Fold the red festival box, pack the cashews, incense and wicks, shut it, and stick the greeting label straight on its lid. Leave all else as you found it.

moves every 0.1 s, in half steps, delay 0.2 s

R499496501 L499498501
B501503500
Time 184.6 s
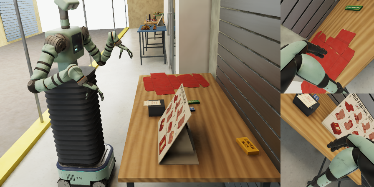C521 R422641599500600500599500487081t513490603i518589604m503590605e331619612 L461618766500600500401500513080t513510603i518411604m503410605e403631801

B503510501
B507519502
B510528503
B513537504
B516545505
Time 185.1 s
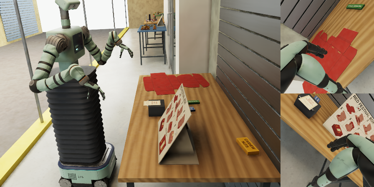C521 R425641604500600501599500487081t513490603i518589604m503590605e334619616 L463618771500600501401500512080t513510603i518411604m503410605e405631805

B518552505
B519557506
B521560507
B522563507
B522564506
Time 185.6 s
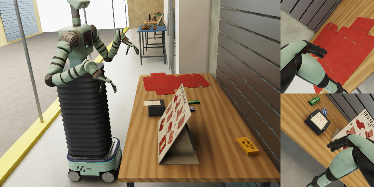C521 R441641633500600500599500490081t513490603i518589604m503590605e347619640 L475618801500600500401500510080t513510603i518411604m503410605e415631830

L500498503 B522563506
B521560506
B519556506
B517551506
B515545505
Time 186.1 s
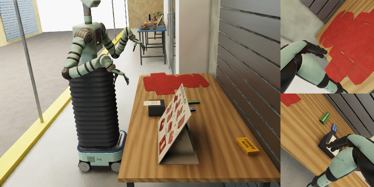C521 R459640667499600500600501492081t513490603i518589604m503590605e365619672 L490619836500600500400500508080t513510603i518411604m503410605e429631864

B513536504
B510528503
B507519502
B503509501
hold
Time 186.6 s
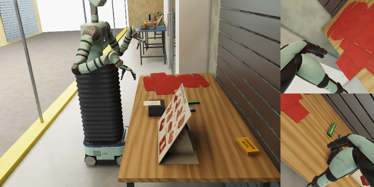C521 R469640689499600500600501494081t513490603i518589604m503590605e377619693 L497619858500600500400500506080t513510603i518411604m503410605e437631887

hold
hold
hold
hold
hold
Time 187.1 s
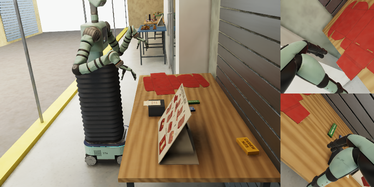C521 R469641689500600501600500494081t513490603i518589604m503590605e378619696 L497618858500600500400500506080t513510603i518411604m503410605e437631889

R500502503e493490487 L500504503e501494527
R497516500e486480469 L497514500e505484568
R497530500e485482459 L497530500e511482591
R499542501e488490462 L499544501e512486589
R499550501e490496467 L501552501e509486581
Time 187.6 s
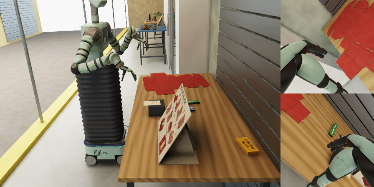C521 R470644689499600500600501494081t513490603i518589604m503590605e376617693 L497621859500600501400500506080t513510603i518411604m503410605e438629896

R500546500500500500500e495502475 L501548501e511488565
R499542501e497508480 L499542501499500501500e511492551
R499538501e499508484 L499538501e514494543
R499536501e502508484 L499536501e512492538
R499534501e500508486 L499534501e512496533
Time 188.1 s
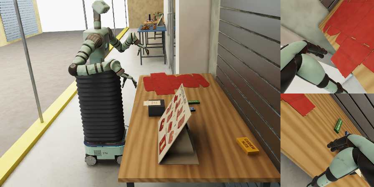C521 R470657689499600500600501493081t513490603i518589604m503590605e374617685 L498635859499600501400499506080t513510603i518411604m503410605e441626915

R499532501e502508487 L499534501e511514520
R497534500e502504484 L499542501500500503500e508534509
R497528500e503498483 L501542501e510538504
R499514501e504490484 L501526501500500503500e513528504
Re503484489 Le508512503
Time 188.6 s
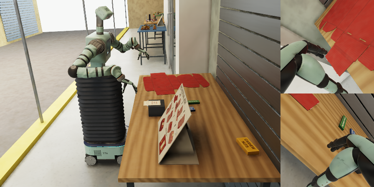C521 R470668689499600500600501493081t513490603i518589604m503590605e374619681 L498647859498600501400498506080t513510603i518411604m503410605e444629922

hold
hold
hold
hold
L500500500
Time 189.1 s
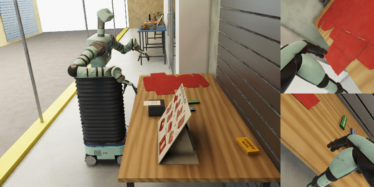C521 R470669689499600500600501493081t513490603i518589604m503590605e375616678 L498649859497600501400497506080t513510603i518411604m503410605e446632922

Li499500500m500511500
Li497500500m500533492
Li496500500m501547473
Li496500500m502539461
Lm502519467
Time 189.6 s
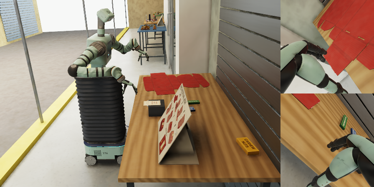C521 R470669689499600500600501493081t513490603i518589604m503590605e375617678 L498649859497600501400497506075t513510603i516411604m503434601e446633922

hold
Lm500501494
hold
hold
Ri499500500m500489500
Ri497500500m500467492
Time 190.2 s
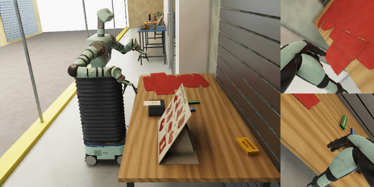C521 R470669689499600500600501493081t513490603i518589604m503590605e375617678 L498649859497600501400497506060t513511603i513412604m505463563e446633922

Ri496500500m501453473
Ri496500500m502461461
Rm502481467
hold
Rm500499494
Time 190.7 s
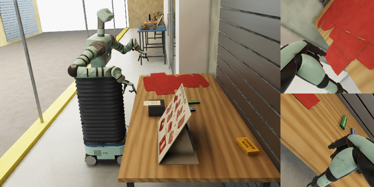C521 R470669689499600500600501493061t513490603i513588604m505539573e375617678 L498649859497600501400497506060t513511603i513412604m505464563e446633922

hold
R511498509t500504501i500495501 L511506500t500496501i500505501
R546500530501498501500t500508500i500490497 L544526499500498503500t500492500i500510497
R582504549500496503500t500511496i500488491 L579546498500494506500t500489496i500512491
R604506560499496504500t500513490i500491488e629534480 L605558495499492507500t500487490i500509488
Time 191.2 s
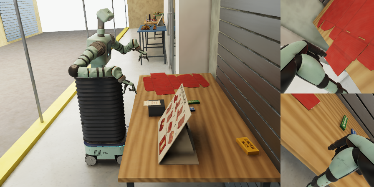C521 R472669691499600500600501494056t513492604i513584606m505537563e376617678 L500651859497600500400497506056t513508604i513416605m505464563e446633922

R613504566500496506500t500512487i500492488e639546495 L616566495499492507500t500488487i500508488
R610502566501496504500t500507491i500497494e633550512 L620570497500492506500t500492491i500503494
R603502564501494501500t500504495i500497497e624548526 L617568497500492503500i500503497
R600502564501494501500t500501500e620544539 L609564497500492503500t500499500
R600502564500496503500t500505500i501493499m500500498e618540549 L596556498499494501500t500495500i501507499m500500498
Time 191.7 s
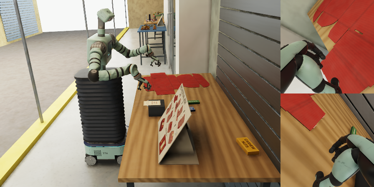C521 R501672707494600500600506497031t513509592i513569592m505537563e409627675 L531669857488599500401488499030t513491592i513431592m505464563e457641908

R601504563500496503500t499500500i500499500m500500499e614532559 L576546501t500499499i500501500m500500499
R600508564500496503500t500504498i501496499m500500499 L554538500500498497500t500496498i501505499m500500499
R600510564500496503500t500499499i500503501m500500501 L525530500t500501499i500497501m500500501
R603514567500496503500 L504526501
R607516574500494503500 L493522501
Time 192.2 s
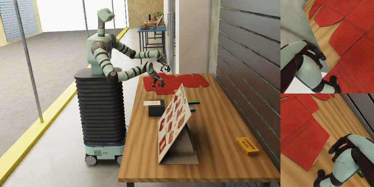C521 R529675724490599500599511501025t513513591i514564591m505537562e441636689 L552683857485599499401485495024t513487591i514436591m505464562e470640893

R604520572500494503500 L490518501
R590522557 L493514501
R565524537499498499500 L497510500
R531526517 L497506497
R507526504 L496506499
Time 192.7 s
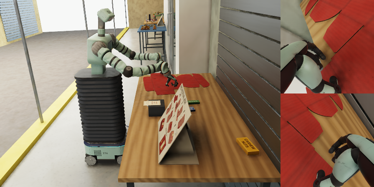C521 R556681740485599499599515505028t513511591i513567592m505537562e468633713 L551689857486599499401486495027t513488591i513433591m505464562e468642892

R494526500
R492522500501500499500
R494516500 Li500499501
R497512500
R497508500 Li499499502
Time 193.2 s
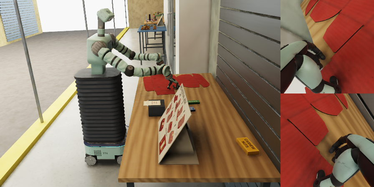C521 R558688742486599499599514506028t513511591i513567592m505537562e470634719 L551689857487599499401487495027t513488591i513433590m505464562e468643892

R497504500
Li499498502
Ri499500500
hold
Li499498502
L496504499
R493500499i500501501 L492504500i499498503
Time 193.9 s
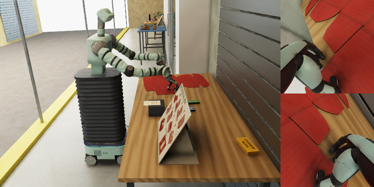C521 R558690742487599499599513506028t513511591i513567591m505537562e470634720 L551689857487599499401487495028t513488591i513433591m505464562e468643892

R489500500 L489504500
R486498500 L483504500
R480498500i499500502 L479504501
R470500498 L475506500i500502501
R459500498500504500500 L470506498500504503500
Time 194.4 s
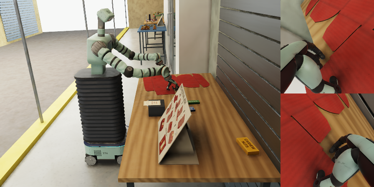C521 R556689742487599499599513506029t513511591i513568591m505537562e469635718 L549689857488599499401488495029t513488591i512430592m505464562e467643893

R443502497499506501500 L465506498501506504500i500503501
R434502495500506503500i500498500 L460506497501508504500i500503501
R427502494500508503500 L458506497500508503500i500504501
R425502495500510503500 L458506497500508503500
R429502497500508503500 L462504498500508503500
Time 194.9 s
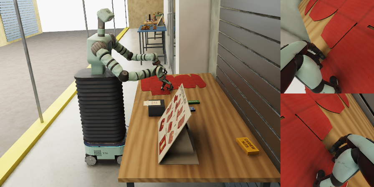C521 R543689741487599500599513501029t513511591i513568592m505537562e459641710 L541689856488599500401488499028t513488591i513431592m505464562e462645897

R441500497500506503500 L467504498500508503500i500502500
R458500497500506503500i500499500 L476504498
R473500498 L484504498501504504500
hold
R494500500 L496502501500500503500i500500501
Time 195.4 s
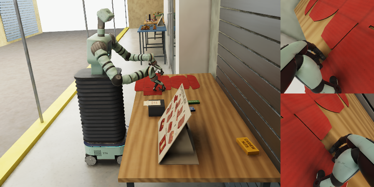C521 R528689740487599500599513495028t513511591i513568592m505537562e447646702 L534689855487599500401487505027t513488591i513434591m505464562e456647901

hold
Li500499501
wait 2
R503482500 L501486501
R507468501 L504470501
R503468506501496499500 L503468500500502500500i500499500
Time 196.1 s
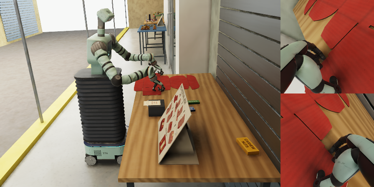C521 R527689740486599500599514495028t513511591i513567591m505537562e446646702 L533689855486599501401486506027t513488591i513433591m505464562e456647901

R491474514503490494500i500501500 L497476491499508499500
R466484534504476484500 L490484465497528497500
R439492558507460473500 L485492436497550497500
R415494581510448465500 L481494409494570494500
R396492602513440459500 L477496391493586493500
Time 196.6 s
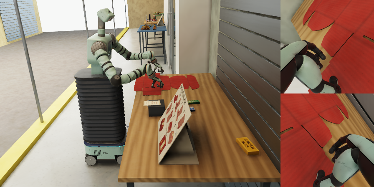C521 R524683746495600501600505508028t513511591i513568591m505537562e444646700 L533684850488599502403488521028t513488591i513432592m505464562e458645902

R385486616517440455500 L474498377493592493500
R380484618520444455500 L473498373493592493500
R387486605523454458500 L473496381493582493500
R396492591527464462500 L475496398493568493500
R406502581530472465500 L481498432494544497500
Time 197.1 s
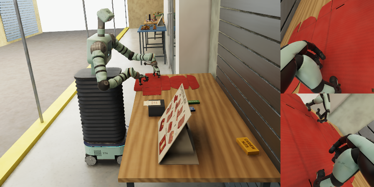C521 R496680775529593521576464554029t513511591i513568591m505537563e421653696 L527684819496600503447495585028t513488591i513432592m505464562e467644893

R417512573531478469500 L488500465496522499500
R442520555523486478500 L494510486499510499500
R469526537511492489500 L497522497
R487534524506496497500 L499526501
R496536516 L500524500
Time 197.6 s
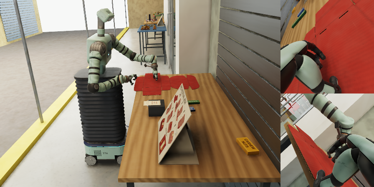C521 R476682794546575547551434555029t513511591i513568591m505537563e399659704 L524685806500600501474499597028t513488591i513432592m505464562e472644882

R499530507 L500518500
R503520503 L499516501
R507512501 L497520503
R511508500 L497524503t500501500
R510504499
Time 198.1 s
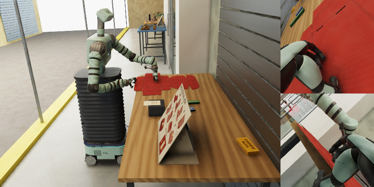C521 R476690797546574549550433554029t513511591i513568591m505537563e398661708 L524689806500600501474499597027t513488590i513432591m505464562e471645881

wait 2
Lt500502501
Li499500503
hold
R503496500
R504496501
R504496501 Lt500502500
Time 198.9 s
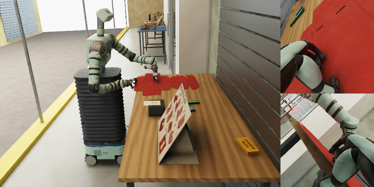C521 R477691797545574549550433554029t513511591i513568591m505537563e399661708 L524689805500600501474499597028t513489591i513433591m505464562e471645881

hold
Li499498502
hold
R506498500 Lt501502501i499498503
R513498499 L499524504i499497503
R520498497
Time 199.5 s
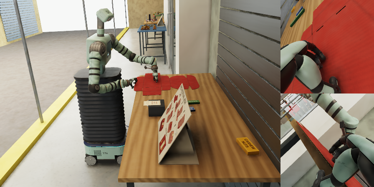C521 R477691797545574549550433554029t513511591i513568591m505537563e400661708 L524689805500600501474499597028t513489590i513433591m505464562e471645881

R524496499 Lt501501500
R521494499
R516494499 Li499496503
R508488500497500500500
R507476501494498500500
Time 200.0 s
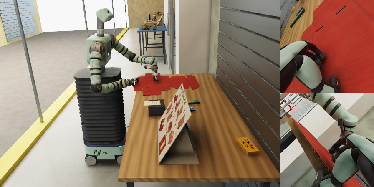C521 R482690797545574549550433554029t513511591i513568591m505537563e404662707 L524689805500600501474500597028t513489590i513433591m505464562e471645881

R510464501493496501500 Li499496503
R514458503489496503500t498501500 Li499495503
R518454504484494501500
R524450504482492501500t497501499
R533452502479490501500t497501499
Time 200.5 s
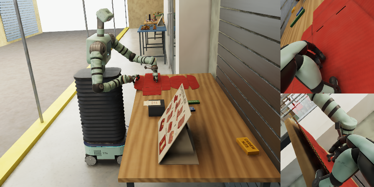C521 R483682797544578545550438560029t515510591i513568591m505537563e409660705 L524689805501600500474500597028t513489590i513433591m505464562e471645881

R542456503479490501500
R551466503477490500500t497501500 Li499494503
R557478500477490500500t497501500
R559488500477490500500t496501499e596452495
R562496500477490497500e589450499
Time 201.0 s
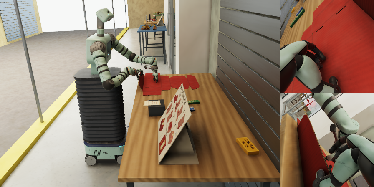C521 R493672797541585532545450574029t514510591i513568591m505537563e430654701 L524689805501600500474500597028t513489590i513433591m505464562e471645881

R558504499480490497500 Lt501502501
R551512500482490496500t496501499 Li499493504
R542518500483492497500
R534518500487494498500
R524518499492494497500
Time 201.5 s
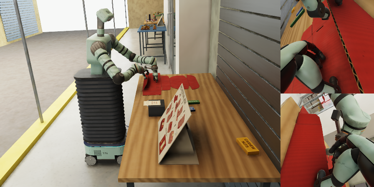C521 R507674797541589520537464586028t512511590i513568591m505537563e450643701 L524689805501600500474500597028t513489591i513433591m505464562e471645881

R517516500492494497500t499500500
R514512500
Rt499499500 Lt500502500i499492503
Rt499499500
Lt501502500
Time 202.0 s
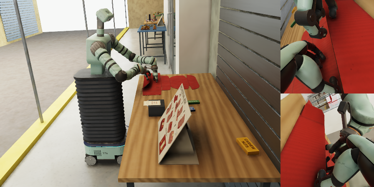C521 R511677797542590515533470589027t512512590i513568591m505537563e456639703 L524689805501600500474500597028t513489591i513433591m505464562e471645881

R510510499
hold
R508510500
Rt498498501
Li499492503
Lt502503500
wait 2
Rt498498500
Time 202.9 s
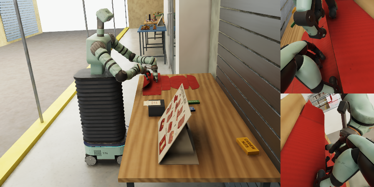C521 R511677797542590514533470590028t513511590i513568591m505537563e456639703 L524689805501600500474500597028t513488590i513433591m505464562e471646881

Lt502504501
Li499491503
hold
hold
hold
Rt499498501
Lt502505500
hold
hold
hold
hold
hold
Rt498498500
hold
hold
Lt502506500
Rt499498500
hold
Li499490503
hold
hold
Lt503506499
hold
hold
hold
hold
Rt499497500
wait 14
Lt503507499
hold
Li498489503
hold
Lt503506498
Rt499498501
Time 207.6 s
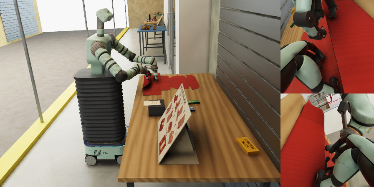C521 R511676797542590514533470590029t513511591i513568591m505537563e456639703 L524689805501600500475500597029t513489591i513432591m505464562e471645881

hold
hold
hold
hold
Rt499498500
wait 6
Lt504505498
Rt498497500
Li499490503
hold
Li499490503
Lt503505498
hold
hold
hold
Rt499498500
hold
hold
hold
hold
Lt503505499
hold
hold
R499500499504502501500 Li499491503
R489490497510504501500
R480484497514504503500
R473482498514506503500t500498500
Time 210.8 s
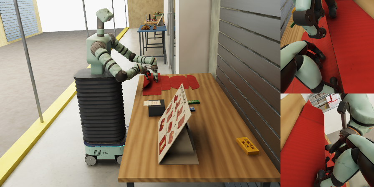C521 R510676797542590515534470589028t512511591i513568591m505537563e456640703 L524689805501600500475500597029t513490591i513432591m505464562e471645881

R470484498514506503500
R469488500514506503500t501499500 Lt502504499
R472490500511506503500t501500500 Li498490503
R473494501510506501500
R477498500510504501500t500501500
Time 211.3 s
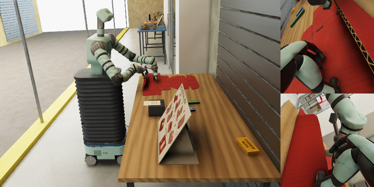C521 R503672797540588524540460583030t512509591i513568591m505537563e447644700 L524689805500600500475500597029t514490591i513432591m505464562e471645881

R480500500510504501500 Lt501504499
R483500500508502500500t500502500
R483500500504500501500 Li498490503
R479494493497496508500
R475488480490488515500
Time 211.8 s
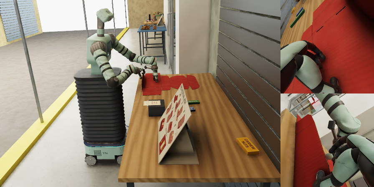C521 R496671797540587530543453577029t513510591i513568591m505537563e438649700 L524689805500600500475500597029t513490591i513432591m505464562e471645881

R471488439481480524500
R470490395476474530500 Lt501505499
R469492360476474530500
R470492339474478528500
R474490340476482524500
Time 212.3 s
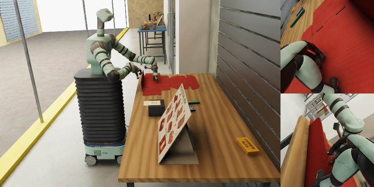C521 R488669784523595523538470587028t513511591i513568591m505537563e443630685 L524689805500600500475500597029t513490591i513432591m505464562e471645881

R485498383479490515500 Lt501504499
R492516429477498503500
R495548460476506487500
R497568483478510472500
R503566497480510463500
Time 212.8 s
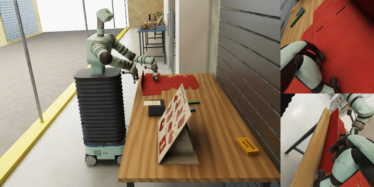C521 R481670749507600504530495595028t513511591i513568591m505537563e435596672 L524689805500600500474500597030t513491591i513432591m505464562e471645881

R513552502482510459500
R525534500488510467500
R534518500494510480500
R541508502496510490500
R545502503496514496500
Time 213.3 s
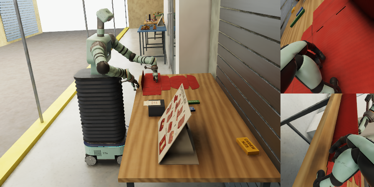C521 R484685746535593486538500593028t513511591i513568591m505537563e428614673 L524689805501600500474500597030t513490591i513432591m505464562e471645881

R544500505499520499500
R541496507501526501500
R538492519507534507500
R537486531513542516500
R531474543520548523500 Lt501505500
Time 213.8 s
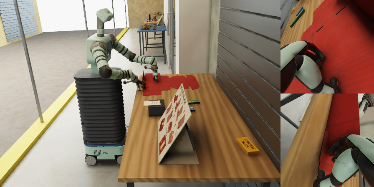C521 R495686746535591478552500585028t513511591i513568592m505537563e432623677 L524689805500600500474500597030t513491591i513432591m505464562e471645881

R522462551528552526500
R509458555534552526500
R500460551535546524500e524518524 Li498489502
R497476531523528514500
R500490511
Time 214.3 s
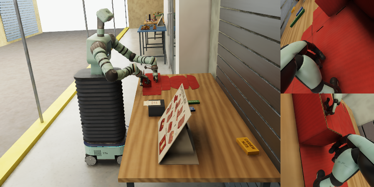C521 R500679758507599490585499553028t513511591i513567591m505537563e441632686 L524689805500600501474499597030t513491591i513432591m505464562e471645881

Lt500499500i500501501
R501500501500500500500 Lt500493499i501508499m500500498
R501500501 Lt500488498i502514497m500500497
R500500506500504500500 Lt500486498i502516496
R498500527500522500500 Lt500490499i501506499m500500497
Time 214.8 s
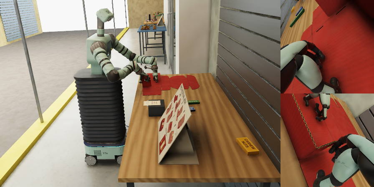C521 R499676762501600500591500542028t513511591i513568591m505537563e442633688 L524689805500600501474499597030t513490591i513431591m505463562e471645881

R497498551501536501500 Lt499504501i498490503m500500503
R498498558501530501500 Lt500506502m500500503
R500498537 Lt500506502i499490503
R500498514 Lt500505501i499492502
Ri500500499 Lt500505501i499493502
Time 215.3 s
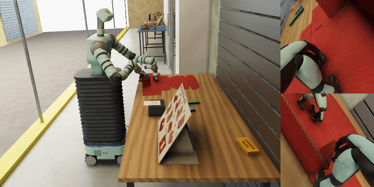C521 R498676771500600500597500523029t513511591i513568592m505537563e446642698 L524690806500600502474498597023t513487590i514438590m505464562e471645881

L501498501500500500500i499493502
Li498493502
Rt499500500 L500502500
R497496500 Lt500498500
hold
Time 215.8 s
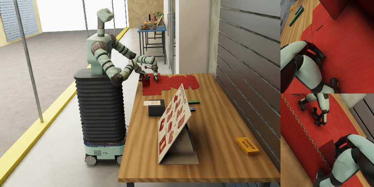C521 R499676773500600500597500522028t513511591i513568591m505537563e447643699 L525689805500600502474498597031t513492591i513432591m505463562e471645881

Ri499500501 Lt500497499
Rt499500499
R497500508500502500500 L496512504i499499502
R496500521t500501499 L494524506
R494500528500494500500i500499500 L493526507501500501500t500501500
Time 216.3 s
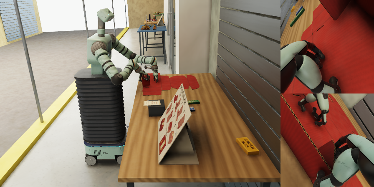C521 R499676773500600500597500522029t513511591i513568591m505537563e447643699 L524689805500600501474499597029t513489590i513430591m505463562e471645881

R496500530500482500500 L493528507i500500502
R494500523500462500500 L494526506503500503500i500501503
R493500513500440500500 Lt501502501i500502503
R493500504500424500500t501499500 Li500503503
R494498503500418500500 Lt502503501
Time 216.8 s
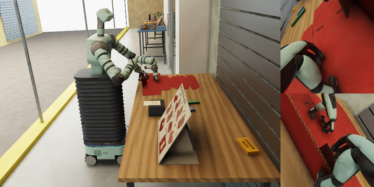C521 R497676779500600500593500536028t512512590i513567592m505537562e449643701 L524690806501600500473500596028t512488590i513429590m505463562e470645881

R499496501501432501500 Li500504503
R500494500501452501500
R503484497501480501500t499500500 Li500504503
R507468493500504500500 L494528508t502502501i500504503
R510458487500516500500t498500500
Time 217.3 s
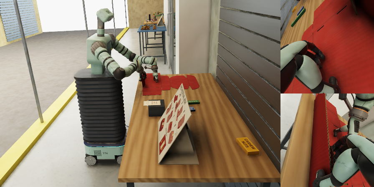C521 R495676780500600500554500584028t514511590i513567592m505537563e454630693 L524689805501600500473500596029t512489590i513430591m505463562e471645881

R519458482500516500500i500501499 Li500505503
R547470462504494499500
R581482440510468496500
R602488427513458493500t501500500e503474489 Lt503502500
R604494426514460492500i500499501e511500509 Li501506502
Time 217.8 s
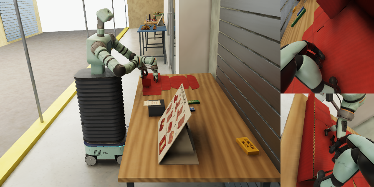C521 R501667774501600501557498582029t512511591i513568591m505537563e454623689 L524689805501600500473501596029t512489591i513431591m505463562e471645881

R609518432513466493500e529522536 Lt503502500
R619546439510472496500e553536568
R608562453507478496500e562534588
R584566468503486497500
R550558485500492497500
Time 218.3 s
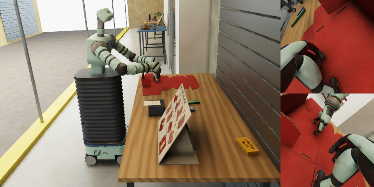C521 R531671754503599515526485595029t513511591i513567592m505537563e461624696 L524689805501600500474500596029t512489591i513431591m505463562e471645881

R520548497 Lt503502500i500506502
R506536503
R501528504 Li501507502
R501520504 Lt504501500
R501514507
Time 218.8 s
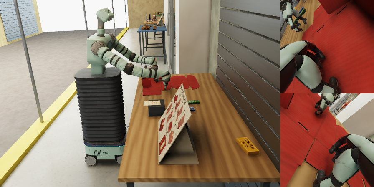C521 R543686750503598518518482597028t513511591i513567592m505537563e471628713 L524689805501600500474500596029t512489590i513431591m505463562e471645881

R501508510
R500502514
R500502517
R500502520 Li501508502
R500502517
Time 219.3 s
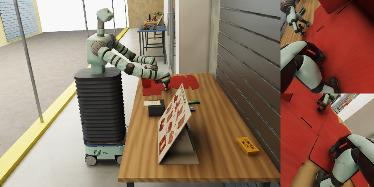C521 R544689751504598517518482597028t513511591i513567592m505537563e472629716 L524689805501600500474500596029t512489590i513431591m505463562e471645881

hold
Rt500501500
Lt505501500
hold
R499498507
R499492507
R500482508
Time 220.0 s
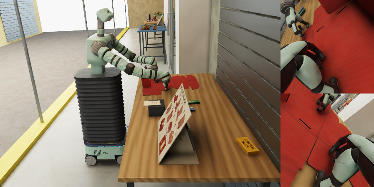C521 R544689753504599517518483597029t513511591i513567592m505537563e472629717 L524689805501600500474500597029t513489591i513432591m505463562e471645881

R500472508
R500464514t500502499 Li501507501
R500458520
R500460525
R501468527501500501500t500503499 Lt505501500
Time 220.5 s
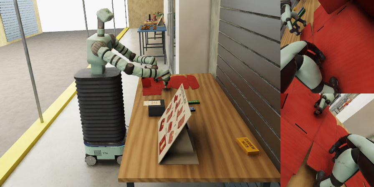C521 R544684754504599517518483597029t513510591i513567592m505537563e471628714 L524689805501600500474500597029t513489591i513432591m505463562e471645881

R500480523
Rt500503499 Li500504502
Li500503502
R500502508
Li500502502
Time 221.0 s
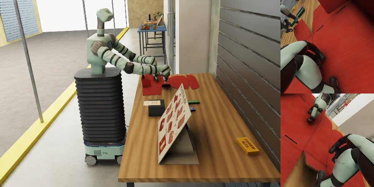C521 R544677758504599517519483597029t512511591i513567592m505537563e472626712 L524689805501600501474499597027t513489590i513435591m505463562e471645881

R499504496
R499506479 Li500501503
R499510470 Li500501503
R499518470t500499500 Lt506502501i500500503
R499530479
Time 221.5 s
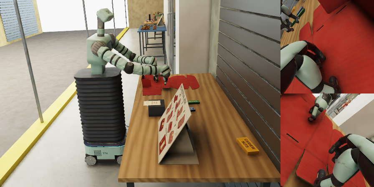C521 R544678756503598517518482597027t513513590i513567592m505537563e471626711 L524689805500600500474500597027t513488590i513434591m505463562e471645881

R499538490t500498501 Lt506503500
R499536501 Lt505503500i499499503
R500530508t500499500
R503518520 Li499498503
R503504528
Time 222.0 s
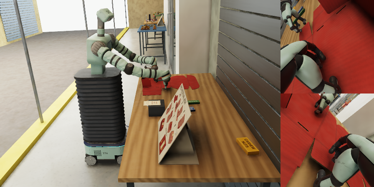C521 R544686751503598518518482597028t513511591i513567592m505537563e471629714 L524689805501600500474500597027t513488590i513434591m505463562e471645881

R501490530
R500476528e503490492 Lt506504500i499497503
R500462528
R503450531 Li499496503
R504450544
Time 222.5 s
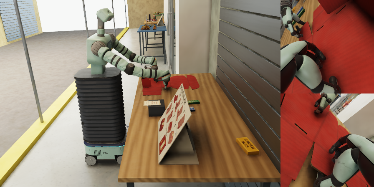C521 R544686757503598517519483597028t513511590i513567592m505537563e472629716 L524689805501600500474500597027t513488590i513434591m505463562e471645881

R502456562
R502474574 Li499495504
R504496578 Lt506505500
R505512571 Li499494504
R502522559
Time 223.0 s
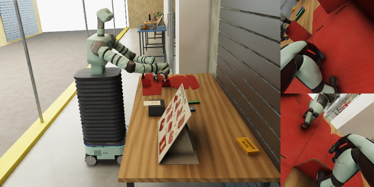C521 R544675771503598517518483597029t513511590i513567592m505537563e474626717 L524689805501600500474500597027t513488590i513434591m505463562e471645881

R501534547 Li499493504
R503544537t501501500 Li498493504
R503538525
R501520513 Lt505506501i498492504
R500486492
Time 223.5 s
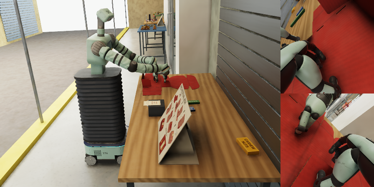C521 R545683786503598517519482597028t513511590i513567592m505537563e477628730 L524689806501600500474500597027t513488590i513434591m505463562e471645881

R499452473 L494528506t505506500
R497454475e500480458 Li498492503
R499480487t499499500 Lt504507500i498491503
hold
hold
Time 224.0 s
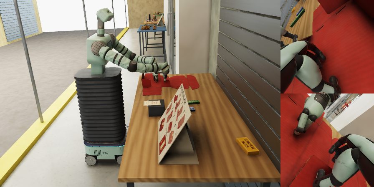C521 R545679784504598517519483597028t514512590i513567592m505537563e477627725 L524689806501600500474500597027t513488591i513434591m505463562e471645881

Lt504508500
Li498490503
hold
R500500500
hold
Lt504509499i498489503
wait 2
R500488475 Lt504509499
R499474450t501500500 Li498488503
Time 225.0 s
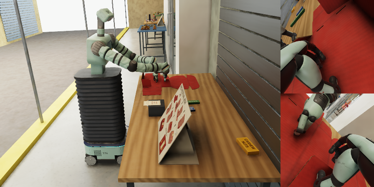C521 R545678783503598517519482597028t513511590i513567592m505537563e477626725 L524689806501600501474500597027t513488591i513433591m505463562e471645881

R496470442 Lt504510499
R495472443
R493470450
R488468456
R474482439t499500500
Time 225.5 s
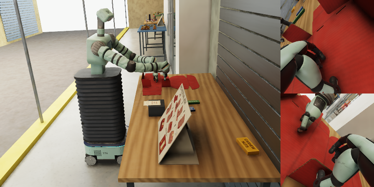C521 R544672771504598517519482597028t513511591i513567592m505537563e474624715 L524689805501600501474499597028t513489591i513433591m505463562e471645881

R455498415
R439510398
R426518391e423500416
R415528390e413498420
R412538396e410502431
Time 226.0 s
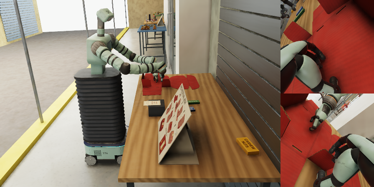C521 R534669751504598517519482597028t513511591i513567592m505537563e463624698 L524689805500600501474499597028t513489591i513432591m505463562e471645881

R428542419
R451544444
R476544473 Lt503508498
R493542493
R500536500
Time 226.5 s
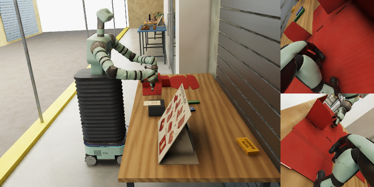C521 R514679727504598518519482597028t513511591i513567592m505537563e442625682 L524689805501600501474499597029t513489591i513432591m505463562e471645881

R501530501
R501522504
R500512506
R501504510 Lt503508497
R501502516t501500500
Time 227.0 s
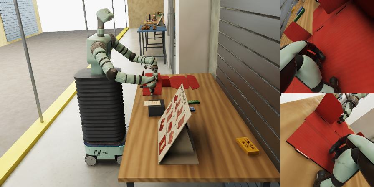C521 R513689725503598518519482597028t513511591i513567592m505537563e442630685 L524689805500600501474499597029t513489591i513432591m505463562e471645881

R503502520 Lt503507497
R503502520
R501502513
Li499490502
Rt501501500
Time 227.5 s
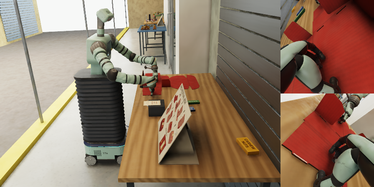C521 R514689729503598517519483597028t513511590i513567592m505537563e443630686 L524689805501600500474500596029t513489591i513432591m505463562e471645881

hold
Li499491503
R500498506
R499492507
R499482507 Li499492503
R500474508
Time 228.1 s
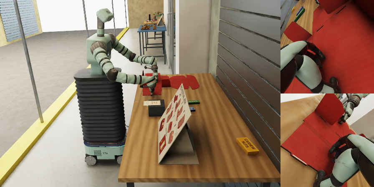C521 R513689729503598517519483597029t513510591i513567592m505537563e443630686 L524689805500600501474499596030t513490591i513431591m505463562e471645881

R500468511
R500464517
R501464521t502503499 Lt503507497
R501466524
R503468528t502504498
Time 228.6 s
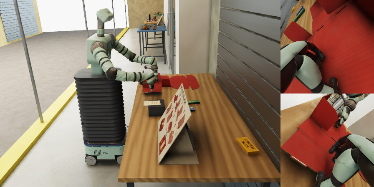C521 R513682731503598517518483597030t512509591i513567592m505537563e442627683 L524689805501600501474499596030t513490591i513432591m505463562e471645881

R503470531 Li499492504
R503476534t502504498 Lt504507498
R501482533t502504498
R500492525
hold
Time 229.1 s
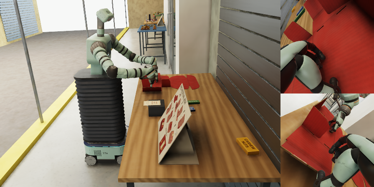C521 R514673736504599517519483597028t513511590i513567592m505537563e443623682 L524689805501600500474500596030t513490591i513432591m505463562e471645881

hold
Rt502500500
Rt502499500
R500506506t502498500 Lt504507498
R500506494t502498500
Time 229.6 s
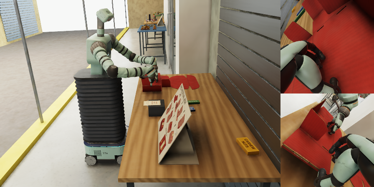C521 R514672737504599517519483597026t513514590i513567592m505537563e444623682 L524689805501600500474500596030t513491591i513432591m505463562e471645881

R497506480
R497510463e489494491
R499516453t499499500
R500528460 Li499493503
R499542473
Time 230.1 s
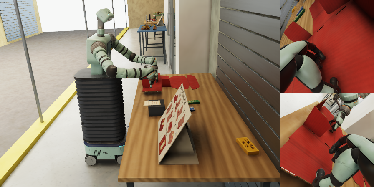C521 R513674731503598517518482597027t515512590i513567592m505537563e443623681 L524689805501600500474500597030t513491591i513432591m505463562e471645881

R500550492504500499500
R501548507507500499500
R503532523510500499500
R503512534511500497500
R503498537514502497500
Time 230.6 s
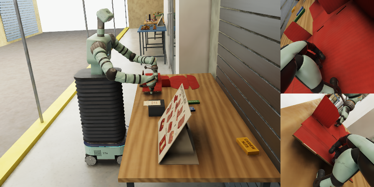C521 R513686728504597522518478596028t514511590i513567592m505537563e441629684 L524689805501600500474500597030t513491591i513432591m505463562e471645881

R503490531514502497500
R501474521510500499500
R501452513507500499500
R501430518t499500500 Lt504507498
R501416533 Li499494503
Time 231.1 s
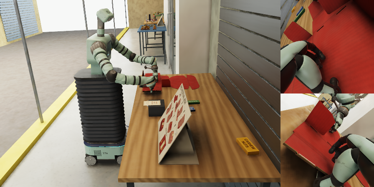C521 R513683735506594533518467592028t514511590i513567592m505537563e441633686 L524689805501600501474500597030t513491591i513432591m505463562e471645881

R504412550e514458486
R504414564
R505422579
R506434592
R506448600
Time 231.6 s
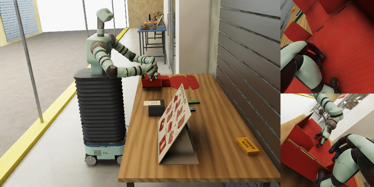C521 R514661747507594533518466592028t513511591i513567592m505537563e443623682 L524689805501600501474500597030t513491591i513432591m505463562e471645881

R505462605
R504478583
R502490557
R504488535
R501480524t501500500
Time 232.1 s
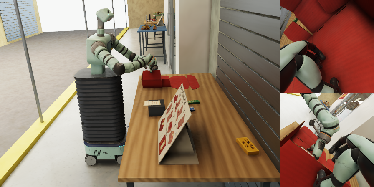C521 R515650771506594534518466592028t512511590i513567592m505537563e455621688 L524689805500600501474500597030t513491591i513432591m505463562e471645881

R501468518
R503468517497500500500 L494526508
R507496524491502503500 L494514511
R510530533484506504500 L491494517
R514556540477510505500 L490456524499500501500
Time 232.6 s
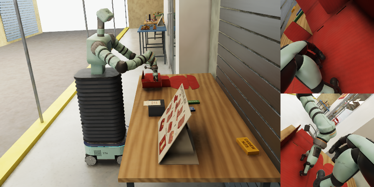C521 R516645777506595532518467593028t513511591i513567592m505537563e459618691 L524689805500600501474499597032t514492591i513431592m505463562e471645881

R511566543472514505500 L484418532t498497499i500500501
R507566538473512504500 L466404548t497494499i501505498
R507564533479510504500 L446412565500500500500t497494499i501506497
R508566526484510504500 L427432580
R511570520486508503500 L413454594e436476600
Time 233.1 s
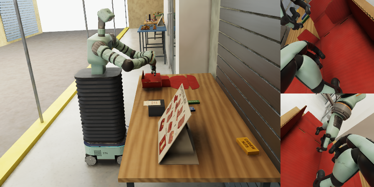C521 R520661787503599511529489595028t513511591i513567592m505537563e468618700 L519673815501600500474500596032t514492591i512429593m505463562e471640892

R510572516489508503500 L396480611496504501500
R508566511491506503500 L386502621491510503500
R504554507494504500500 L397514612493510501500
R500544503 L422520591496508499500e382474560
R499536499 L456536558504502490500e416498526
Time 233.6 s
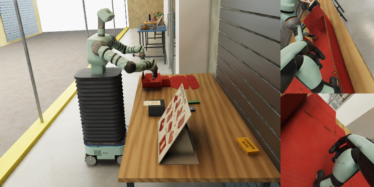C521 R523680791499600500535501594028t513511591i513567592m505537563e472625711 L493666843502600496477505597029t513489591i513432591m505463562e448632921

R500528497500500500500 L481554530513496482500e442522501
R500522497 L493562513517492472500
R499518499 L499560507519490465500
R496516499 L504552501516488462500
R496516499i500501500 L510540496513490462500
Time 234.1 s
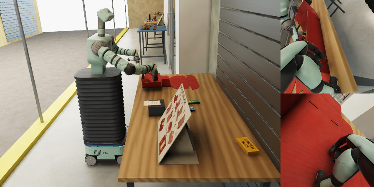C521 R523689791499600499536501593028t513511591i513567592m505537563e471629714 L486679855519598503476502597029t513489591i513432591m505463562e424634928

R496520499 L509522497507494476500
R496522499
R499524499t500499500
hold
Ri500501502
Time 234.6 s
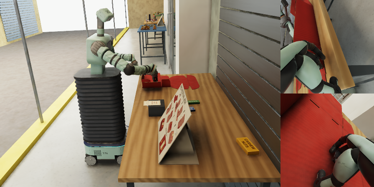C521 R523690791500600499536501593028t513512590i513567590m505537563e471630715 L488686855539592512470500596029t513489591i513432591m505463562e413644921

Rt500499501
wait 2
L504498499
Ri499502502 L506498497
Ri499502503
hold
Rt500499500
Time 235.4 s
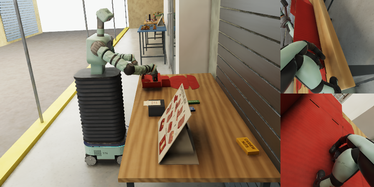C521 R523690791500600499536501593028t513511591i513567590m505537563e471630716 L488686855539591512470500596029t513489591i513432591m505463562e413645921

R497524497
Rt500499500i499503503 L513500499501498499500
L533502496503496497500
L545504495501492499500
Ri499504503 L544502493501486499500e521530470
L540498489500478500500e516538462
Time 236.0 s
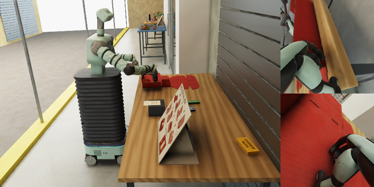C521 R523690792500600499536501593028t513511590i513567591m505537563e471630715 L492687855540591513469500595029t513489591i513432591m505463562e415646919

L538494485497472503500e519538456
L537490478494466508500e527540448
Ri499505503 L533484468489458517500e536542437
Rt501499501 L526476458481452524500e542540428
L515464449474450528500e543536424
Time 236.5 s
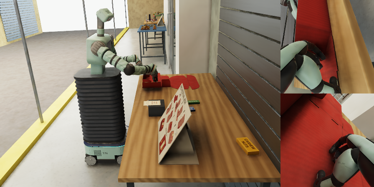C521 R523690792500600499536500593028t513511590i513567591m505537563e471631715 L502686852533592519449500586028t513489591i513433591m505463562e422655909

L503458446471448528500e533532422
Ri499506503 L493462445470450524500
L489474443476452515500
Rt500499500 L488488439490452507500
L489494438499464501500e508512439
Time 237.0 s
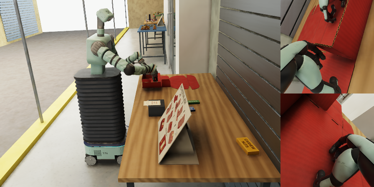C521 R523690792500600499536500593028t513511591i513567591m505537563e471630715 L504678838503600505415500553028t513489591i513432591m505463562e430665888

L492496443500488500500e520502475
L495500455500508500500e518498493
Rt501498501 L495500469500524500500
Ri499506504 L494500483500544500500
L494500491500564500500
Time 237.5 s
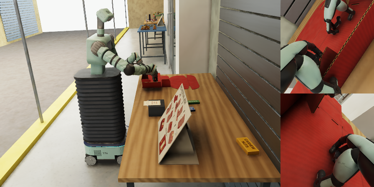C521 R523690791500600500536500593028t513511590i513567591m505537563e471631715 L501676823500600500406500533029t513489591i513432591m505463562e433668875

Ri499507504 L494500497499576501500t500499500m500500501
L496500501499580501500t500499500e542466557
Rt500498500i499507503 L497496503499568501500
L500494503499542501500
Ri499508503 L504484504
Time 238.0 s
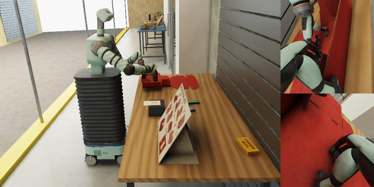C521 R523689792500600500536500593028t513511591i513567591m505537563e471631715 L498677820500600501440500580029t514489591i513432591m505463563e442662889

L508466509499494501500
L517458514500484500500t498500500i500501500m500500499
L524462521500486500500
L551472534496506499500e525482514
Ri499508503 L592482553489532497500e538472516
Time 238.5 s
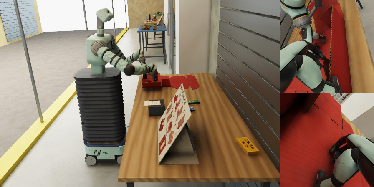C521 R523690792500600500536500593028t513511590i513567591m505537563e471631715 L500671822500600500450500587028t514489591i513432591m505463563e448657893

L611490564486544494500t500500499e547464510
Rt501497501 L607498569486540494500t501500500e549464502
L608520562487532496500e555468482
Ri499509504 L620546553490526496500e570466457
Ri499509503 L613562540493520496500
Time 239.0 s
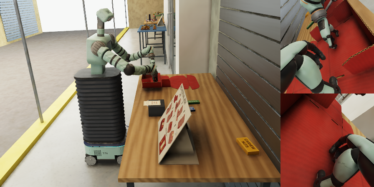C521 R523690792500600500536500593028t513511590i513567591m505537563e471631715 L522666836502599490474510596028t513489591i513433591m505463562e459649896

L587566526497512497500
Ri498510503 L555558513500506497500
L524548504
L507538499
L501530499
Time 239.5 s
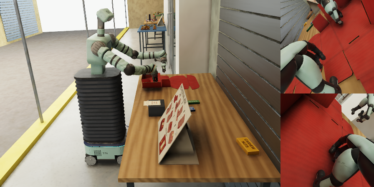C521 R523689792500600500536500593028t513511591i513567591m505537563e471630715 L548681845501598481490519598028t513489591i513433591m505463562e477638882

Rt500497500i498510503 L503522497
L503516497
L501510493
Rt501497500i498511503 L500504489
L500504486t499500500
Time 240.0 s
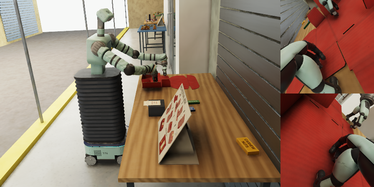C521 R523689792500600500536500593028t513511590i513567591m505537563e471631715 L549689845502598482490518598028t513489591i513433591m505463562e478638879

L499504484
L497504486
hold
L500506494
Lt501499499
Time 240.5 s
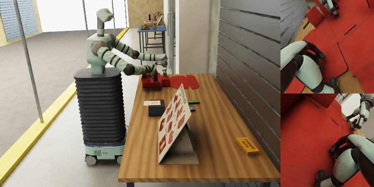C521 R523689791500600500536500593028t513511590i513567591m505537563e471631715 L549689842502599483490517598029t512490591i513433591m505463562e478638877

hold
Ri498512503 L500502494499502501500t501499499
Rt501496500 L499496496t502499499
L499486496t502498499
L497476494
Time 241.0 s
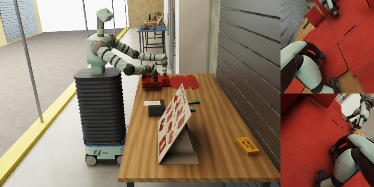C521 R523690792500600500536500593028t513511590i513567591m505537563e471631715 L549689842502599483491517598029t512490591i513433591m505463562e478638877

L497468489
L499462482
L499462476
L499468473
L499480476
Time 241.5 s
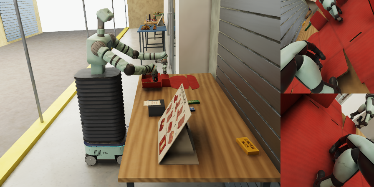C521 R523689792500600500536500593029t513511590i513567591m505537563e471631715 L549682841502599483491517598029t513490591i513433591m505463562e477638879

Ri498512503 L499494484t502498499
Rt501497500
Ri498512503
Lt502497499
L499504501
L500506517
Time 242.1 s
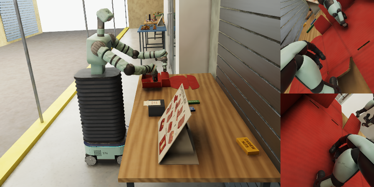C521 R523689792500600500536500593029t513511590i513568591m505537563e471631715 L548677838502599483491517598029t513490591i513433591m505463562e478638879

Rt502498500i498512503 L501510530
L503516531t499501500
L501526524t499502501
L501536516t499502501
Rt502496501 L501538504
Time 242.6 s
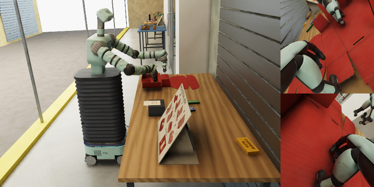C521 R523690791500600500536500593028t513512590i513569591m505537563e471631715 L549679843501598483491517598026t514487590i513433591m505463562e477638881

Ri498511504 L501534496
L500524486
Ri498510504 L500510477
L499498473
L500486472
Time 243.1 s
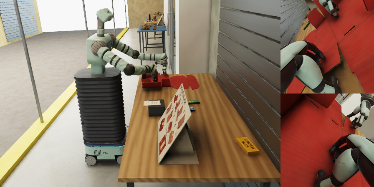C521 R523689791500600500535500594029t513511591i513569591m505537563e471631715 L548688843501598482491518598028t513489591i513433591m505463562e478638878

L500472475
L499456476
L499450467t499500500
Rt502497500i499510503 L499452450
L498466435
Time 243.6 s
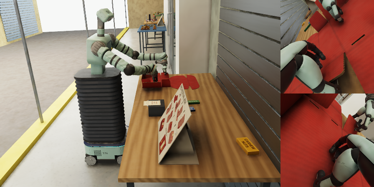C521 R523689792500600500535500594029t513511591i513568592m505537563e471631715 L548683836502599483491517598028t513489591i513433591m505463562e477639877

L498486426t499500499
L498502429
L499514436
Ri498509503 L499524448
L497536458
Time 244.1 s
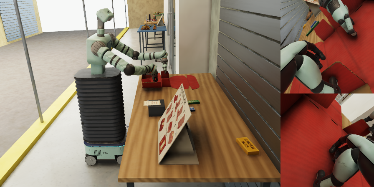C521 R523689792500600500535500594029t513511591i513568592m505537563e471631715 L547676819501599483491517598028t512489590i513433591m505463562e479639871

L499540467
L500538477t501500500
L499528487
L500514494
L500506500t501500500
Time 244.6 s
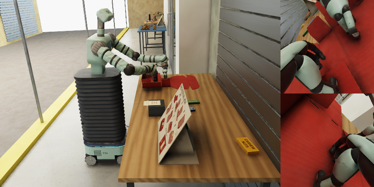C521 R523689792500600500535500594029t513511591i513568592m505537563e471631715 L547685808501598483491517598028t512489590i513433591m505463562e479639862

Rt502496500
hold
Ri499508502 L503496506500500497500t501495500i500505500
L507480513501502490500i501505500
L510464521504504484500i501505500
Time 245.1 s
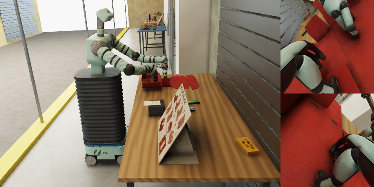C521 R523689792500600500535500594029t513511591i513568592m505537563e471631715 L547686808502599483491517598028t513489590i513433591m505463562e479639861

L510462527506504483500i501505500
Ri498508503 L511472534507504484500t500498500i500505500
L514484540510506485500i500505500
L515494550513506485500t500497500i500505500
L517496557514504489500t501496500i501505500
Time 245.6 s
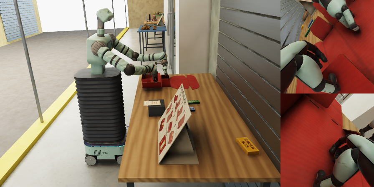C521 R523689792500600500535500594029t513511591i513568591m505537563e471631715 L550678815516598489497512599018t513483590i514441591m505463562e478641868

Ri498507503 L515502558514504492500t501496500i501505500
L514508548511502494500t501496500i501505500
L510512533509502497500t500496500i500505500
L507504513t500496500i500505500m500500502
L501498501500500500500t500496500i500505500
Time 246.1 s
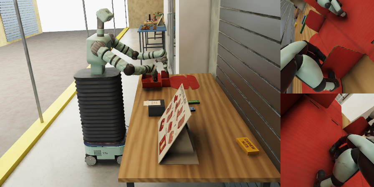C521 R523689792500600500536500593029t513511591i513568591m505537563e471631715 L554677828525597499501501600009t514478590i515449592m505463561e478639875

Lt501496500i501505500
Lt501496500i501505500
Lt500497500
Lt500501500i500501500
Rt501497500 Lt501495497i501505496m500500499
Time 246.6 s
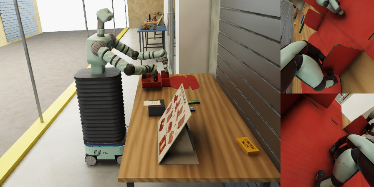C521 R523689792500600500535500594029t513510591i513568591m505537563e471631715 L554677829526597500502500600000t515473591i516456592m505463562e478639875

Lt501487492i502512491m500500497
Lt503480487i504517486
Rt502498500 Lt503479486i504517485m500500497
Lt503477486i504519484m500500497
Lt503477485
Li505519483m500500497
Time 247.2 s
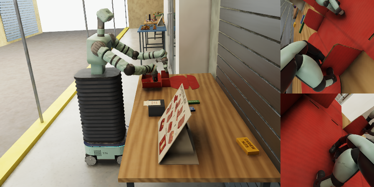C521 R523689792500600500536500593029t513511590i513568591m505537563e471631715 L554678829526597499502500600000t515471590i517459590m505463559e478639875

Li505519482
L499498499
L494494497
L490490496m500500498
L484488496500500503500
L477486497500500506500
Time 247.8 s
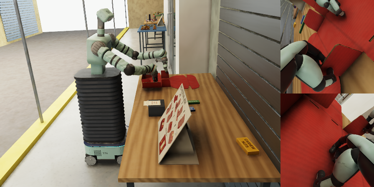C521 R523689792500600500535500594029t513511590i513568591m505537563e471631715 L553677828526597500502500600000t514470591i516459591m505462557e478639876

Ri499507503 L470484498500500506500t504477483m500500498
L463484500500500506500
L459486501499500507500
L456494501499500507500
Rt501498500i498506503 L453500501499500507500
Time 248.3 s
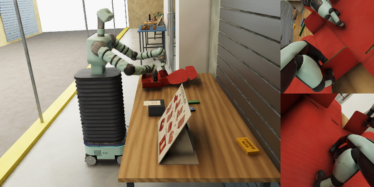C521 R523689792500600500535500594029t513511590i513568591m505537563e471631715 L546673828523597500502500600000t513471591i516460591m505460555e475641879

L453506504501500507500
L456512504501500507500t506477483m500501499
L460516500500498508500
L465518498500494508500
L470522496500488506500e473524501
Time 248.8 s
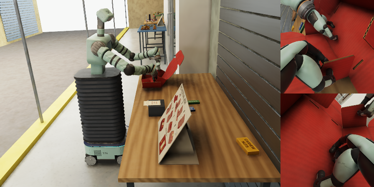C521 R523689792500600500535500594029t513511590i513568591m505537563e471631715 L534672829518598500501500600000t513470591i516459591m505462554e469645886

L476522490500482506500
L485520487500478506500
Rt502498500 L494518486499474504500
L500516483500470503500
L504514482500466503500
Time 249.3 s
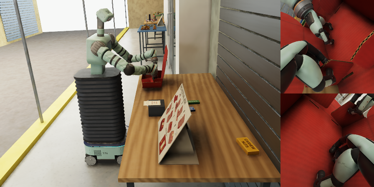C521 R523689792500600500536500593029t513511590i513568591m505537563e471631715 L528675826514599502485500599000t513471591i516459591m505461552e463650887

L507512484500468503500
L507512487499474501500
Ri498505503 L504512493499484501500
hold
hold
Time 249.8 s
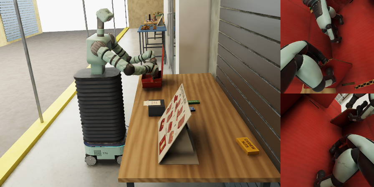C521 R523689792500600500536500593029t513511590i513568591m505537563e471631715 L528676822513599506459500591000t514471591i516459591m505461552e461653883

R490488496499498501500
R484450493503496500500
R482410493509494497500t500501500i500499500
R475388486511490497500t499501500i501496498e498446449
R471386467516488496500i501495498
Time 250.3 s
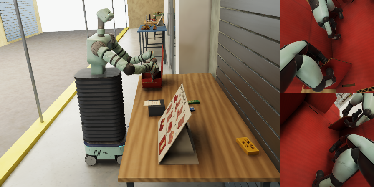C521 R521682791501600502534498594033t514510591i512573594m505537563e470629712 L529676822512599506458500591000t514471591i516459591m505461552e461654883

R469390443521486496500i501497498
R464400406527482496500
R461410378530480496500
R460440371527484496500
R463476374523488497500
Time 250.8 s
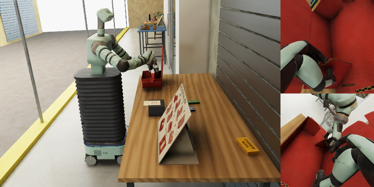C521 R512654774505598521521478595029t513511591i513568591m505537563e461616692 L529676822512599506458500591000t514471591i516459591m505461552e460654883

R463500371521490499500
R464512364518490499500
R466520363516492499500e424522480
R467526367513494499500e436546495
R471528388508494500500e459552507
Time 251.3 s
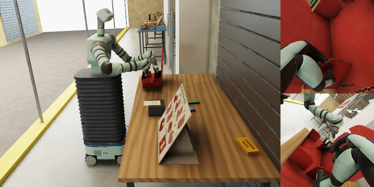C521 R502650738506591541511459591029t513511591i513568591m505537563e435614675 L529676822512599506458500591000t514471591i516459591m505461552e460654883

R479524416506496503500e479544513
R489514455e491526508
hold
hold
hold
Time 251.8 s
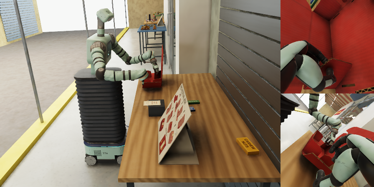C521 R496656716504588547508452588029t513511591i513568591m505537563e424625676 L529676822512599506458500591000t514471591i516459591m505461551e460654883

hold
hold
R500496503
hold
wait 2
Rt500500501i500501502
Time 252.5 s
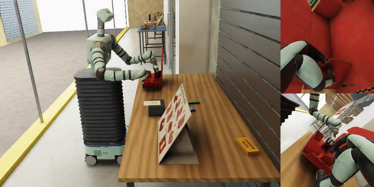C521 R496656716504588547508453588029t513511591i513568591m505537563e424625676 L529676822512599506458500591000t514471591i516459591m505461551e460654883

Rt501497506i500505508m500501510
Rt501490512i502513513m499512529
Rt500483511i503516510m498531539
Rt500483506i504512505m499548531
Ri503505501m500537514
Rt499495499i502503499m500523501
Rm500511499
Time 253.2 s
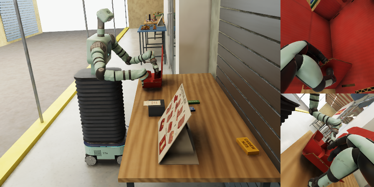C521 R496656716504588547508453588068t514494604i516586605m503565604e424625676 L529676822512599506458500591000t514471591i516459591m505461551e460654883

Ri500502500
Ri500501500
hold
hold
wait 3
R500514500t500511502i500491502m500494500
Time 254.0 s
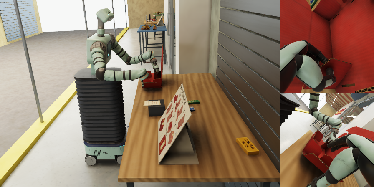C521 R496656716504588547508453588081t513489603i518589604m503590605e424625676 L529676822512599506458500591000t514471591i516459591m505461551e460654883

R501532499m500489500
R503544497i500493501m500489500
R503548497i500496500m500495500
R501546499t499502500m500498500
R500542500t500504500m500499500
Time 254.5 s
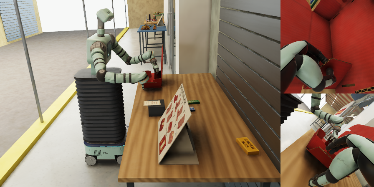C521 R497664715504588547508453588067t513500605i518580606m504579605e425628677 L529676822512599506458500591000t514471591i516459591m505461551e460654883

R500532506t500514501i500493501m500495500
R501524513t500502500i500499500m500499500
R501518524499500499500t500496499
R503508537i500503499m500502500
R502482557
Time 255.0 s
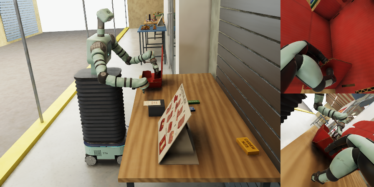C521 R497674717504588547508453588056t513507605i517575606m504576605e426634681 L529676822512599506458500591000t514471591i516459591m505461551e460654883

R504454578
R504436592
R505432599
R503442598
R504456589
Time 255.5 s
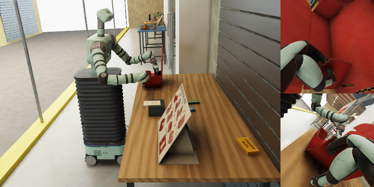C521 R498665735504589546508454588064t513501604i518578605m504577605e426635682 L529676822512599506458500591000t514471591i516459591m505461551e460654883

R504472575 L499512504
R504486564 L499516504
R502494554 L497520506
R502498545 L497522506
R501504547 L497518503
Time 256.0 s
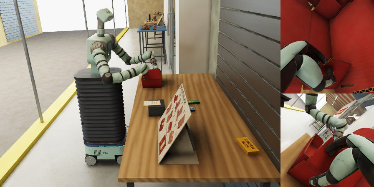C521 R499657756504588546508453588064t513501604i517577605m504577605e433637685 L528677822513599506458500591000t514471591i516459591m505462551e460654883

R502510548
R502522548i501502500
R503532542
R503544534
R501554527
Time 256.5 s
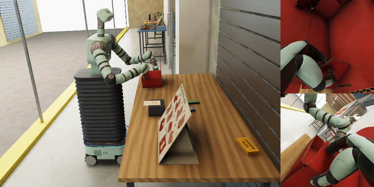C521 R500661769504588547508453588064t513501604i518578605m504577605e437641690 L528677822513599506458500591000t514471591i516459591m505461551e460654883

R503548517496500501500i500499500
R504538507493500501500
R504526501490500501500i499499500
R504518501489500500500
hold
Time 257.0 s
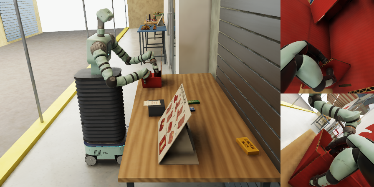C521 R500673773503589545508455589065t513501604i518578605m504578605e437647696 L528677822513599506458500591000t514471591i516460591m505461551e460654883

hold
hold
R501502501t500507500m499500500
R500506500m499500500
R501510499497500500500t500506500i500499500m500499500
R501510499t500506500m501500500
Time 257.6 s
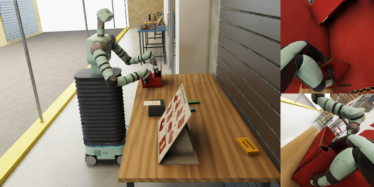C521 R501675773504591541508459591064t513502604i517578605m503579605e438647697 L528677822513599506458500591000t514471591i516460591m505461551e460654883

R501508499497500500500t500505500i500499500
R500508497496500501500t500507500i500494501m500497500
R500506497t500505500m500496500
R501504496496500501500t500505500i500493500m500495500
R500502494494500500500i500494500m500496500
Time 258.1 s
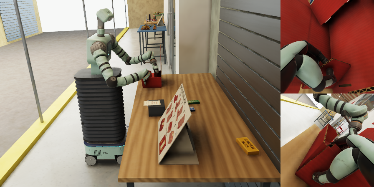C521 R501677772503592539508461592056t513510604i517578605m504579605e438647697 L528677822513599506458500591000t514471591i516460591m505461551e460654883

R500502494494500500500t500504500i500494500m500496500
R500500494496500501500t500504500i500494500m500496500
R500500492496500501500t500506499i500494500
R500500492494500500500t500507499i500493500m500496500
R501500493t500507499i500492500m500495500
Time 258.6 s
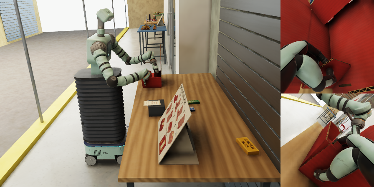C521 R501679771503593535508464593046t513516604i518573605m504574605e439646696 L528677822513599506458500591000t514471590i516460591m505461551e460654883

R500500494497500500500t500507499i500491499m500495499
R500498494t500507499i500490499m500494499
Rt501508498i500490499m500494499
Rt501508498i500490499m500494500
R500498500t501509498i500490499m500495500 L500498500500500500500
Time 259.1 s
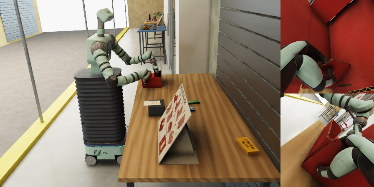C521 R501679769503595532508468594031t513525603i518567605m504569605e439645695 L528677822513599506458500591000t514471590i516460591m505461551e460654883

Rt501510497i499490498m500495499
Rt501512497i499490498m500495499
Rt501513496i499490498m500495499
Rt501514495i500490498
Rt501515495i500489498m500495500
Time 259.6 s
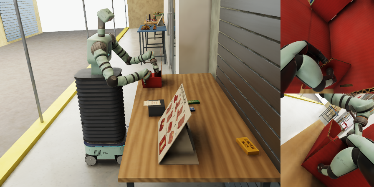C521 R501679769503595532508468594020t514528603i517561605m504562604e439645695 L529677822513599506458500591000t514471591i516460591m505461551e460654883

Rt501516494i500489497m500495499
Rt501518493i500488497m500495499
Rt501519492i499488496m500495498 L496506501
R501496504500500500500t502520492i499488497 L494516503499502501500
R503496503t502521491 L493520504
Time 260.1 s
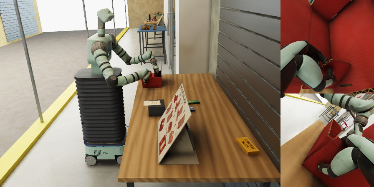C521 R501679769503595532508468594015t514530603i518557605m504558604e439645695 L528677822513599506458500591000t514471591i516460591m505461551e460654883

R501496501500500500500t502522490i500488497m500496499 L494520503
hold
Rt502525488i500486495m500494498
R501496501501500499500
Rt503526486i499485494m500494498
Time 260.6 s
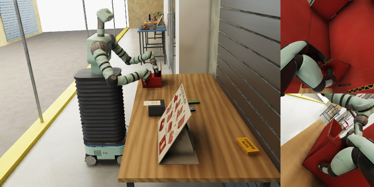C521 R501679769502595530508470595012t513531603i518555605m504556604e439644695 L528677822513599506458500591000t514471591i516460591m505461551e460654884

Rt503527486
hold
Rt503528484i499485494m500494498
R503494503500500500500t502520491i500490497m500496499
R501494504493500501500t500505499i500498500m500499500
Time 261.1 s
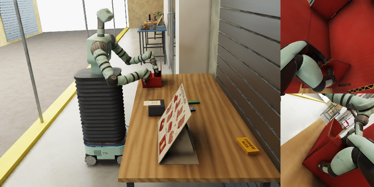C521 R501680768503596529508471595010t514532603i518554604m504555604e439644695 L528677822513599506458500591000t514471591i516460591m505461551e460654884

R501494507484500501500t500499500i500501500m500501500
R501494507477500503500t500499500i500502500m500502500
R501494507475500503500t500499500i500502500m500502500
R501496504476500501500m500502500
R500496503482500501500t500501499
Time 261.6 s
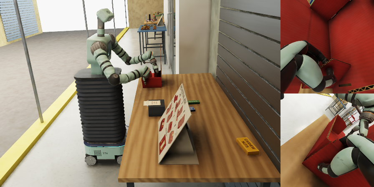C521 R501679769502598517509482598014t514529604i518556604m503556604e444641694 L528677822513599506458500591000t514471590i516460591m505461551e460654884

R501498501490500501500
hold
Rt500501499i500500499
hold
Rt499495501i500502501m500498501
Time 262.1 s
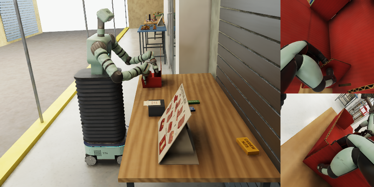C521 R501679769501600504509496600017t514528603i518558604m503558604e449637695 L528677822513599506458500591000t514471590i516460591m505461551e460654884

Ri500504501m500497501
Rt499498501i500501501m500501501
Rt501516495i499490497m500496498
R500498500t504531486i499479493m500491496
Rt505534481i499477491m500488495
Rt504530482
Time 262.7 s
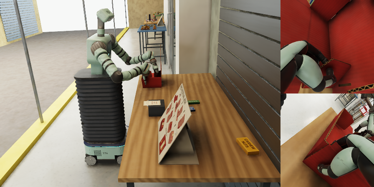C521 R501679769501600504509496600013t513530603i517555604m503557605e449637695 L528677822513599506458500591000t514471590i516460591m505461551e460654884

Rt504529483i500481492m501491497
R500494506503500500500m501490497
R501494504508500500500t505529482
R503496503513500499500t505530481m500491496
R501496501518500499500
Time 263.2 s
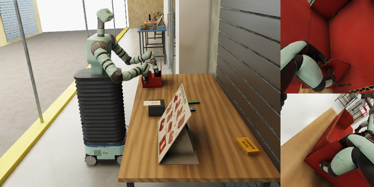C521 R501679768500600505509495599005t513534602i515551603m504552604e448638694 L528677822513599506458500591000t514471590i516460591m505461551e460654884

R501494501523500497500
R501494501523500497500
R501496501521502499500
R501496504518502499500t504529482i502480490
R501494504514500497500
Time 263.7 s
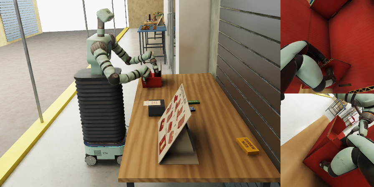C521 R501679768502597522508477597005t513535601i515551604m503552604e443641694 L528677822513599506458500591000t514471590i516460591m505461551e460654884

R501494501511500497500
hold
hold
hold
hold
Rt507499499i500499500m500499500
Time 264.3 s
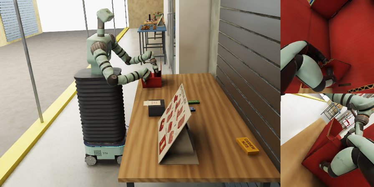C521 R501679768503596528508472596005t513533602i515551603m503551604e440643694 L528677822513599506458500591000t514471590i516460591m505461551e460654884

Rt514476501i500499500m500499500
Rt515476501i500499500m500499500
R500498500t513481499m500500499
Rt512492498i500499499
Rt510499498
Rt508503499m500499500
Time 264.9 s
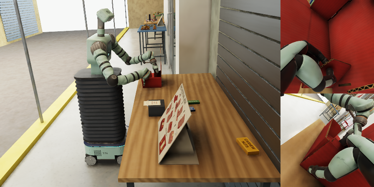C521 R501679769503595530508469595028t528511603i515552604m503552605e440644694 L528677822513599506458500591000t514471590i516460591m505461551e460654884

Rt507504499
Rt506503499
Rt507502498
Rt507501498
Rt508501497
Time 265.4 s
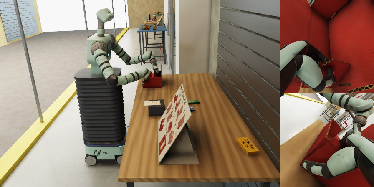C521 R501679769503595531508469595027t541513601i515552603m503552604e440644694 L528677822513599506458500591000t514471590i516460591m505461551e460654884

Rt508501497
R500504500499500501500t508501496
R500508500t509501495
R500512500t509502495
R499514499497500500500t509502494
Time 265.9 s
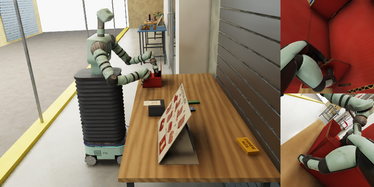C521 R501679769503595531508469595025t553514596i515552603m503552604e440644695 L528677822513599506458500591000t514471590i516460591m505461551e460654884

R500514497494500500500t509502494
R500512497494500500500t509502494
R500512497492500500500t506502495
R500512497490500501500
R500512497487500501500
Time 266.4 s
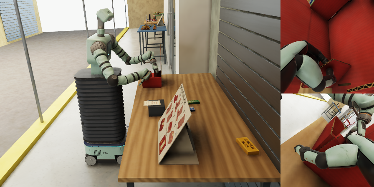C521 R501682769503596527508473596022t568517587i515552603m503552604e440644695 L528677822513599506458500591000t514471590i516460591m505461551e460654884

R500514500487500501500
R500516500487500501500
R500518500490500501500i500499500
R499520501493500501500
R499522501
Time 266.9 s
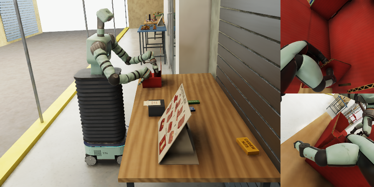C521 R501682769502598517509483598021t571519584i515552603m503552604e443642695 L528677822513599506458500591000t514471590i516460591m505461551e460654884

hold
R499522501
R500522500
R500522500
hold
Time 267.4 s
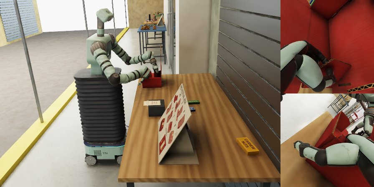C521 R501682769502599516509484598020t571519584i515551603m503552604e444642695 L528677822513599506458500591000t514471590i516460591m505461551e460654884

hold
R499520499496498501500
hold
hold
R500520500
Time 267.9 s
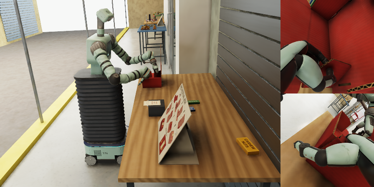C521 R501683769502599516508484598020t571519584i515551603m503552604e444642695 L528677822513599506458500591000t514471590i516460591m505461551e460654884

R500522500
hold
R499522499
R500524497
hold
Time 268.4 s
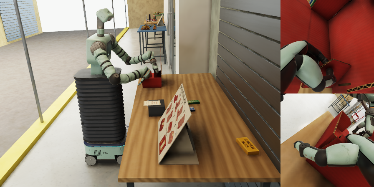C521 R501683769502599515508484598020t571519584i515551603m503552604e444642695 L528677822513599506458500591000t514471590i516460591m505461551e460654884

hold
Rt500503502
Rt497514504
Rt492523501
Rt483533494
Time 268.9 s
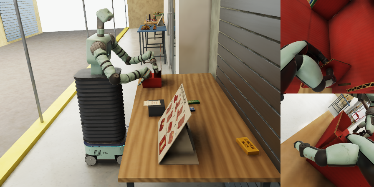C521 R501683769502599515508485598020t571519585i515551603m503552604e444642695 L528677823513599506458500591000t514471590i516460591m505461551e460654884

Rt481532490
Rt484524490
hold
Rt489511494
Rt489510493
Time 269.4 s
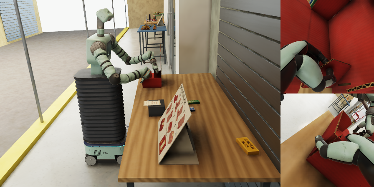C521 R501683769502599515508485599000t553559579i515551603m503552604e444642695 L528677823513599506458500591000t514471590i516460591m505461551e460654884

Rt492509492
Rt496505494
Rt500500497
Rt504495499
R500522497t506491501
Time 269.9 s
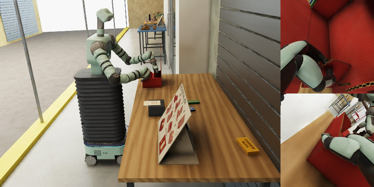C521 R501683769502599515508485599000t545570571i515551603m503552604e444642695 L528677823513599506458500591000t514471590i516460591m505461551e460654884

R499524499t506490502
R499526499t502496504
R500528497t498501505
R500530497t496504504
Rt496504502
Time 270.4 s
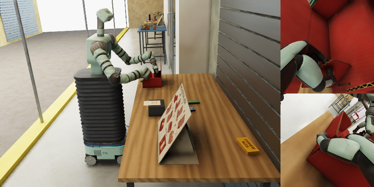C521 R501683769502599515508485598000t551560572i515551603m503552604e444642695 L528677823513599506458500591000t514471590i516460591m505461551e460654884

Rt497506499
Rt498508494
Rt497508493
Rt497505493
R500528497t498501495
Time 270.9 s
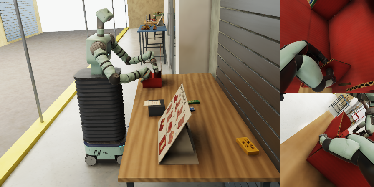C521 R501683769502599516508484598000t549566575i515551603m503552604e444642695 L528677823513599506458500591000t514471590i516460591m505461551e460654884

R500518497501500501500t500497498
R500508497506500500500t503494501
R500500497507500499500t506492503
R500492494506500500500t505494506
Rt499499506
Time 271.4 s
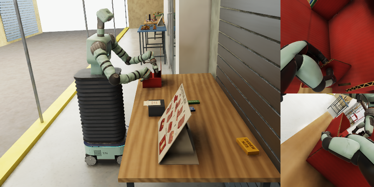C521 R501683769502598518508482598000t548567569i515551603m503552604e443642695 L528677823513599506458500591000t514471590i516460591m505461551e460654884

R499496496503500500500t495501505
R499498496t494502503
Rt496505499
Rt498507495
R500504497500500500500t499507494
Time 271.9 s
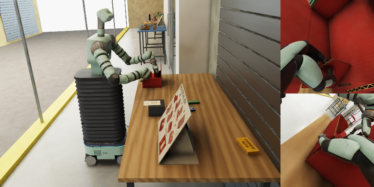C521 R501682769502598520508480598000t549563576i515552603m503552604e443642695 L528677822513599506458500591000t514471590i516460591m505461551e460654884

R500506497497500500500t499505494
R500508497494500500500t501501496
R500512497494500500500t503497498
R500514497496500501500
R500516497496500501500t503498502
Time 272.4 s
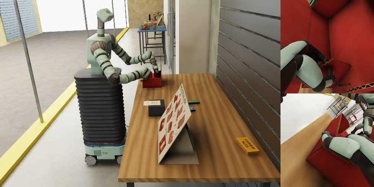C521 R501683769502598518508482598000t549570570i515552603m503552604e443642695 L528677822513599506458500591000t514471590i516460591m505461551e460654884

R501518499494500500500
hold
hold
R499518499
R499520499
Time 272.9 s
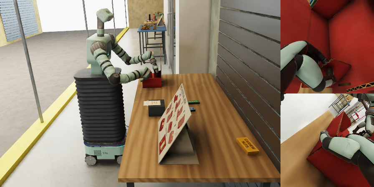C521 R501683769502599515508485598000t552567571i515552603m503552604e444642695 L528677822513599506458500591000t514471590i516460591m505461551e460654884

R500524497
R500526497
R500526497496500501500
R500528497
hold
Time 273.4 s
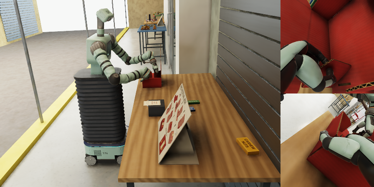C521 R501683769502599516508484598000t552567571i515552603m503552604e444642695 L528677823513599506458500591000t514471590i516460591m505461551e460654884

hold
R500518500500500500500
R500506500504500501500
R500498500506500500500
R501492499504500499500
R500494497504500499500
R500496494
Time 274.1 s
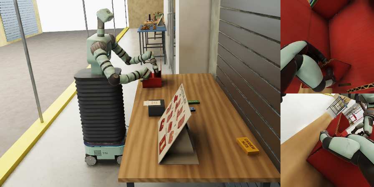C521 R501683769502598519508481598000t552567571i515552603m503552604e443642695 L528677822513599506458500591000t514471590i516460591m505461551e460654884

R500498494t499499501
R500498494
R500500494
hold
hold
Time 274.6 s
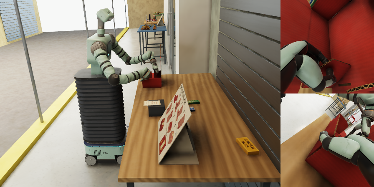C521 R501682768502598520508480598000t552566572i515552603m503552604e442642694 L528677822513599506458500591000t514471590i516460591m505461551e460654884

R500498500500500500500 L500498500500500500500
hold
hold
Rt499500501
Rt498500502
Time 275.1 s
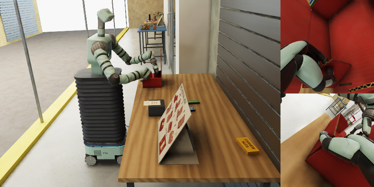C521 R501682768502598520508480598000t552566572i515552603m503552604e442642694 L528677822513599506458500591000t514471591i516460591m505461551e460654884

hold
hold
R499502496t499500500 L497512500499500501500
R497506494t499500499 L494520500
R499508496496500501500t499500498 L496520501499500501500
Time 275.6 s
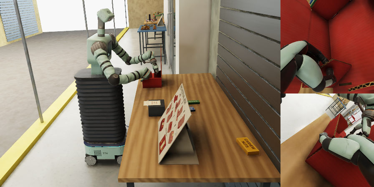C521 R501682768502598520508480598000t550566574i515552603m503552604e442642694 L528677822513599506458500591000t514471591i516460591m505461551e460654884

R500512497t498499501
R500514497494500500500t498499503 L499520501
R500516497493500501500t499499503
R500520497493500501500
R500520500
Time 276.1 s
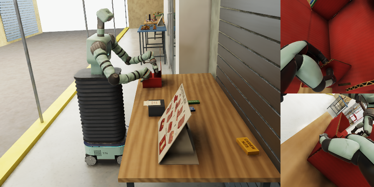C521 R501683768502598517508483598000t548565575i515552604m503553605e443642694 L528677822513599505458501591000t514471591i516460591m505461551e460654884

R500518500496500501500
Rt502502497
Rt502502496
Rt501501498
R500518497t499500501
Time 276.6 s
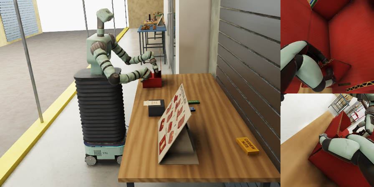C521 R501683768501599516509484598000t550565575i515553604m503553605e444641695 L528677822513599505458500591000t514471591i516460591m505461551e460654884

Rt498499502
R501520499
R501524499
R500526497
hold
R500528497
hold
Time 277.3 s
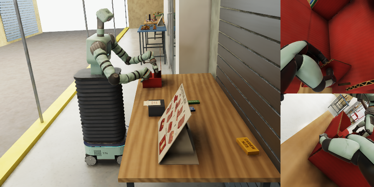C521 R501684768502599516509484598000t549565575i515552604m503553605e443642695 L528677822513599505458500591000t514471591i516460591m505461551e460654884

L499520499
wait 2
R500520497
R500510497
R501504499
R501498499
R501496499
R504498499
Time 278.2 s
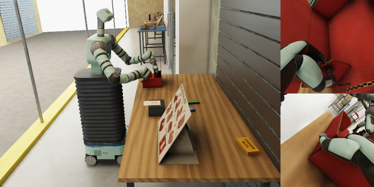C521 R501683768501599515509485598000t549565575i514553604m503553605e444641694 L528677822513599505458500591000t514471590i516460591m505461551e460654884

R507498499
hold
Rt502502496
R503500500t503503494
Rt503503495
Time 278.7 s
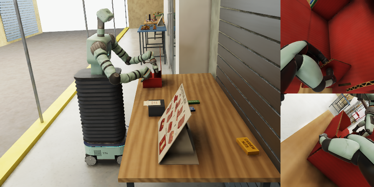C521 R502683767501599514508486599000t549565575i514553604m503553605e444641694 L528677822513599505458500591000t514471590i516460591m505461551e460654884

Rt500500501
Rt498499503
hold
Rt496498504
hold
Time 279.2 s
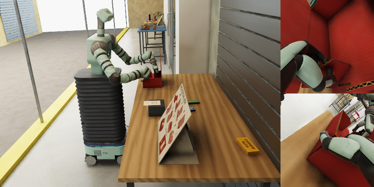C521 R502683767501599514509486599000t551566572i515553604m503553605e445641694 L528677822513599505458500591000t514471590i516460591m505461551e460654884

Rt498499502
Rt501500499
Rt502501497
hold
Rt501501498
Rt497500502
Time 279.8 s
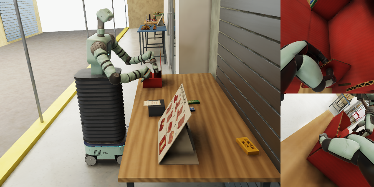C521 R502683767501599514509486599000t550565574i515553604m503553605e445641694 L528677822513599505458500591000t514471590i516460591m505461551e460654884

hold
hold
R501502499t502501498
R501506499t504502495
R501508499t505503494
R501512499t502501498
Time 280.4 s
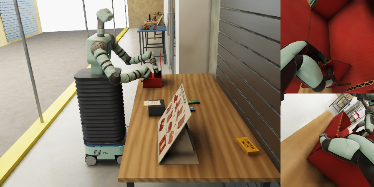C521 R502683767501599514509486599000t549565575i515553604m503553605e445641694 L528677822513599505458500591000t514471590i516460591m505461551e460654884

R501514499t498499502
R501516499t497498504
R501518499
R501520499
hold
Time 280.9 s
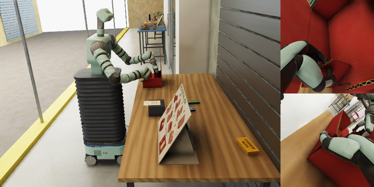C521 R502684768502599515509485598000t551566572i515552603m503552604e444641695 L528677822513599505458500591000t514471590i516460591m505461551e460654884

Rt501501498
Rt501502497
Rt501503496
Rt500501500
Rt499499502
R500518497
R500512497
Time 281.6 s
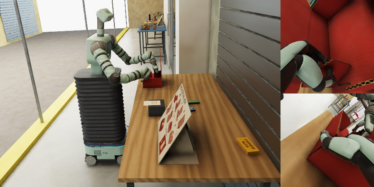C521 R502684768502599516509484598000t552567571i515552603m503552604e444641695 L528677822513599505458500591000t514471590i516460591m505461551e460654884

R501506499
R501500499
R501496499
R501496499
hold
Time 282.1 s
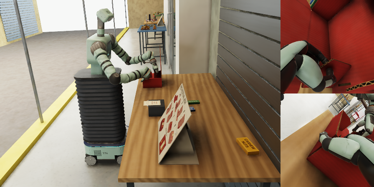C521 R502683768501599515509485599000t551566573i515552604m503553605e445641695 L528677822513599505458500591000t514471590i516460591m505461551e460654884

hold
Rt496499503i503490500m500493501
Rt496500502m501490501
Rt497501500i503490499m501489500
Rt500502498i502490499m501487497
Rt500503496i501490499m500488494
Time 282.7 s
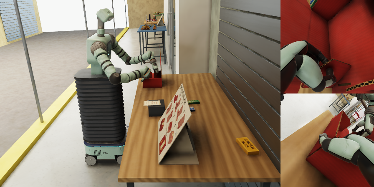C521 R502683768501599515509485599000t549565575i518550606m504550608e445640694 L528677822513599505458500591000t514471590i516460591m505461551e460654884

Rt500503495i499488497m499492494
Ri497489496m499498497
hold
Rt502499501m501504499
Rm502505498
Rm503505497
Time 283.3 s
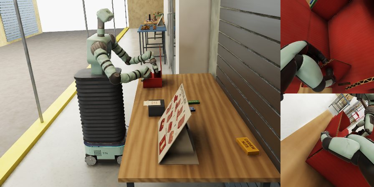C521 R502683768501599515509485599000t550568570i519546606m503548606e445641695 L528677822513599505458500591000t514471590i516460591m505461551e460654884

Rm501501499
Rm499498501
R501504496m498497502
R501508496
R499510496
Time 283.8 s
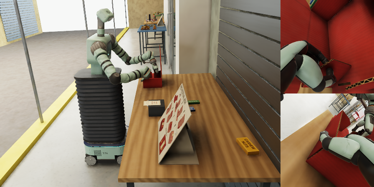C521 R502683768501599515509485599000t552567571i519546606m505552604e445640695 L528677822513599505458500591000t514471590i516460591m505461551e460654884

R500512494m500499500
R500516494
R500518494
R500518494
R500520494
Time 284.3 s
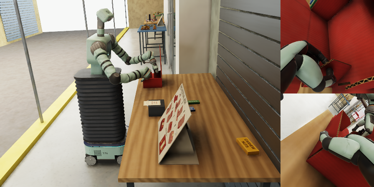C521 R502683768501599515509485598000t552567571i519546606m503549605e445641695 L528677822513599505458500591000t514471590i516460591m505461551e460654884

hold
hold
hold
R500514492
R499510493
R497504491
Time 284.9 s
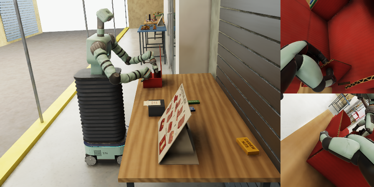C521 R502684768501599515509485599000t552567571i519545606m503549605e445641695 L528677822513599505458500591000t514471590i516460591m505461551e460654884

R496500493
R497496494
R497494494
hold
hold
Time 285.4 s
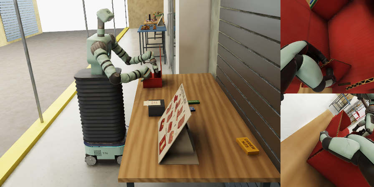C521 R502683768501599514509486599000t552567571i519546606m503549605e445640694 L528677822513599505458500591000t514471590i516460591m505461551e460654884

R497496497
Rm500499500
R499498496t491504498m500498500
Rt487504497
Rm500498499
Rt491503495
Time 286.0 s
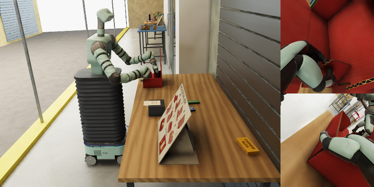C521 R501683768501599514509486599000t550567571i519547607m503549606e444640694 L528677822513599505458500591000t514471590i516460591m505461551e460654884

Rt493505492m501498498
Rt494505491m501499498
Rt496503493
Rt498500496m500501500
Rt500497498m499502501
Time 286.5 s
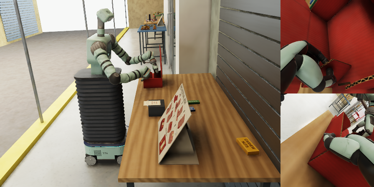C521 R501683768501599514509486599000t539573564i519545606m504548604e444640694 L528677822513599505458500591000t514471590i516460591m505461551e460654884

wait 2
R500502497t503501506m500499501
R500508497t502501507
R500512497t500501506
R499514496t500500503
R500516494
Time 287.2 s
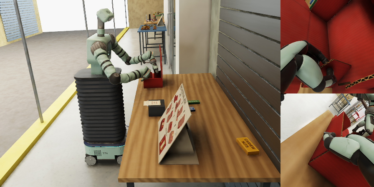C521 R501683768501599515509485599000t541571566i519545606m503549606e444641694 L528677822513599505458500591000t514471590i516460591m505461551e460654884

R500520494t500500498
R500520494t502498498
R500522492t505496498
R500522492500500500500t505495499
R500520492t504496498
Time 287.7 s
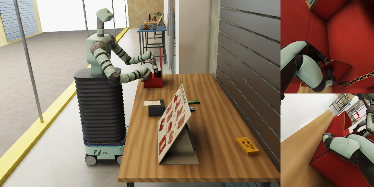C521 R501684768501599514509486599000t541571567i519543605m503549606e444641695 L527677822513599505458500591000t514471590i516460591m505461551e460654884

Rt500499497
hold
Rt497502500
Rt496502501
Ri500505501m500508500
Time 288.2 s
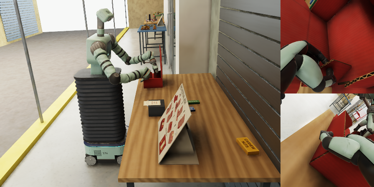C521 R501684768502599513508486599000t545567564i519543605m503549606e445641695 L527677822513599505458500591000t514471590i516460591m505461551e460654884

Rt497501501i500510501
Ri499510501
Ri500510500
Rt499501500i501504500
Ri501500500
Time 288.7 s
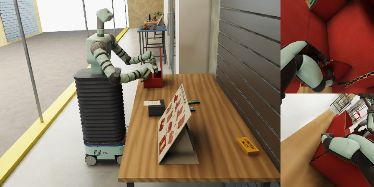C521 R501684768502599513508487599000t541568566i518552606m503556606e445641695 L527677822513599505458500591000t514471590i516460591m505461551e460654884

hold
Ri500498500
hold
hold
R500508494501498501500
R501500493501496501500
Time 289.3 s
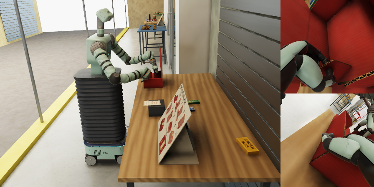C521 R501684768502599513508487599000t541569566i519553606m503557606e445641695 L527677822513599505458500591000t514471590i516460591m505461551e460654884

R504494493
R504490493503498500500t499501500
R504490493t498501501
R507494496i499501500
R506496497t498501500
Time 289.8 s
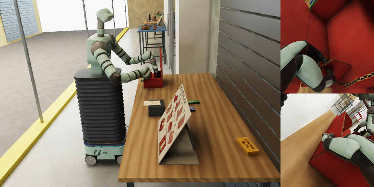C521 R502683766501599513506487599000t540569566i519553606m503557606e445640694 L528677822513599506458500591000t514471590i516460591m505461551e460654884

hold
hold
L501498501500500500500
hold
Rt498500500i501500499
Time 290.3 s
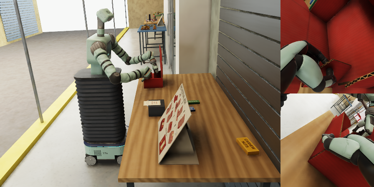C521 R502682766501599514506486599000t540570567i518554606m503557606e445639694 L528677822513599506458500591000t514471591i516460591m505461551e460654884

hold
Ri501500498
Ri500499499
hold
Rt499500500i499498501
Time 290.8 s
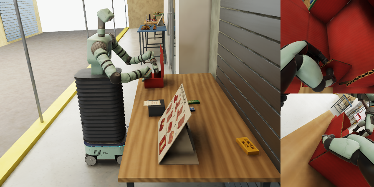C521 R503682766501599514506486599000t538570567i519555605m503557606e445639694 L528677822513599506458500591000t514471591i516460591m505461551e460654884

Ri499497501 L497508503
R500498500i498495501 L496518504499500501500
R501498499 L496520504
R503498500 L499520504
Ri501499499
Ri503503499
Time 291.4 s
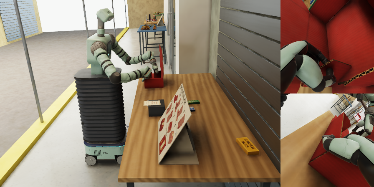C521 R503682766501599514506486599000t537569567i517553607m503557606e445639694 L528677822513599505458501591000t514471591i516460591m505461551e459654884

Ri504509500
Ri504509499
Rt500502497i500499498m500496499
Rt499502495i497489497
Rt500500496i496489498m500493499
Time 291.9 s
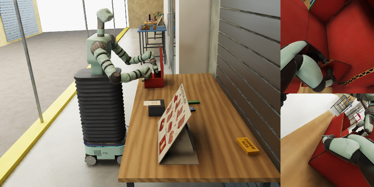C521 R503682766501599514506486599000t538569568i521559606m503557606e446639694 L528677822513599506458500591000t514471591i516460591m505461551e460654884

Rt501498498m500492499
Rt500497499i499496499m500496500
Rt499499498
Rt500501503m500501500
Rt500503503m501503500
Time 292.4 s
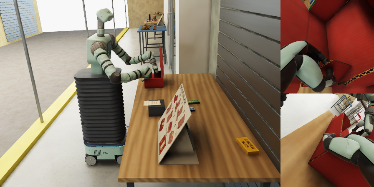C521 R503682766501599514506486599000t539569563i517550604m503550605e446639694 L528677822513599506458500591000t514471591i516460591m505461551e460654884

Rt500505501m501504499
Rt500503502i500498499m500502500
Rt500500503
Rm499499500
Rm500499500
Rt503496505i499507498
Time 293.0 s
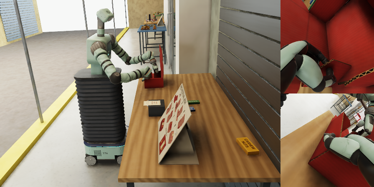C521 R503682766501599514506486599000t539572567i517550603m504554605e446639694 L528677822513599506458500591000t514471591i516460591m505461551e460654884

Ri499510499
Ri499510498
Ri500504500m500499500
Rt501500501i501498501m499498500
Ri501496501m499497499
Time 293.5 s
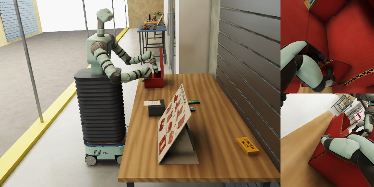C521 R503682766501599514506486599000t541568572i516558602m504553605e446639694 L528677822513599506458500591000t514471591i516460591m505461551e460654884

Rm500496499
Ri500498500
Rt499500499
Rm501498498
Rt500499500m501499498
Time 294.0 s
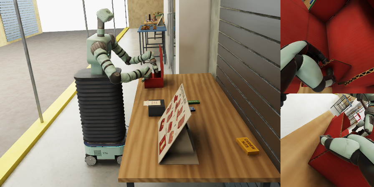C521 R503682766501599514506486599000t542568573i517556603m503551605e446639694 L528677822513599506458500591000t514471591i516460591m505461551e460654884

Rt501500501m501500499
Rm500501500
Rm499501501
R504498499500498500500
R507500499500496500500m498500501
R507500499m499498501
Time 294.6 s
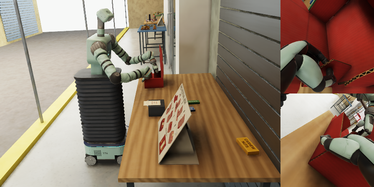C521 R503682766501599514506486599000t542568574i517555603m504553605e446639694 L528677822513599506458500591000t514471591i516460591m505461551e460654884

R506500497500498500500m499496500
R504502499m501495498
R503506500t502498498m502494497
R501508499t507494500m502495496
R501512499t509490502m502495496
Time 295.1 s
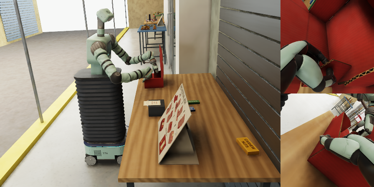C521 R504683765501599514503486599000t543568574i517555603m503552606e447639695 L528677822513599506458500591000t514471591i516460591m505461551e460654884

R501516499t502497500m501496497
R500520497t495503498
R500522497t491507497m499497499
R500522497t494505500m498498501
Rt494507495m497499502
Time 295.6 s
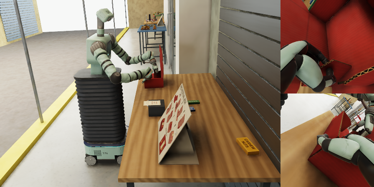C521 R504683765501599515503485599000t546564573i517555603m505552604e447640695 L528677822513599506458500591000t514471591i516460591m505461551e460654884

Rt495507491m497499502
Rt497505492
Rt499501495m500499500
Rt500498498m503500498
hold
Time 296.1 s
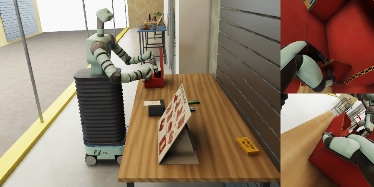C521 R504684765501599515503485599000t542571566i517555603m501552607e447640695 L528677822513599506458500591000t514471591i516460591m505461551e460654884

Rt504499502i501490500m502490497
Rt503499502m501486497
Rt501499501i500490500
Rt500500502i499490499m500485495
R500520494496500501500m500485494
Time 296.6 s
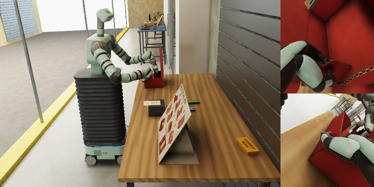C521 R504684765501599515503485599000t545569567i519550604m504549606e447640695 L527677822513599506458500591000t514471591i516460591m505461551e460654884

Rt500501502i499490499
Ri499489498
hold
hold
hold
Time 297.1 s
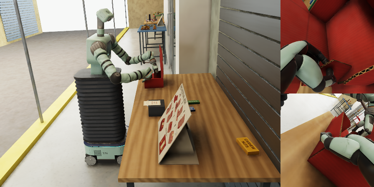C521 R504683766501599516503484599000t545569569i518547607m505548607e447640695 L527677822513599506458500591000t514471591i516460591m505461551e460654884

L500518500
L500516500
L500512500
L500510500
L500508500
L500506500
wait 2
Rt506491510
Rt513477517
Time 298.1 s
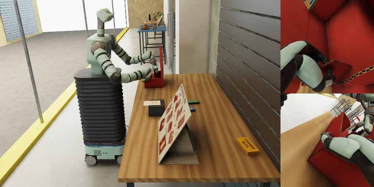C521 R505683766501599517503483599000t545569569i518547607m505547607e446640695 L527677822513599505458500591000t514471591i516460591m505461551e460654884

Rt513474516
Rt509473512
Rt506472509
Rt503472507
Rt501474504
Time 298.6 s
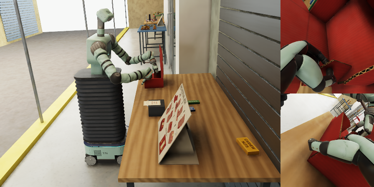C521 R505683766501599517503483599000t559540588i518547607m505547607e446640695 L527677822513599505458500591000t514471591i516460591m505461551e460654884

Rt496479503
Rt489486504
Rt485492506
Rt483496506
hold
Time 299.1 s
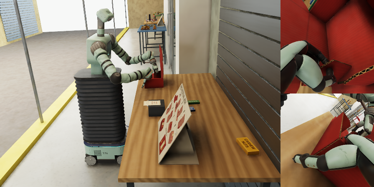C521 R505683766501599517503483599028t555507597i518547607m505547607e446640695 L527677822513599505458500591000t514471591i516460591m505461551e460654884

Rt495499501i500501500m500502499
Rt484500502i500502500m501507500
Rt480500503i500503500m501509500
Rt480501502m500508499
Rt483501501i499499499m499500500
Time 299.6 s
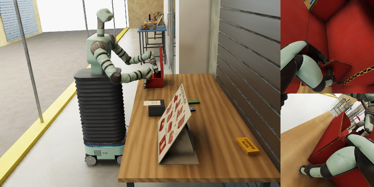C521 R505684765501599516503484599034t533504603i519550607m505552607e446640695 L527677822513599505458500591000t514471591i516460591m505461551e460654884

Rt490501500i499497499m499496500
Ri499495499m500494501
Ri500493499m500496500
R500520497i500492499
Ri500491498
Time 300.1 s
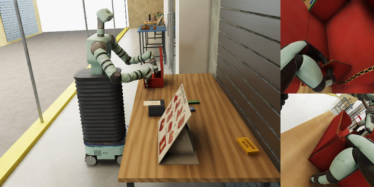C521 R505684765501599515503485599033t513506604i518551607m505552607e447640695 L527677822513599505458500591000t514471591i516460591m505461551e460654884

Ri500490497m500498499
Ri500492497m500497499
Ri500495498
R499518496i499497498
R499512496i498497498
R499504496i497496498
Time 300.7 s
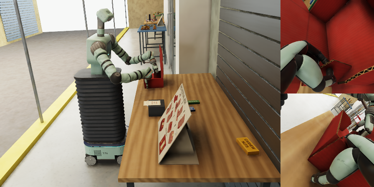C521 R505684765502599515503485599032t513506604i520549607m505551607e446640695 L527677822513599505458500591000t514471591i516460591m505461551e460654884

R499496496i497495498m499498499
R500492497i498493498 L500504503500500503500
Ri500492499m499497498 L500502503499500504500
R499496499 L501502501499500504500
R497496497 L501500501500500506500
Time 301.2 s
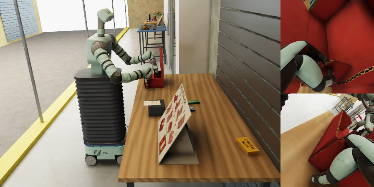C521 R505683765501599514503486599032t513506604i516550606m504551607e447639695 L528677822512599506458500591000t514471591i516460591m505461551e460654884

L500500503500500506500
Ri502501499m502501501
Ri504504500m503502502
Ri505505500m504502502
Ri504502500m501500501
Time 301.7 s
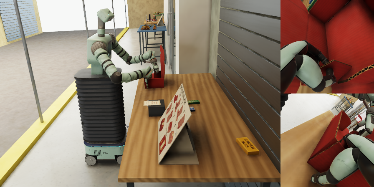C521 R505682765501599514503486599031t513506604i517549607m504550606e447639694 L528677822509599505458499591000t514471591i516460591m505461551e461653884

Ri500499500m498498499
Ri497497500m496496497
Rm496495496
R497500500i498498500m497495496
Rm499496498
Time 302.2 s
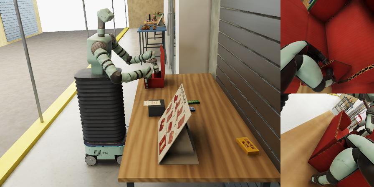C521 R505682764501599514503486599033t513506604i521551607m505551607e447639694 L528677822509599505458499591000t514471591i516460591m505461551e461653884

Rm502497499
Rm504498501
Rm504498502
R500500500i499499499m504499502
R503502500500498500500i499498499m503499501
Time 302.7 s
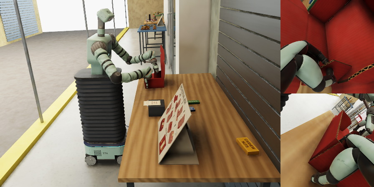C521 R504683764501599514503486599032t513506604i519550607m504550606e447639694 L528677822509599505458499591000t514471591i516460591m505461551e461653884

R503504500i499497499m501500500
R503506500500498500500i499496499m498500498
R501510499m496500498
R501514499i500496500
R501516499i501496500m496501499
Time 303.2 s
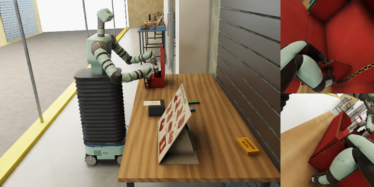C521 R505683764501599514502486599032t513506604i518549606m507550607e447639695 L528677822509599505458499591000t514471591i516460591m505461551e461653884

R500518497m499500500
R500522494i501497499m501500500
R500524494i501501500m502500501
Ri501506500
Ri500508500
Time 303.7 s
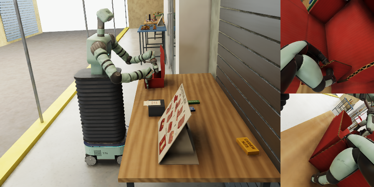C521 R505684765501599515502485599031t513506604i519548607m503551606e447639695 L528677822509599505459499591000t514471591i516460591m505461551e461653884

Ri498504500
Ri498499499m500501499
Rm499501499
R500522494499500501500m499501499
hold
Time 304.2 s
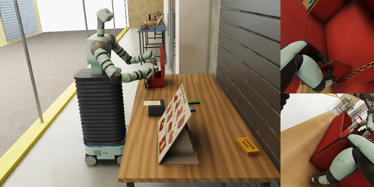C521 R505684764501599514502486599034t513506604i518553607m504551606e447640695 L528677822509599505459499591000t514471591i516460591m505461551e461653884

R501500499500500500500i500500499 L501500499500500500500
hold
hold
hold
hold
hold
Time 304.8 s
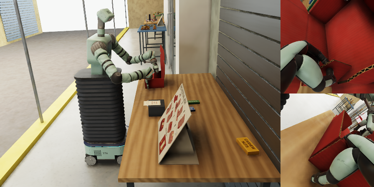C521 R506684764501599514502486599034t513506604i518552605m504552606e447639695 L528677822509599506459499591000t514471591i516460591m505461551e461653884

R499514499500500503500 L501498501
R500524497 L503498503500500503500
R500524497
hold
hold
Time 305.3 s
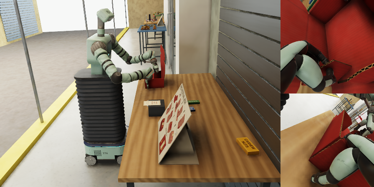C521 R506684764501599514502486599034t513506604i518552605m504552606e447639695 L528677822508599506459498591000t514471591i516460591m505461551e462653884

R500514497t500510500i500511500m500511500 Lt503481488i503515487m500501501
R501504499t500509500 Lt501493496i501506496m500500501
R504496501i500509500 Lt500501500i500499500
R507490504
R516490504 Lt500502500i500498501
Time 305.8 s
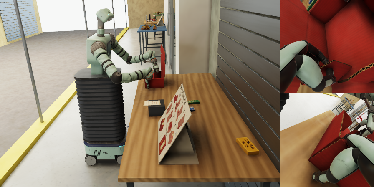C521 R506684764501599514502486599035t513512604i518560605m503560606e448639695 L528676822508600506459498591000t514471591i517460591m505461551e462652884

R524494504 Lt500502500i499497501
R537496503 Lt500505500i499492501m500500502
R545496503 Lt500510500i498486500m500502506
R545496503 Lt499512500i498483500m500502509
R537498500 Lt499511499i498487499m500502509
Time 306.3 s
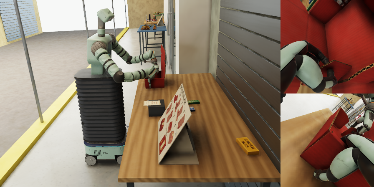C521 R512683765500599514502486599036t513514604i518563605m503563606e452638698 L528677822508600506459498591004t514475591i516456592m505461552e462652884

R520498500 Lt499505499
hold
R497496500500500500500 Lt501498500i500499500
hold
hold
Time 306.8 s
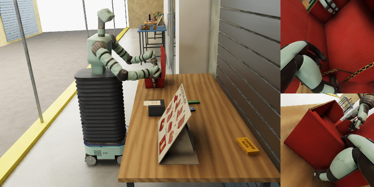C521 R520683765500599514502486599036t513514604i518563605m503563606e458637703 L528677822508600506459498591024t513487590i514438591m505464562e462653884

Lt500499500
hold
L496496501
L493496501
hold
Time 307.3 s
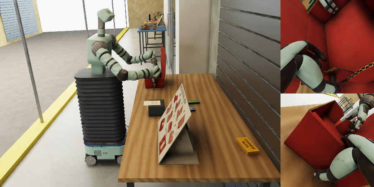C521 R520683765500599514502486599036t513514604i518563605m503563606e458637703 L528677822508600505459498591022t514485590i514438591m505464562e462652884

hold
Rt499502500i500499500m500498499 L493478504496510499500t500502500i500498500
R500498500t499505500i500495500m500494499 L489458508492522497500t499506500i499494500
Rt500505500m500495500 L484452515489528497500t498504500
Rt500505500i500495500m500496500 L481454524487528498500t500502500
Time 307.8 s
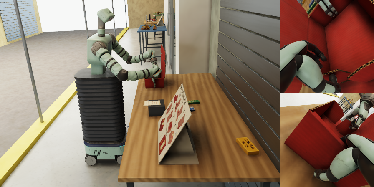C521 R520683765500599514502486599034t513515604i518563605m504562605e458637703 L527674823509600503464501593023t514486591i514437591m505464562e461652886

Rt500504500i500495500m500496500 L481468532487522501500i500499500
Rt500504500i500495500m500495500 L480482542484514504500
Rt500504500i500495500m500495500 L480490562486508508500e474500537
Rt500504500i500495500m500495500 L481496580487506510500
Rt500504500i500495500m500495500 L482504596491504508500
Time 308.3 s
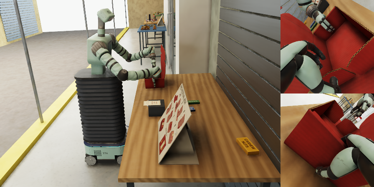C521 R520683765499599514502486599019t513522604i518554605m504554605e458637703 L522665831508599488482513598029t513489591i513432591m505464562e460649895

Rt500504500i500495500m500495500 L485514607496502504500
R499500499t500504500i500495500m500499500 L491536616e459496538
R499504499t500499500i500494500m500501500 L495558617500500503500e463502522
R499510499t500508498i499495498m500497499 L496564590
R499512499t502523491i499485493m500491496 L498560555
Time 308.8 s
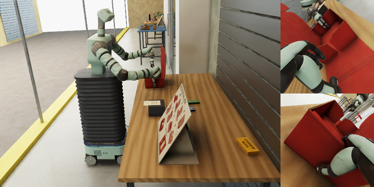C521 R520683765500599514502486599010t513526605i518549606m504550606e458637703 L519671860503598482484518597029t513489591i513432591m505464562e449647907

R499512499t505536480i498477486m501486493 L500550525
R499516499t506539477i498475485m501486493 L499540507
Ri497475485 L500532500
L499528499
L500522497
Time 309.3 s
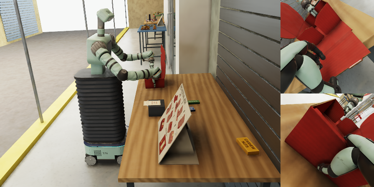C521 R521684765500599514502486599006t513528604i518546605m506548605e458637704 L518685871502598482484518597029t513489591i513432591m505464562e445650907

L501516493
L502506487
L500500486
L500498483
L500498483
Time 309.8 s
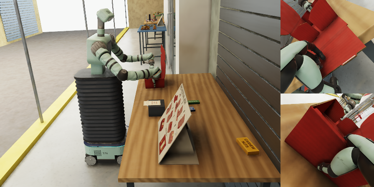C521 R521684765500599514502486599006t513528604i518546605m507547605e458637704 L518690869502598483484518597029t513489591i513433591m505464562e445652905

hold
L501498496
hold
L500498497
hold
L500490497t499499500
L500482497
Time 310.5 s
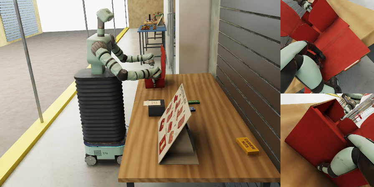C521 R521684765500599514502486599006t513528604i518546605m507547605e458637704 L518690867502598483484517597029t513490591i513433591m505464562e445652904

L500476497
L500470494
L500466492t500498499e503496503
L502464487
L503466483
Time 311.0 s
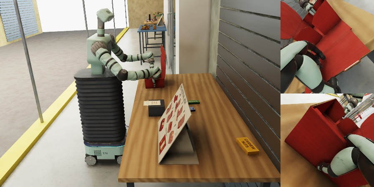C521 R521684765500599514502486599006t513528604i518546605m507547605e458637704 L518686866502598483484517597029t512490591i513433591m505464562e445651906

L500466480
L500468475
L502470470
L502474470
L502480473
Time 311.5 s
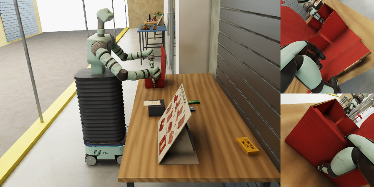C521 R521684765500599514502486599006t513528604i518546605m507547605e458637704 L519677863502599483484517597028t513489590i513433591m505464562e447649907

L502488482
Lt501499500
Lt501500500
hold
hold
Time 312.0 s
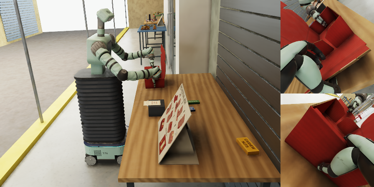C521 R521684765500599514502486599006t513528604i518546605m507547605e458637704 L519673858502598483484517597027t513488590i513433591m505464562e449648907

hold
L500498497
Lt500501500
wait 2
L501498510t499500500
L500498525
L500504540
L498514547
L498528541
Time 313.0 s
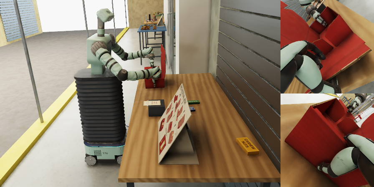C521 R521684765500599514502486599006t513528604i518546605m507547605e458637704 L519673861502598483484518597028t513489590i513433591m505464562e448648908

L500540531500500500500
L500548514496500499500e492522480
L499550496493500499500
L500534480490500499500
L502512470489498497500
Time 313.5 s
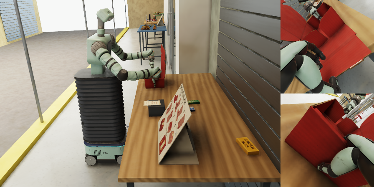C521 R521684765500599514502486599006t513528604i518546605m507547605e458637704 L519682870503598481484520597028t513489590i513433591m505464562e445649908

L502502465489498497500
L500494463489500497500
L500476477490500499500
L500458489492500500500
L500440486t501500500
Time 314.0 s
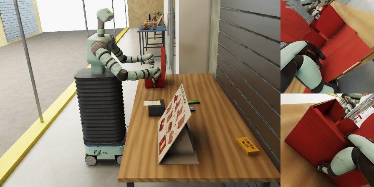C521 R521684765500599514502486599006t513528604i518546605m507547605e458637704 L519686862505595470484530594028t513489590i513433591m505464562e444654902

L502426476499500499500
L502416459e518486507
L502412445e528484500
L501416429e535484493
L501426415t500499500e541488482
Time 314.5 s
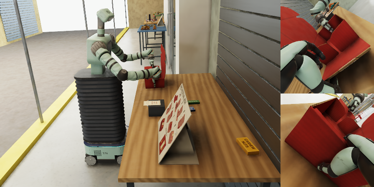C521 R521684765500599514502486599006t513528604i518546605m507547605e458638704 L519670856506594467484533593029t513489591i513433591m505464562e446651905

L502442402e547494468
L504456395e547498457
L504472410
L501484432
L500494460497500500500
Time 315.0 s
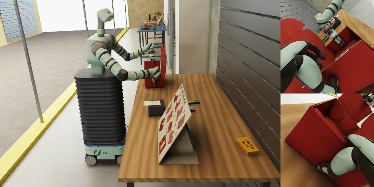C521 R521684765500599514502486599006t513528604i518546605m507547605e458638704 L520652832505594467484533593028t513489591i513433591m505464562e458648899

L501498490t499499499
L500504540
L498510583e469498542
L499520602e461498546
L499526602t500501500e461496544
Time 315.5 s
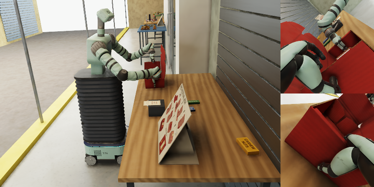C521 R521684765500599514502486599006t513528604i518546605m507547605e458637704 L520650826505594466484534593027t513488590i513433591m505464562e460648896

L496528593e466496537
L489524586500502500500
L465510596494506500500
L440494610489510500500
L428490613484514498500
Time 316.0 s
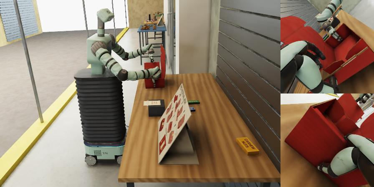C521 R521684765500599514502486599006t513528604i518546605m507547605e458638704 L519657852506594465485535592028t512489590i513433591m505464562e450647907

L433492600483514500500e439482541
L460494559489510500500e466490520
Le491494508
hold
L500498497
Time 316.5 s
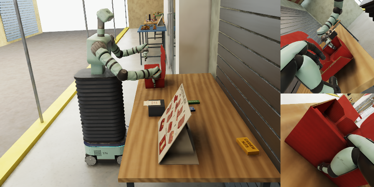C521 R521684765500599514502486599006t513528604i518546605m507547605e458637704 L503655878503588453494547588028t512489590i513433591m505464562e433643920

hold
Lt501502503i500497504m500500503
Lt503507510i501491511m499496519
Lt500514513i502483512m498478536
Lt499518509i504485508m498456537
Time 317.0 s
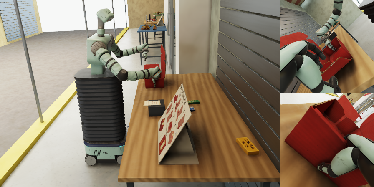C521 R521684765500599514502486599006t513528604i518546605m507547605e458638704 L503655878503588453495547588030t513490592i513430594m505464565e433642920

Lt500514503i504490502m499456522
Lt500508500i503496500m500468507
Lm500484500
Lt499501500
hold
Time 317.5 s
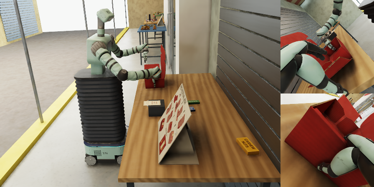C521 R521684765500599514502486599006t513528604i518546605m507547605e458638704 L503655878503588453495547588080t514510603i518411604m503415606e433642920

L500500500t500497501i500503501m500503500
L500512503t500492501i500508501m500509500
L499524504t500492501i500508501m500501500
L500532506t500488502i500507501m500505500
L500536506t500499500i500501500m500502500
L500536503t500498500i500503500m500505500
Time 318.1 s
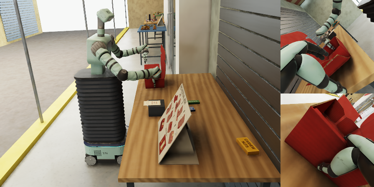C521 R521684765500599514502486599006t513528604i518546605m507547605e458638704 L503658879503588453495547588073t513504605i518418605m503416605e433643919

L500532500i500500499m500501500
L500530494t500482500i500511501m500507500
L499526487t500501500i500501500m500502500
L500520477t500493500i500506500m500504500
L502512467t500507499i500496499m500499500
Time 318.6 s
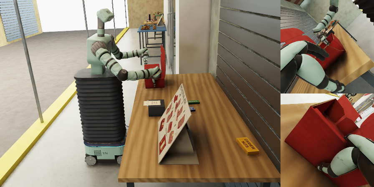C521 R521684765500599514502486599006t513528604i518546605m507547605e458638704 L503668880503588453495547588061t513496605i518423606m503421605e432647917

L502488451t500505499
L501464429m500499500e506514480
L502450414e513514476
L504446407e523512478
L502452408
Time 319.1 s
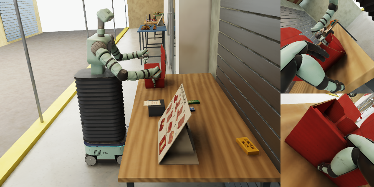C521 R521684765500599514502486599006t513528604i518546605m507547605e458637704 L503668868503589454495547588062t513498605i518423605m503422605e433651912

L504460412
L502474425
L500486438
L500494449
L502498456m501499500e510514470
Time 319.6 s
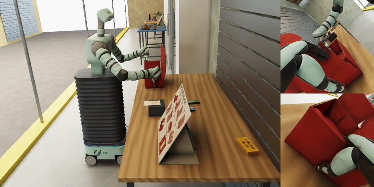C521 R521684765500599514502486599006t513528604i518546605m507547605e458638704 L504657845502589454495546588063t513499605i518423605m503423605e440653906

L502504456
L502510453
L502522453i500498500
L502534456m499500500
L499546465
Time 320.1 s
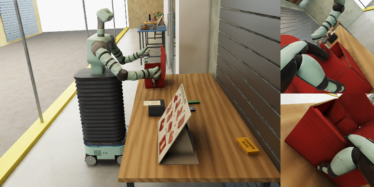C521 R521684765500599514502486599006t513528604i518546605m507547605e458637704 L504658832502588453495547588063t513499605i518424605m504422605e443657898

L500552475
L502548484503498500500e487518473
L504538493508498500500i500501500e494510480
L506528497511500500500
L504516499510500501500
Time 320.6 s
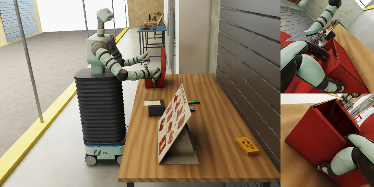C521 R521684765500599514502486599006t513528604i518546605m507547605e458637704 L504670824503588453494547588064t513499605i518422605m503422605e440662890

L501508499
L501502499503500500500
Lm500501500
hold
Lt500497500m501500500
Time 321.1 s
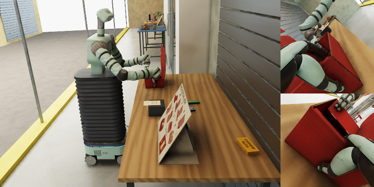C521 R521684765500599514502486599006t513528604i518546605m507547605e458637704 L505675823502591459494541591064t513499605i518422605m503422605e441662889

L500502500t500495500
L500506500
L500508500503500500500t500495500
L500510500t500496500m499500500
L500510503503500500500t500496500
L500508503t500496500
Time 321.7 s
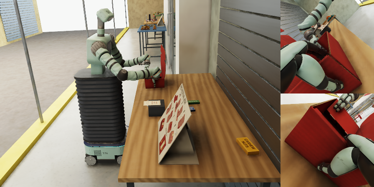C521 R521684765500599514502486599006t513528604i518546605m507547605e458637704 L505676824502591460494540591060t513494605i518422605m504421605e441662889

L500506503503500500500t500496500
L500506503504500501500t500496500
L500504506507500501500
L501504507t499497500
L501504507506500500500t499497500
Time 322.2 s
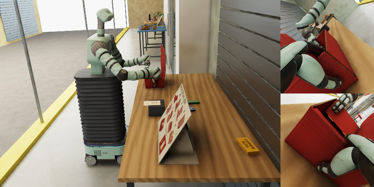C521 R521684765500599514502486599006t513528604i518546605m507547605e458637704 L505678825502592461494539592055t513489605i518421605m503420605e441662889

L500502508506500500500m500501500
L500502508506500500500t500497500
L500502506506500500500i500502500m500501500
L500500506t500498500m500501500
L500500506504500501500t500498500
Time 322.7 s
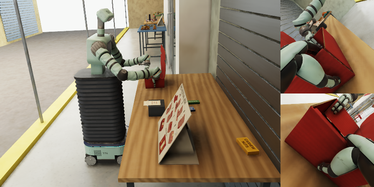C521 R521684765500599514502486599006t513528604i518546605m507548605e458637704 L505679826502594466494534594052t512485605i518420605m503419605e441661891

L500500506t500498500m500501500
L500498506503500500500t500498500
L500498503t500498500
Lt500498500m500501500
Lt500498500
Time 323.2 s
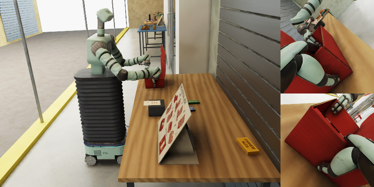C521 R521684765500599514502486599006t513528604i518546605m507548605e458637704 L505679828502595469494531595051t513482605i518419605m503418605e441660892

Lt500498500
Lt500498500
Lt500498500
Lt500498500
L501498499497500500500t500498500
L500498494494500500500t500497500
L500500492492500500500
L500500489492500500500t500498500
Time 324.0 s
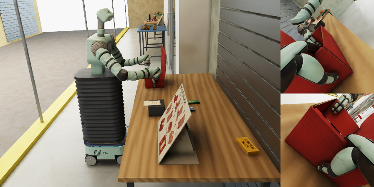C521 R521684765500599514502486599006t513528604i518546605m507548605e458637704 L505679827502595468494532594046t513477605i518419605m503418605e441660892

L499500490493500499500t500492497i500509501m500504500
Lt502474490i499520500m500510500
Lt505460480i499529498m500515499
L501500493t506459478i499526497m500513499
R496516501 Lt505460477i500521495m500512498
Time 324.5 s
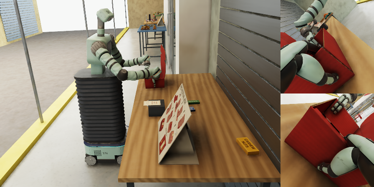C521 R521684765500599514502486599006t513528604i518546605m507547605e458637704 L505679826502593463494537593037t513476604i518429605m503425605e440662890

Lt504465481i500522494m500507499
L502496487506500500500t501482493i500511498m500503499
L502496487516500502500t500500499i499499500m500499500
L500496486525500503500t500500499i499498500m500497500e528490500
L502494487534500503500t500500499i499497500m500496500e537486500
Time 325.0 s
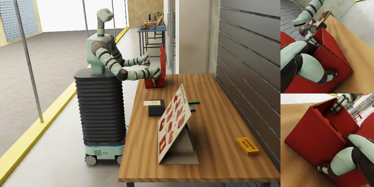C521 R521684765500599514502486599006t513528604i518546605m507547605e458637704 L505679827502594467494533594026t514473604i518435605m503434604e441661891

R496516501500498500500 L501496493535500502500t500498499i500497500m500496500
L500496494530500502500t500498499i500498500m500497500
L500496497518500502500i500498500
L500496500508500500500t500497499
hold
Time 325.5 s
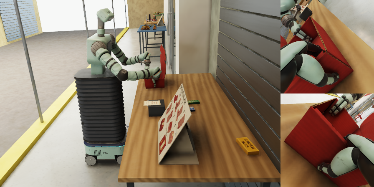C521 R521684765500599514501486599006t513528604i518546605m507547605e459637704 L505679825500600494494506600037t514478604i517429605m503428604e450657892

Lt500497499
Li500502500
Lt500496500
Lt499496500i500506500m500502501
Lt501482495i500516499m500508500
Lt503468485i500526495m501513498
Lt504466482i500525494m501513497
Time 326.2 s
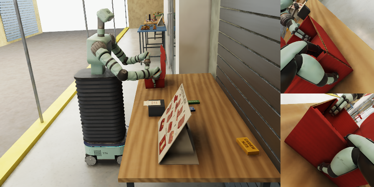C521 R521684765500599514501486599006t513528604i518546605m507547605e459637704 L505679826500600496494504600036t514477604i517429605m503428604e451656892

Lt504464481i499524493m500512498
Lt504465480i499523493
L500498494497500500500t504465480
L499498496492500500500i500518494m500505499
L500498494486500500500t503471483i499511495m500502499
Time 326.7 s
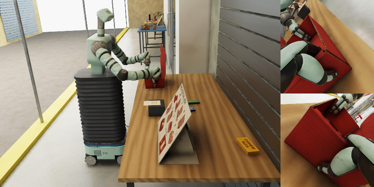C521 R521684765500599514501486599006t513528604i518546605m507547605e459637704 L505679826500600497494503600018t514471603i517442604m503440603e451656892

L501498496483500500500t503472484i499513495
L500496500479500498500
L500496500476500498500i500514494
L500498503479500498500i500515493
L500498503482500498500t503474485m500503499
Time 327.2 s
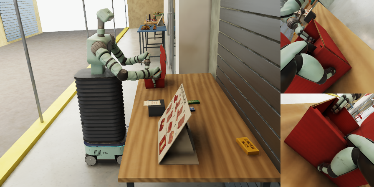C521 R521684765500599514501486599006t513528604i518546605m507547605e458637704 L505679828501599484494516598007t514466601i517447603m503445602e446658893

L501498501483500500500t503475485i500516493
hold
hold
Lt503475486i499515494
L500494497503500500500t501488495i499507498m500501500
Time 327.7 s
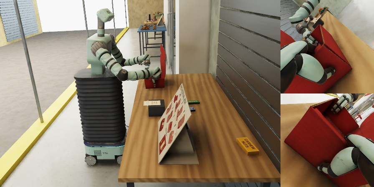C521 R521684765500599514501486599006t513528604i518546605m507547605e458637704 L505679828501596471494529596007t514466601i518447603m503445603e442660893

L500494494514500500500t500501500i500499500m500499500e514496497
L499496493521502502500
L500498492525502503500t500501500i500498500m500498500
L500500494524500502500t500500499
L501498496520500500500t500499499i500499500m500500499
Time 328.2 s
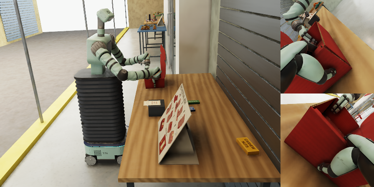C521 R521684765500599514501486599006t513528604i518546605m507547605e459637704 L505679828501598482494518598011t514469602i518445604m503444603e445658893

L500496497511500500500i500501500m500502500
Li500503500m500503500
L500498500t500497499i500503500
hold
Lt500496499
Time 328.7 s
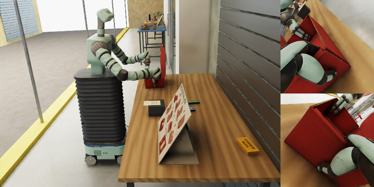C521 R521684765500599514501486599006t513528604i518546605m507547605e459637704 L505679828500600497494503600013t514471602i518445604m503444603e450656894

Lt498506503i500495502m500498503
Lt498507503m500500503
Lt499507502m500502502
Lm500505500
Lm500506500
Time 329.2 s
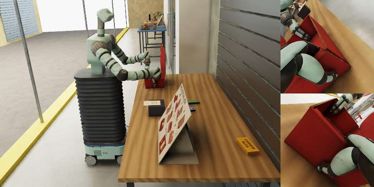C521 R521684765500599514501486599006t513528604i518546605m507547605e459637704 L505679828500600496494504600019t513476604i518442605m503444605e450656894

Lm500506500
Lt501484496i499511497m501505498
Lt503470488i499521493m501509495
Lt505462479i499526488m501512492
Lt505468481i499519491m500513493
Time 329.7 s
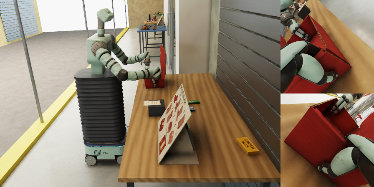C521 R521684765500599514501486599006t513528604i518546605m507547605e459637704 L505679827500600496494504600010t513471603i517448604m504449606e450656894

Lt505468481i499520490m500515493
hold
L499498499499500501500
L500498500493500501500
L500498503487500498500
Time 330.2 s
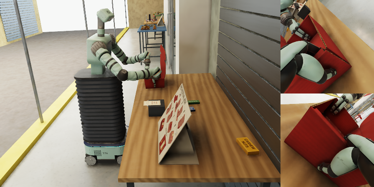C521 R521684765500599514501486599006t513528604i518546605m507547605e458637704 L505679828500600496494504600006t514469603i519450604m503450605e450656894

L500498503483500497500
L500498503482500498500
L500498503479500498500
L500498503479498498500
L500498503480498500500e477514489
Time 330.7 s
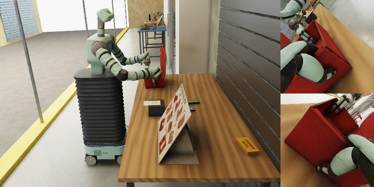C521 R521684765500599514501486599006t513528604i518546605m507547605e459637704 L505679828501598482494518598006t514468602i519450604m503449606e447658894

L500498503484500498500i498522489m502516491
hold
hold
L500496500496500501500
L500496500496500501500
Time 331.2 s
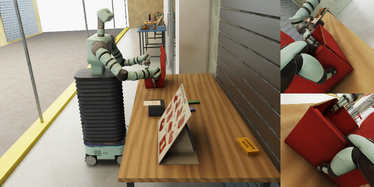C521 R521684765500599514501486599006t513528604i518546605m507547605e458637704 L505679828502596471494529595006t514468602i518449604m509449606e442660892

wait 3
Lt501500499i500501500m500501500
Lt502523501i501500500
Lt504524501i500501500m500501500
Li499501500
Lt499507500
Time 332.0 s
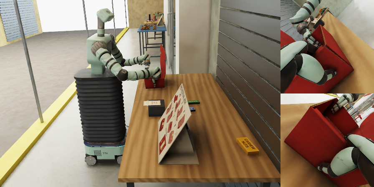C521 R521684765500599514501486599006t513528604i518546605m507547605e458637704 L505679828502595470494530595012t515473603i518449605m508448606e442660892

Lt497498500m500501499
Lt497495500
Lt498495500i500501499
hold
hold
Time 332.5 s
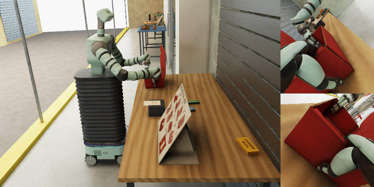C521 R521684765500599514501486599006t513528604i518546605m507547605e459637704 L505679828502595469494531595028t515488604i518448605m508448606e442660892

L497504503
L494510503501498501500
L494512503503498500500
L494514503503498500500
L496514504506500500500
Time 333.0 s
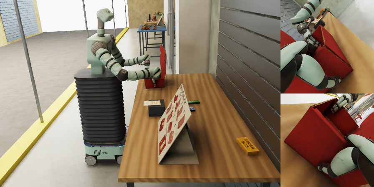C521 R521684765500599514501486599006t513528604i518546605m507547605e459637704 L505679828502595469493531595025t514486604i518448604m508448606e441661892

L497514506507500499500
L500514506508500500500
L499514504510500501500
L499514504513500502500
L500510503513500502500
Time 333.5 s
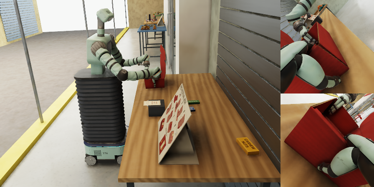C521 R521684765500599514501486599006t513528604i518546605m507547605e459637704 L504682828502597475492525596025t514486604i518448604m508448606e441661892

L500508503511500500500
L500510503508500500500
L500512503
L499512501504502501500
L499514501
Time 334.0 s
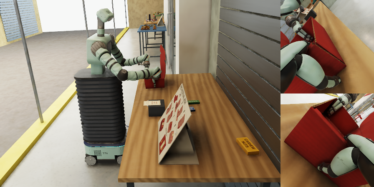C521 R521684765500599514501486599006t513528604i518546605m507547605e459637704 L504683828501599484492516598025t514486604i518447604m508447606e443660893

L500514503
hold
hold
hold
R497512500t502521492i499487494m498493497 L500510503i500501500m500501500
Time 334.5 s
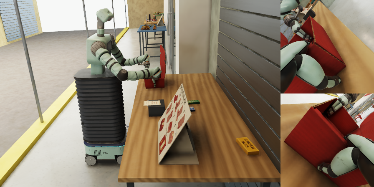C521 R521684765500599514501486599006t513528604i518546605m507547605e459637704 L504684828501599485492515599025t514486604i518448604m508447606e444659892

R497508500t500501500i500499500m500499500 L500506503i500499500m500501500
R497504500500498500500t500499500i500501500m501501500 L499502501t500501500m500499500
R499500499500496500500t500499500i499501500m501501500 L500498500t500502500i500498500m500498500
R499496499t500499499i500501499m501502499 L500494500t500503500i500498500m501498500
R499494499t500498499i500502499m500502499 L499492499i500494500m500495499
R499494499t500493500i500509500m499508500 Lt499500501i499493501m498492499
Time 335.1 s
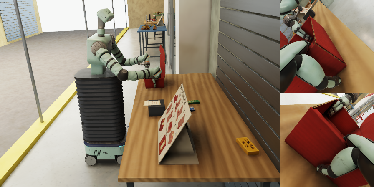C521 R521684765500599514500486599011t513526604i518549606m507550606e459637704 L504683828501599486492514599028t514487604i519446605m508445606e444659893

Rt500490500i500516499m498512500 Lt499498501i499494501
Ri500512500 Lt499496501i499496501m497496500
Rt500496500i499506500m497506500 Lm497499500
Rm498502500 Lt500498500i500499500
hold
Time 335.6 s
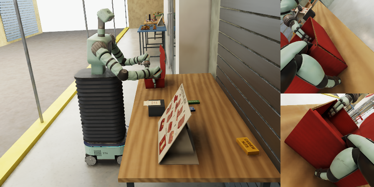C521 R521683764500599514499486599033t513516604i518563605m506561605e459637704 L504682828501599486492514599035t513486605i518438606m505437606e444659893

L496498501
hold
hold
L499498501
hold
hold
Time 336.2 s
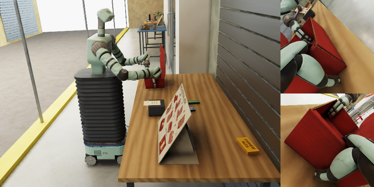C521 R521683764500599514500486599034t512516604i517563605m504562605e459637704 L504683828500599486492514599034t513484605i518438606m504437606e444659893

R499472499511500500500t500494500i500506500m500507500 L499472501490500499500e496502499
R497444497520500500500t500488500i500511500m500512500 L497446503480500497500
R497432497517500500500t500484500i500516500m500516500 L497436503482500498500
R497428500511498500500t500482500i500517500m500517500 L499434501489500500500
R499428499 L500434500
R497436497501502501500 L499436501e525480514
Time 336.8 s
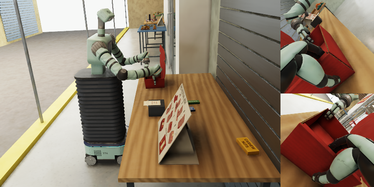C521 R521674764500597524500476597056t512505604i517574605m504574605e458635701 L504673828502597476492524597034t513484605i518438606m504437606e444658895

R493446490500508500500 L494436511494498500500
R485454476500516500500 L488434525489498500500
R469462446499536501500 L484436547482498498500
R454468416496556501500 L480444559475496497500
R443474393496572501500 L483466539482496498500e469504517
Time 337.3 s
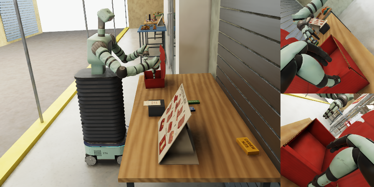C521 R520658761501597526506474596080t512493604i517586605m504585605e456628694 L503656831502596471491529595034t513484605i518438606m504437606e448652902

R439478384497578503500 L493488513
R446488388497574503500
R454494394496570504500
R458498398497568506500e408414475 L500500503
R458500401497570506500e418424488
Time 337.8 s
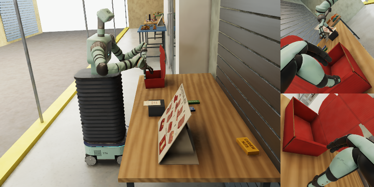C521 R506651733514598517564478574080t512493604i517586605m504585605e424613672 L500648838504591460490541591034t513484605i518438606m504437606e442652906

R457500402497572506500e424452497
R460502402497572506500e426498502
R464502404497572506500e433532507
R470502409496570504500
R475502426497558503500
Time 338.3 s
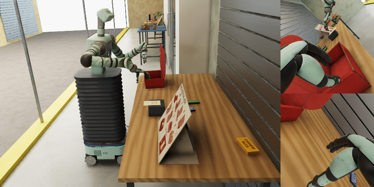C521 R495652706516599505597484519080t512493604i517586605m504585605e400598668 L501648838504591459489541591034t513484605i518438606m504437606e442652906

R482500445497544503500
R489498469497526503500 L499498501
R494500489
hold
hold
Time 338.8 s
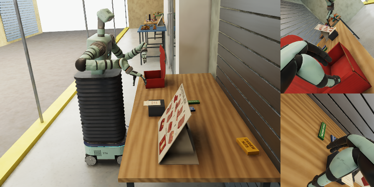C521 R490652689513599497596486474080t512493604i517586605m504585605e392604670 L501648838504591460489541591034t513484605i518438606m504437606e443652906

hold
hold
B500499500
B500495500
B500490500
B500485500
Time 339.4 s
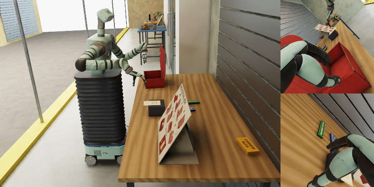C521 R489652688513599496595487473080t512493604i517586605m504585605e392605670 L501648838504591460490541591034t513484605i518438606m504437606e443652906

B500480500
B500474500
B501469501
B501465501
B500460500
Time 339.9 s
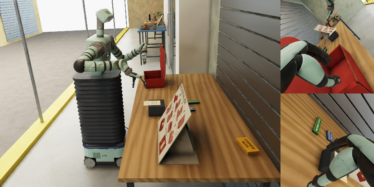C521 R489652677513599496595487473080t512493604i517586605m504585605e391605661 L500648828504591459489541591034t513484605i518438606m504437606e442652897

B500456500
B501452500
B501447500
B500444501
R497498497 B500441501
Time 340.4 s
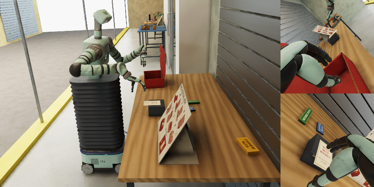C521 R488652653513599496595487473080t512493604i517586605m504585605e390605638 L499648804504591459489541591034t513484605i518438606m504437606e441652874

B501438500
B501435500
B500433501
B500431501
B501429500
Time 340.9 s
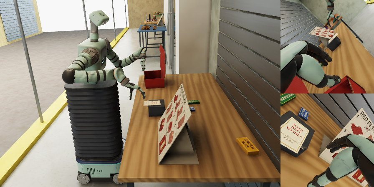C521 R486652619513599496596487474080t512493604i517586605m504585605e389605605 L497648770504591460489541591034t513484605i518438606m504437606e439652841

B501428500
B501427501
B501426501
B501427500
B500427500
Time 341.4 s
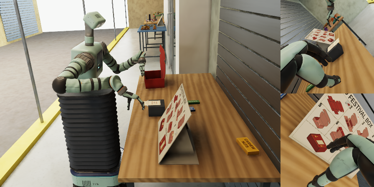C521 R485652580513599497596487474080t512493604i517586605m504585605e387605565 L495648730504591460489541591034t513484605i518438606m504437606e437652802

B500428501
B501429501
B501430500
B501431500
B501434501
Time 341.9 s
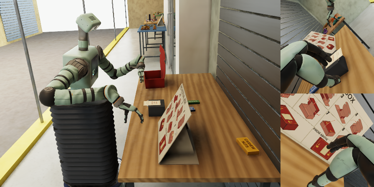C521 R483652540513599497596487474080t512493604i517586605m504585605e385605525 L493648690505591460489541591034t513484605i518438606m504437606e435652762

B500437501
B500439500
B501443500
B501446501
B500450501
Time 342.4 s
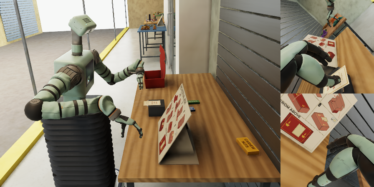C521 R481653505513599497596487474080t512493604i517586605m504585605e384605489 L491648655505591460489541591034t513484605i518438606m504437606e433652726

B500454500
B500458500
B501462500
B501467500
B500472500
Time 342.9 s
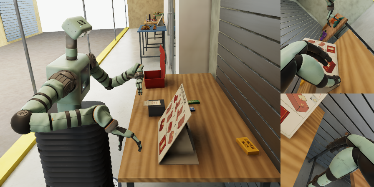C521 R480653479513599497596487474080t512493604i517586605m504585605e383605462 L490648629505591460488540591034t513484605i518438606m504437606e431652699

B500477500
B500482500
B500488500
B500493501
hold
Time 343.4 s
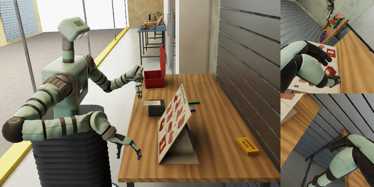C521 R480653466513599497596487474080t512493604i517586605m504585605e382605448 L490648616505591460489540591034t513484605i518438606m504437606e431652685

hold
hold
hold
hold
R496486465501514499500t500505500i500496500m500496500
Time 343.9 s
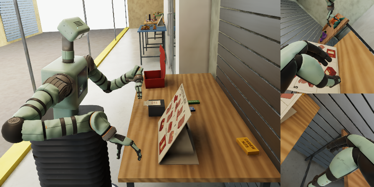C521 R480652465513599497596487475080t512493604i517586605m504585605e383605446 L490648616505591460488541591034t513484605i518438606m504437606e431652683

R492472426503528500500t500505501i500497501m500499500
R488462399506540500500t500511502i500493501m500496500
R487454381504548499500t500501500i500499500m500499500
R488452374504550499500t500507500i500495500m500497500
R490454375504550499500t500496499i500502499m500499500
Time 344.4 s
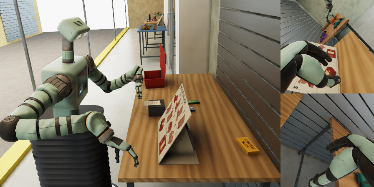C521 R478647448513599497587488453068t513500606i517580606m504582605e380603446 L490648615505591460488541591034t513484605i518438606m504437606e431652683

R489460395504544499500t500502500i500498500m500497500
R492468421503532500500t500495499i500503500m499500500
R493480456500518500500t500497499
R496490487m500501500
hold
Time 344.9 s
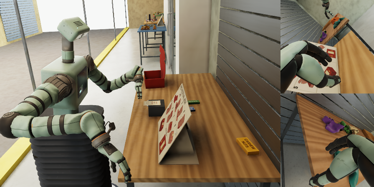C521 R476637420512599498564490424068t513500605i517580606m503580605e381599446 L490648615505591460488541591034t513484605i518438606m504437606e431652683

hold
hold
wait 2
R499494501
hold
hold
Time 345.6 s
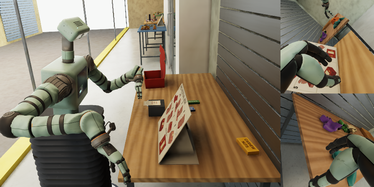C521 R476637419512599497563490423071t512497604i517582606m504581605e381599446 L490648615505591460488541591034t513484605i518438606m504437606e431652683

hold
B499499502
B498495507
B496490514
B493485522
B490481529
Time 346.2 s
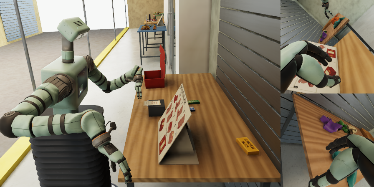C521 R477636420512599497563490423071t512497604i517582606m504581605e382599445 L489648616505591460487541590034t513484605i518438606m504437606e429652682

B488476536
B487471544
B485466550
B483462556
B482459561
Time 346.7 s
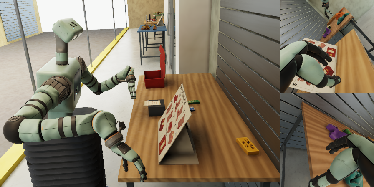C521 R490636420513599498572489432071t512497604i517582606m504581605e393599433 L478648616510591460477541588034t513484605i518438606m504437606e411652675

B480456566
B479452571
B479449574
B478447577
B477446580
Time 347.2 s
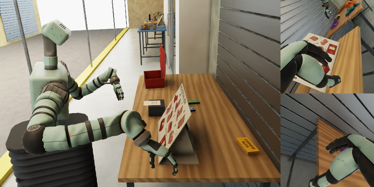C521 R516636426513599501586490451071t512497604i517582606m504581605e418599415 L457648613519591464456541580034t513484605i518438606m504437606e377652654

B477445581
B476444582
B476444582
B477445582
B477445581
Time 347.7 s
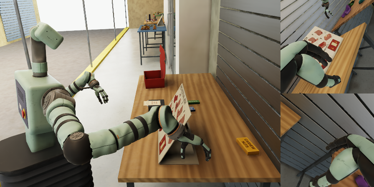C521 R545637441512599505597490479071t512497604i517582606m504581605e455598402 L432648602529591472434541563034t513484605i518438606m504437606e344652617

B477447578
B478448576
B479450573
B480453569
B481457564
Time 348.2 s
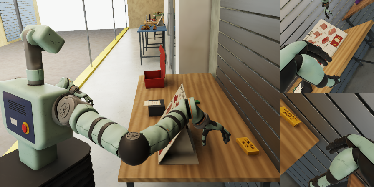C521 R568637464509599508599490510071t512497604i517582606m504581605e494598400 L412648584536591482418541540034t513484605i518438606m504437606e323652572

B483460559
B484464554
B485468548
B487473541
B490478533
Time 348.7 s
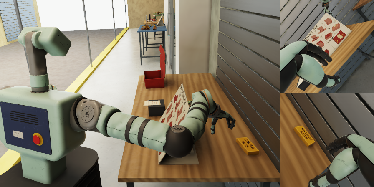C521 R581637487507599510594490533071t512497604i517582606m504581605e524598407 L401648566539591491411541520034t513484605i518438606m504437606e317652533

B492482526
B494487519
B496492512
hold
B502501497
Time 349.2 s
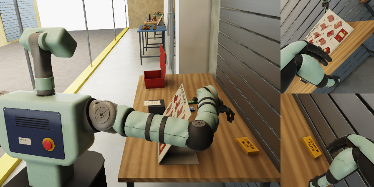C521 R585637500506599511589490544071t512497604i517582606m504581605e538598414 L397648556540591496409540509034t513484605i518438606m504437606e318652514

B508504487
B510505483
hold
hold
hold
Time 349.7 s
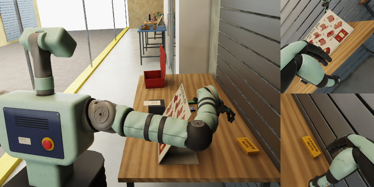C521 R585636498506599511590490542071t512497604i517582606m504581605e537598413 L398648558540591495409541511034t513484605i518438606m504437606e318652518

hold
hold
hold
hold
hold
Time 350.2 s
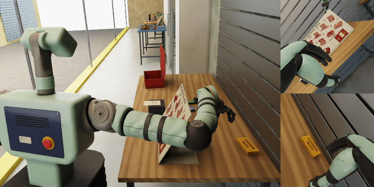C521 R585637498506599511590490542071t512497604i517582606m504581605e537599413 L398648559540591495409541511034t513484605i518438606m504437606e319652518

hold
B500500500
hold
hold
hold
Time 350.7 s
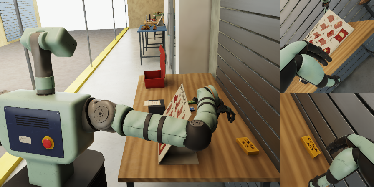C521 R585637498506599511590490542071t512497604i517582606m504581605e537598413 L398648559540591495409541511034t513484605i518438606m504437606e319652518

hold
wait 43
B501501498
B502503495
B502505493
B502505494
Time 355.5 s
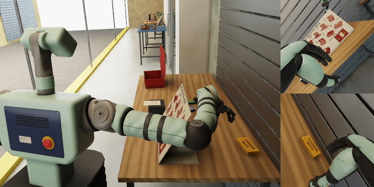C521 R585637498506599511590490542071t512497604i517582606m504581605e537598413 L398648559540591495409541511034t513484605i518438606m504437606e319652519

R500496500 B500500501
R520502509504506501500
R551512520508512506500
R575516536511518509500
R592518550514524509500e529488586 Le501500501
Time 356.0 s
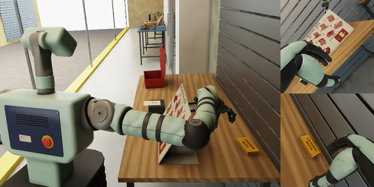C521 R587637499506599512591490539071t512497604i517582606m504581605e536598414 L399648561540591494409541512034t513484605i518438606m504437606e319652520

R601516552516528507500e526530595 Le500500500
R603514550517528506500
R586514545516522504500
R565512534511518503500
R537506520506512500500
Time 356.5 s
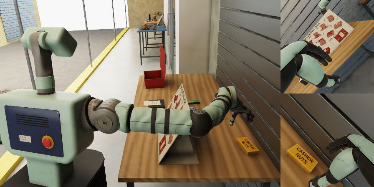C521 R612643511500597523598496517071t512497604i517582606m504581605e543602437 L399648561540591494409541512034t513484605i518438606m504437606e319652520

hold
R499496501
hold
hold
R499506499e500512503 L500506500e483492508
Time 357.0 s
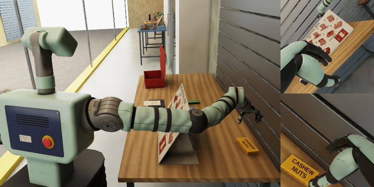C521 R621645517501596528600497509071t512497604i517582606m504581605e543607451 L399648560540591494409541512034t513484605i518438606m504437606e318652520

R497520500e501530504 L497520500e462486515
R497536500e501546504 L497536500e455494519
R497546500499500501500e503552503 L497548500497500500500e460504519
R497550500e503554503 L497552500e467512515
R499542499e504548499 L497544500e474516514
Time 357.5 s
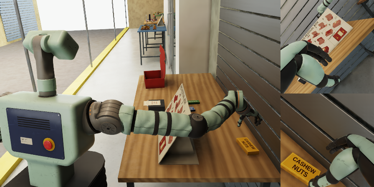C521 R621651517501596528600497509071t512497604i517582606m504581605e543613451 L399653560540592494409540512034t513484605i518438606m504437606e312650523

R500534497e506542497 L497536497e481520515
R497532497e506544497 L499534496e483522517
R496534499e506546497 L499538499e483522517
R497534500e506544497 L497536500e483520517
R499528499e504540496 L499530499501500499500e481516518
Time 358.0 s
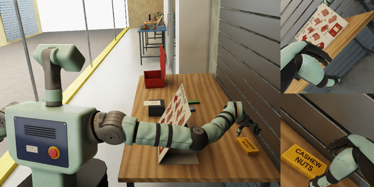C521 R621664517500596527600497509071t512497604i517582606m504581605e545626450 L399666560540592493409540511034t513484605i518438606m504437606e305655527

R497514497501500499500e506532494 L497518497e483508520
R496498496e503516494 L497502497501500499500e487494515
Le496490507
hold
hold
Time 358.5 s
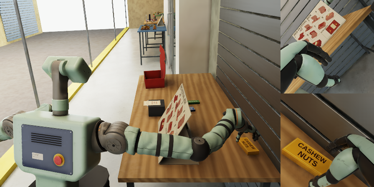C521 R621671517501596527600496509071t512497604i517582606m504581605e546635448 L399673561540592494409540512034t513484605i518438606m504437606e300657531

R499500499 L499502499
R503500503
R518508510
R535518516
R532526516
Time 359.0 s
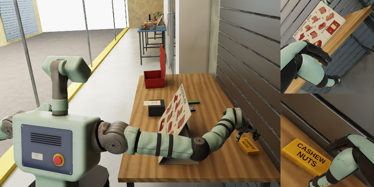C521 R622670517501596528600497509071t512497604i517582606m504581605e546635449 L399673560540591494409541512034t513484605i518438606m504437606e300656531

R520530511500502500500
R507530504
R500530500
R497528497
R497526497
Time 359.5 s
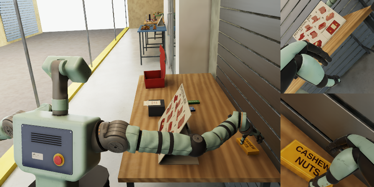C521 R629678520500596528600498508071t512497604i517582606m504581605e546639461 L399673560540591494409541512034t513484605i518438606m504437606e300656531

R499522499
R497514500
R496506499
hold
R499496499501500499500
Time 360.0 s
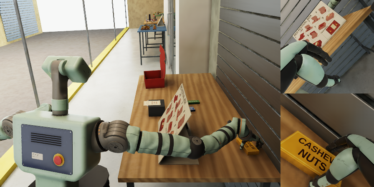C521 R629686520500596528600497508071t512497604i517582606m504581605e545642462 L399673560540591494409541512034t513484605i518438606m504437606e300656531

hold
hold
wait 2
R497494497
R496494496
hold
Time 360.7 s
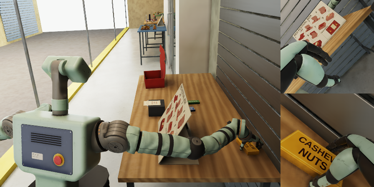C521 R629686520501596528600497508071t512497604i517582606m504581605e545643462 L399673560540591494409541512034t513484605i518438606m504437606e300656531

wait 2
Rt500506500i500497499m500495500
hold
Rt500506500i500496500m500495500
Rt500506500i500494500m500495500
Rt500506500i500494500m500495500
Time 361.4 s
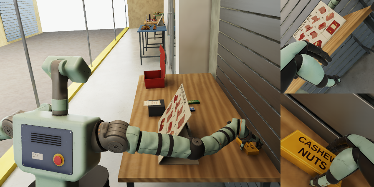C521 R629686520501596528600497508064t512502604i517579605m504577605e545643461 L399673560540591494409541512034t513484605i518438606m504437606e300656531

Rt500506500i500495500m500495500
Rt500501500i500499500m499500500
Rt501509500i500495500m500498500
Rt501517499i500490500m500495499
Rt501523498i500486500m500492499
R499488499i500486499
R499476499t501522497i500485499m500491499
R497464497
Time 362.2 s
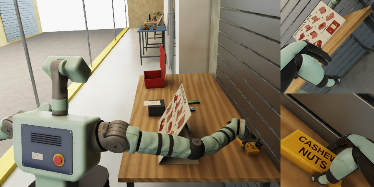C521 R629686520501596528600497508053t513507604i517573605m503573605e545643461 L399673560540591494409541512034t513484605i518438606m504437606e300656531

R497456497
R493452496
R484452493
R473458487
R461464480500498500500
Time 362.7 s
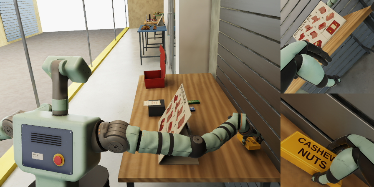C521 R628677520501596528600497508052t512507605i518572605m503573605e546639459 L399673560540591494409541512034t513484605i518438606m504437606e300656531

R463474480
R479486490
hold
hold
hold
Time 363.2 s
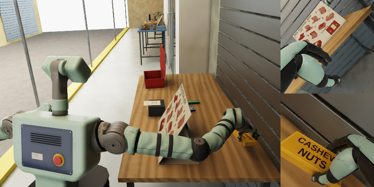C521 R621670516501596528600496509052t512507605i518572605m503573605e546635448 L399673560540591494409541512034t513484605i518438606m504437606e300656531

R496490496 L497490497
R497474494e499484501 L496478496503500500500e499474501
R499458496501500499500e496472504 L497462497e499452499
R496444496e496462507 L497450497e501442499
R496444496e494462508 L497446497e501444499
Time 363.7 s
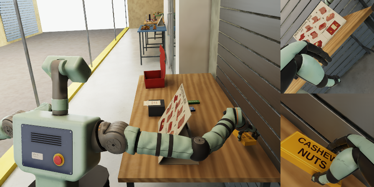C521 R621669516501596528600497509052t512507605i518572605m503573605e546633448 L399671560540591495409540512034t513484605i518438606m504437606e299654531

R497448497e494466511 L497450500e503450497
R497454500e494466511 L497456500e504454496
R497460500e494466511 L499460499e506458494
R497458500e493466513 L499460499e506458494
R497456500e493466513 L497458500e504456496
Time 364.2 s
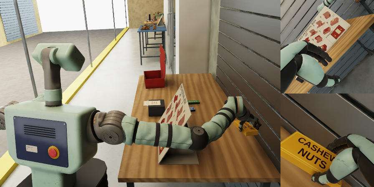C521 R621655516501596528600496509052t512507605i518572605m503573605e544623449 L399658560540591495409540512034t513484605i518438606m504437606e299638530

R497460500e493468516 L497462500e506458497
R499472499e491474517 L497474500e507466493
R497488500500500500500e493486516 L497488500499500499500e506482494
hold
hold
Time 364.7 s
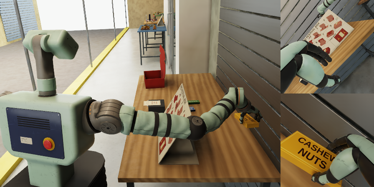C521 R622645516501596528600496509052t512507605i518572605m503573605e542614452 L399648560540591495409540512034t513484605i518438606m504437606e300627528

hold
hold
hold
B501501497
R497494497500500500500 B502505493
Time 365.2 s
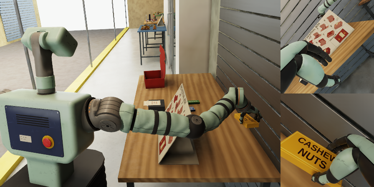C521 R621646517501596528600496509052t512507605i518572605m503573605e542613453 L399648560541591494410541512034t513484605i518438606m504437606e301627528

R497494500 B504511487
L494498503500500500500 B506516481
B508520475
B511525469
B513529463
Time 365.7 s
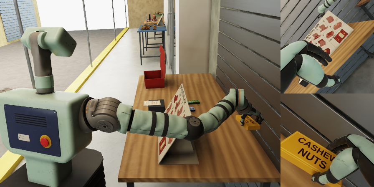C521 R621646511502596528600497505052t512507605i518572605m503573605e538613451 L400648563540591493410541515034t513484605i518438606m504437606e300627535

B514533458
B516538453
B518542448
B520545443
B522548439
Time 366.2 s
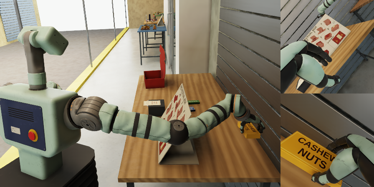C521 R613646491506596527599497490052t512507605i518572605m503573605e523613444 L403648576538591487413541528034t513484605i518438606m504437606e300626562

B524552435
B525554431
L497498500 B526557427
B527559425
B529561422
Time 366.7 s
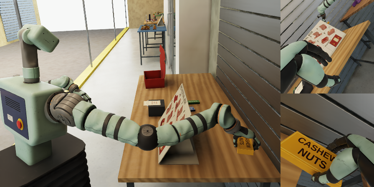C521 R595646463512596525594497467052t512507605i518572605m503573605e497613438 L411648595534591478423541548034t513484605i518438606m504437606e308626606

B530562420
B531564418
B531566417
B531566417
B532566416
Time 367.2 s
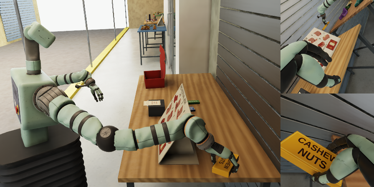C521 R564645433519596520580497440052t512507605i518572605m503573605e463613440 L428648615526591469440541569034t513484605i518438606m504437606e334627656

B532566415
B531565416
B531565417
B530564419
B530563420
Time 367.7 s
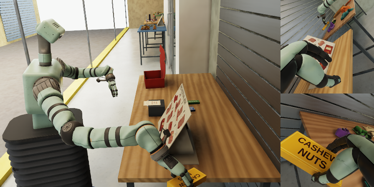C521 R523645415525596513557497418052t512507605i518572605m503573605e429613453 L451648630515591462466541585034t513484605i518438606m504437606e375626699

B529561422
B528559425
B526556428
B525554431
Rt502522497i498485499m501492500 B524551435
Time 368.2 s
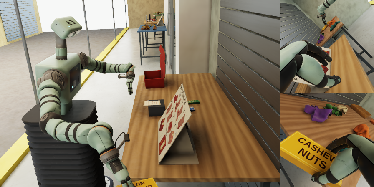C521 R481645410528596505530496405052t512507605i518572605m503573605e402613474 L477648636503591459493541591034t513484605i518438606m504437606e425626726

B522548439
B520545444
B518541448
B516537453
B514533458
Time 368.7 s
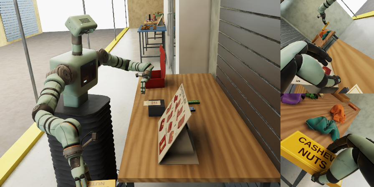C521 R447645415528596498506496400052t513507605i516572605m504573606e386613496 L499648636493591460515541590034t513484605i518438606m504437606e470626735

B513529464
B511525469
B508521475
B506516481
B504510486
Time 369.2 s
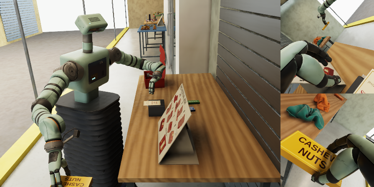C521 R427645422527596494490496401052t513507605i516572606m504573606e379613512 L512648633487591461529541587034t513484605i518438606m504437606e498626735

B502505492
hold
hold
hold
hold
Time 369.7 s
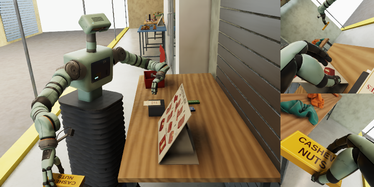C521 R421645425527596493486496401052t513507605i516572606m504573606e377613517 L515648631485591462533541585034t513484605i518438606m504437606e506626734

hold
R512496530500492500500 L527508521503496500500t500504500i500495500m500495500
R524498558500484500500t500522497i501486499m500492499 L555518541506490500500t500510500i500490500m500490500
R532496581500476500500 L577526559507486499500t500512500i500488500m500488500
R540496595500472500500 L594534570510484496500
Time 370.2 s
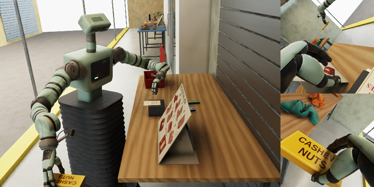C521 R422646427527596494488497401052t513507605i516572606m504573606e376614517 L517649632486592463532540586036t513485605i518437606m504436606e506626735

R549500609501466499500 L608538579513482496500
R554502618501462499500 L617540584514480497500
R558502628501460499500 L620542584514478497500
R561502633503458500500 L617542582513478496500
R561502636503454500500 L608540579513480496500
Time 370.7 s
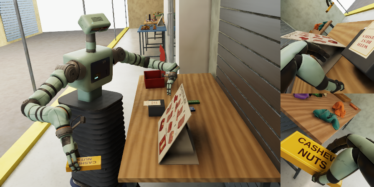C521 R434646453528596500516495401052t512507605i518572606m504573606e361618523 L544659652492595470518531593059t513497605i518425606m504425606e504624738

R561502639503454500500 L597534570513482496500
R563502638503456500500e506514503 L579526557510486496500
R561502633503456500500e516516499 L558520541509490497500
R557500626503458497500t503522497e523514495 L531510523506494497500
R553500619503462497500e531516492
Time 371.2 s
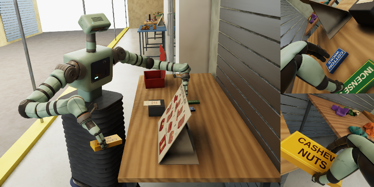C521 R451648490524596510553496415052t512507605i518572606m504573606e357620526 L572669671498598478503522598059t513497605i518425606m504425606e510624731

R546500606503466500500e535516490
R540498595503470500500e540516492
R533500577501476499500
R525498557501482499500
R512498533501488499500
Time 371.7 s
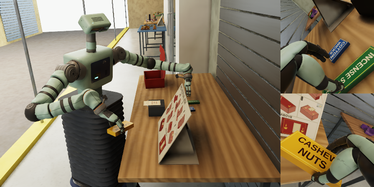C521 R465649521519596519578496437052t513507605i518572606m504573606e365624524 L576671674500598481500519598059t513497605i518425606m504425606e511624729

hold
hold
R497496500 L499496501
hold
R499496501
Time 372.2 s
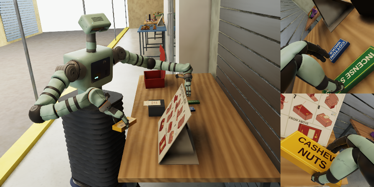C521 R469649528518596521583496445052t513507605i518572606m504573606e369626524 L576671674500598481500519598059t513497605i518425606m504425606e511624729

hold
L499496499
L499494499
hold
hold
hold
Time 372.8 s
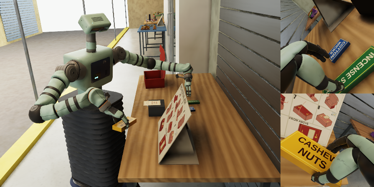C521 R469649528518596521583496445052t513507605i518572606m504573606e369626523 L577671674500598481500519598059t513497605i518425606m504425606e512624728

L496514501500498500500
L494532500500496500500
L494540500
L494538500500498500500
Rt500522497 L496534499
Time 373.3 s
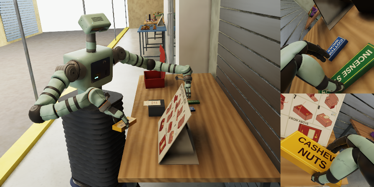C521 R469649528518596521583496445052t513507605i518572606m504573606e369626523 L576676674500598481499519598059t513497605i518425606m504425606e511626728

L497530500
L497522500
L497516500
L499508501
hold
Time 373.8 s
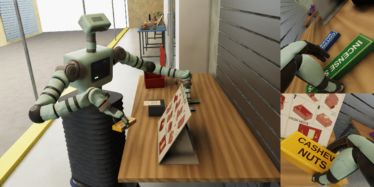C521 R469649528518596521583496445052t512507605i518572606m504573606e369626523 L576685674500598480498520598060t513497605i518425606m504425606e510630725

hold
hold
Lt500495500i500504500m500505500
hold
Rt502522497 Li500504500m500505500
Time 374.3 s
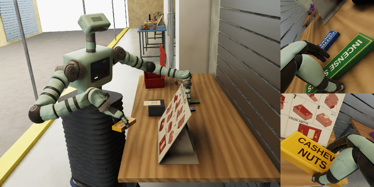C521 R468649528518596521583496445052t512507605i518572606m504573606e369626524 L576685674500598481498519598059t513497605i518425606m504425606e511630724

Lt500494500i500504500m500505500
Li500504500m500505500
Li500504500m500506500
Lt500494500i500505499m500506499
Li500505499m500506499
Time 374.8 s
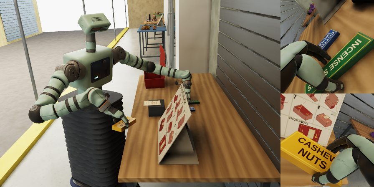C521 R468649528518596521583496445052t512507605i518572606m504573606e369626524 L576685674500598482498518598050t513495604i518432606m504433606e511630724

Lt500494500i500505500m500505500
Lt500494500i500504500m500505500
Lt500494500i500504500m500505500
Lt500493500i500504500m500505500
Lt500498500i500504500m499500500
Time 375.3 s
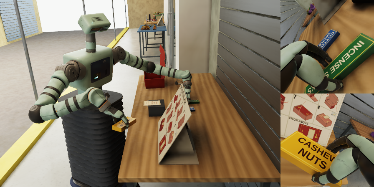C521 R468649528518596521583496445052t512507605i518572606m504573606e369626523 L576685674500598482498518598040t513493604i518439605m504441605e511630724

Li500504500
Li500502500
Lt500489500i500503499m500504499
Rt503522497i499485499 Lt501481498i500507498m501507498
Lt501475497i499511497m501508498
L497494500
L499478499t501476496i499512496m500509497
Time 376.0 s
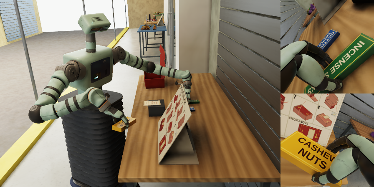C521 R468649528518596521583496445052t512507605i517572606m504573606e369626523 L576685674500598481498519598036t513492604i518443605m503443605e511630724

L499456499t501478496
L496442501
L496442501
L497452500
L499468501
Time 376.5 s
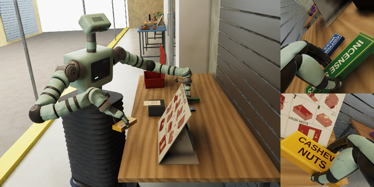C521 R469649528518596521583496445052t513507605i517572606m504573606e369626523 L576678674500598481498519598034t513490604i517443605m503443605e510627728

L499484501
hold
Rt500522497
hold
L479488498500502500500e493490518
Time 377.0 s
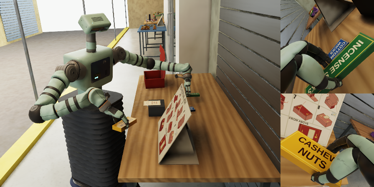C521 R469649528518596521583496445052t513507605i517572606m504573606e369626523 L576671674500598481498519598034t513490604i517443605m503443605e511624730

L445472495500506500500
L417458495500508500500
L404450494500510500500
L400452492499510501500
L401454491499510501500
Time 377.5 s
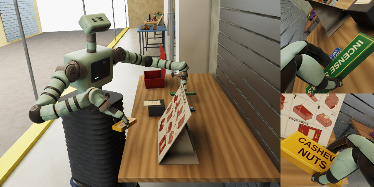C521 R469649528518596521583496445052t512507605i517572606m504573606e369626523 L566666673500598481501519598034t513490604i517443605m503443605e506620739

L404454491499510501500
L405454492499512501500
L402454492499512501500
L400454492500510503500
L401454491500510503500
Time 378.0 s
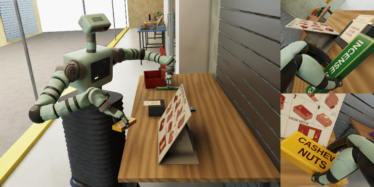C521 R469649528518596521583496445052t512507605i517572606m504573606e369626523 L540654671499598481510519598034t513490604i517443605m503443605e495608753

L405458492499510501500
L429468497499508501500
L467484498
L492494500
hold
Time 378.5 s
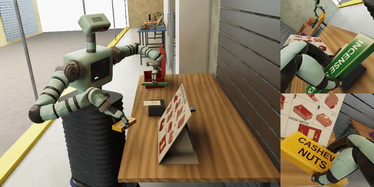C521 R468649528518596521583496445052t512507605i517572606m504573606e369626523 L516643669497598481518519596034t513490604i517443605m503443605e485599760

hold
B499503502
B496511508
B492523516
B487534524
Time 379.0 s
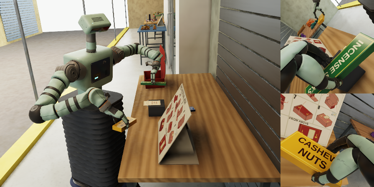C521 R469649529518596521583496445052t512507605i517572606m504573606e369626524 L515643669496598481518519596034t513490604i517443605m503443605e485599761

B483544531
B480551536
B478556540
B478558542
B478557542
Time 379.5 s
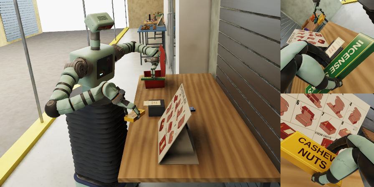C521 R484649557516596522588496453052t512507605i517572606m504573606e385626541 L516643701498598481509519598034t513490604i517443605m503443605e476600789

B479553539
Li500512497 B481548535
B484541529
B488531522
B493519514
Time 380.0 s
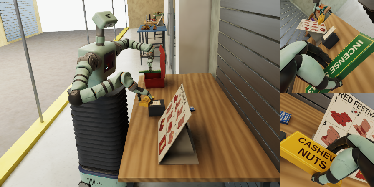C521 R501649601512596524594496467052t512507605i517572606m504573606e406626571 L511643749501598480494520598034t513490604i517443605m503443605e459599829

B498508506
B500508505
B499519512
B498532521
B497543529
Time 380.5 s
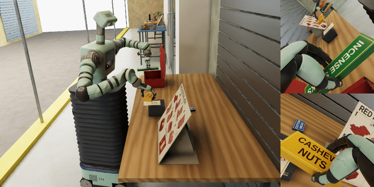C521 R505649615511596526596496472052t512507605i517572606m504573606e412626582 L507643763502598481489519598034t513490604i517443605m503443605e452599842

B496552535
B495558539
B494561542
B494561542
B495558540
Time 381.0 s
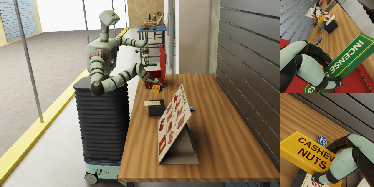C521 R519649653508596526599496483052t512507605i517572606m504573606e430626607 L505643800504598481478520596034t513490604i517443605m503443605e439599870

B496554536
B497546531
B497535524
B498523516
B500510507
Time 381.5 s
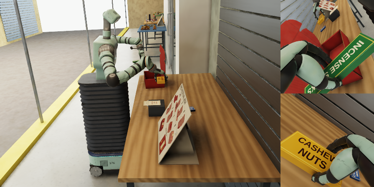C521 R530649699504596527600496498052t512507605i517572606m504573606e449626641 L495643842507598482464520591034t513490604i517443605m503443605e420599903

hold
hold
hold
hold
hold
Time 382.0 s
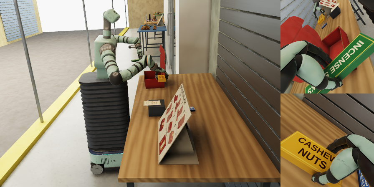C521 R532649707504596528600496500052t512507605i517572606m504573606e452626648 L492643849507598483462519590034t513490604i517443605m503443605e416599909

hold
hold
L499496496
hold
R497498503 L496498504500498500500
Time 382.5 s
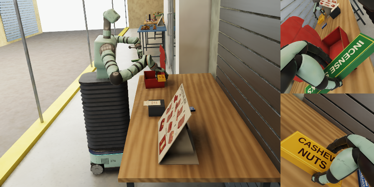C521 R532649708504596527600496501052t512507605i517572606m504573606e452626648 L492643850508598482462519590034t513490604i517443605m503443605e416599909

R493510527 L490514535501484501500
R487526555500498500500 L485532571506468503500
R481526578 L478548600508454506500
R478518592 L474554616510446507500
R477510604500498500500e552552558 L478550609510450507500
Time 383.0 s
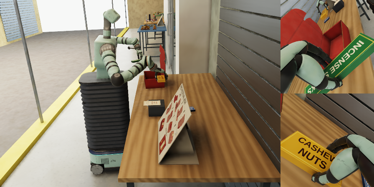C521 R531653713503596527600496501052t512507605i517572606m504573606e454629650 L491647857508598485451517585034t513490604i517443605m503443605e409602908

R474504613 L482542588508460506500
R474500616501498501500 L488524551506476503500
R474498616 L494506517
R472496614501498499500 L499496501
R471494616
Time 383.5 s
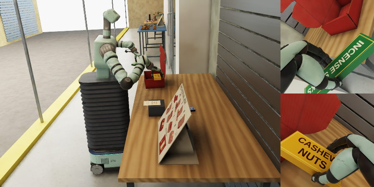C521 R524656742503596527600497502052t512507605i517572606m504573606e469642667 L486659882507600494421509561034t513490604i517443605m503443605e394606903

R468496621501498501500
R466500628501496501500
R468504619
R474504599
R484500555 L497496497
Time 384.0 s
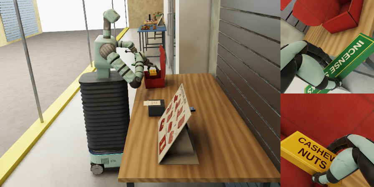C521 R517657777502596527600497504052t512507605i517572606m504573606e482651698 L486659883507600495421509561034t513490604i517443605m503443605e394606903

R493498516
hold
hold
hold
hold
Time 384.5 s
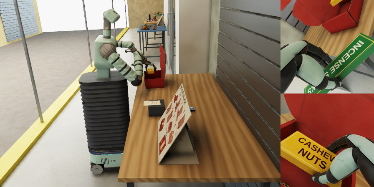C521 R513658791502596527600497505052t512507605i517572606m504573606e483653712 L485659882507600495421509561034t513490604i517443605m503443605e394606903

R500498497
hold
hold
hold
hold
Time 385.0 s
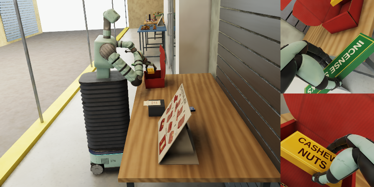C521 R514658790502596528600497505052t512507605i517572606m504573606e483652711 L485659883507600495421509561034t513490604i517443605m503443605e394606903

R499512499
R499530499e503498483
R497542497
R499548496
R497556497
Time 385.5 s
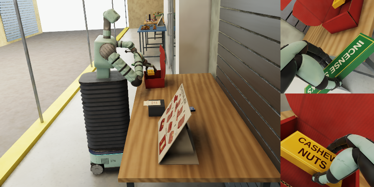C521 R514663790502596527600497505052t512507605i517572606m504573606e483652710 L485659883507600495421509561034t513490604i517443605m503443605e394606903

R497562497e492502480
R499554499e496500484
R499544499e496502490
R497534497e496502493
R497524497e497502494
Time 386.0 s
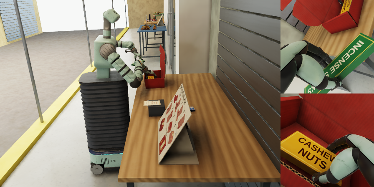C521 R514679790502596527600496505052t512507605i517572606m504573606e481653704 L485659883507600495421509561034t513490604i517443605m503443605e394606903

R497516497
R499510499 Lt500478496i500511497m500508497
R499504499
hold
hold
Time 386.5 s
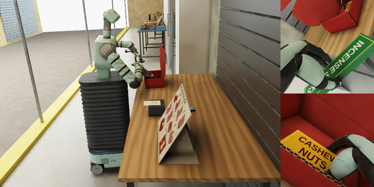C521 R513685790502596528600497505052t512507605i517572606m504573606e480654703 L485659883507600495421509561034t513490604i518443605m503443605e394606903

Rt500517498i500489499m500494499
Rt500506500i500496500m500498500
Rt500499500i500501500m500501500
Rt500499500i500501500m500501500
Rt500499500i500502500m500502500
Rt500498500i500502500m500502500
Rt500497500i500503500m500503500
Ri500502500
Rt500497500i500501500
Rt500499500
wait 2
R499476499i501500500
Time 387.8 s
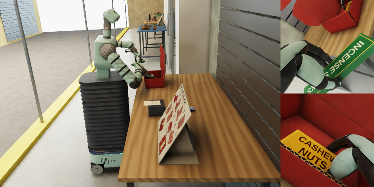C521 R513685790502596528600497505063t512502605i517577606m503577606e480654703 L485659883507600495421509561034t513490604i518443605m503443605e394606903

R499454499
R499440499e510494513
R499430499e513492516
R499416499e511494526
R499410499e511494534 L503496494500498500500
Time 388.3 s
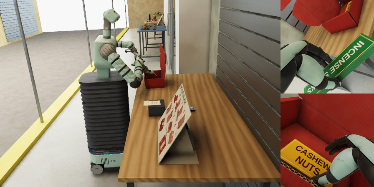C521 R513675790502596528600497505063t512502605i518577606m503577606e481653704 L485659883507600495421509561034t513490604i518443605m503443605e394606903

R499430496e508496528 L524496482500492500500
R502458484500504500500e503500511 L550494465499488499500
R506478452500512500500e490506482 L573490445500484497500
R513490417500518500500e478510452 L585488427500480497500
R519496383500524500500e468512428 L581484414499482496500e609466519
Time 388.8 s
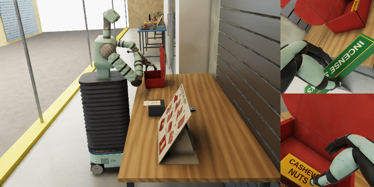C521 R514658788502596528600497502063t512502605i518577606m503577606e483652710 L493659878508600494417509555034t512490604i518443605m503443605e399604905

R522498360500532500500e460508411 L573482409499484496500e600512508
R525498355499534499500e457498408 L563482401499484496500t502478496e589568496
R528498360497534500500e458488409 L553486394497482494500e589604482
R531500372497532500500e462482419 L545490389497480494500e596614467
R532502381499532499500e464480429 L538490381499478496500e606612448
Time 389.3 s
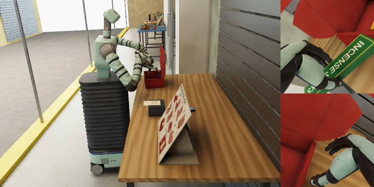C521 R521657754510596527597497476063t512502605i518577606m503577606e473654689 L514657854510599496409511540034t513490604i518443605m503443605e427604909

R538508387499532499500e467478438 L528492372499474496500e612608426
R542510389500532500500 L518496364499472493500e614604402
R543512390500532500500 L510500361499468493500e608600374
R545514391499532499500 L504502361499466493500
R546512396499532499500 L501502378500468494500
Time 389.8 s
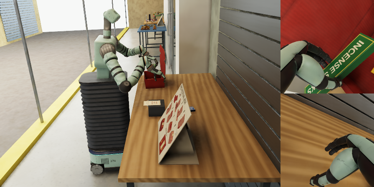C521 R531659722517596523586497449063t512502605i518577606m503577606e464648670 L523657820515599497403515517034t513490604i518443605m503443605e456634892

R547512397499534499500 L498502407501474496500
R550514400499534499500 L496502450500486497500
R553514403499534499500e513482490 L494500486
R554512404499534499500
R556512403499534499500
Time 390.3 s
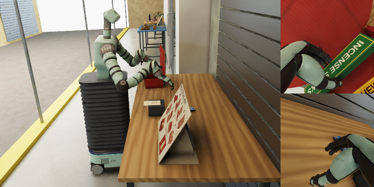C521 R546664693522596517566498425063t512502605i518577606m503577606e460644663 L523658795519598501402519495034t513490604i518443605m503443605e471652858

R557514396499536499500
R562514389499536499500
R565512386499538499500e555470513
R562510389496538499500e563464519
R550508406496532499500
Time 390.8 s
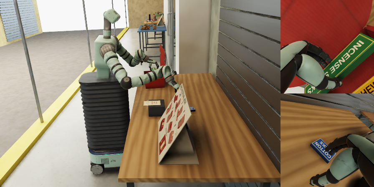C521 R562669663526596508537498407063t512502605i518577606m503577606e468639663 L523658796519598501402519496034t513490604i518443605m503443605e471652858

R539504431499524499500
R520500463
R506496492497504497500
hold
hold
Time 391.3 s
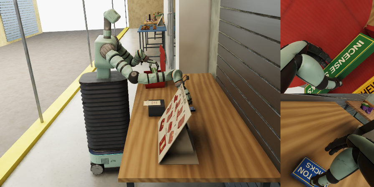C521 R573672643527596502516498401063t512502605i518577606m503577606e481631668 L523658796519598501402519496034t513490604i518443605m503443605e471652858

hold
hold
L500498503
R497494506 L499498504
hold
hold
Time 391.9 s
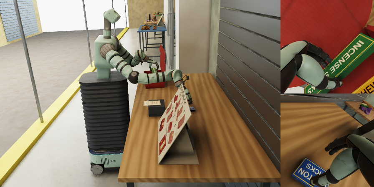C521 R573671643528596501516497401063t512502605i518577606m503577606e481631668 L523658796519598501402519496034t513490604i518443605m503443605e471652858

hold
L506516506
L513534507
L514544506e503486525
L513550504
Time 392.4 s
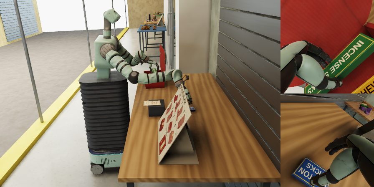C521 R573671644528596501516497401063t512502605i518577606m503577606e481631668 L524661797519598501402519496034t513490604i518443605m503443605e470652860

L511554503t500478496m501508498
L507554501
L504548501
L501540501e497496508
L499534501
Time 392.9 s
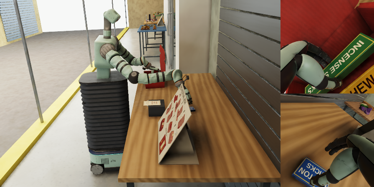C521 R573671644528596501516496401063t512502605i518577606m503577606e481631668 L528676797519598501402519496034t513490604i518443605m503443606e469650864

L497530503
L497536503t502479496i499514496m500510496
L501524504
L497506503
hold
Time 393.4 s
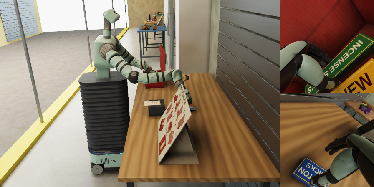C521 R573671644528596501516497401063t512502605i518577606m503577606e482631668 L528684797518598501402519496034t512488604i518441605m503441606e468651865

L496500501
hold
L499498501
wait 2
Lt501479496i500513496m501509497
hold
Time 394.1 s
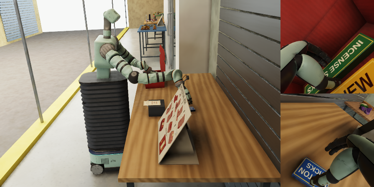C521 R573671644528596501516496401063t512502605i518577606m503577606e481631668 L528684797519598501402519496034t513489604i518442605m503441606e468651865

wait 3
Lt500480497i499512497m500508498
Lt500490499i500506499m500504499
Lt500501500i501500500m501500500
Li500499500m500499500
Lt500502500i500499500m500499500
Lt500503500i500499500m500499500
Lt500504500i500498500m500497500
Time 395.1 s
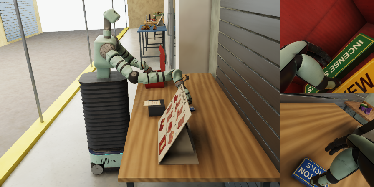C521 R573671644528596501516496401063t512502605i518577606m503577606e481631668 L528684797519598501402519496037t513489604i518439606m504439606e468651865

Lt500505500i500493499m500492499
Li499493499
Li499496500m500497499
hold
Lt500506501
Li500501500
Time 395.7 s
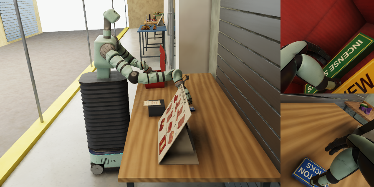C521 R573671644528596501516496401063t512502605i518577606m503577606e481631668 L528684797519598501402519496044t513489604i518432605m504433605e468651865

Lt500507501
L499498501m500498500
Rt500499500i500502500m500501500 Lt500508500
Rt500493500i500507500m500506500 L499486501
R497496503 L497466503t500502500
R497496503 L496444501t500493500i500503500m500502500
R497496503 L496430501t501484498i500508499m500505499e514492494
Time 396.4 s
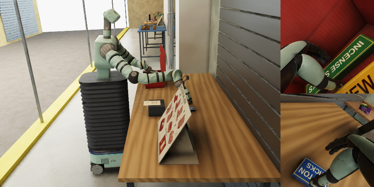C521 R573671644528596501516496401071t512498605i518582606m503581606e481631668 L528683797519598501402519496050t513495605i517433605m504433605e468651865

R497498503 L487418501t501478496i500513498m500507498e514494489
R497498503 L475410500t500501500i500497500m500498500e507506479
R496498504 L470420501497500500500e503510477
L475446505496500501500e499508490
R497498503 L483468517487502504500
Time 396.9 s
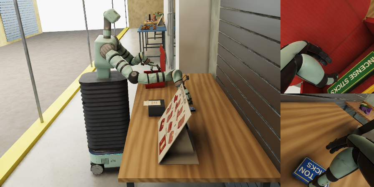C521 R573672644528596501516496401076t512495605i518584606m503583606e481631668 L525662797519598500402519496031t513481604i518438605m504436605e470651862

R497500503500502500500 L490482530476504507500
L493496538470506507500
R497498503 L493506541470504507500
R497500503 L493508552472502508500
R499504501 L492506566473502507500
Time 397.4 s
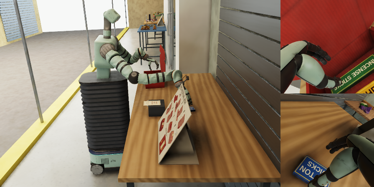C521 R573672645528596501515497401076t512495605i518584606m503583606e481632669 L521657803514597481401513496042t513488605i517433605m504433605e465649870

R497510500 L492500586479502504500
R496518501 L492496609483502503500
R497526503 L492490623489502503500
R499528501 L493482630497500500500
R499528501 L493472633
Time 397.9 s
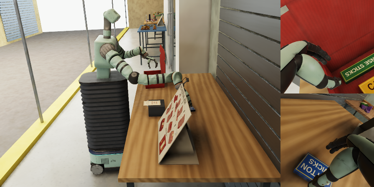C521 R573677645528596501515497401076t512495605i518584606m503583606e481633669 L519658826508592461400507496042t513488605i517433605m504433605e445640892

R497528500 L495464634506500500500e433414543
R497526500 L495462620509500497500
R499520499 L496464599509498497500
R497512500 L497476562
L498490524
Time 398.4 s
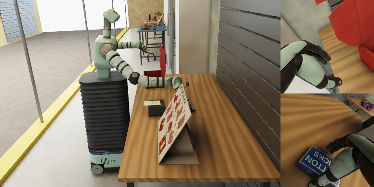C521 R573685645528596501515497401076t512495605i518584606m503583606e482634672 L518649860510593464400509496042t513488605i517433605m504433605e425617906

hold
R499496499 L497498500
hold
hold
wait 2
R497498497 L497498497
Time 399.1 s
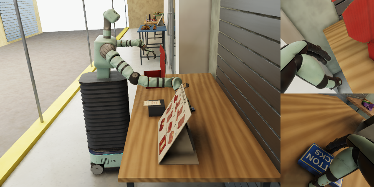C521 R573686645528596501515496401076t512495605i518584606m503583606e482635672 L518647866510593466400509496042t513488605i517433605m504433605e422612907

hold
L497496497
R499496499
hold
Rt501503500i500497500m500498500 L497498500
Rt501505500i500496500m500496500
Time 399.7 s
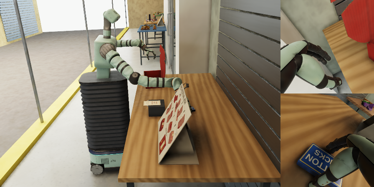C521 R573686644528596501515497401076t512495605i518584606m503583606e482635672 L518647866510594466400509496042t513488605i517433605m504433605e422612908

Ri500496500
Rt500504500i500496500m500496500
Rt500504500i500496500m500496500
Rt500504500i500496500m500496500
Rt500504500i500496500m500496500
Rt500504500i500496500m500495500
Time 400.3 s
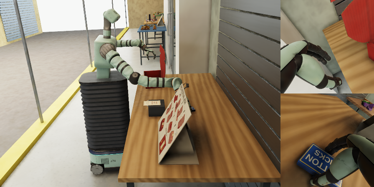C521 R573686644528596501515496401062t513502605i518577606m503577606e482635672 L518647866510593466400509496042t513488605i517433605m504433605e422612907

Rt500504500i500496500m500495500
Rt500504500i500496500m500495500
Rt500504500i500496500m500495500
Rt500501500i500501500m500499499
Rt500509500i500496500m500497499
Rt500517498i499491499m500495498
R497494500t501521498i499487499m500493499
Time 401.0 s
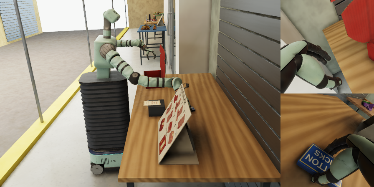C521 R573686644528596501515496401052t513506605i518571606m504571606e482635672 L518647866510593466400509496042t513488605i517433605m504433605e422612907

R497478500
R497460500t501521497i500486498m500490499
R497448500
R497444500
R497448500
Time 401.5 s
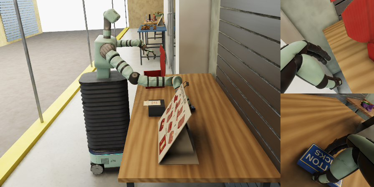C521 R573682644528596501515496401049t513508605i517570605m503570605e482634671 L518647866510593466400509496042t513488605i517433605m504433605e422612907

R497460500
R500478500
hold
hold
hold
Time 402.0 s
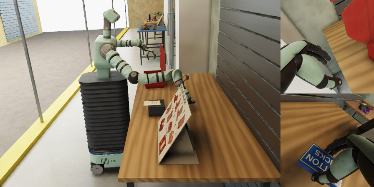C521 R573671644528596501515497401049t513508605i518569605m503569605e481632669 L518647866510593466400509496042t513488605i517433605m504433605e422612907

R476492530500488500500e473510481
R454486562500478500500
R439482586500470500500
R429480601500464500500
R428478607501462501500e442522478
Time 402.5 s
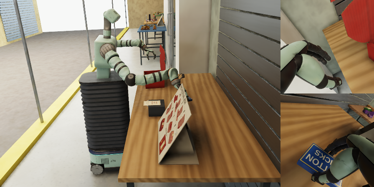C521 R567669653528596503526496404049t513508605i518569605m503569605e475635666 L518647866510593466400509496042t513488605i517433605m504433605e422612907

R431476607501462501500e455514483
R436474603501464501500e466512491
R440472599503466503500
R441470597503464503500
R443470599501464501500
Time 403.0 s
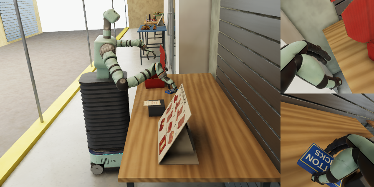C521 R548663682526596512557495418049t513508605i518569605m503569605e461641661 L518647866510593466400509496042t513488605i517433605m504433605e422612908

R447472600501466501500
R450476600501468501500e514510517
R453478603501468501500e522510523
R455480606501466501500
R458482609501468501500
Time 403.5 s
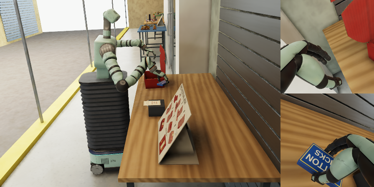C521 R534656709520596519580495440049t513508605i518569605m503569605e459644663 L518647866510593466400509496042t513488605i517433605m504433605e422612907

R460482610501468501500
R464486611501470501500
R468492613501472501500
R472498617501472501500e545514574
R474502624501470501500e545508580
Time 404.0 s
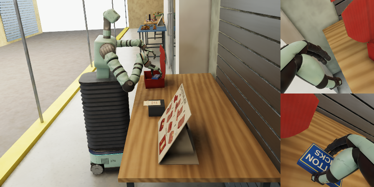C521 R524653740513596524594496465049t513508605i518569605m503569605e469650677 L518648866510594466400509496042t513488605i517433605m504433605e422612907

R475506629501470501500e542504585
R476510633503472500500e539498585
R478512629503474500500e536492579
R482512616503476500500e532486572
R487510595503480500500e525484557
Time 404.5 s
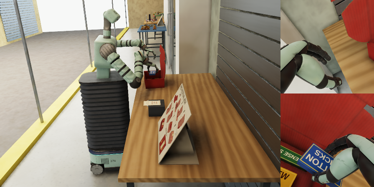C521 R517655775506596526599496491049t513508605i518569605m503569605e481652700 L518648866510593466400509496042t513488605i517433605m504433605e422612907

R491508571503484500500e519484543
R495504538e511490523
hold
R499496499
hold
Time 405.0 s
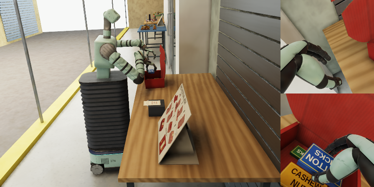C521 R515658795502596527600497504049t513508605i518569605m503569605e486649714 L518648866510593466400509496042t513488605i517433605m504433605e422612908

hold
hold
hold
R499498496
hold
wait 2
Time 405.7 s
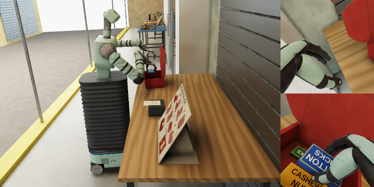C521 R515658795502596528600497504049t513508605i518569605m503569605e486649714 L518648866510593466400509496042t513488605i517433605m504433605e422612908

R494512500
R492528500
R492536500
R494540500
R496542499
R497542497e499498484
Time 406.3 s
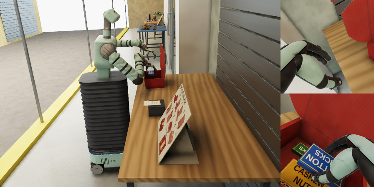C521 R514664795502596528600496504049t513508605i518569605m503569605e485651712 L518648866510593466400509496042t513488605i517433605m504433605e422612908

R499536499
R499530499
R497526497
R497522497
R499516499
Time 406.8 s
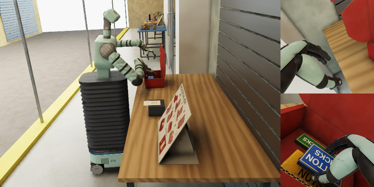C521 R513675795502596528600497504049t513508605i518569605m503569605e484651709 L518648866510593466400509496042t513488605i517433605m504433605e422612907

R500508497
R499502499
R499500499
hold
hold
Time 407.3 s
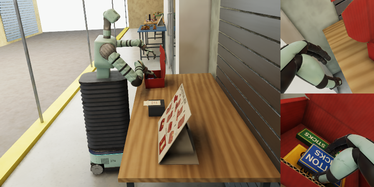C521 R513680795502596528600497504049t513508605i518569605m503569605e483652708 L518648866510593466400509496042t513488605i517433605m504433605e422612907

Rt500517498i500490499m500494499
Rt500506500i500497500m500498500
Rt500499500i500501500m500501500
Rt500499500i500501500m500501500
Rt500499500i500502500m500502500
Rt500498500i500502500m500502500
Rt500497500i500503500m500503500
hold
Rt500499500i500502500m500502500
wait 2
R499480499
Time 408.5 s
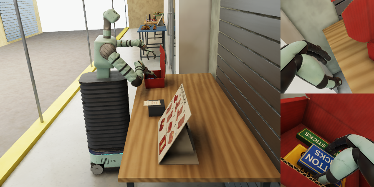C521 R514680795502596528600497504059t513503605i518574605m503574605e483652708 L518648866510593466400509496042t513488605i517433605m504433605e422612907

R500462497e511492506
R500450497
R499442499
R497430500
R494426497e508492523
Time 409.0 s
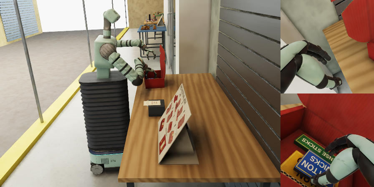C521 R514672795502596528600497504059t513503605i518575605m503575605e484651709 L518648866510593466400509496042t513488605i517433605m504433605e422612907

R499442484506500500500
R505462462513500502500
R518482412527500504500
R528492369540500506500
R525496355538498505500
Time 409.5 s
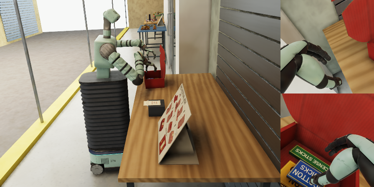C521 R514657790501594535600498504059t513503605i518575605m503575605e485650709 L518648866510593466400509496042t513488605i517433605m504433605e422612907

R517500363530498502500e416460341
R514506374521500502500
R512508381516500502500
R514502383510500501500
R518492387
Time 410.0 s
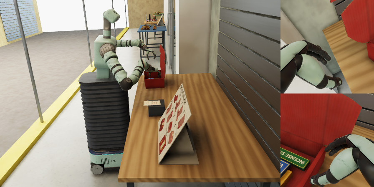C521 R520658754497580560600500505059t513503605i518575605m503575605e466642665 L518647866510593466400509496042t513488605i517433605m504433605e422612907

R528476400
R536462420
R546442438
R547430457
R528450478499500499500
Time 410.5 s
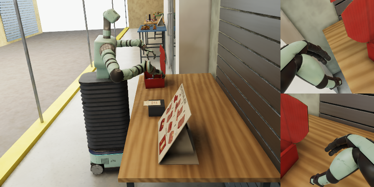C521 R528652727497578562600500505059t513503605i518575605m503575605e454620646 L518647866510593466400509496042t513488605i517433605m504433605e422612907

hold
R499496499
hold
hold
hold
hold
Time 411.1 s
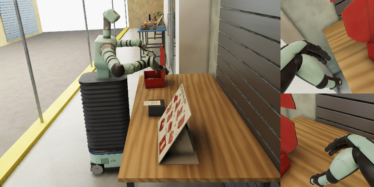C521 R533644723497579562600500505059t513503605i518575605m503575605e457611644 L518647866510593466400509496042t513488605i517433605m504433605e422612907

R497498500
hold
R497498500
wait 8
R497498500
hold
hold
hold
hold
hold
R496496499
hold
hold
hold
B498504500
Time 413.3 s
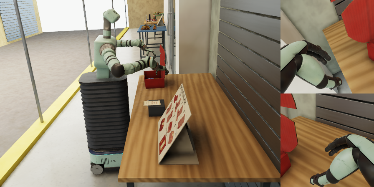C521 R533644723497579562600500505059t513503605i518575605m503575605e456611644 L518647866510593466400509496042t513488605i517433605m504433605e422612907

B491514500
B482525500
B476533500
B476534500
R496496504 B481528500
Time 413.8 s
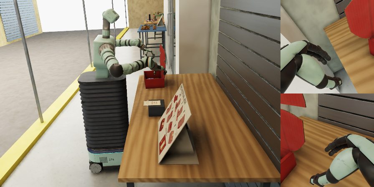C521 R528645729497578562600500505059t513503605i518575605m503575605e452611649 L513647872509594466400508496042t513488605i517433605m504433605e417612913

B490515500
hold
hold
hold
hold
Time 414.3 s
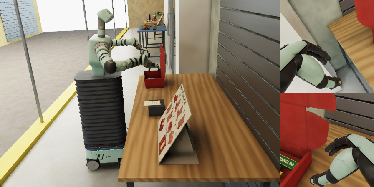C521 R520644740498579562600499505059t513503605i518575605m503575605e443611661 L505647883510593466400509496042t513488605i517433605m504433605e409612924

hold
hold
hold
hold
hold
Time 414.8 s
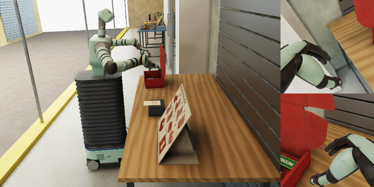C521 R520644740498579561600499505059t513503605i518575605m503575605e443611660 L505647883510593466400509496042t513488605i517433605m504433605e409612924

R510496496i500499500m500499500 L520494478493500501500t500498500i500501500m500501500
R521494493t500506500i500493500m500493500 L544490456486500503500
R528494492t500511500i500489500m500489500 L567488440479500504500t500491499i500505500m500503500
R531496492t500511500i500495500m500495500 L581486428476502504500t500499500i500501500m500501500e603544474
R531496492t500503500i500495500m500495500 L584484423476502504500t500492499i500505500m500503500e605550464
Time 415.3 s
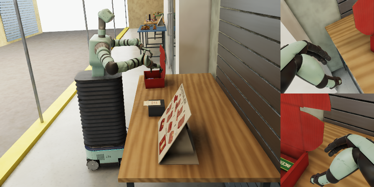C521 R524644738497579562600500505052t513506605i518571605m503571606e445611661 L512647876508591459400506495040t513487605i517434605m504434605e416613924

R528494492t500503500 L580484424476500504500t500502500i500501500m500502500e598544457
R525494495 L567484434479500504500m500501500
R525494497t500509499i500494499m500496499 L548486449483500503500i500499500
R527496502t500501500i500499500m500499500 L526492472
R528496506i500501500m500501500
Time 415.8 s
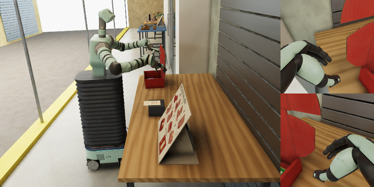C521 R532644737497579562600500505037t513514605i518564605m503564606e450613664 L533643856502581441400500496034t513484604i517437605m504436605e442624915

R528494509 L500498500499500499500
R525494512t500499500m500501500
R514496509 L497496500
hold
hold
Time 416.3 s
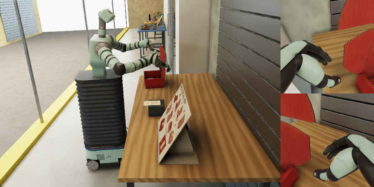C521 R540643739497579562600500505036t513515605i518563605m503564605e457615668 L535643854502579439400500496035t513485604i517437605m504436605e446625912

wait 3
L499498501
R497496500
L499496501
hold
hold
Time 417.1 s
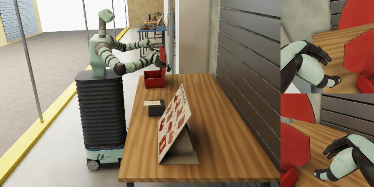C521 R540643739497579562600500505036t513515605i518563605m503564605e457615668 L535643854502579439400500496035t513485604i517437605m504436605e446625912

R501498516503500500500 L502500484497500500500
R504502533504500501500 L506502469496500499500
R507504544506500500500 L509504458493500499500
R507504550508500500500 L510506451493500499500
R504504544 L509504455493500499500
R503504534506500500500 L506502466494500500500
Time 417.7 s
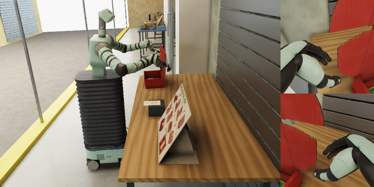C521 R541644745497577564600500505036t513515605i518564605m503564605e460618671 L537644848503577436400500496035t513485604i517437605m504436605e448628910

R500500520 L502500482
L499498493
hold
hold
Rt500503500i500498500m500497500 Lt500497500i500502500m500502500
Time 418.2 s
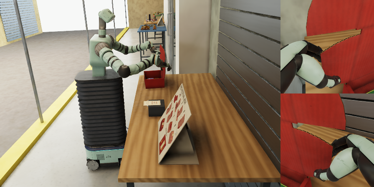C521 R543645752497574567600500505036t513515605i518564605m503564605e464622675 L539645841503575433400500496035t513485604i517437605m504436605e452631906

Rt500506500i500495500m500495500 Lt500495500i500505500m500505500
Rm500495500 Lt500495500
Rt500505500i500495500m500495500 Lt500496500i500505500m500505500
Rt500505500i500496500m500495500 Lt500496500i500505500m500505500
Rt500504500i500496500m500495500 Lt500496500i500505500m500505500
Rt500504500i500496500m500495500 Lt500496500i500505500m500505500
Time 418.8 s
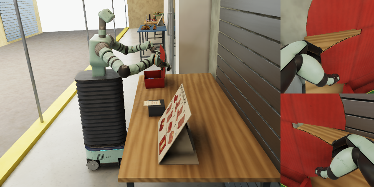C521 R543645752497574567600500505025t513521605i518558605m503558605e464622675 L539645841503574433400500496025t513480604i517442605m504441605e452631906

Rt500505500i500495500m500495500 Lt500496500i500505500m500505500
Rt500505500i500495500m500495500 Lt500496500i500505500m500505500
Rt500505500i500495500m500494500 Lt500496500i500505500m500505500
Rt500505500i500495500m500494500 Lt500496500i500505500m500505500
Rt500505500i500495500m500494500 Lt500496500i500505500m500505500
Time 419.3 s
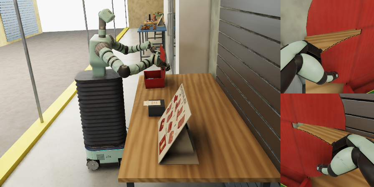C521 R543645752497574567600500505011t513528605i518552605m503551606e464622675 L539645841503575433400500496012t513474604i517450605m504449605e452631906

Rt499505500i500495500m500495500 Lt500495500i500506500m500505500
Rt499501500i500495500m500499500 Lt500495500m500505500
Rt501509497i499495498m500496498 Lt500495500i500502500
Rt503525488i499486493m501491495 Lt501485494i499511495m500504497
Rt506537476i498478486m501486491 Lt503471484i498520489m500509494
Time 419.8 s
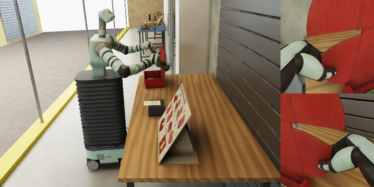C521 R543645752497574567600500505001t513532605i518545606m503545606e464622675 L539645841503575433400500496001t513469605i518456606m504456606e452631906

Rt506538474i496477485m501485491 Lt506462474i497527483m501513491
R497496500500502500500i494478486 L497498500500498500500t506463475
R489496500500516500500m500485491 L489498500500484500500i497527484m502513492
R480498500500530500500t506536475i497477485 L479496498500470500500
R472498503500538500500 L473496496500462500500i497528483m501514492
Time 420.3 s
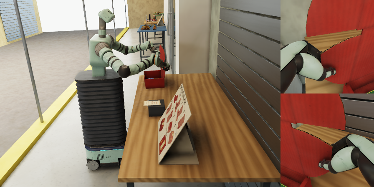C521 R543645753497574567600500504000t513535604i518544605m504544606e464622675 L539645841503575433400500495000t513466604i518458605m503457605e452631906

R470498504500544500500 L472498491500456500500e485534484
R472498508500544500500 L472498488500456500500e492540474
R470498512500542500500 L472496486500458500500
R470498518500540500500t508535476i498478486m501482489 L473498479500462500500m500516490
R472498522501536501500 L473498473499464499500
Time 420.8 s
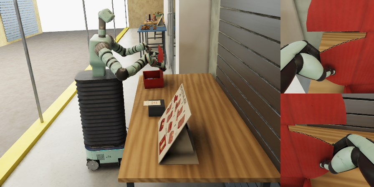C521 R537645753521574563595500469000t511536603i518543604m504546606e460628675 L533645840527575439408500460000t512466604i518458605m504456606e447637904

R473498527501534501500 L475498469497466500500
R476498530500532500500t509534477i498475485 L478498469499468501500
R481500530500528500500e512562578 L483498469500470500500
R484500530500526500500m502484491e502572591 L486500469500474500500
R484500530500524500500e495568598 L489500466500476500500i497529482m501513493
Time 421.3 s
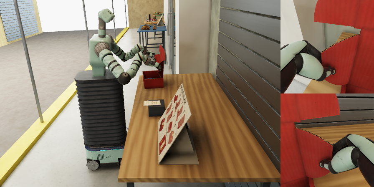C521 R531645757542574552578500438000t513536603i517545605m503544605e462639686 L527645836546574451428500431000t513466604i517457606m504457605e449648892

R486502531500522503500e491558599 L492500466501478501500
R491502528500518503500t504535476m501487492e491542588 L495500469500482503500e503530421
R494502525500514500500e492528566 L495500472499488501500m501510494e498526432
R496502518
L499500487500500500500
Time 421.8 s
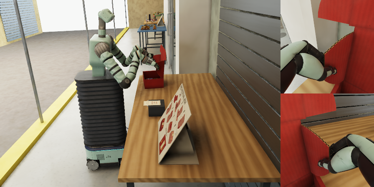C521 R528644763553574542562500421000t516535604i518545605m503543605e461656710 L525644829557574464446500416000t515467604i517457606m503459604e451657873

L499500490
L499500490499504501500
Rt501528484i498480489m500490494 Lt500471484i498524487m500508495
Rt500510496i499493497m500496498 Lt500489496i499509497m500503499
Rt500499500i500501500m500501500 Lt500501500i500499500m500499500
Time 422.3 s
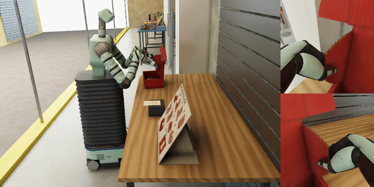C521 R527645764555574538558499419000t516535604i518546605m504543605e460657715 L525645828558574467450501414000t516466604i518456606m504459604e451659867

Rt500499500i500501500 Lt500501500i500499500
R499500504t500499500i500501500m500502500 Lt500501500i500499500m500498500
R499500504500498503500t500498500i500501500m500503500 Lt500501499i500497500m500497500
Rt499494500i500505500m500508500 Lt499504499i500490500m500492500
Rt498489500i500512499m500513500 Lt497511500i500484498m500487501
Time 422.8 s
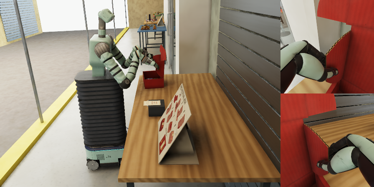C521 R527645764555574540559499419001t517533604i518548605m504544605e460657714 L525645827558574466449500414001t517470605i517455606m504458604e451659867

Rt497485500i500518498m500516500 Lt497516500i501479495m500484501
Rt498482501i500523498m499517501 L499498499t497518501i501477494m500484501
Rt498485500i500520498m499515500 Lt498514500i501483498m500481499
Ri500505501m499512500 Lt499507500i500495502m500484499
Ri500496501 Li500502504m500489499
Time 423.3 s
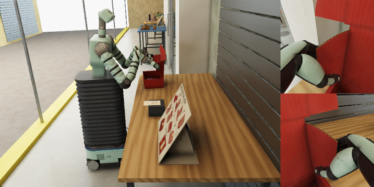C521 R527645765554574540559500420035t514517605i518568604m504563605e460658715 L525645827557574465448500414036t514485604i518433603m503439605e451659868

Ri500493502m500501500 Li500505503m500499500
Ri500495501m500497500 Li500504501m500504500
Ri500496501 Li500503500
Li500502500m500503500
hold
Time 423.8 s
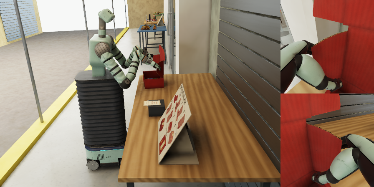C521 R527645765554574540560500420051t513508604i518571605m503573605e460658715 L525645827557574465448500415052t513492604i518429606m503426605e451659868

hold
Ri500500499
R499496499500498500500 L499496501500502500500
R500498492500492500500i500501500 L500496508500508500500
R500498483500486500500i500501500e495492460 L498498516500514500500i500499500
R502498476500480500500i500501500e488490450 L498498524500520500500
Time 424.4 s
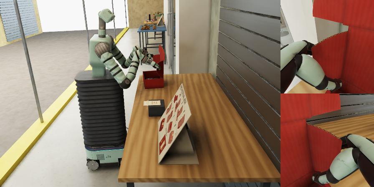C521 R528645765553574541561500421050t513508604i518569605m503571605e460657715 L525645827557574464447500415049t513492604i518431606m503429605e451659868

R503496472500476500500i500501500 L500496528500524500500
R504494470500472500500 L501496530501528501500
R504498470499470501500 L501498530501530501500
R504498468496466501500 L501496533503534503500
R504496468496464501500 L501496535503538503500e480448579
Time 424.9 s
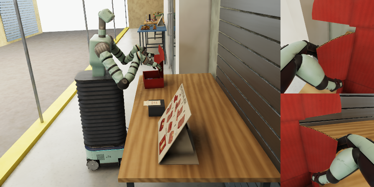C521 R529645758543575551577500436050t513508604i518571605m503571605e458653699 L525645834547575453430500429050t513492604i518430606m503429605e449653885

R502496465494460503500 L500496537506540503500e475446575
R497496460493456504500 L495496538507542504500
R497494458491454503500 L493496541507546504500
R499496456491450503500 L493496541508550503500
R509494460496442501500 L505492542504558501500
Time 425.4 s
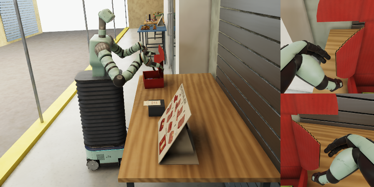C521 R529645749520579558595500468050t513508604i518571605m503571605e453640679 L525645843525579444408500460050t513492604i518430606m503429605e442640905

R520488463501434501500 L521488541500566500500e511458520
R538480465507428501500e540470506 L538482541492572500500e542476495
R551474469514426503500e568488534 L545476534486574503500e574484472
R540474486523442511500 L537474514476558510500
R523478506528464523500 L523476495470538521500
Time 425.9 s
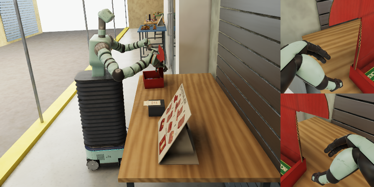C521 R534642738482579559596501528050t513508604i518571605m503571605e454627671 L529642854488579439402499519050t513492604i518430606m503429605e443627913

R515482527532478538500 L517482475464522535500
R517486543536488548500 L519486459460512545500
R517494548534494548500 L522494453463506545500
R514500545527498541500 L519500456470502538500
R505498528515500524500 L509500472483498522500
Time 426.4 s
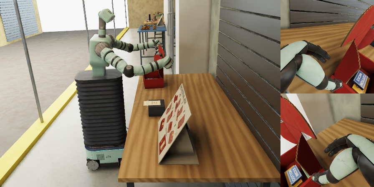C521 R540637744445546570582515555050t513508604i518571605m503571605e472624684 L535637849451546426413485547050t513492604i518430606m503429605e462624901

R499496510
L494496500500500500500
hold
hold
L499498499
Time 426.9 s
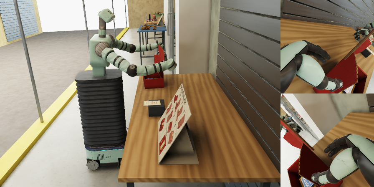C521 R541637749439530573579522557050t513508604i518571605m503571605e477625691 L537637844446530422416478550050t513492604i518430606m503429605e468625895

hold
R493496510 L493496487
R486496528500500497500 L485496467500498497500
R481496544 L482496453
R483496548 L485496448500498497500
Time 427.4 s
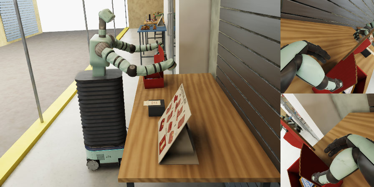C521 R541637751439531573579522557050t513508604i518571605m503571605e477626691 L537637842446531422416478549050t513492604i518430606m503429605e468625895

R485498548501500499500 L491498448
R490498547 L493498453
R490498541 L493498459
R486498534500500497500 L490498465500500497500
R483500525500500494500 L487498473500500494500
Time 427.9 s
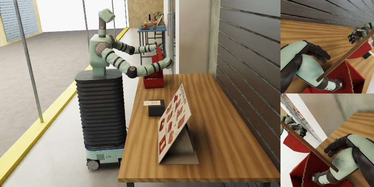C521 R538637764439531573579520557051t512507604i518571605m503571605e477629693 L534637828447532421415479549050t512493604i518430606m503429605e467629893

R480500517500500492500t501502500 L483500480500500492500
R476504510502500484500t501503500 L479504487499500484500
R470510504502500476500 L470510493500500475500
R467514501502500467500t500504501 L465514495503498469500t501496501
R466516500503500466500 L466516497503498466500
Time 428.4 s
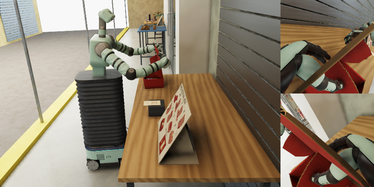C521 R533639769442537573581512558052t513506604i518571605m503571605e474633693 L530639823450537421414488549052t513495604i518430606m503429605e464633893

R469518500503500466500 L469518500500500466500t501496501
R472518500502500467500t500503500 L473520498502500467500t501496500
R475520500502500470500t500501500i500499500 L475522497502500470500t500498500i500501500
R477522500502500470500t500506500i500494500m500497500 L476522498502500470500t500495499i500505499m500502500
R480520500502500473500 L480518500502500473500
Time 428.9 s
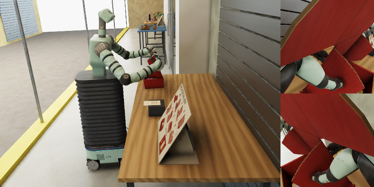C521 R526644768456552574580486558051t513508605i518572605m503571605e464641690 L523644822465552422414514548050t513492605i518429606m503429605e454642895

R484516498500500480500 L484516498500500480500t500494499m500503500
R489512500500500489500m500498500 L490510499500500489500t500494500i500506500m500504500
R496506501500500494500t501506499i499495500m500497500 L496504499500500494500t500494500
Lt500494500i499505500m500503500
hold
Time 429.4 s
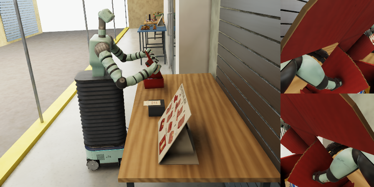C521 R522649768467558574577471557046t512510605i518569605m503569605e456648690 L519649822475558422417529548044t513490604i518433605m503432605e446648894

Rt500503500i500498500 Lt501496500i499503500
R494506500503502494500t500501500 L494506500501500493500t501498500i500502500
R489518497503504483500i500499500 L487518501502496482500t501499500
R483526497504504473500t500501500m500500499 L482526501500496472500t500499500i500501500m500500501
R482528498503502466500 L480528500500498466500
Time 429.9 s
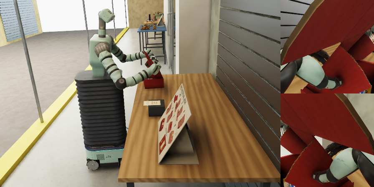C521 R522650768470558575576467556044t513511604i518567606m503567605e455649691 L519650822478559422419533548042t514489605i518434605m503434605e445649893

R483524500500498466500t501500500 L483524497503502466500t499499500
R486516503496492467500m500500501 L487518496504506470500m500500499
R487514498489482472500 L487516498513518476500
R486518491478468477500t500501500i500501500 L484518507526532480500t500499500
R489514489468464481500 L487516510535536482500
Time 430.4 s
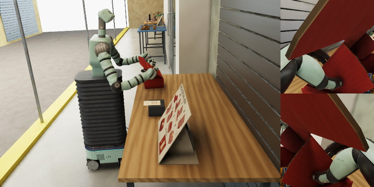C521 R518657768486566574561447559045t513509604i518567606m503568605e446657695 L515657822494565424433553551044t513490605i518434605m503433605e436657888

R494506491459468481500t500498500i500502500m500502500 L491508508543530486500t500501500i500496500m500497500
R494504494453476481500i500503500m500502500 L493504504548524486500t500502500i500495500m500496501e547460522
R494504497461486483500i500502500m500502499 L493504501543516489500i500495500e535470513
R496500499480494491500
Li500501500
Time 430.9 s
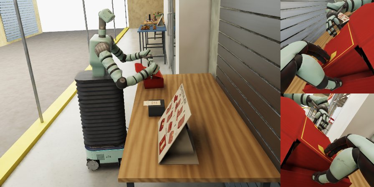C521 R516662765483589542532464588050t513509604i518570606m503571606e456648690 L513662825489589456458536584049t513491605i518429605m503429605e445649893

R499498499500500500500 L499498499500500500500i500501500
Lm500501500
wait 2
Lm500501500
hold
R497498503494498497500m500500501 L497500500507502499500m500502500
R496502504483496494500 L494504500517506494500
R496504504473490490500 L494506500527510493500
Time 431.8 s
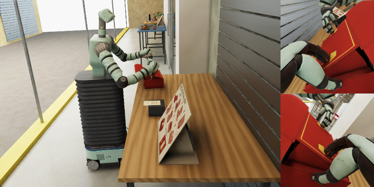C521 R516662764485591538530468590050t513508604i518571606m503571605e458646689 L513662825489591461460532586050t513492605i518429605m504428605e447647894

R496504504465484487500m500499500 L497506497537514492500
R499504504461482486500 L499504496541516490500m500503500
R500502503463482486500 L499504496540518492500
R499500504469484488500 L499502499533516493500
R499500504475488491500 L499500499525514495500
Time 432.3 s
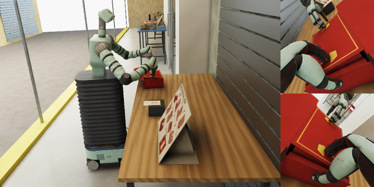C521 R516664764492599511518491598050t513508604i518571606m503571605e465640689 L512664825493599488471509595050t513492605i518429605m503429605e455641895

R497498503484492496500 L499500499516508496500
Lm500502500
R497498500499500499500
Li500501500
Rm500501500 Lt500501500m500501500
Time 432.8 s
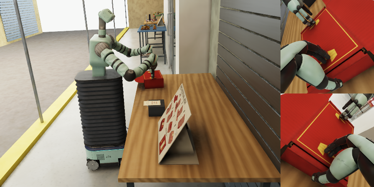C521 R516664764498600491508509599050t513508604i518571606m503571605e472635691 L513664825498600508480491598050t513492605i518429605m503430605e461636894

R497494503500498500500t500494500i500507500m500507500 L496494499500502500500t500507500i500494500m500494500
R493488504500494500500t500490500i500512499m500513500 L492490497500506500500t500510500i500489500m500488500
R483486506500494497500i500509500m500509500 L483486494
R470490504500496494500i500504500m500504500e489508494 L470488493501504496500i500496500m500494500e490506504
R442494501500498489500e469518480 L442494492503502489500m500499500e469516514
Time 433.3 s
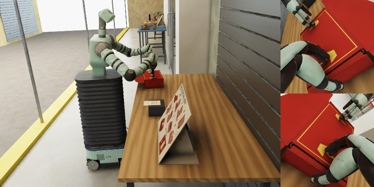C521 R516664765499600491506509599061t513503605i518577606m503577605e472634691 L512664825498600509482491598060t513497605i518423606m503425605e461635894

R410496496500498480500i500499500m500499500e448522464 L411496492502502482500i500501500e446522528
R394498492499498476500e435524460 L393496494503502477500e435524531
R391498492500498475500e431524464 L391500495504502476500e430524526
R419500495503498480500e438522474 L424502497499502479500
R463506497509496489500e452522485 L470504498492504486500
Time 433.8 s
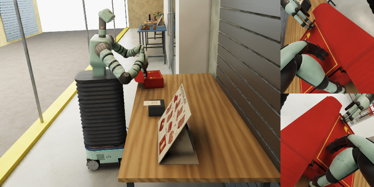C521 R498663764514599491505509599070t513498604i518581605m503581605e461638684 L495663823511599511483491598070t513502605i518419605m503419605e451639900

R490514496524492496500e435526485 L491512503477508491500
R496520493542488500500e403532484 L489520506459512493500
R494522491552488499500e394532489 L487522507449512494500
R497522494552488496500e409532502 L493522507448512493500
R503522497551488498500t500501500e432532516 L501524504449512491500
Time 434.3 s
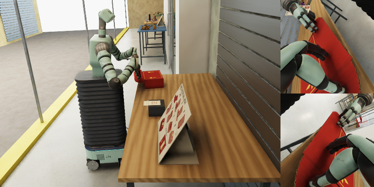C521 R488666764523597510499489599070t513498604i518581605m503580605e441646678 L484665823525597493489511599070t513502605i518419605m503419605e430647903

R508524500550488499500e449532528 L507524501451510493500
R510522501544490499500e463534534 L508522500455510494500
R506516503538492499500 L506516497460508494500
R503510503533494499500 L504510496469506494500
R501502504524494499500t500501501 L501502496479506496500
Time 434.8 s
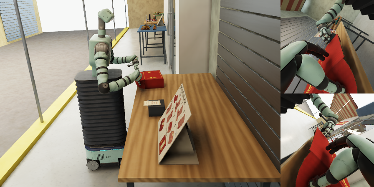C521 R488671764521581555489446584070t512498604i518581605m503580605e423654683 L484671823527581448501554584070t513502604i518419605m503419605e412654899

R500498503516496499500 L500498497486504497500
R500498503508498500500t500502501 L500498497490502499500
R499500501506500500500 L499500499
R499504501t500502500 L499504499497500500500
R499508501 L499506499
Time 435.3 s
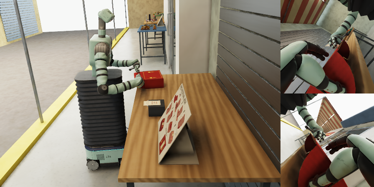C521 R489672765519568570485431571070t513497605i518581605m503580605e421658688 L485672821527568432506569572070t513502604i518419605m503419605e410658893

R499510501500498500500 L499510499t500499500
R497506500 L499508499
hold
Lt500499500
Rt501501499i500499500 Li500502500
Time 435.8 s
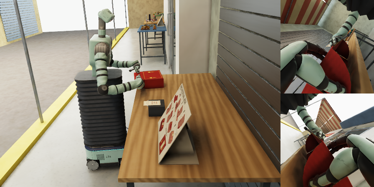C521 R489674766519567572484430570070t512499605i518581605m503580605e421659689 L485674821527567431506570571071t513502604i518418605m503419605e409659892

hold
R500500500i500498500 L499500499499500499500
R500504500503500500500t501500500 L499504499
R499504501504500499500 L500504500497502500500i500502501
R499504501506498500500 L500504500494502500500i500503501
R500504503508498500500t501500501 L500504497493502499500
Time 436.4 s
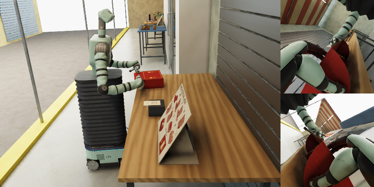C521 R489675766519567572484429569070t513499604i518582605m503581605e421659689 L485675821528567431507571571071t512502604i518418605m503419605e409659891

R500502503510498499500i500497501 L500504497490502499500
R501502501507498499500 L500502497492502500500t501498501i500504501
R501502501506498500500 L500502497494502500500
R499500501499500501500i500497501 L500500500503500500500i500504501
R497496500490504501500t500502500i500496501 L500496500511498500500t502498500i500504500m500501500
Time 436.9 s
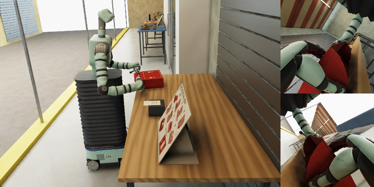C521 R489676766518561577483425564072t513497604i518581605m503581605e421660692 L485676821527561425509575565071t512502604i518418605m503419605e410661889

R497492500483504500500i500497501 L497492500516496502500t501496501i500504501m500502500
R499490499480504500500t500507501i500495501m500498500 L496492501517494503500t500494501i500505501m500503500
R499492499486504500500t500507501 L499492501516496502500t500494501m500503500
R497494500492504500500t500499500i500499500m501500500 L499494501510498501500
R497496500494502500500i500500499m500501500 L499494501i500505500
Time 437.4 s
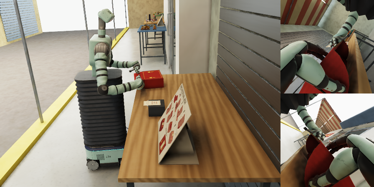C521 R489675765519568570485431571069t513499605i518581606m503581605e421659689 L485675821527568432506569572067t513499605i518419606m503419605e409659892

R499494499t500496499 L499494501503498500500m500502500
Lm500502500
hold
L497498500503500500500t500498499
R499496501497500500500 Lt500500499i500502500
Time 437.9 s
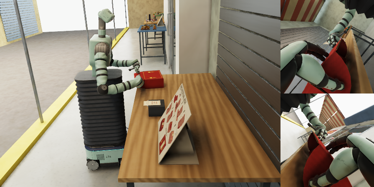C521 R489674765520572567486434574070t513498604i518581605m503581605e421658687 L485674822528571436505566575062t513496606i518421605m503421605e409658893

R497498500494500500500 L499500501504500501500t500502499
R497500500492502500500 L499500501507498501500t500503500i500501500m501500500
R497500500492504500500 L499500501510498501500t500506499i500499500m500498500
R499500499490502501500i500499501m500499500 L499502501510498501500t500505500
R499500499492502500500 L500502500508498500500
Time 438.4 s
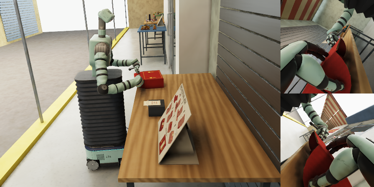C521 R489674765520574564486437577071t513498604i518581605m503581605e421657686 L485674822528574438504563577064t513497605i517420605m503421605e410657895

Ri500498501 Lm500500501
Li500502501m500501501
L499500499
Ri500497500m500498500 Li501503501m500502501
L500486497513498510500
R500500500497500500500m500497500 L503464494528496523500m500503501
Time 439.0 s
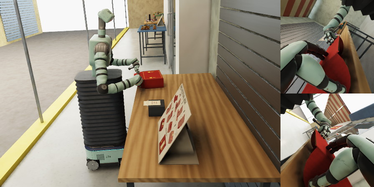C521 R488674765521577560488441580071t513498604i518582605m503582605e421656685 L485674822528577443503559581071t513502605i517418605m503418605e410656896

R500500500494500500500 L507446493541494533500m500502500
R500500500494502500500i500497501 L509438492548490537500i499500500m500500499e618424549
R499502499496502501500 L511450492545486531500
R499502499 L518466490535486521500i499499500
Ri500496501m501496501 L541480479527486513500
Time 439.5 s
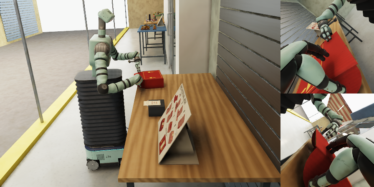C521 R488674765522578558488443581071t513498604i518582605m503582605e422655685 L486666822511594468488533594069t513502605i518420606m503420606e429644907

L574488461523484509500
L592492451517484506500
R500502500i500496501m500496501 L592494451513488504500e588494433
Rm500495501 L567498465507492501500
Ri500495500 L537504483
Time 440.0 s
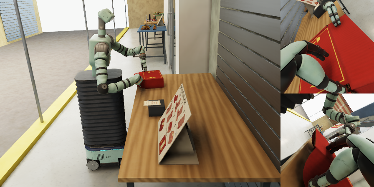C521 R488674764521579558489443581071t513498604i518581605m504582605e422655684 L501661815501600495472505596070t513502605i517419606m503420605e457634899

L516512496
Rm500494500 L508522500
L506526500
L503524497
L500518500
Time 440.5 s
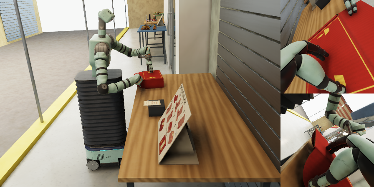C521 R488674765521579558489443581070t513498604i518580605m504581606e422655684 L512664810500600498468502595070t513502605i517419606m503420605e464636891

Ri500496501 L500518503500500500500
Rm501494500
Lt500496500m500498501
Li501500499
R496502504490500501500i501496501
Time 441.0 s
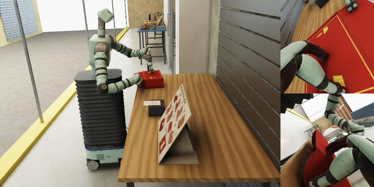C521 R488674764521579558489443581070t513498604i517580605m503581605e422655684 L512665809501600499468501595072t513504604i517419606m503420604e464636890

R490502510479504501500 Lt500495501m500498502
R483500517467506501500
R477498522459508504500 Lt500494501
R476496527455510505500i501499500 Lm500497502
R476496527455510505500i500501499e554498509 Lt501493501
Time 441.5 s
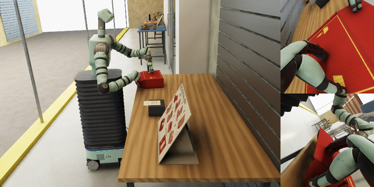C521 R485674766522587543492458590068t513498604i518578606m503580605e424653682 L512665810501600498468502595072t512504604i518420605m504420605e464636890

R481496524459508504500i500503499m501497501e555504522
R486496520467506504500m501499501e552506524 Lt501493501
R491498514480504503500t500504501i499502500m501501502e538504519 Lt500492501
R497500508490502501500m501503501 Lm499497501
Rt500504501i500501500m501505501
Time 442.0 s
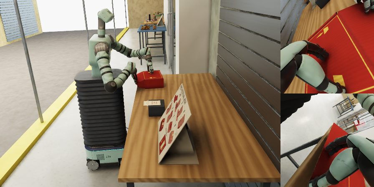C521 R479673771522597509501491600069t512495604i518579605m504575605e436652684 L512665810501600498468502595071t513504604i518420605m504420605e464636890

Rt500501500m501507501 Lt500491501m499497501
Rm500507501
R506508500499500499500m500507501
R508516500500500494500m500507500
R511522500500500489500m499508500 Lt501491501
R516526502500500486500m499508500 Lt501490502
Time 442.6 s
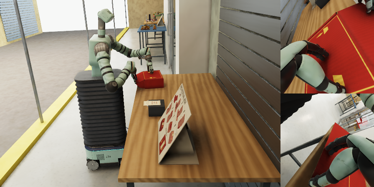C521 R479673772522597507501493600067t513499604i518581605m505577606e438653685 L512665810501600498468502595071t512503604i518420605m503419605e464636890

R517526503499500487500m498507500
R518524502499500487500
R520522500499502487500 Lm500497501
R521520502499502487500
R523520503499500487500m498504501 Lt502490501
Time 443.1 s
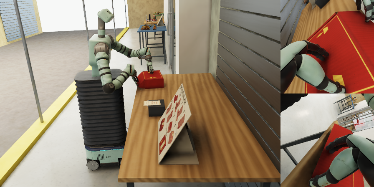C521 R482678772534594508500491600070t513499604i518581605m504582605e432655686 L512665810501600498468502595071t512503605i518420605m503419605e464636890

R525518503497502486500m497504501
R527516502497502486500m497503501
R527514502500502486500
R527510502500502492500 Lt503490501m501498501
R524506502499502496500e503508511
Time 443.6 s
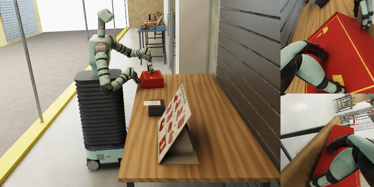C521 R487682772546588509498491600070t513499604i518581605m505582605e428657688 L512665810501600499468502595070t512502605i518420605m503419605e464636890

R524504502m496502500e504506513
R521502502e510504510
R518502502 Lm501499501
R517502500
R514500500m496502500 Lt503490501
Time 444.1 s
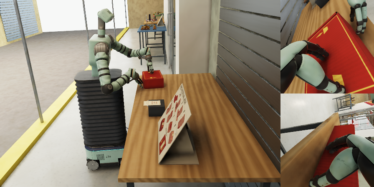C521 R492684772550586509498491600070t513499604i518581605m504582605e429658689 L512665810501600499468502595070t512502605i518420605m503418605e464636890

Li499500501m502499501
Lm502500501
Rm496501500 Lt504491500
Rt500501500i500499500
R497498500t500507500i500494500m499494500 L497508500
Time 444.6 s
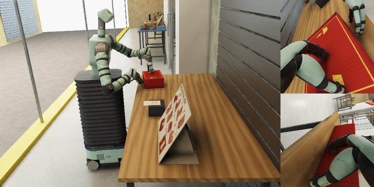C521 R493684773550586509498491600070t513499604i518581605m504581605e430658689 L512665810501600499468502595070t512501605i518419606m503418605e464636890

R480496500500502506500t500512500i500488500m499488500 L497490503m502501501
R472488497501502513500t500512500i500488500m500488500 L496472504
R468478493503504520500t500512500i500488500m501488500 L494458506t499502501m500501500
R473454481512510535500t500501500i500499500m500498500 L494466503t497507500m499501499
R485422467525520554500t500504500i500497500m500498500 L497484503t497508500
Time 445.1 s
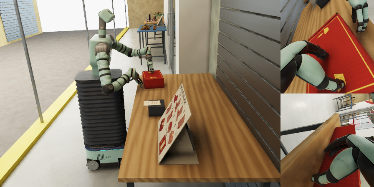C521 R490683772546588509499491600049t513509604i518570605m503571605e429658689 L513663811500600498468502595062t516494605i517419606m505419606e465634891

R493420445529528555500t500501500i500497500m500497500e510448442 Lm499500499
R496442422529532541500t500504500i500495500m500495500e462448439
R501470404525532523500t500504500m500495500e421452443
R509490390520532506500i500498500m500499500e401460460
R515502381514532494500t501509499i500494499m500498500e396470477
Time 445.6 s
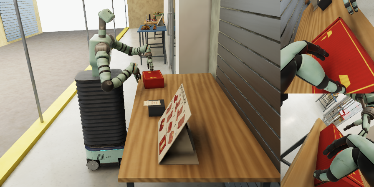C521 R485667761511597523525475593037t513514605i518563605m503565605e429646675 L513659811500600498468502595070t513502605i517419606m504419605e466632892

R516506380511534492500t500502500i500498500m500499500e401480494
R512502378511536492500t500499500i500501500e405486506
R502498380513536490500e408492518
R494492380511538489500e412498528
R490486381510540487500
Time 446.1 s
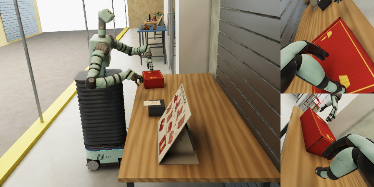C521 R489666729521592533551461576028t513520604i518559605m503562605e402638670 L512659811500600498468502595070t513502605i517419606m504419605e466632892

R487482381511540486500
R484480381510540485500
R481480384509542483500
R480478385509542483500
R478478384509542483500
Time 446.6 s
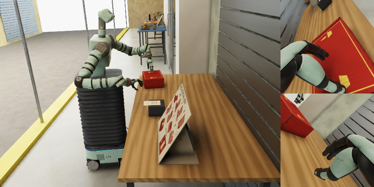C521 R487662697543584532568446549031t513518604i518561605m503562605e382639679 L512659811500600498468502595070t513502605i517419606m504419605e466632892

R478478384506544483500
R478478378503546480500
R478476370502548479500
R481478378502544482500
R484482395502538482500
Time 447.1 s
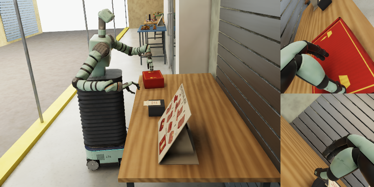C521 R482656665566573516571432517031t513518604i518561605m503562605e376644689 L512659811500600498468502595070t513502605i517419606m504419605e466632892

R488488431499528487500
R493494470
hold
hold
R499502501500502497500
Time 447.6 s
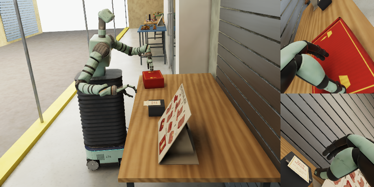C521 R480653641576565497564424497031t513518604i518561605m503562605e380649691 L512659811500600498468502595070t513502605i517419606m504419605e466632892

R503524503500500489500
R510548504499500482500
R517560506499500479500
R523558506500500480500
R527542504499500487500
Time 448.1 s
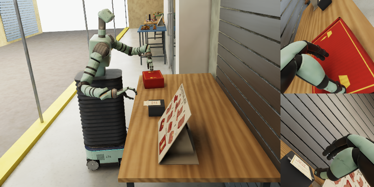C521 R481658642581558496558419497031t513518604i518561605m503562605e385655697 L512659811500600498468502595070t513502605i517419606m504419605e466632892

R528526503
R528514500500500500500
R531508500
R530504502e518500490
R527502499
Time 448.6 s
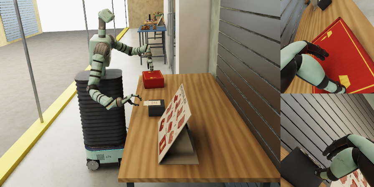C521 R489669642587550496550413498031t513518604i518561605m503562605e398662701 L512659811500600498468502595070t513502605i517419606m504419605e466632892

R521498499
R517498500
R508498500
R501496501
hold
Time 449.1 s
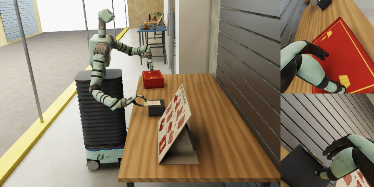C521 R496670642587550497550413498031t513518604i518561605m503562605e403663699 L512659811500600498468502595070t513502605i517419606m504419605e466632892

hold
Rt500503500i500497500m500497500
Rt500505500i500495500m500495500
hold
Rt500504500i500495500m500495500
Rt500504500i500495500m500495500
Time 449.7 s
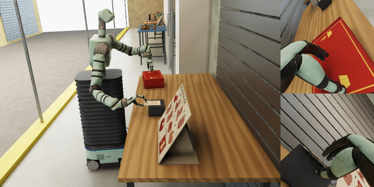C521 R497670642587550496550413498024t513521604i518558605m503558605e404663699 L512659811500600498468502595070t513502605i517419606m504419605e466632892

Rt500504500i500495500m500495500
Rt500504500i500495500m500495500
Rt500504500i500495500m500495500
Rt500504500i500495500m500495500
Rt500504500i500494500m500495500
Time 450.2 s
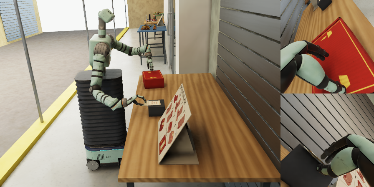C521 R497670642587550496550413498011t513527604i518550605m503551605e404663699 L512659811500600498468502595070t513502605i517419606m504419605e466632892

Rt500504500i500494500m500495500
Rt499505500m500495500
R499496501t499505500i500499499m500499500
R499494501t500506499
R500488500t500506498i499494498m500497498
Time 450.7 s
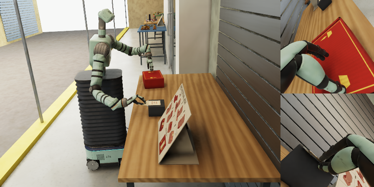C521 R496670642587550496550413498002t513531605i518545606m503545606e403663699 L512659811500600498468502595070t513502605i517419606m504419605e466632892

R501482501t501510496i499490497m500494497
R501478501t501513495i498487496m501493497
R501472501t502513495
R503464500t502513495
R506456500m500496498
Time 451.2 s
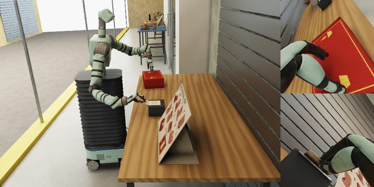C521 R497667642587550496550413498000t513533604i517542605m504543605e403662698 L512659811500600498468502595070t513502605i517419606m504419605e466632892

R510454501
R513452502
R514448500
R510440501
R501434501
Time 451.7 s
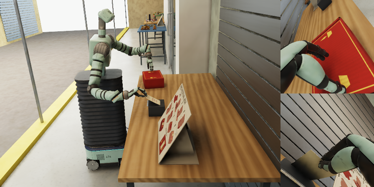C521 R500655642586550496550413498000t513534604i515542605m504542605e401660694 L512659811500600498468502595070t513502605i517419606m504419605e466632892

R496434501e476472467
R494440503
R494462503
hold
hold
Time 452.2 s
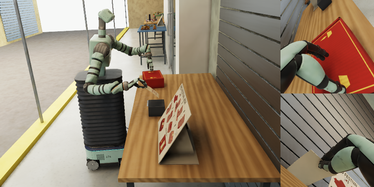C521 R501640642586550496550414498000t513534604i515542605m504542605e396653686 L512659811500600498468502595070t513502605i517419606m504419605e466632892

R500496503
hold
hold
Re493490493
Re485480484
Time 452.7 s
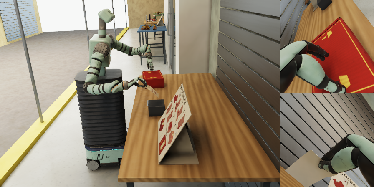C521 R501639642587550496550413498000t513534604i515542605m504542605e396652685 L512659811500600498468502595070t513502605i517419606m504419605e466632892

R504498516 Lt500497499i500503499m500505500
R518500547500498500500 Lt500491499i500509499m500511500
R533498579 Lt500489500i500510500m500512501
R543498604500498500500t501513495i501490496m500497499 Lt500488500i500512500m500512500
R550500619 Lt500497500i500502500m500501500
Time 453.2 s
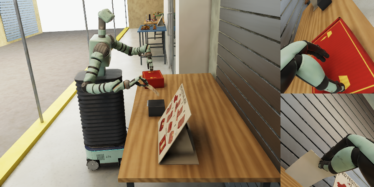C521 R504640649586550497550413498000t513534604i515542605m504542605e393651684 L512659811500600498468502595057t513496604i517426605m504427605e466632892

R550496628499496499500e501428426 Lt500493500i500505500m500501500
R546494629500494497500e525394397 Lt500498500m500503500
R539500622i500492497m500496498e556416420 Lt500496500i500505500m500505500
R534498615501498501500e572462457 Li500502500m500501500
R533494613500496503500e578494479 Lt500492499i500505499m500502499
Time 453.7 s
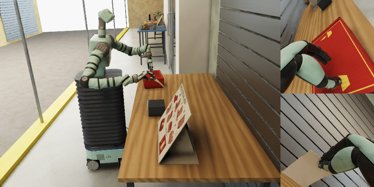C521 R517640682587549499549413499000t512534604i517542605m503543605e394637671 L512659811500600498468502595040t513487605i517435605m504434605e466632892

R530492616e583514496 Lt499500500i500501500m500501500
R527490616500496500500e583530511 Lt500501500
R522490616500496500500e582542526 Lt500502500
R515490617e576552540
R508488619500496500500e569558553
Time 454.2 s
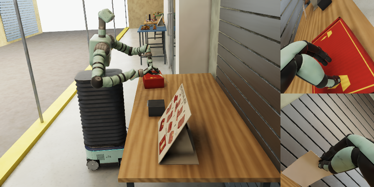C521 R527639713587550500550413500000t513534604i518541605m503543605e415637667 L512659811500600498468502595035t513484604i517438605m504437605e466632892

R500488620500494500500e565560566
R495490620e559560577 L500496500
R492490617500496500500e549558587 L504490496500502500500
R485492619500496500500e539554596 L520472483499506499500
R472496623500496500500e525550605 L548442464496512499500
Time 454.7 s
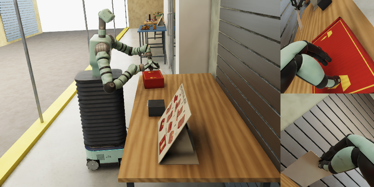C521 R528638746587550502550413501000t513534604i518541605m503543605e434653683 L513659811500600498469502595035t513484604i517437605m504437605e466632892

R458496626500494500500e506546612 L571416447493520499500
R447496625 L585400436493524499500
R443498613 L585400433494522497500
R447498592503496500500e505512568 L573412440494520497500
R460498562e527498530 L550436457494514497500
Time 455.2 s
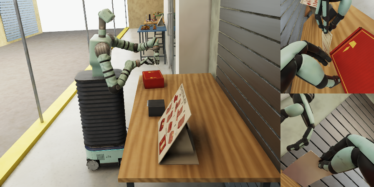C521 R518637780586550505550413503000t513534604i518541605m503543605e438667714 L530640798500600494484506599035t513484604i517437605m504437605e481621878

R481498527500498500500e521496507 L523468480
hold
R499496501
hold
R499500499
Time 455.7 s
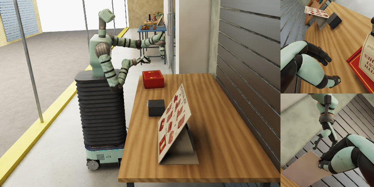C521 R511637791586550506550413503000t513534604i518541605m503543605e439668724 L540629791500600491493509599035t513484604i517437605m504437605e489610864

R501508496503504500500 L499498499
R503516497503506500500 L499498496
R504518499503508500500 L497496494500502500500
R504518499504508501500 L497496494
R504516499504506501500
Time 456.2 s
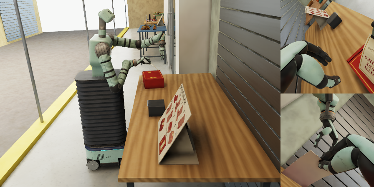C521 R512640791587550504550413501000t513534604i518541605m503543605e439668724 L540629790500600491493509599035t513484604i517437605m504437605e489610864

R504510499503504500500
R501504499
R497498500500502500500
Rt502513495i499493498
hold
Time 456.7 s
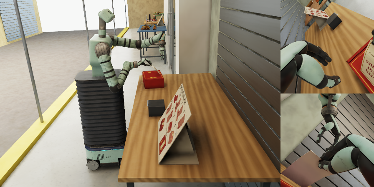C521 R514643791586550502550414496000t513534604i518541605m503543605e437669726 L540629790500600491493509599035t513484604i517437605m504437605e489610863

R499498499
R499502499
R497504500
R497506500
R497508500
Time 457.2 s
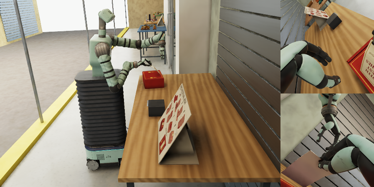C521 R513644791586550501550414496000t513534604i519541605m503543605e437669726 L540629790500600491493509599035t513484604i517437605m504437605e489610863

R497508500
R499506499
R499504499
R497506500
R497508500
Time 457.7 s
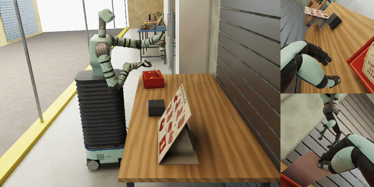C521 R513647791586550501550414496000t513534604i519541605m503543605e437669725 L540629790500600491493509599035t513484604i517437605m504437605e489610863

R496510499
R492514500
R489516500
R487518498
R487518498
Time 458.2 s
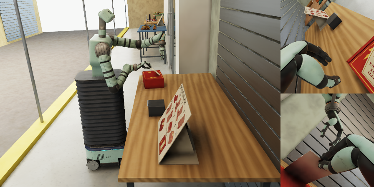C521 R512650791586550501550414496000t513534604i519541605m503543605e435669724 L540629790500600491493509599035t513484604i517437605m504437605e489610863

R489518500
R490518499
R490516499m501495497
R489516500
R489518500
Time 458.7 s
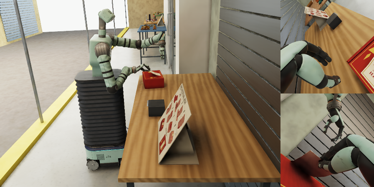C521 R510656790586550501550414496000t513534604i519541605m503543605e433669722 L540629790500600491493509599035t513484604i517437605m504437605e489610863

R490518499
R493516499
R494512500
R496506501
R497500500
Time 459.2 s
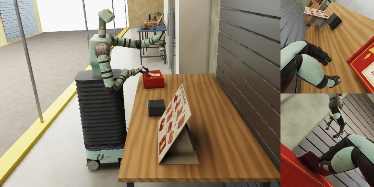C521 R508661790586550501550414496000t513534604i519541605m504543605e431670721 L540629790500600491493509599035t513484604i517437605m504437605e489610863

Rt502514494
hold
L489518503503498500500
L473562510507494499500
L462596515508488500500
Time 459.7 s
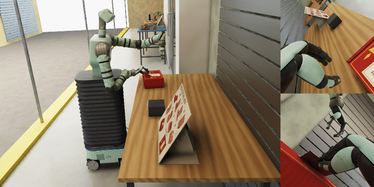C521 R508662790586550501550414496000t513534604i519541605m504543605e430670721 L539630790500600491493509599035t513484604i517437605m504437605e489610863

L456612518510486501500e464574527
L463604514510490501500
L476574504
L487548493503498500500
L493530484
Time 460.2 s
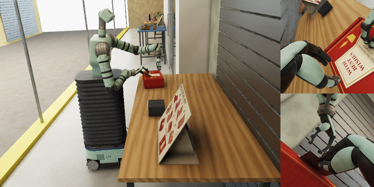C521 R507662790586550501550414496000t513534604i519541605m504543605e430669721 L530656794500600499484501599035t513484604i517437605m504437605e482625870

L496520484
L494514491
L492510497
L494508500
L497508500
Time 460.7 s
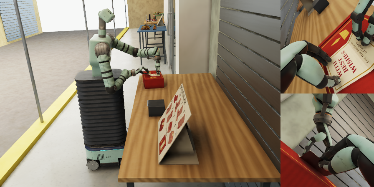C521 R507662790586550501550414496000t513534604i519541605m504543605e430669721 L529664791500600500483500599035t513484604i517437605m504437605e480630868

L497510500
L499512501i501499500
L499512501501500501500
Li501498500
Lt500500501
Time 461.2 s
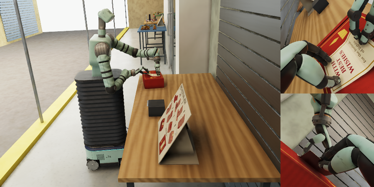C521 R507662790586550501550414496000t513534604i519541605m504543605e430669721 L528665791500600500483501599035t513485604i517438605m504437605e479631868

hold
Rt502508498i499497499m500497499 Li500498501m499499501
Rt500501500i500499500m500499500
Rt500499500i500501500m500501500
Rt500499500i500502501m500502500
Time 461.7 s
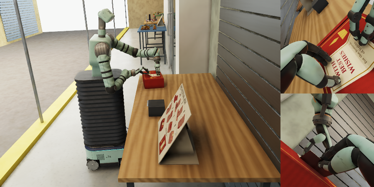C521 R507662790586550501550414496000t513533604i519541605m504543605e431669721 L528665791500600500483500599035t513485605i518437605m504437605e479631868

Rt500498500i500503501m500503500
Rt500498499i500504501m500503500 Li500498500
Rt500492499i500512501m500508500
Rt500486499i500517501m500512500
Rt500486499i499513499
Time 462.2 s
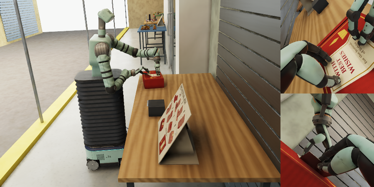C521 R507662790586550501550414496003t513529605i519544606m504546605e431669721 L528665791500600500483500599035t512484605i518437605m503437605e479631868

Rt500489499
Rt500491500
hold
R493498501
R486500500t499492501i500499500 Lt501500500
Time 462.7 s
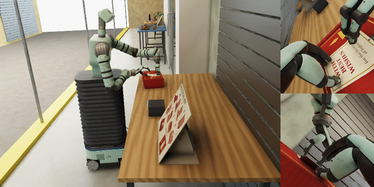C521 R508662790587550501550414496026t513519603i518558605m504557605e431669721 L528665791500600500483500599035t513485605i518437605m503437605e479631868

R479500498
R470498498t499491501m499500500 Lm500498501
R463498497t499490501 Lt499500500
R458498497 Lt496499500
R463498494 Lt495500500
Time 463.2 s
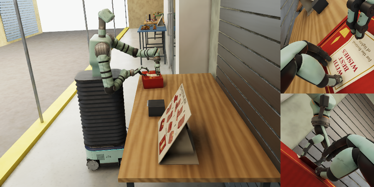C521 R504662790587550501550413496026t513519604i518557605m504558605e428670721 L528665791500600500483500599036t517485605i518436605m503437605e479631868

R473498490e483500489 Lt494500500
R482494473t499493501e489496472
R492490443e489490446 Lt493500500i499500501
R499486411t499497501e491480416 Lm501498501
R502480388t500506500e492464392 Lt493500499i499501500
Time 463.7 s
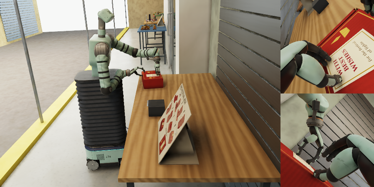C521 R496660785586550502550414496032t513512605i518557605m503558605e422670717 L528665791500600500483500599035t515484605i518436605m503437605e479631868

R505478383t500510500e494450385
R508480394499502499500t500509499e497444397 Lm500498500
R508486422 Lt498500500
R503492463 Lt499500500
Lt500499501
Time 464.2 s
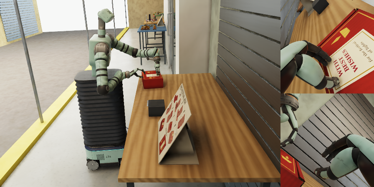C521 R497656757586550502550414497025t513519605i518557605m503558605e420659689 L528665791500600499483501599035t510485604i518437605m504437605e479632868

R500498500
Lt501499501
L501506501
L501496501t502500500i500501500
L497488503t502500500
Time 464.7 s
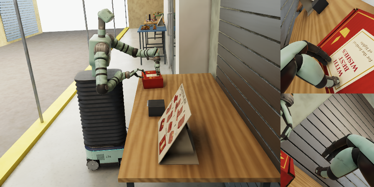C521 R497656754587550501550414496024t513521604i518557605m503558605e420656685 L528665791500600500483500599035t510484605i517436605m504436605e479631868

L484482501
L472484500m500501500
L469490500m500502500
L473498498
L483510500
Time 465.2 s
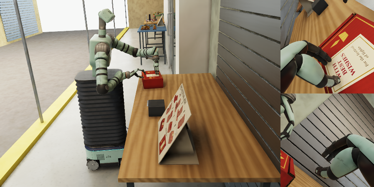C521 R497656754586550501550414496024t513521604i518557605m503558605e420656685 L525663791500600500483500599035t512484605i517437605m504435605e479631870

L493516501
L497516500
R499498501 L497512500
Lt501500500i500499500
L499508501i501499500
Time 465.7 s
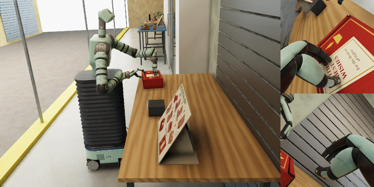C521 R497655754587550501550414496024t513521604i518557605m503558605e420656685 L522665791500600500483500599034t512485605i517438605m504437605e477633871

L499502501m500499500
L496492501
L493482501i500499500
L483478500
L469482500
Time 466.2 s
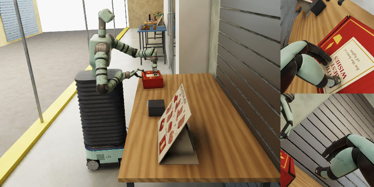C521 R497656754586550501550414496024t513521604i518557605m503558605e420656685 L522664791500600500483500599035t513485605i518437605m504437605e478632871

L465494498
L476508498
L489516500
L496518501
L499514501
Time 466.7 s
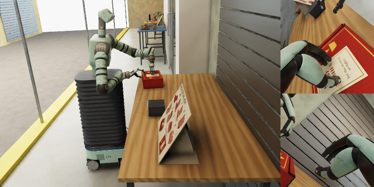C521 R497656754587550501550414496024t513521604i518557605m503558605e420656685 L516663790500600500483500599035t513485605i518436605m504436605e476633874

L497508500
L499510501
L499508501
L499498501
L499484501e501498499
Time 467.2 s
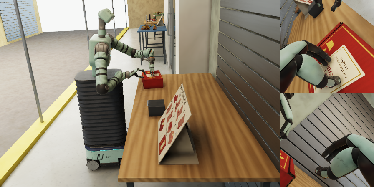C521 R497656754587550501550414496024t513521604i518557605m503558605e420656685 L516665790500600500483500599035t513485604i518437605m504437605e476634874

L492474500e503496503
L473476498e500496508
L465488498e494502511
L472500500e491506506
L483510500
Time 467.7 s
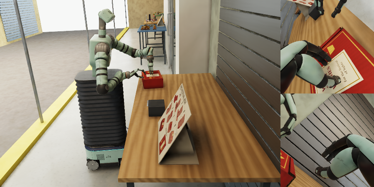C521 R497656754586550501550414496024t513521604i518557605m503558605e420656685 L512661790500600500483500599035t513485605i518436605m504436605e476633875

L492518500
L496522501
L497516500
L497510500
hold
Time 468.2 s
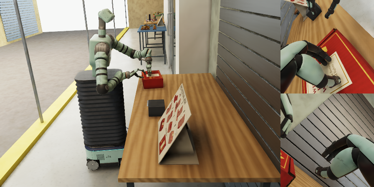C521 R497656754586550501550414496024t513521604i518557605m503558605e420656685 L509665790500600500483500599036t513485605i518437605m504436605e473636875

hold
hold
L497500503t500505500i500494501m500494501
L497488503t500512500i500486501m500486501
L499474501t500515500i501483500m500483500
L497462503t500509500i500491499m500490499
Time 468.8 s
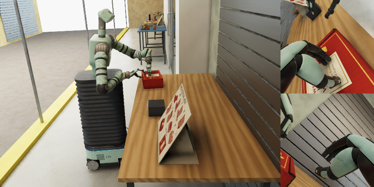C521 R497656754586550501550414496024t513521604i518557605m503558605e420656685 L509665790500600500483499599041t512487605i517434606m504434605e474636875

L497460517499496499500i500498499m500498499
L497460540496490499500t501500500i500502500m500502500
L498458578493480499500t500499500e468490570
L496456613492470497500e444488597
L496456636490464496500e421482611
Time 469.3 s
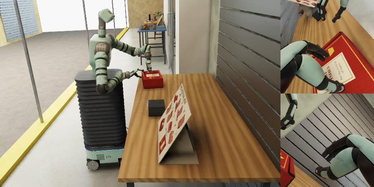C521 R497656754586550501550414496024t513521604i518557605m503558605e420656685 L509655796501600498478502597063t513498605i518423605m504423605e474631880

L496460641487464496500e407476608
L496468627489468497500e409474590
L496474602493474499500e423476564
L500484557497484500500
L500494517500494500500
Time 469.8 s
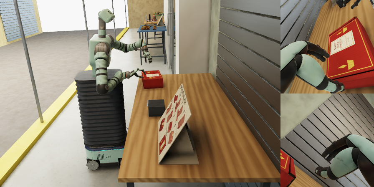C521 R497655755587550501550414496024t513521604i518557605m503558605e420656685 L509645830507599489449513585062t513498605i518424605m504423605e453626908

hold
L499498499
hold
hold
R499490482t500494500i500506500m500506500
R505482465t500489500i500512500m500512500
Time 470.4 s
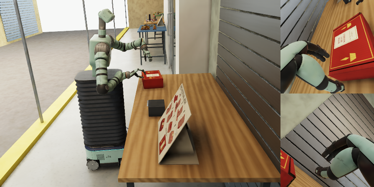C521 R497656754586550501550414496024t513521604i518557605m503558605e420656685 L509644835507599488445514582062t513498605i518424605m504423605e447624912

R527476456t500484500i500516500m500516500
R550470454t500486500i500513500m500513500
R557468444
R551470435
R536474437
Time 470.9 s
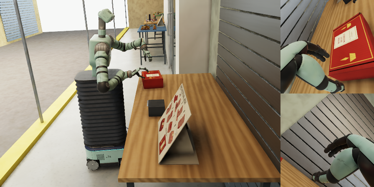C521 R503651746586550501550414496054t512506605i518573606m503573606e425649677 L509644835507599488445514582062t513498605i518424605m504423605e447624912

R520480446i500501500
R509486469
hold
hold
hold
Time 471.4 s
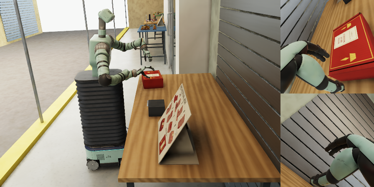C521 R513646731586550501550414496061t512502604i518576606m503576605e430633665 L509644835507599489445514582062t513498605i518424605m504423605e447624912

hold
hold
hold
hold
hold
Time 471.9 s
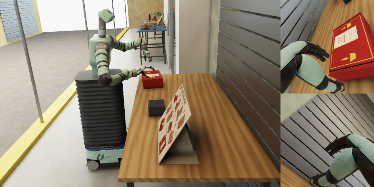C521 R513646731586550501550414496061t512502604i518576606m503576605e430633666 L509644835507599488445514582062t513498605i518424605m504423605e447624912

hold
hold
hold
hold
hold
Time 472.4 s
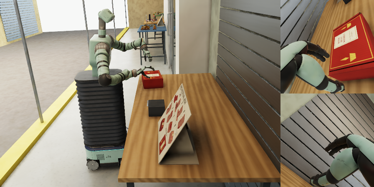C521 R513646731586550501550414496061t512502604i518576606m503576605e430633666 L509644835507599489445514582062t513498605i518424605m504423605e447624912

done
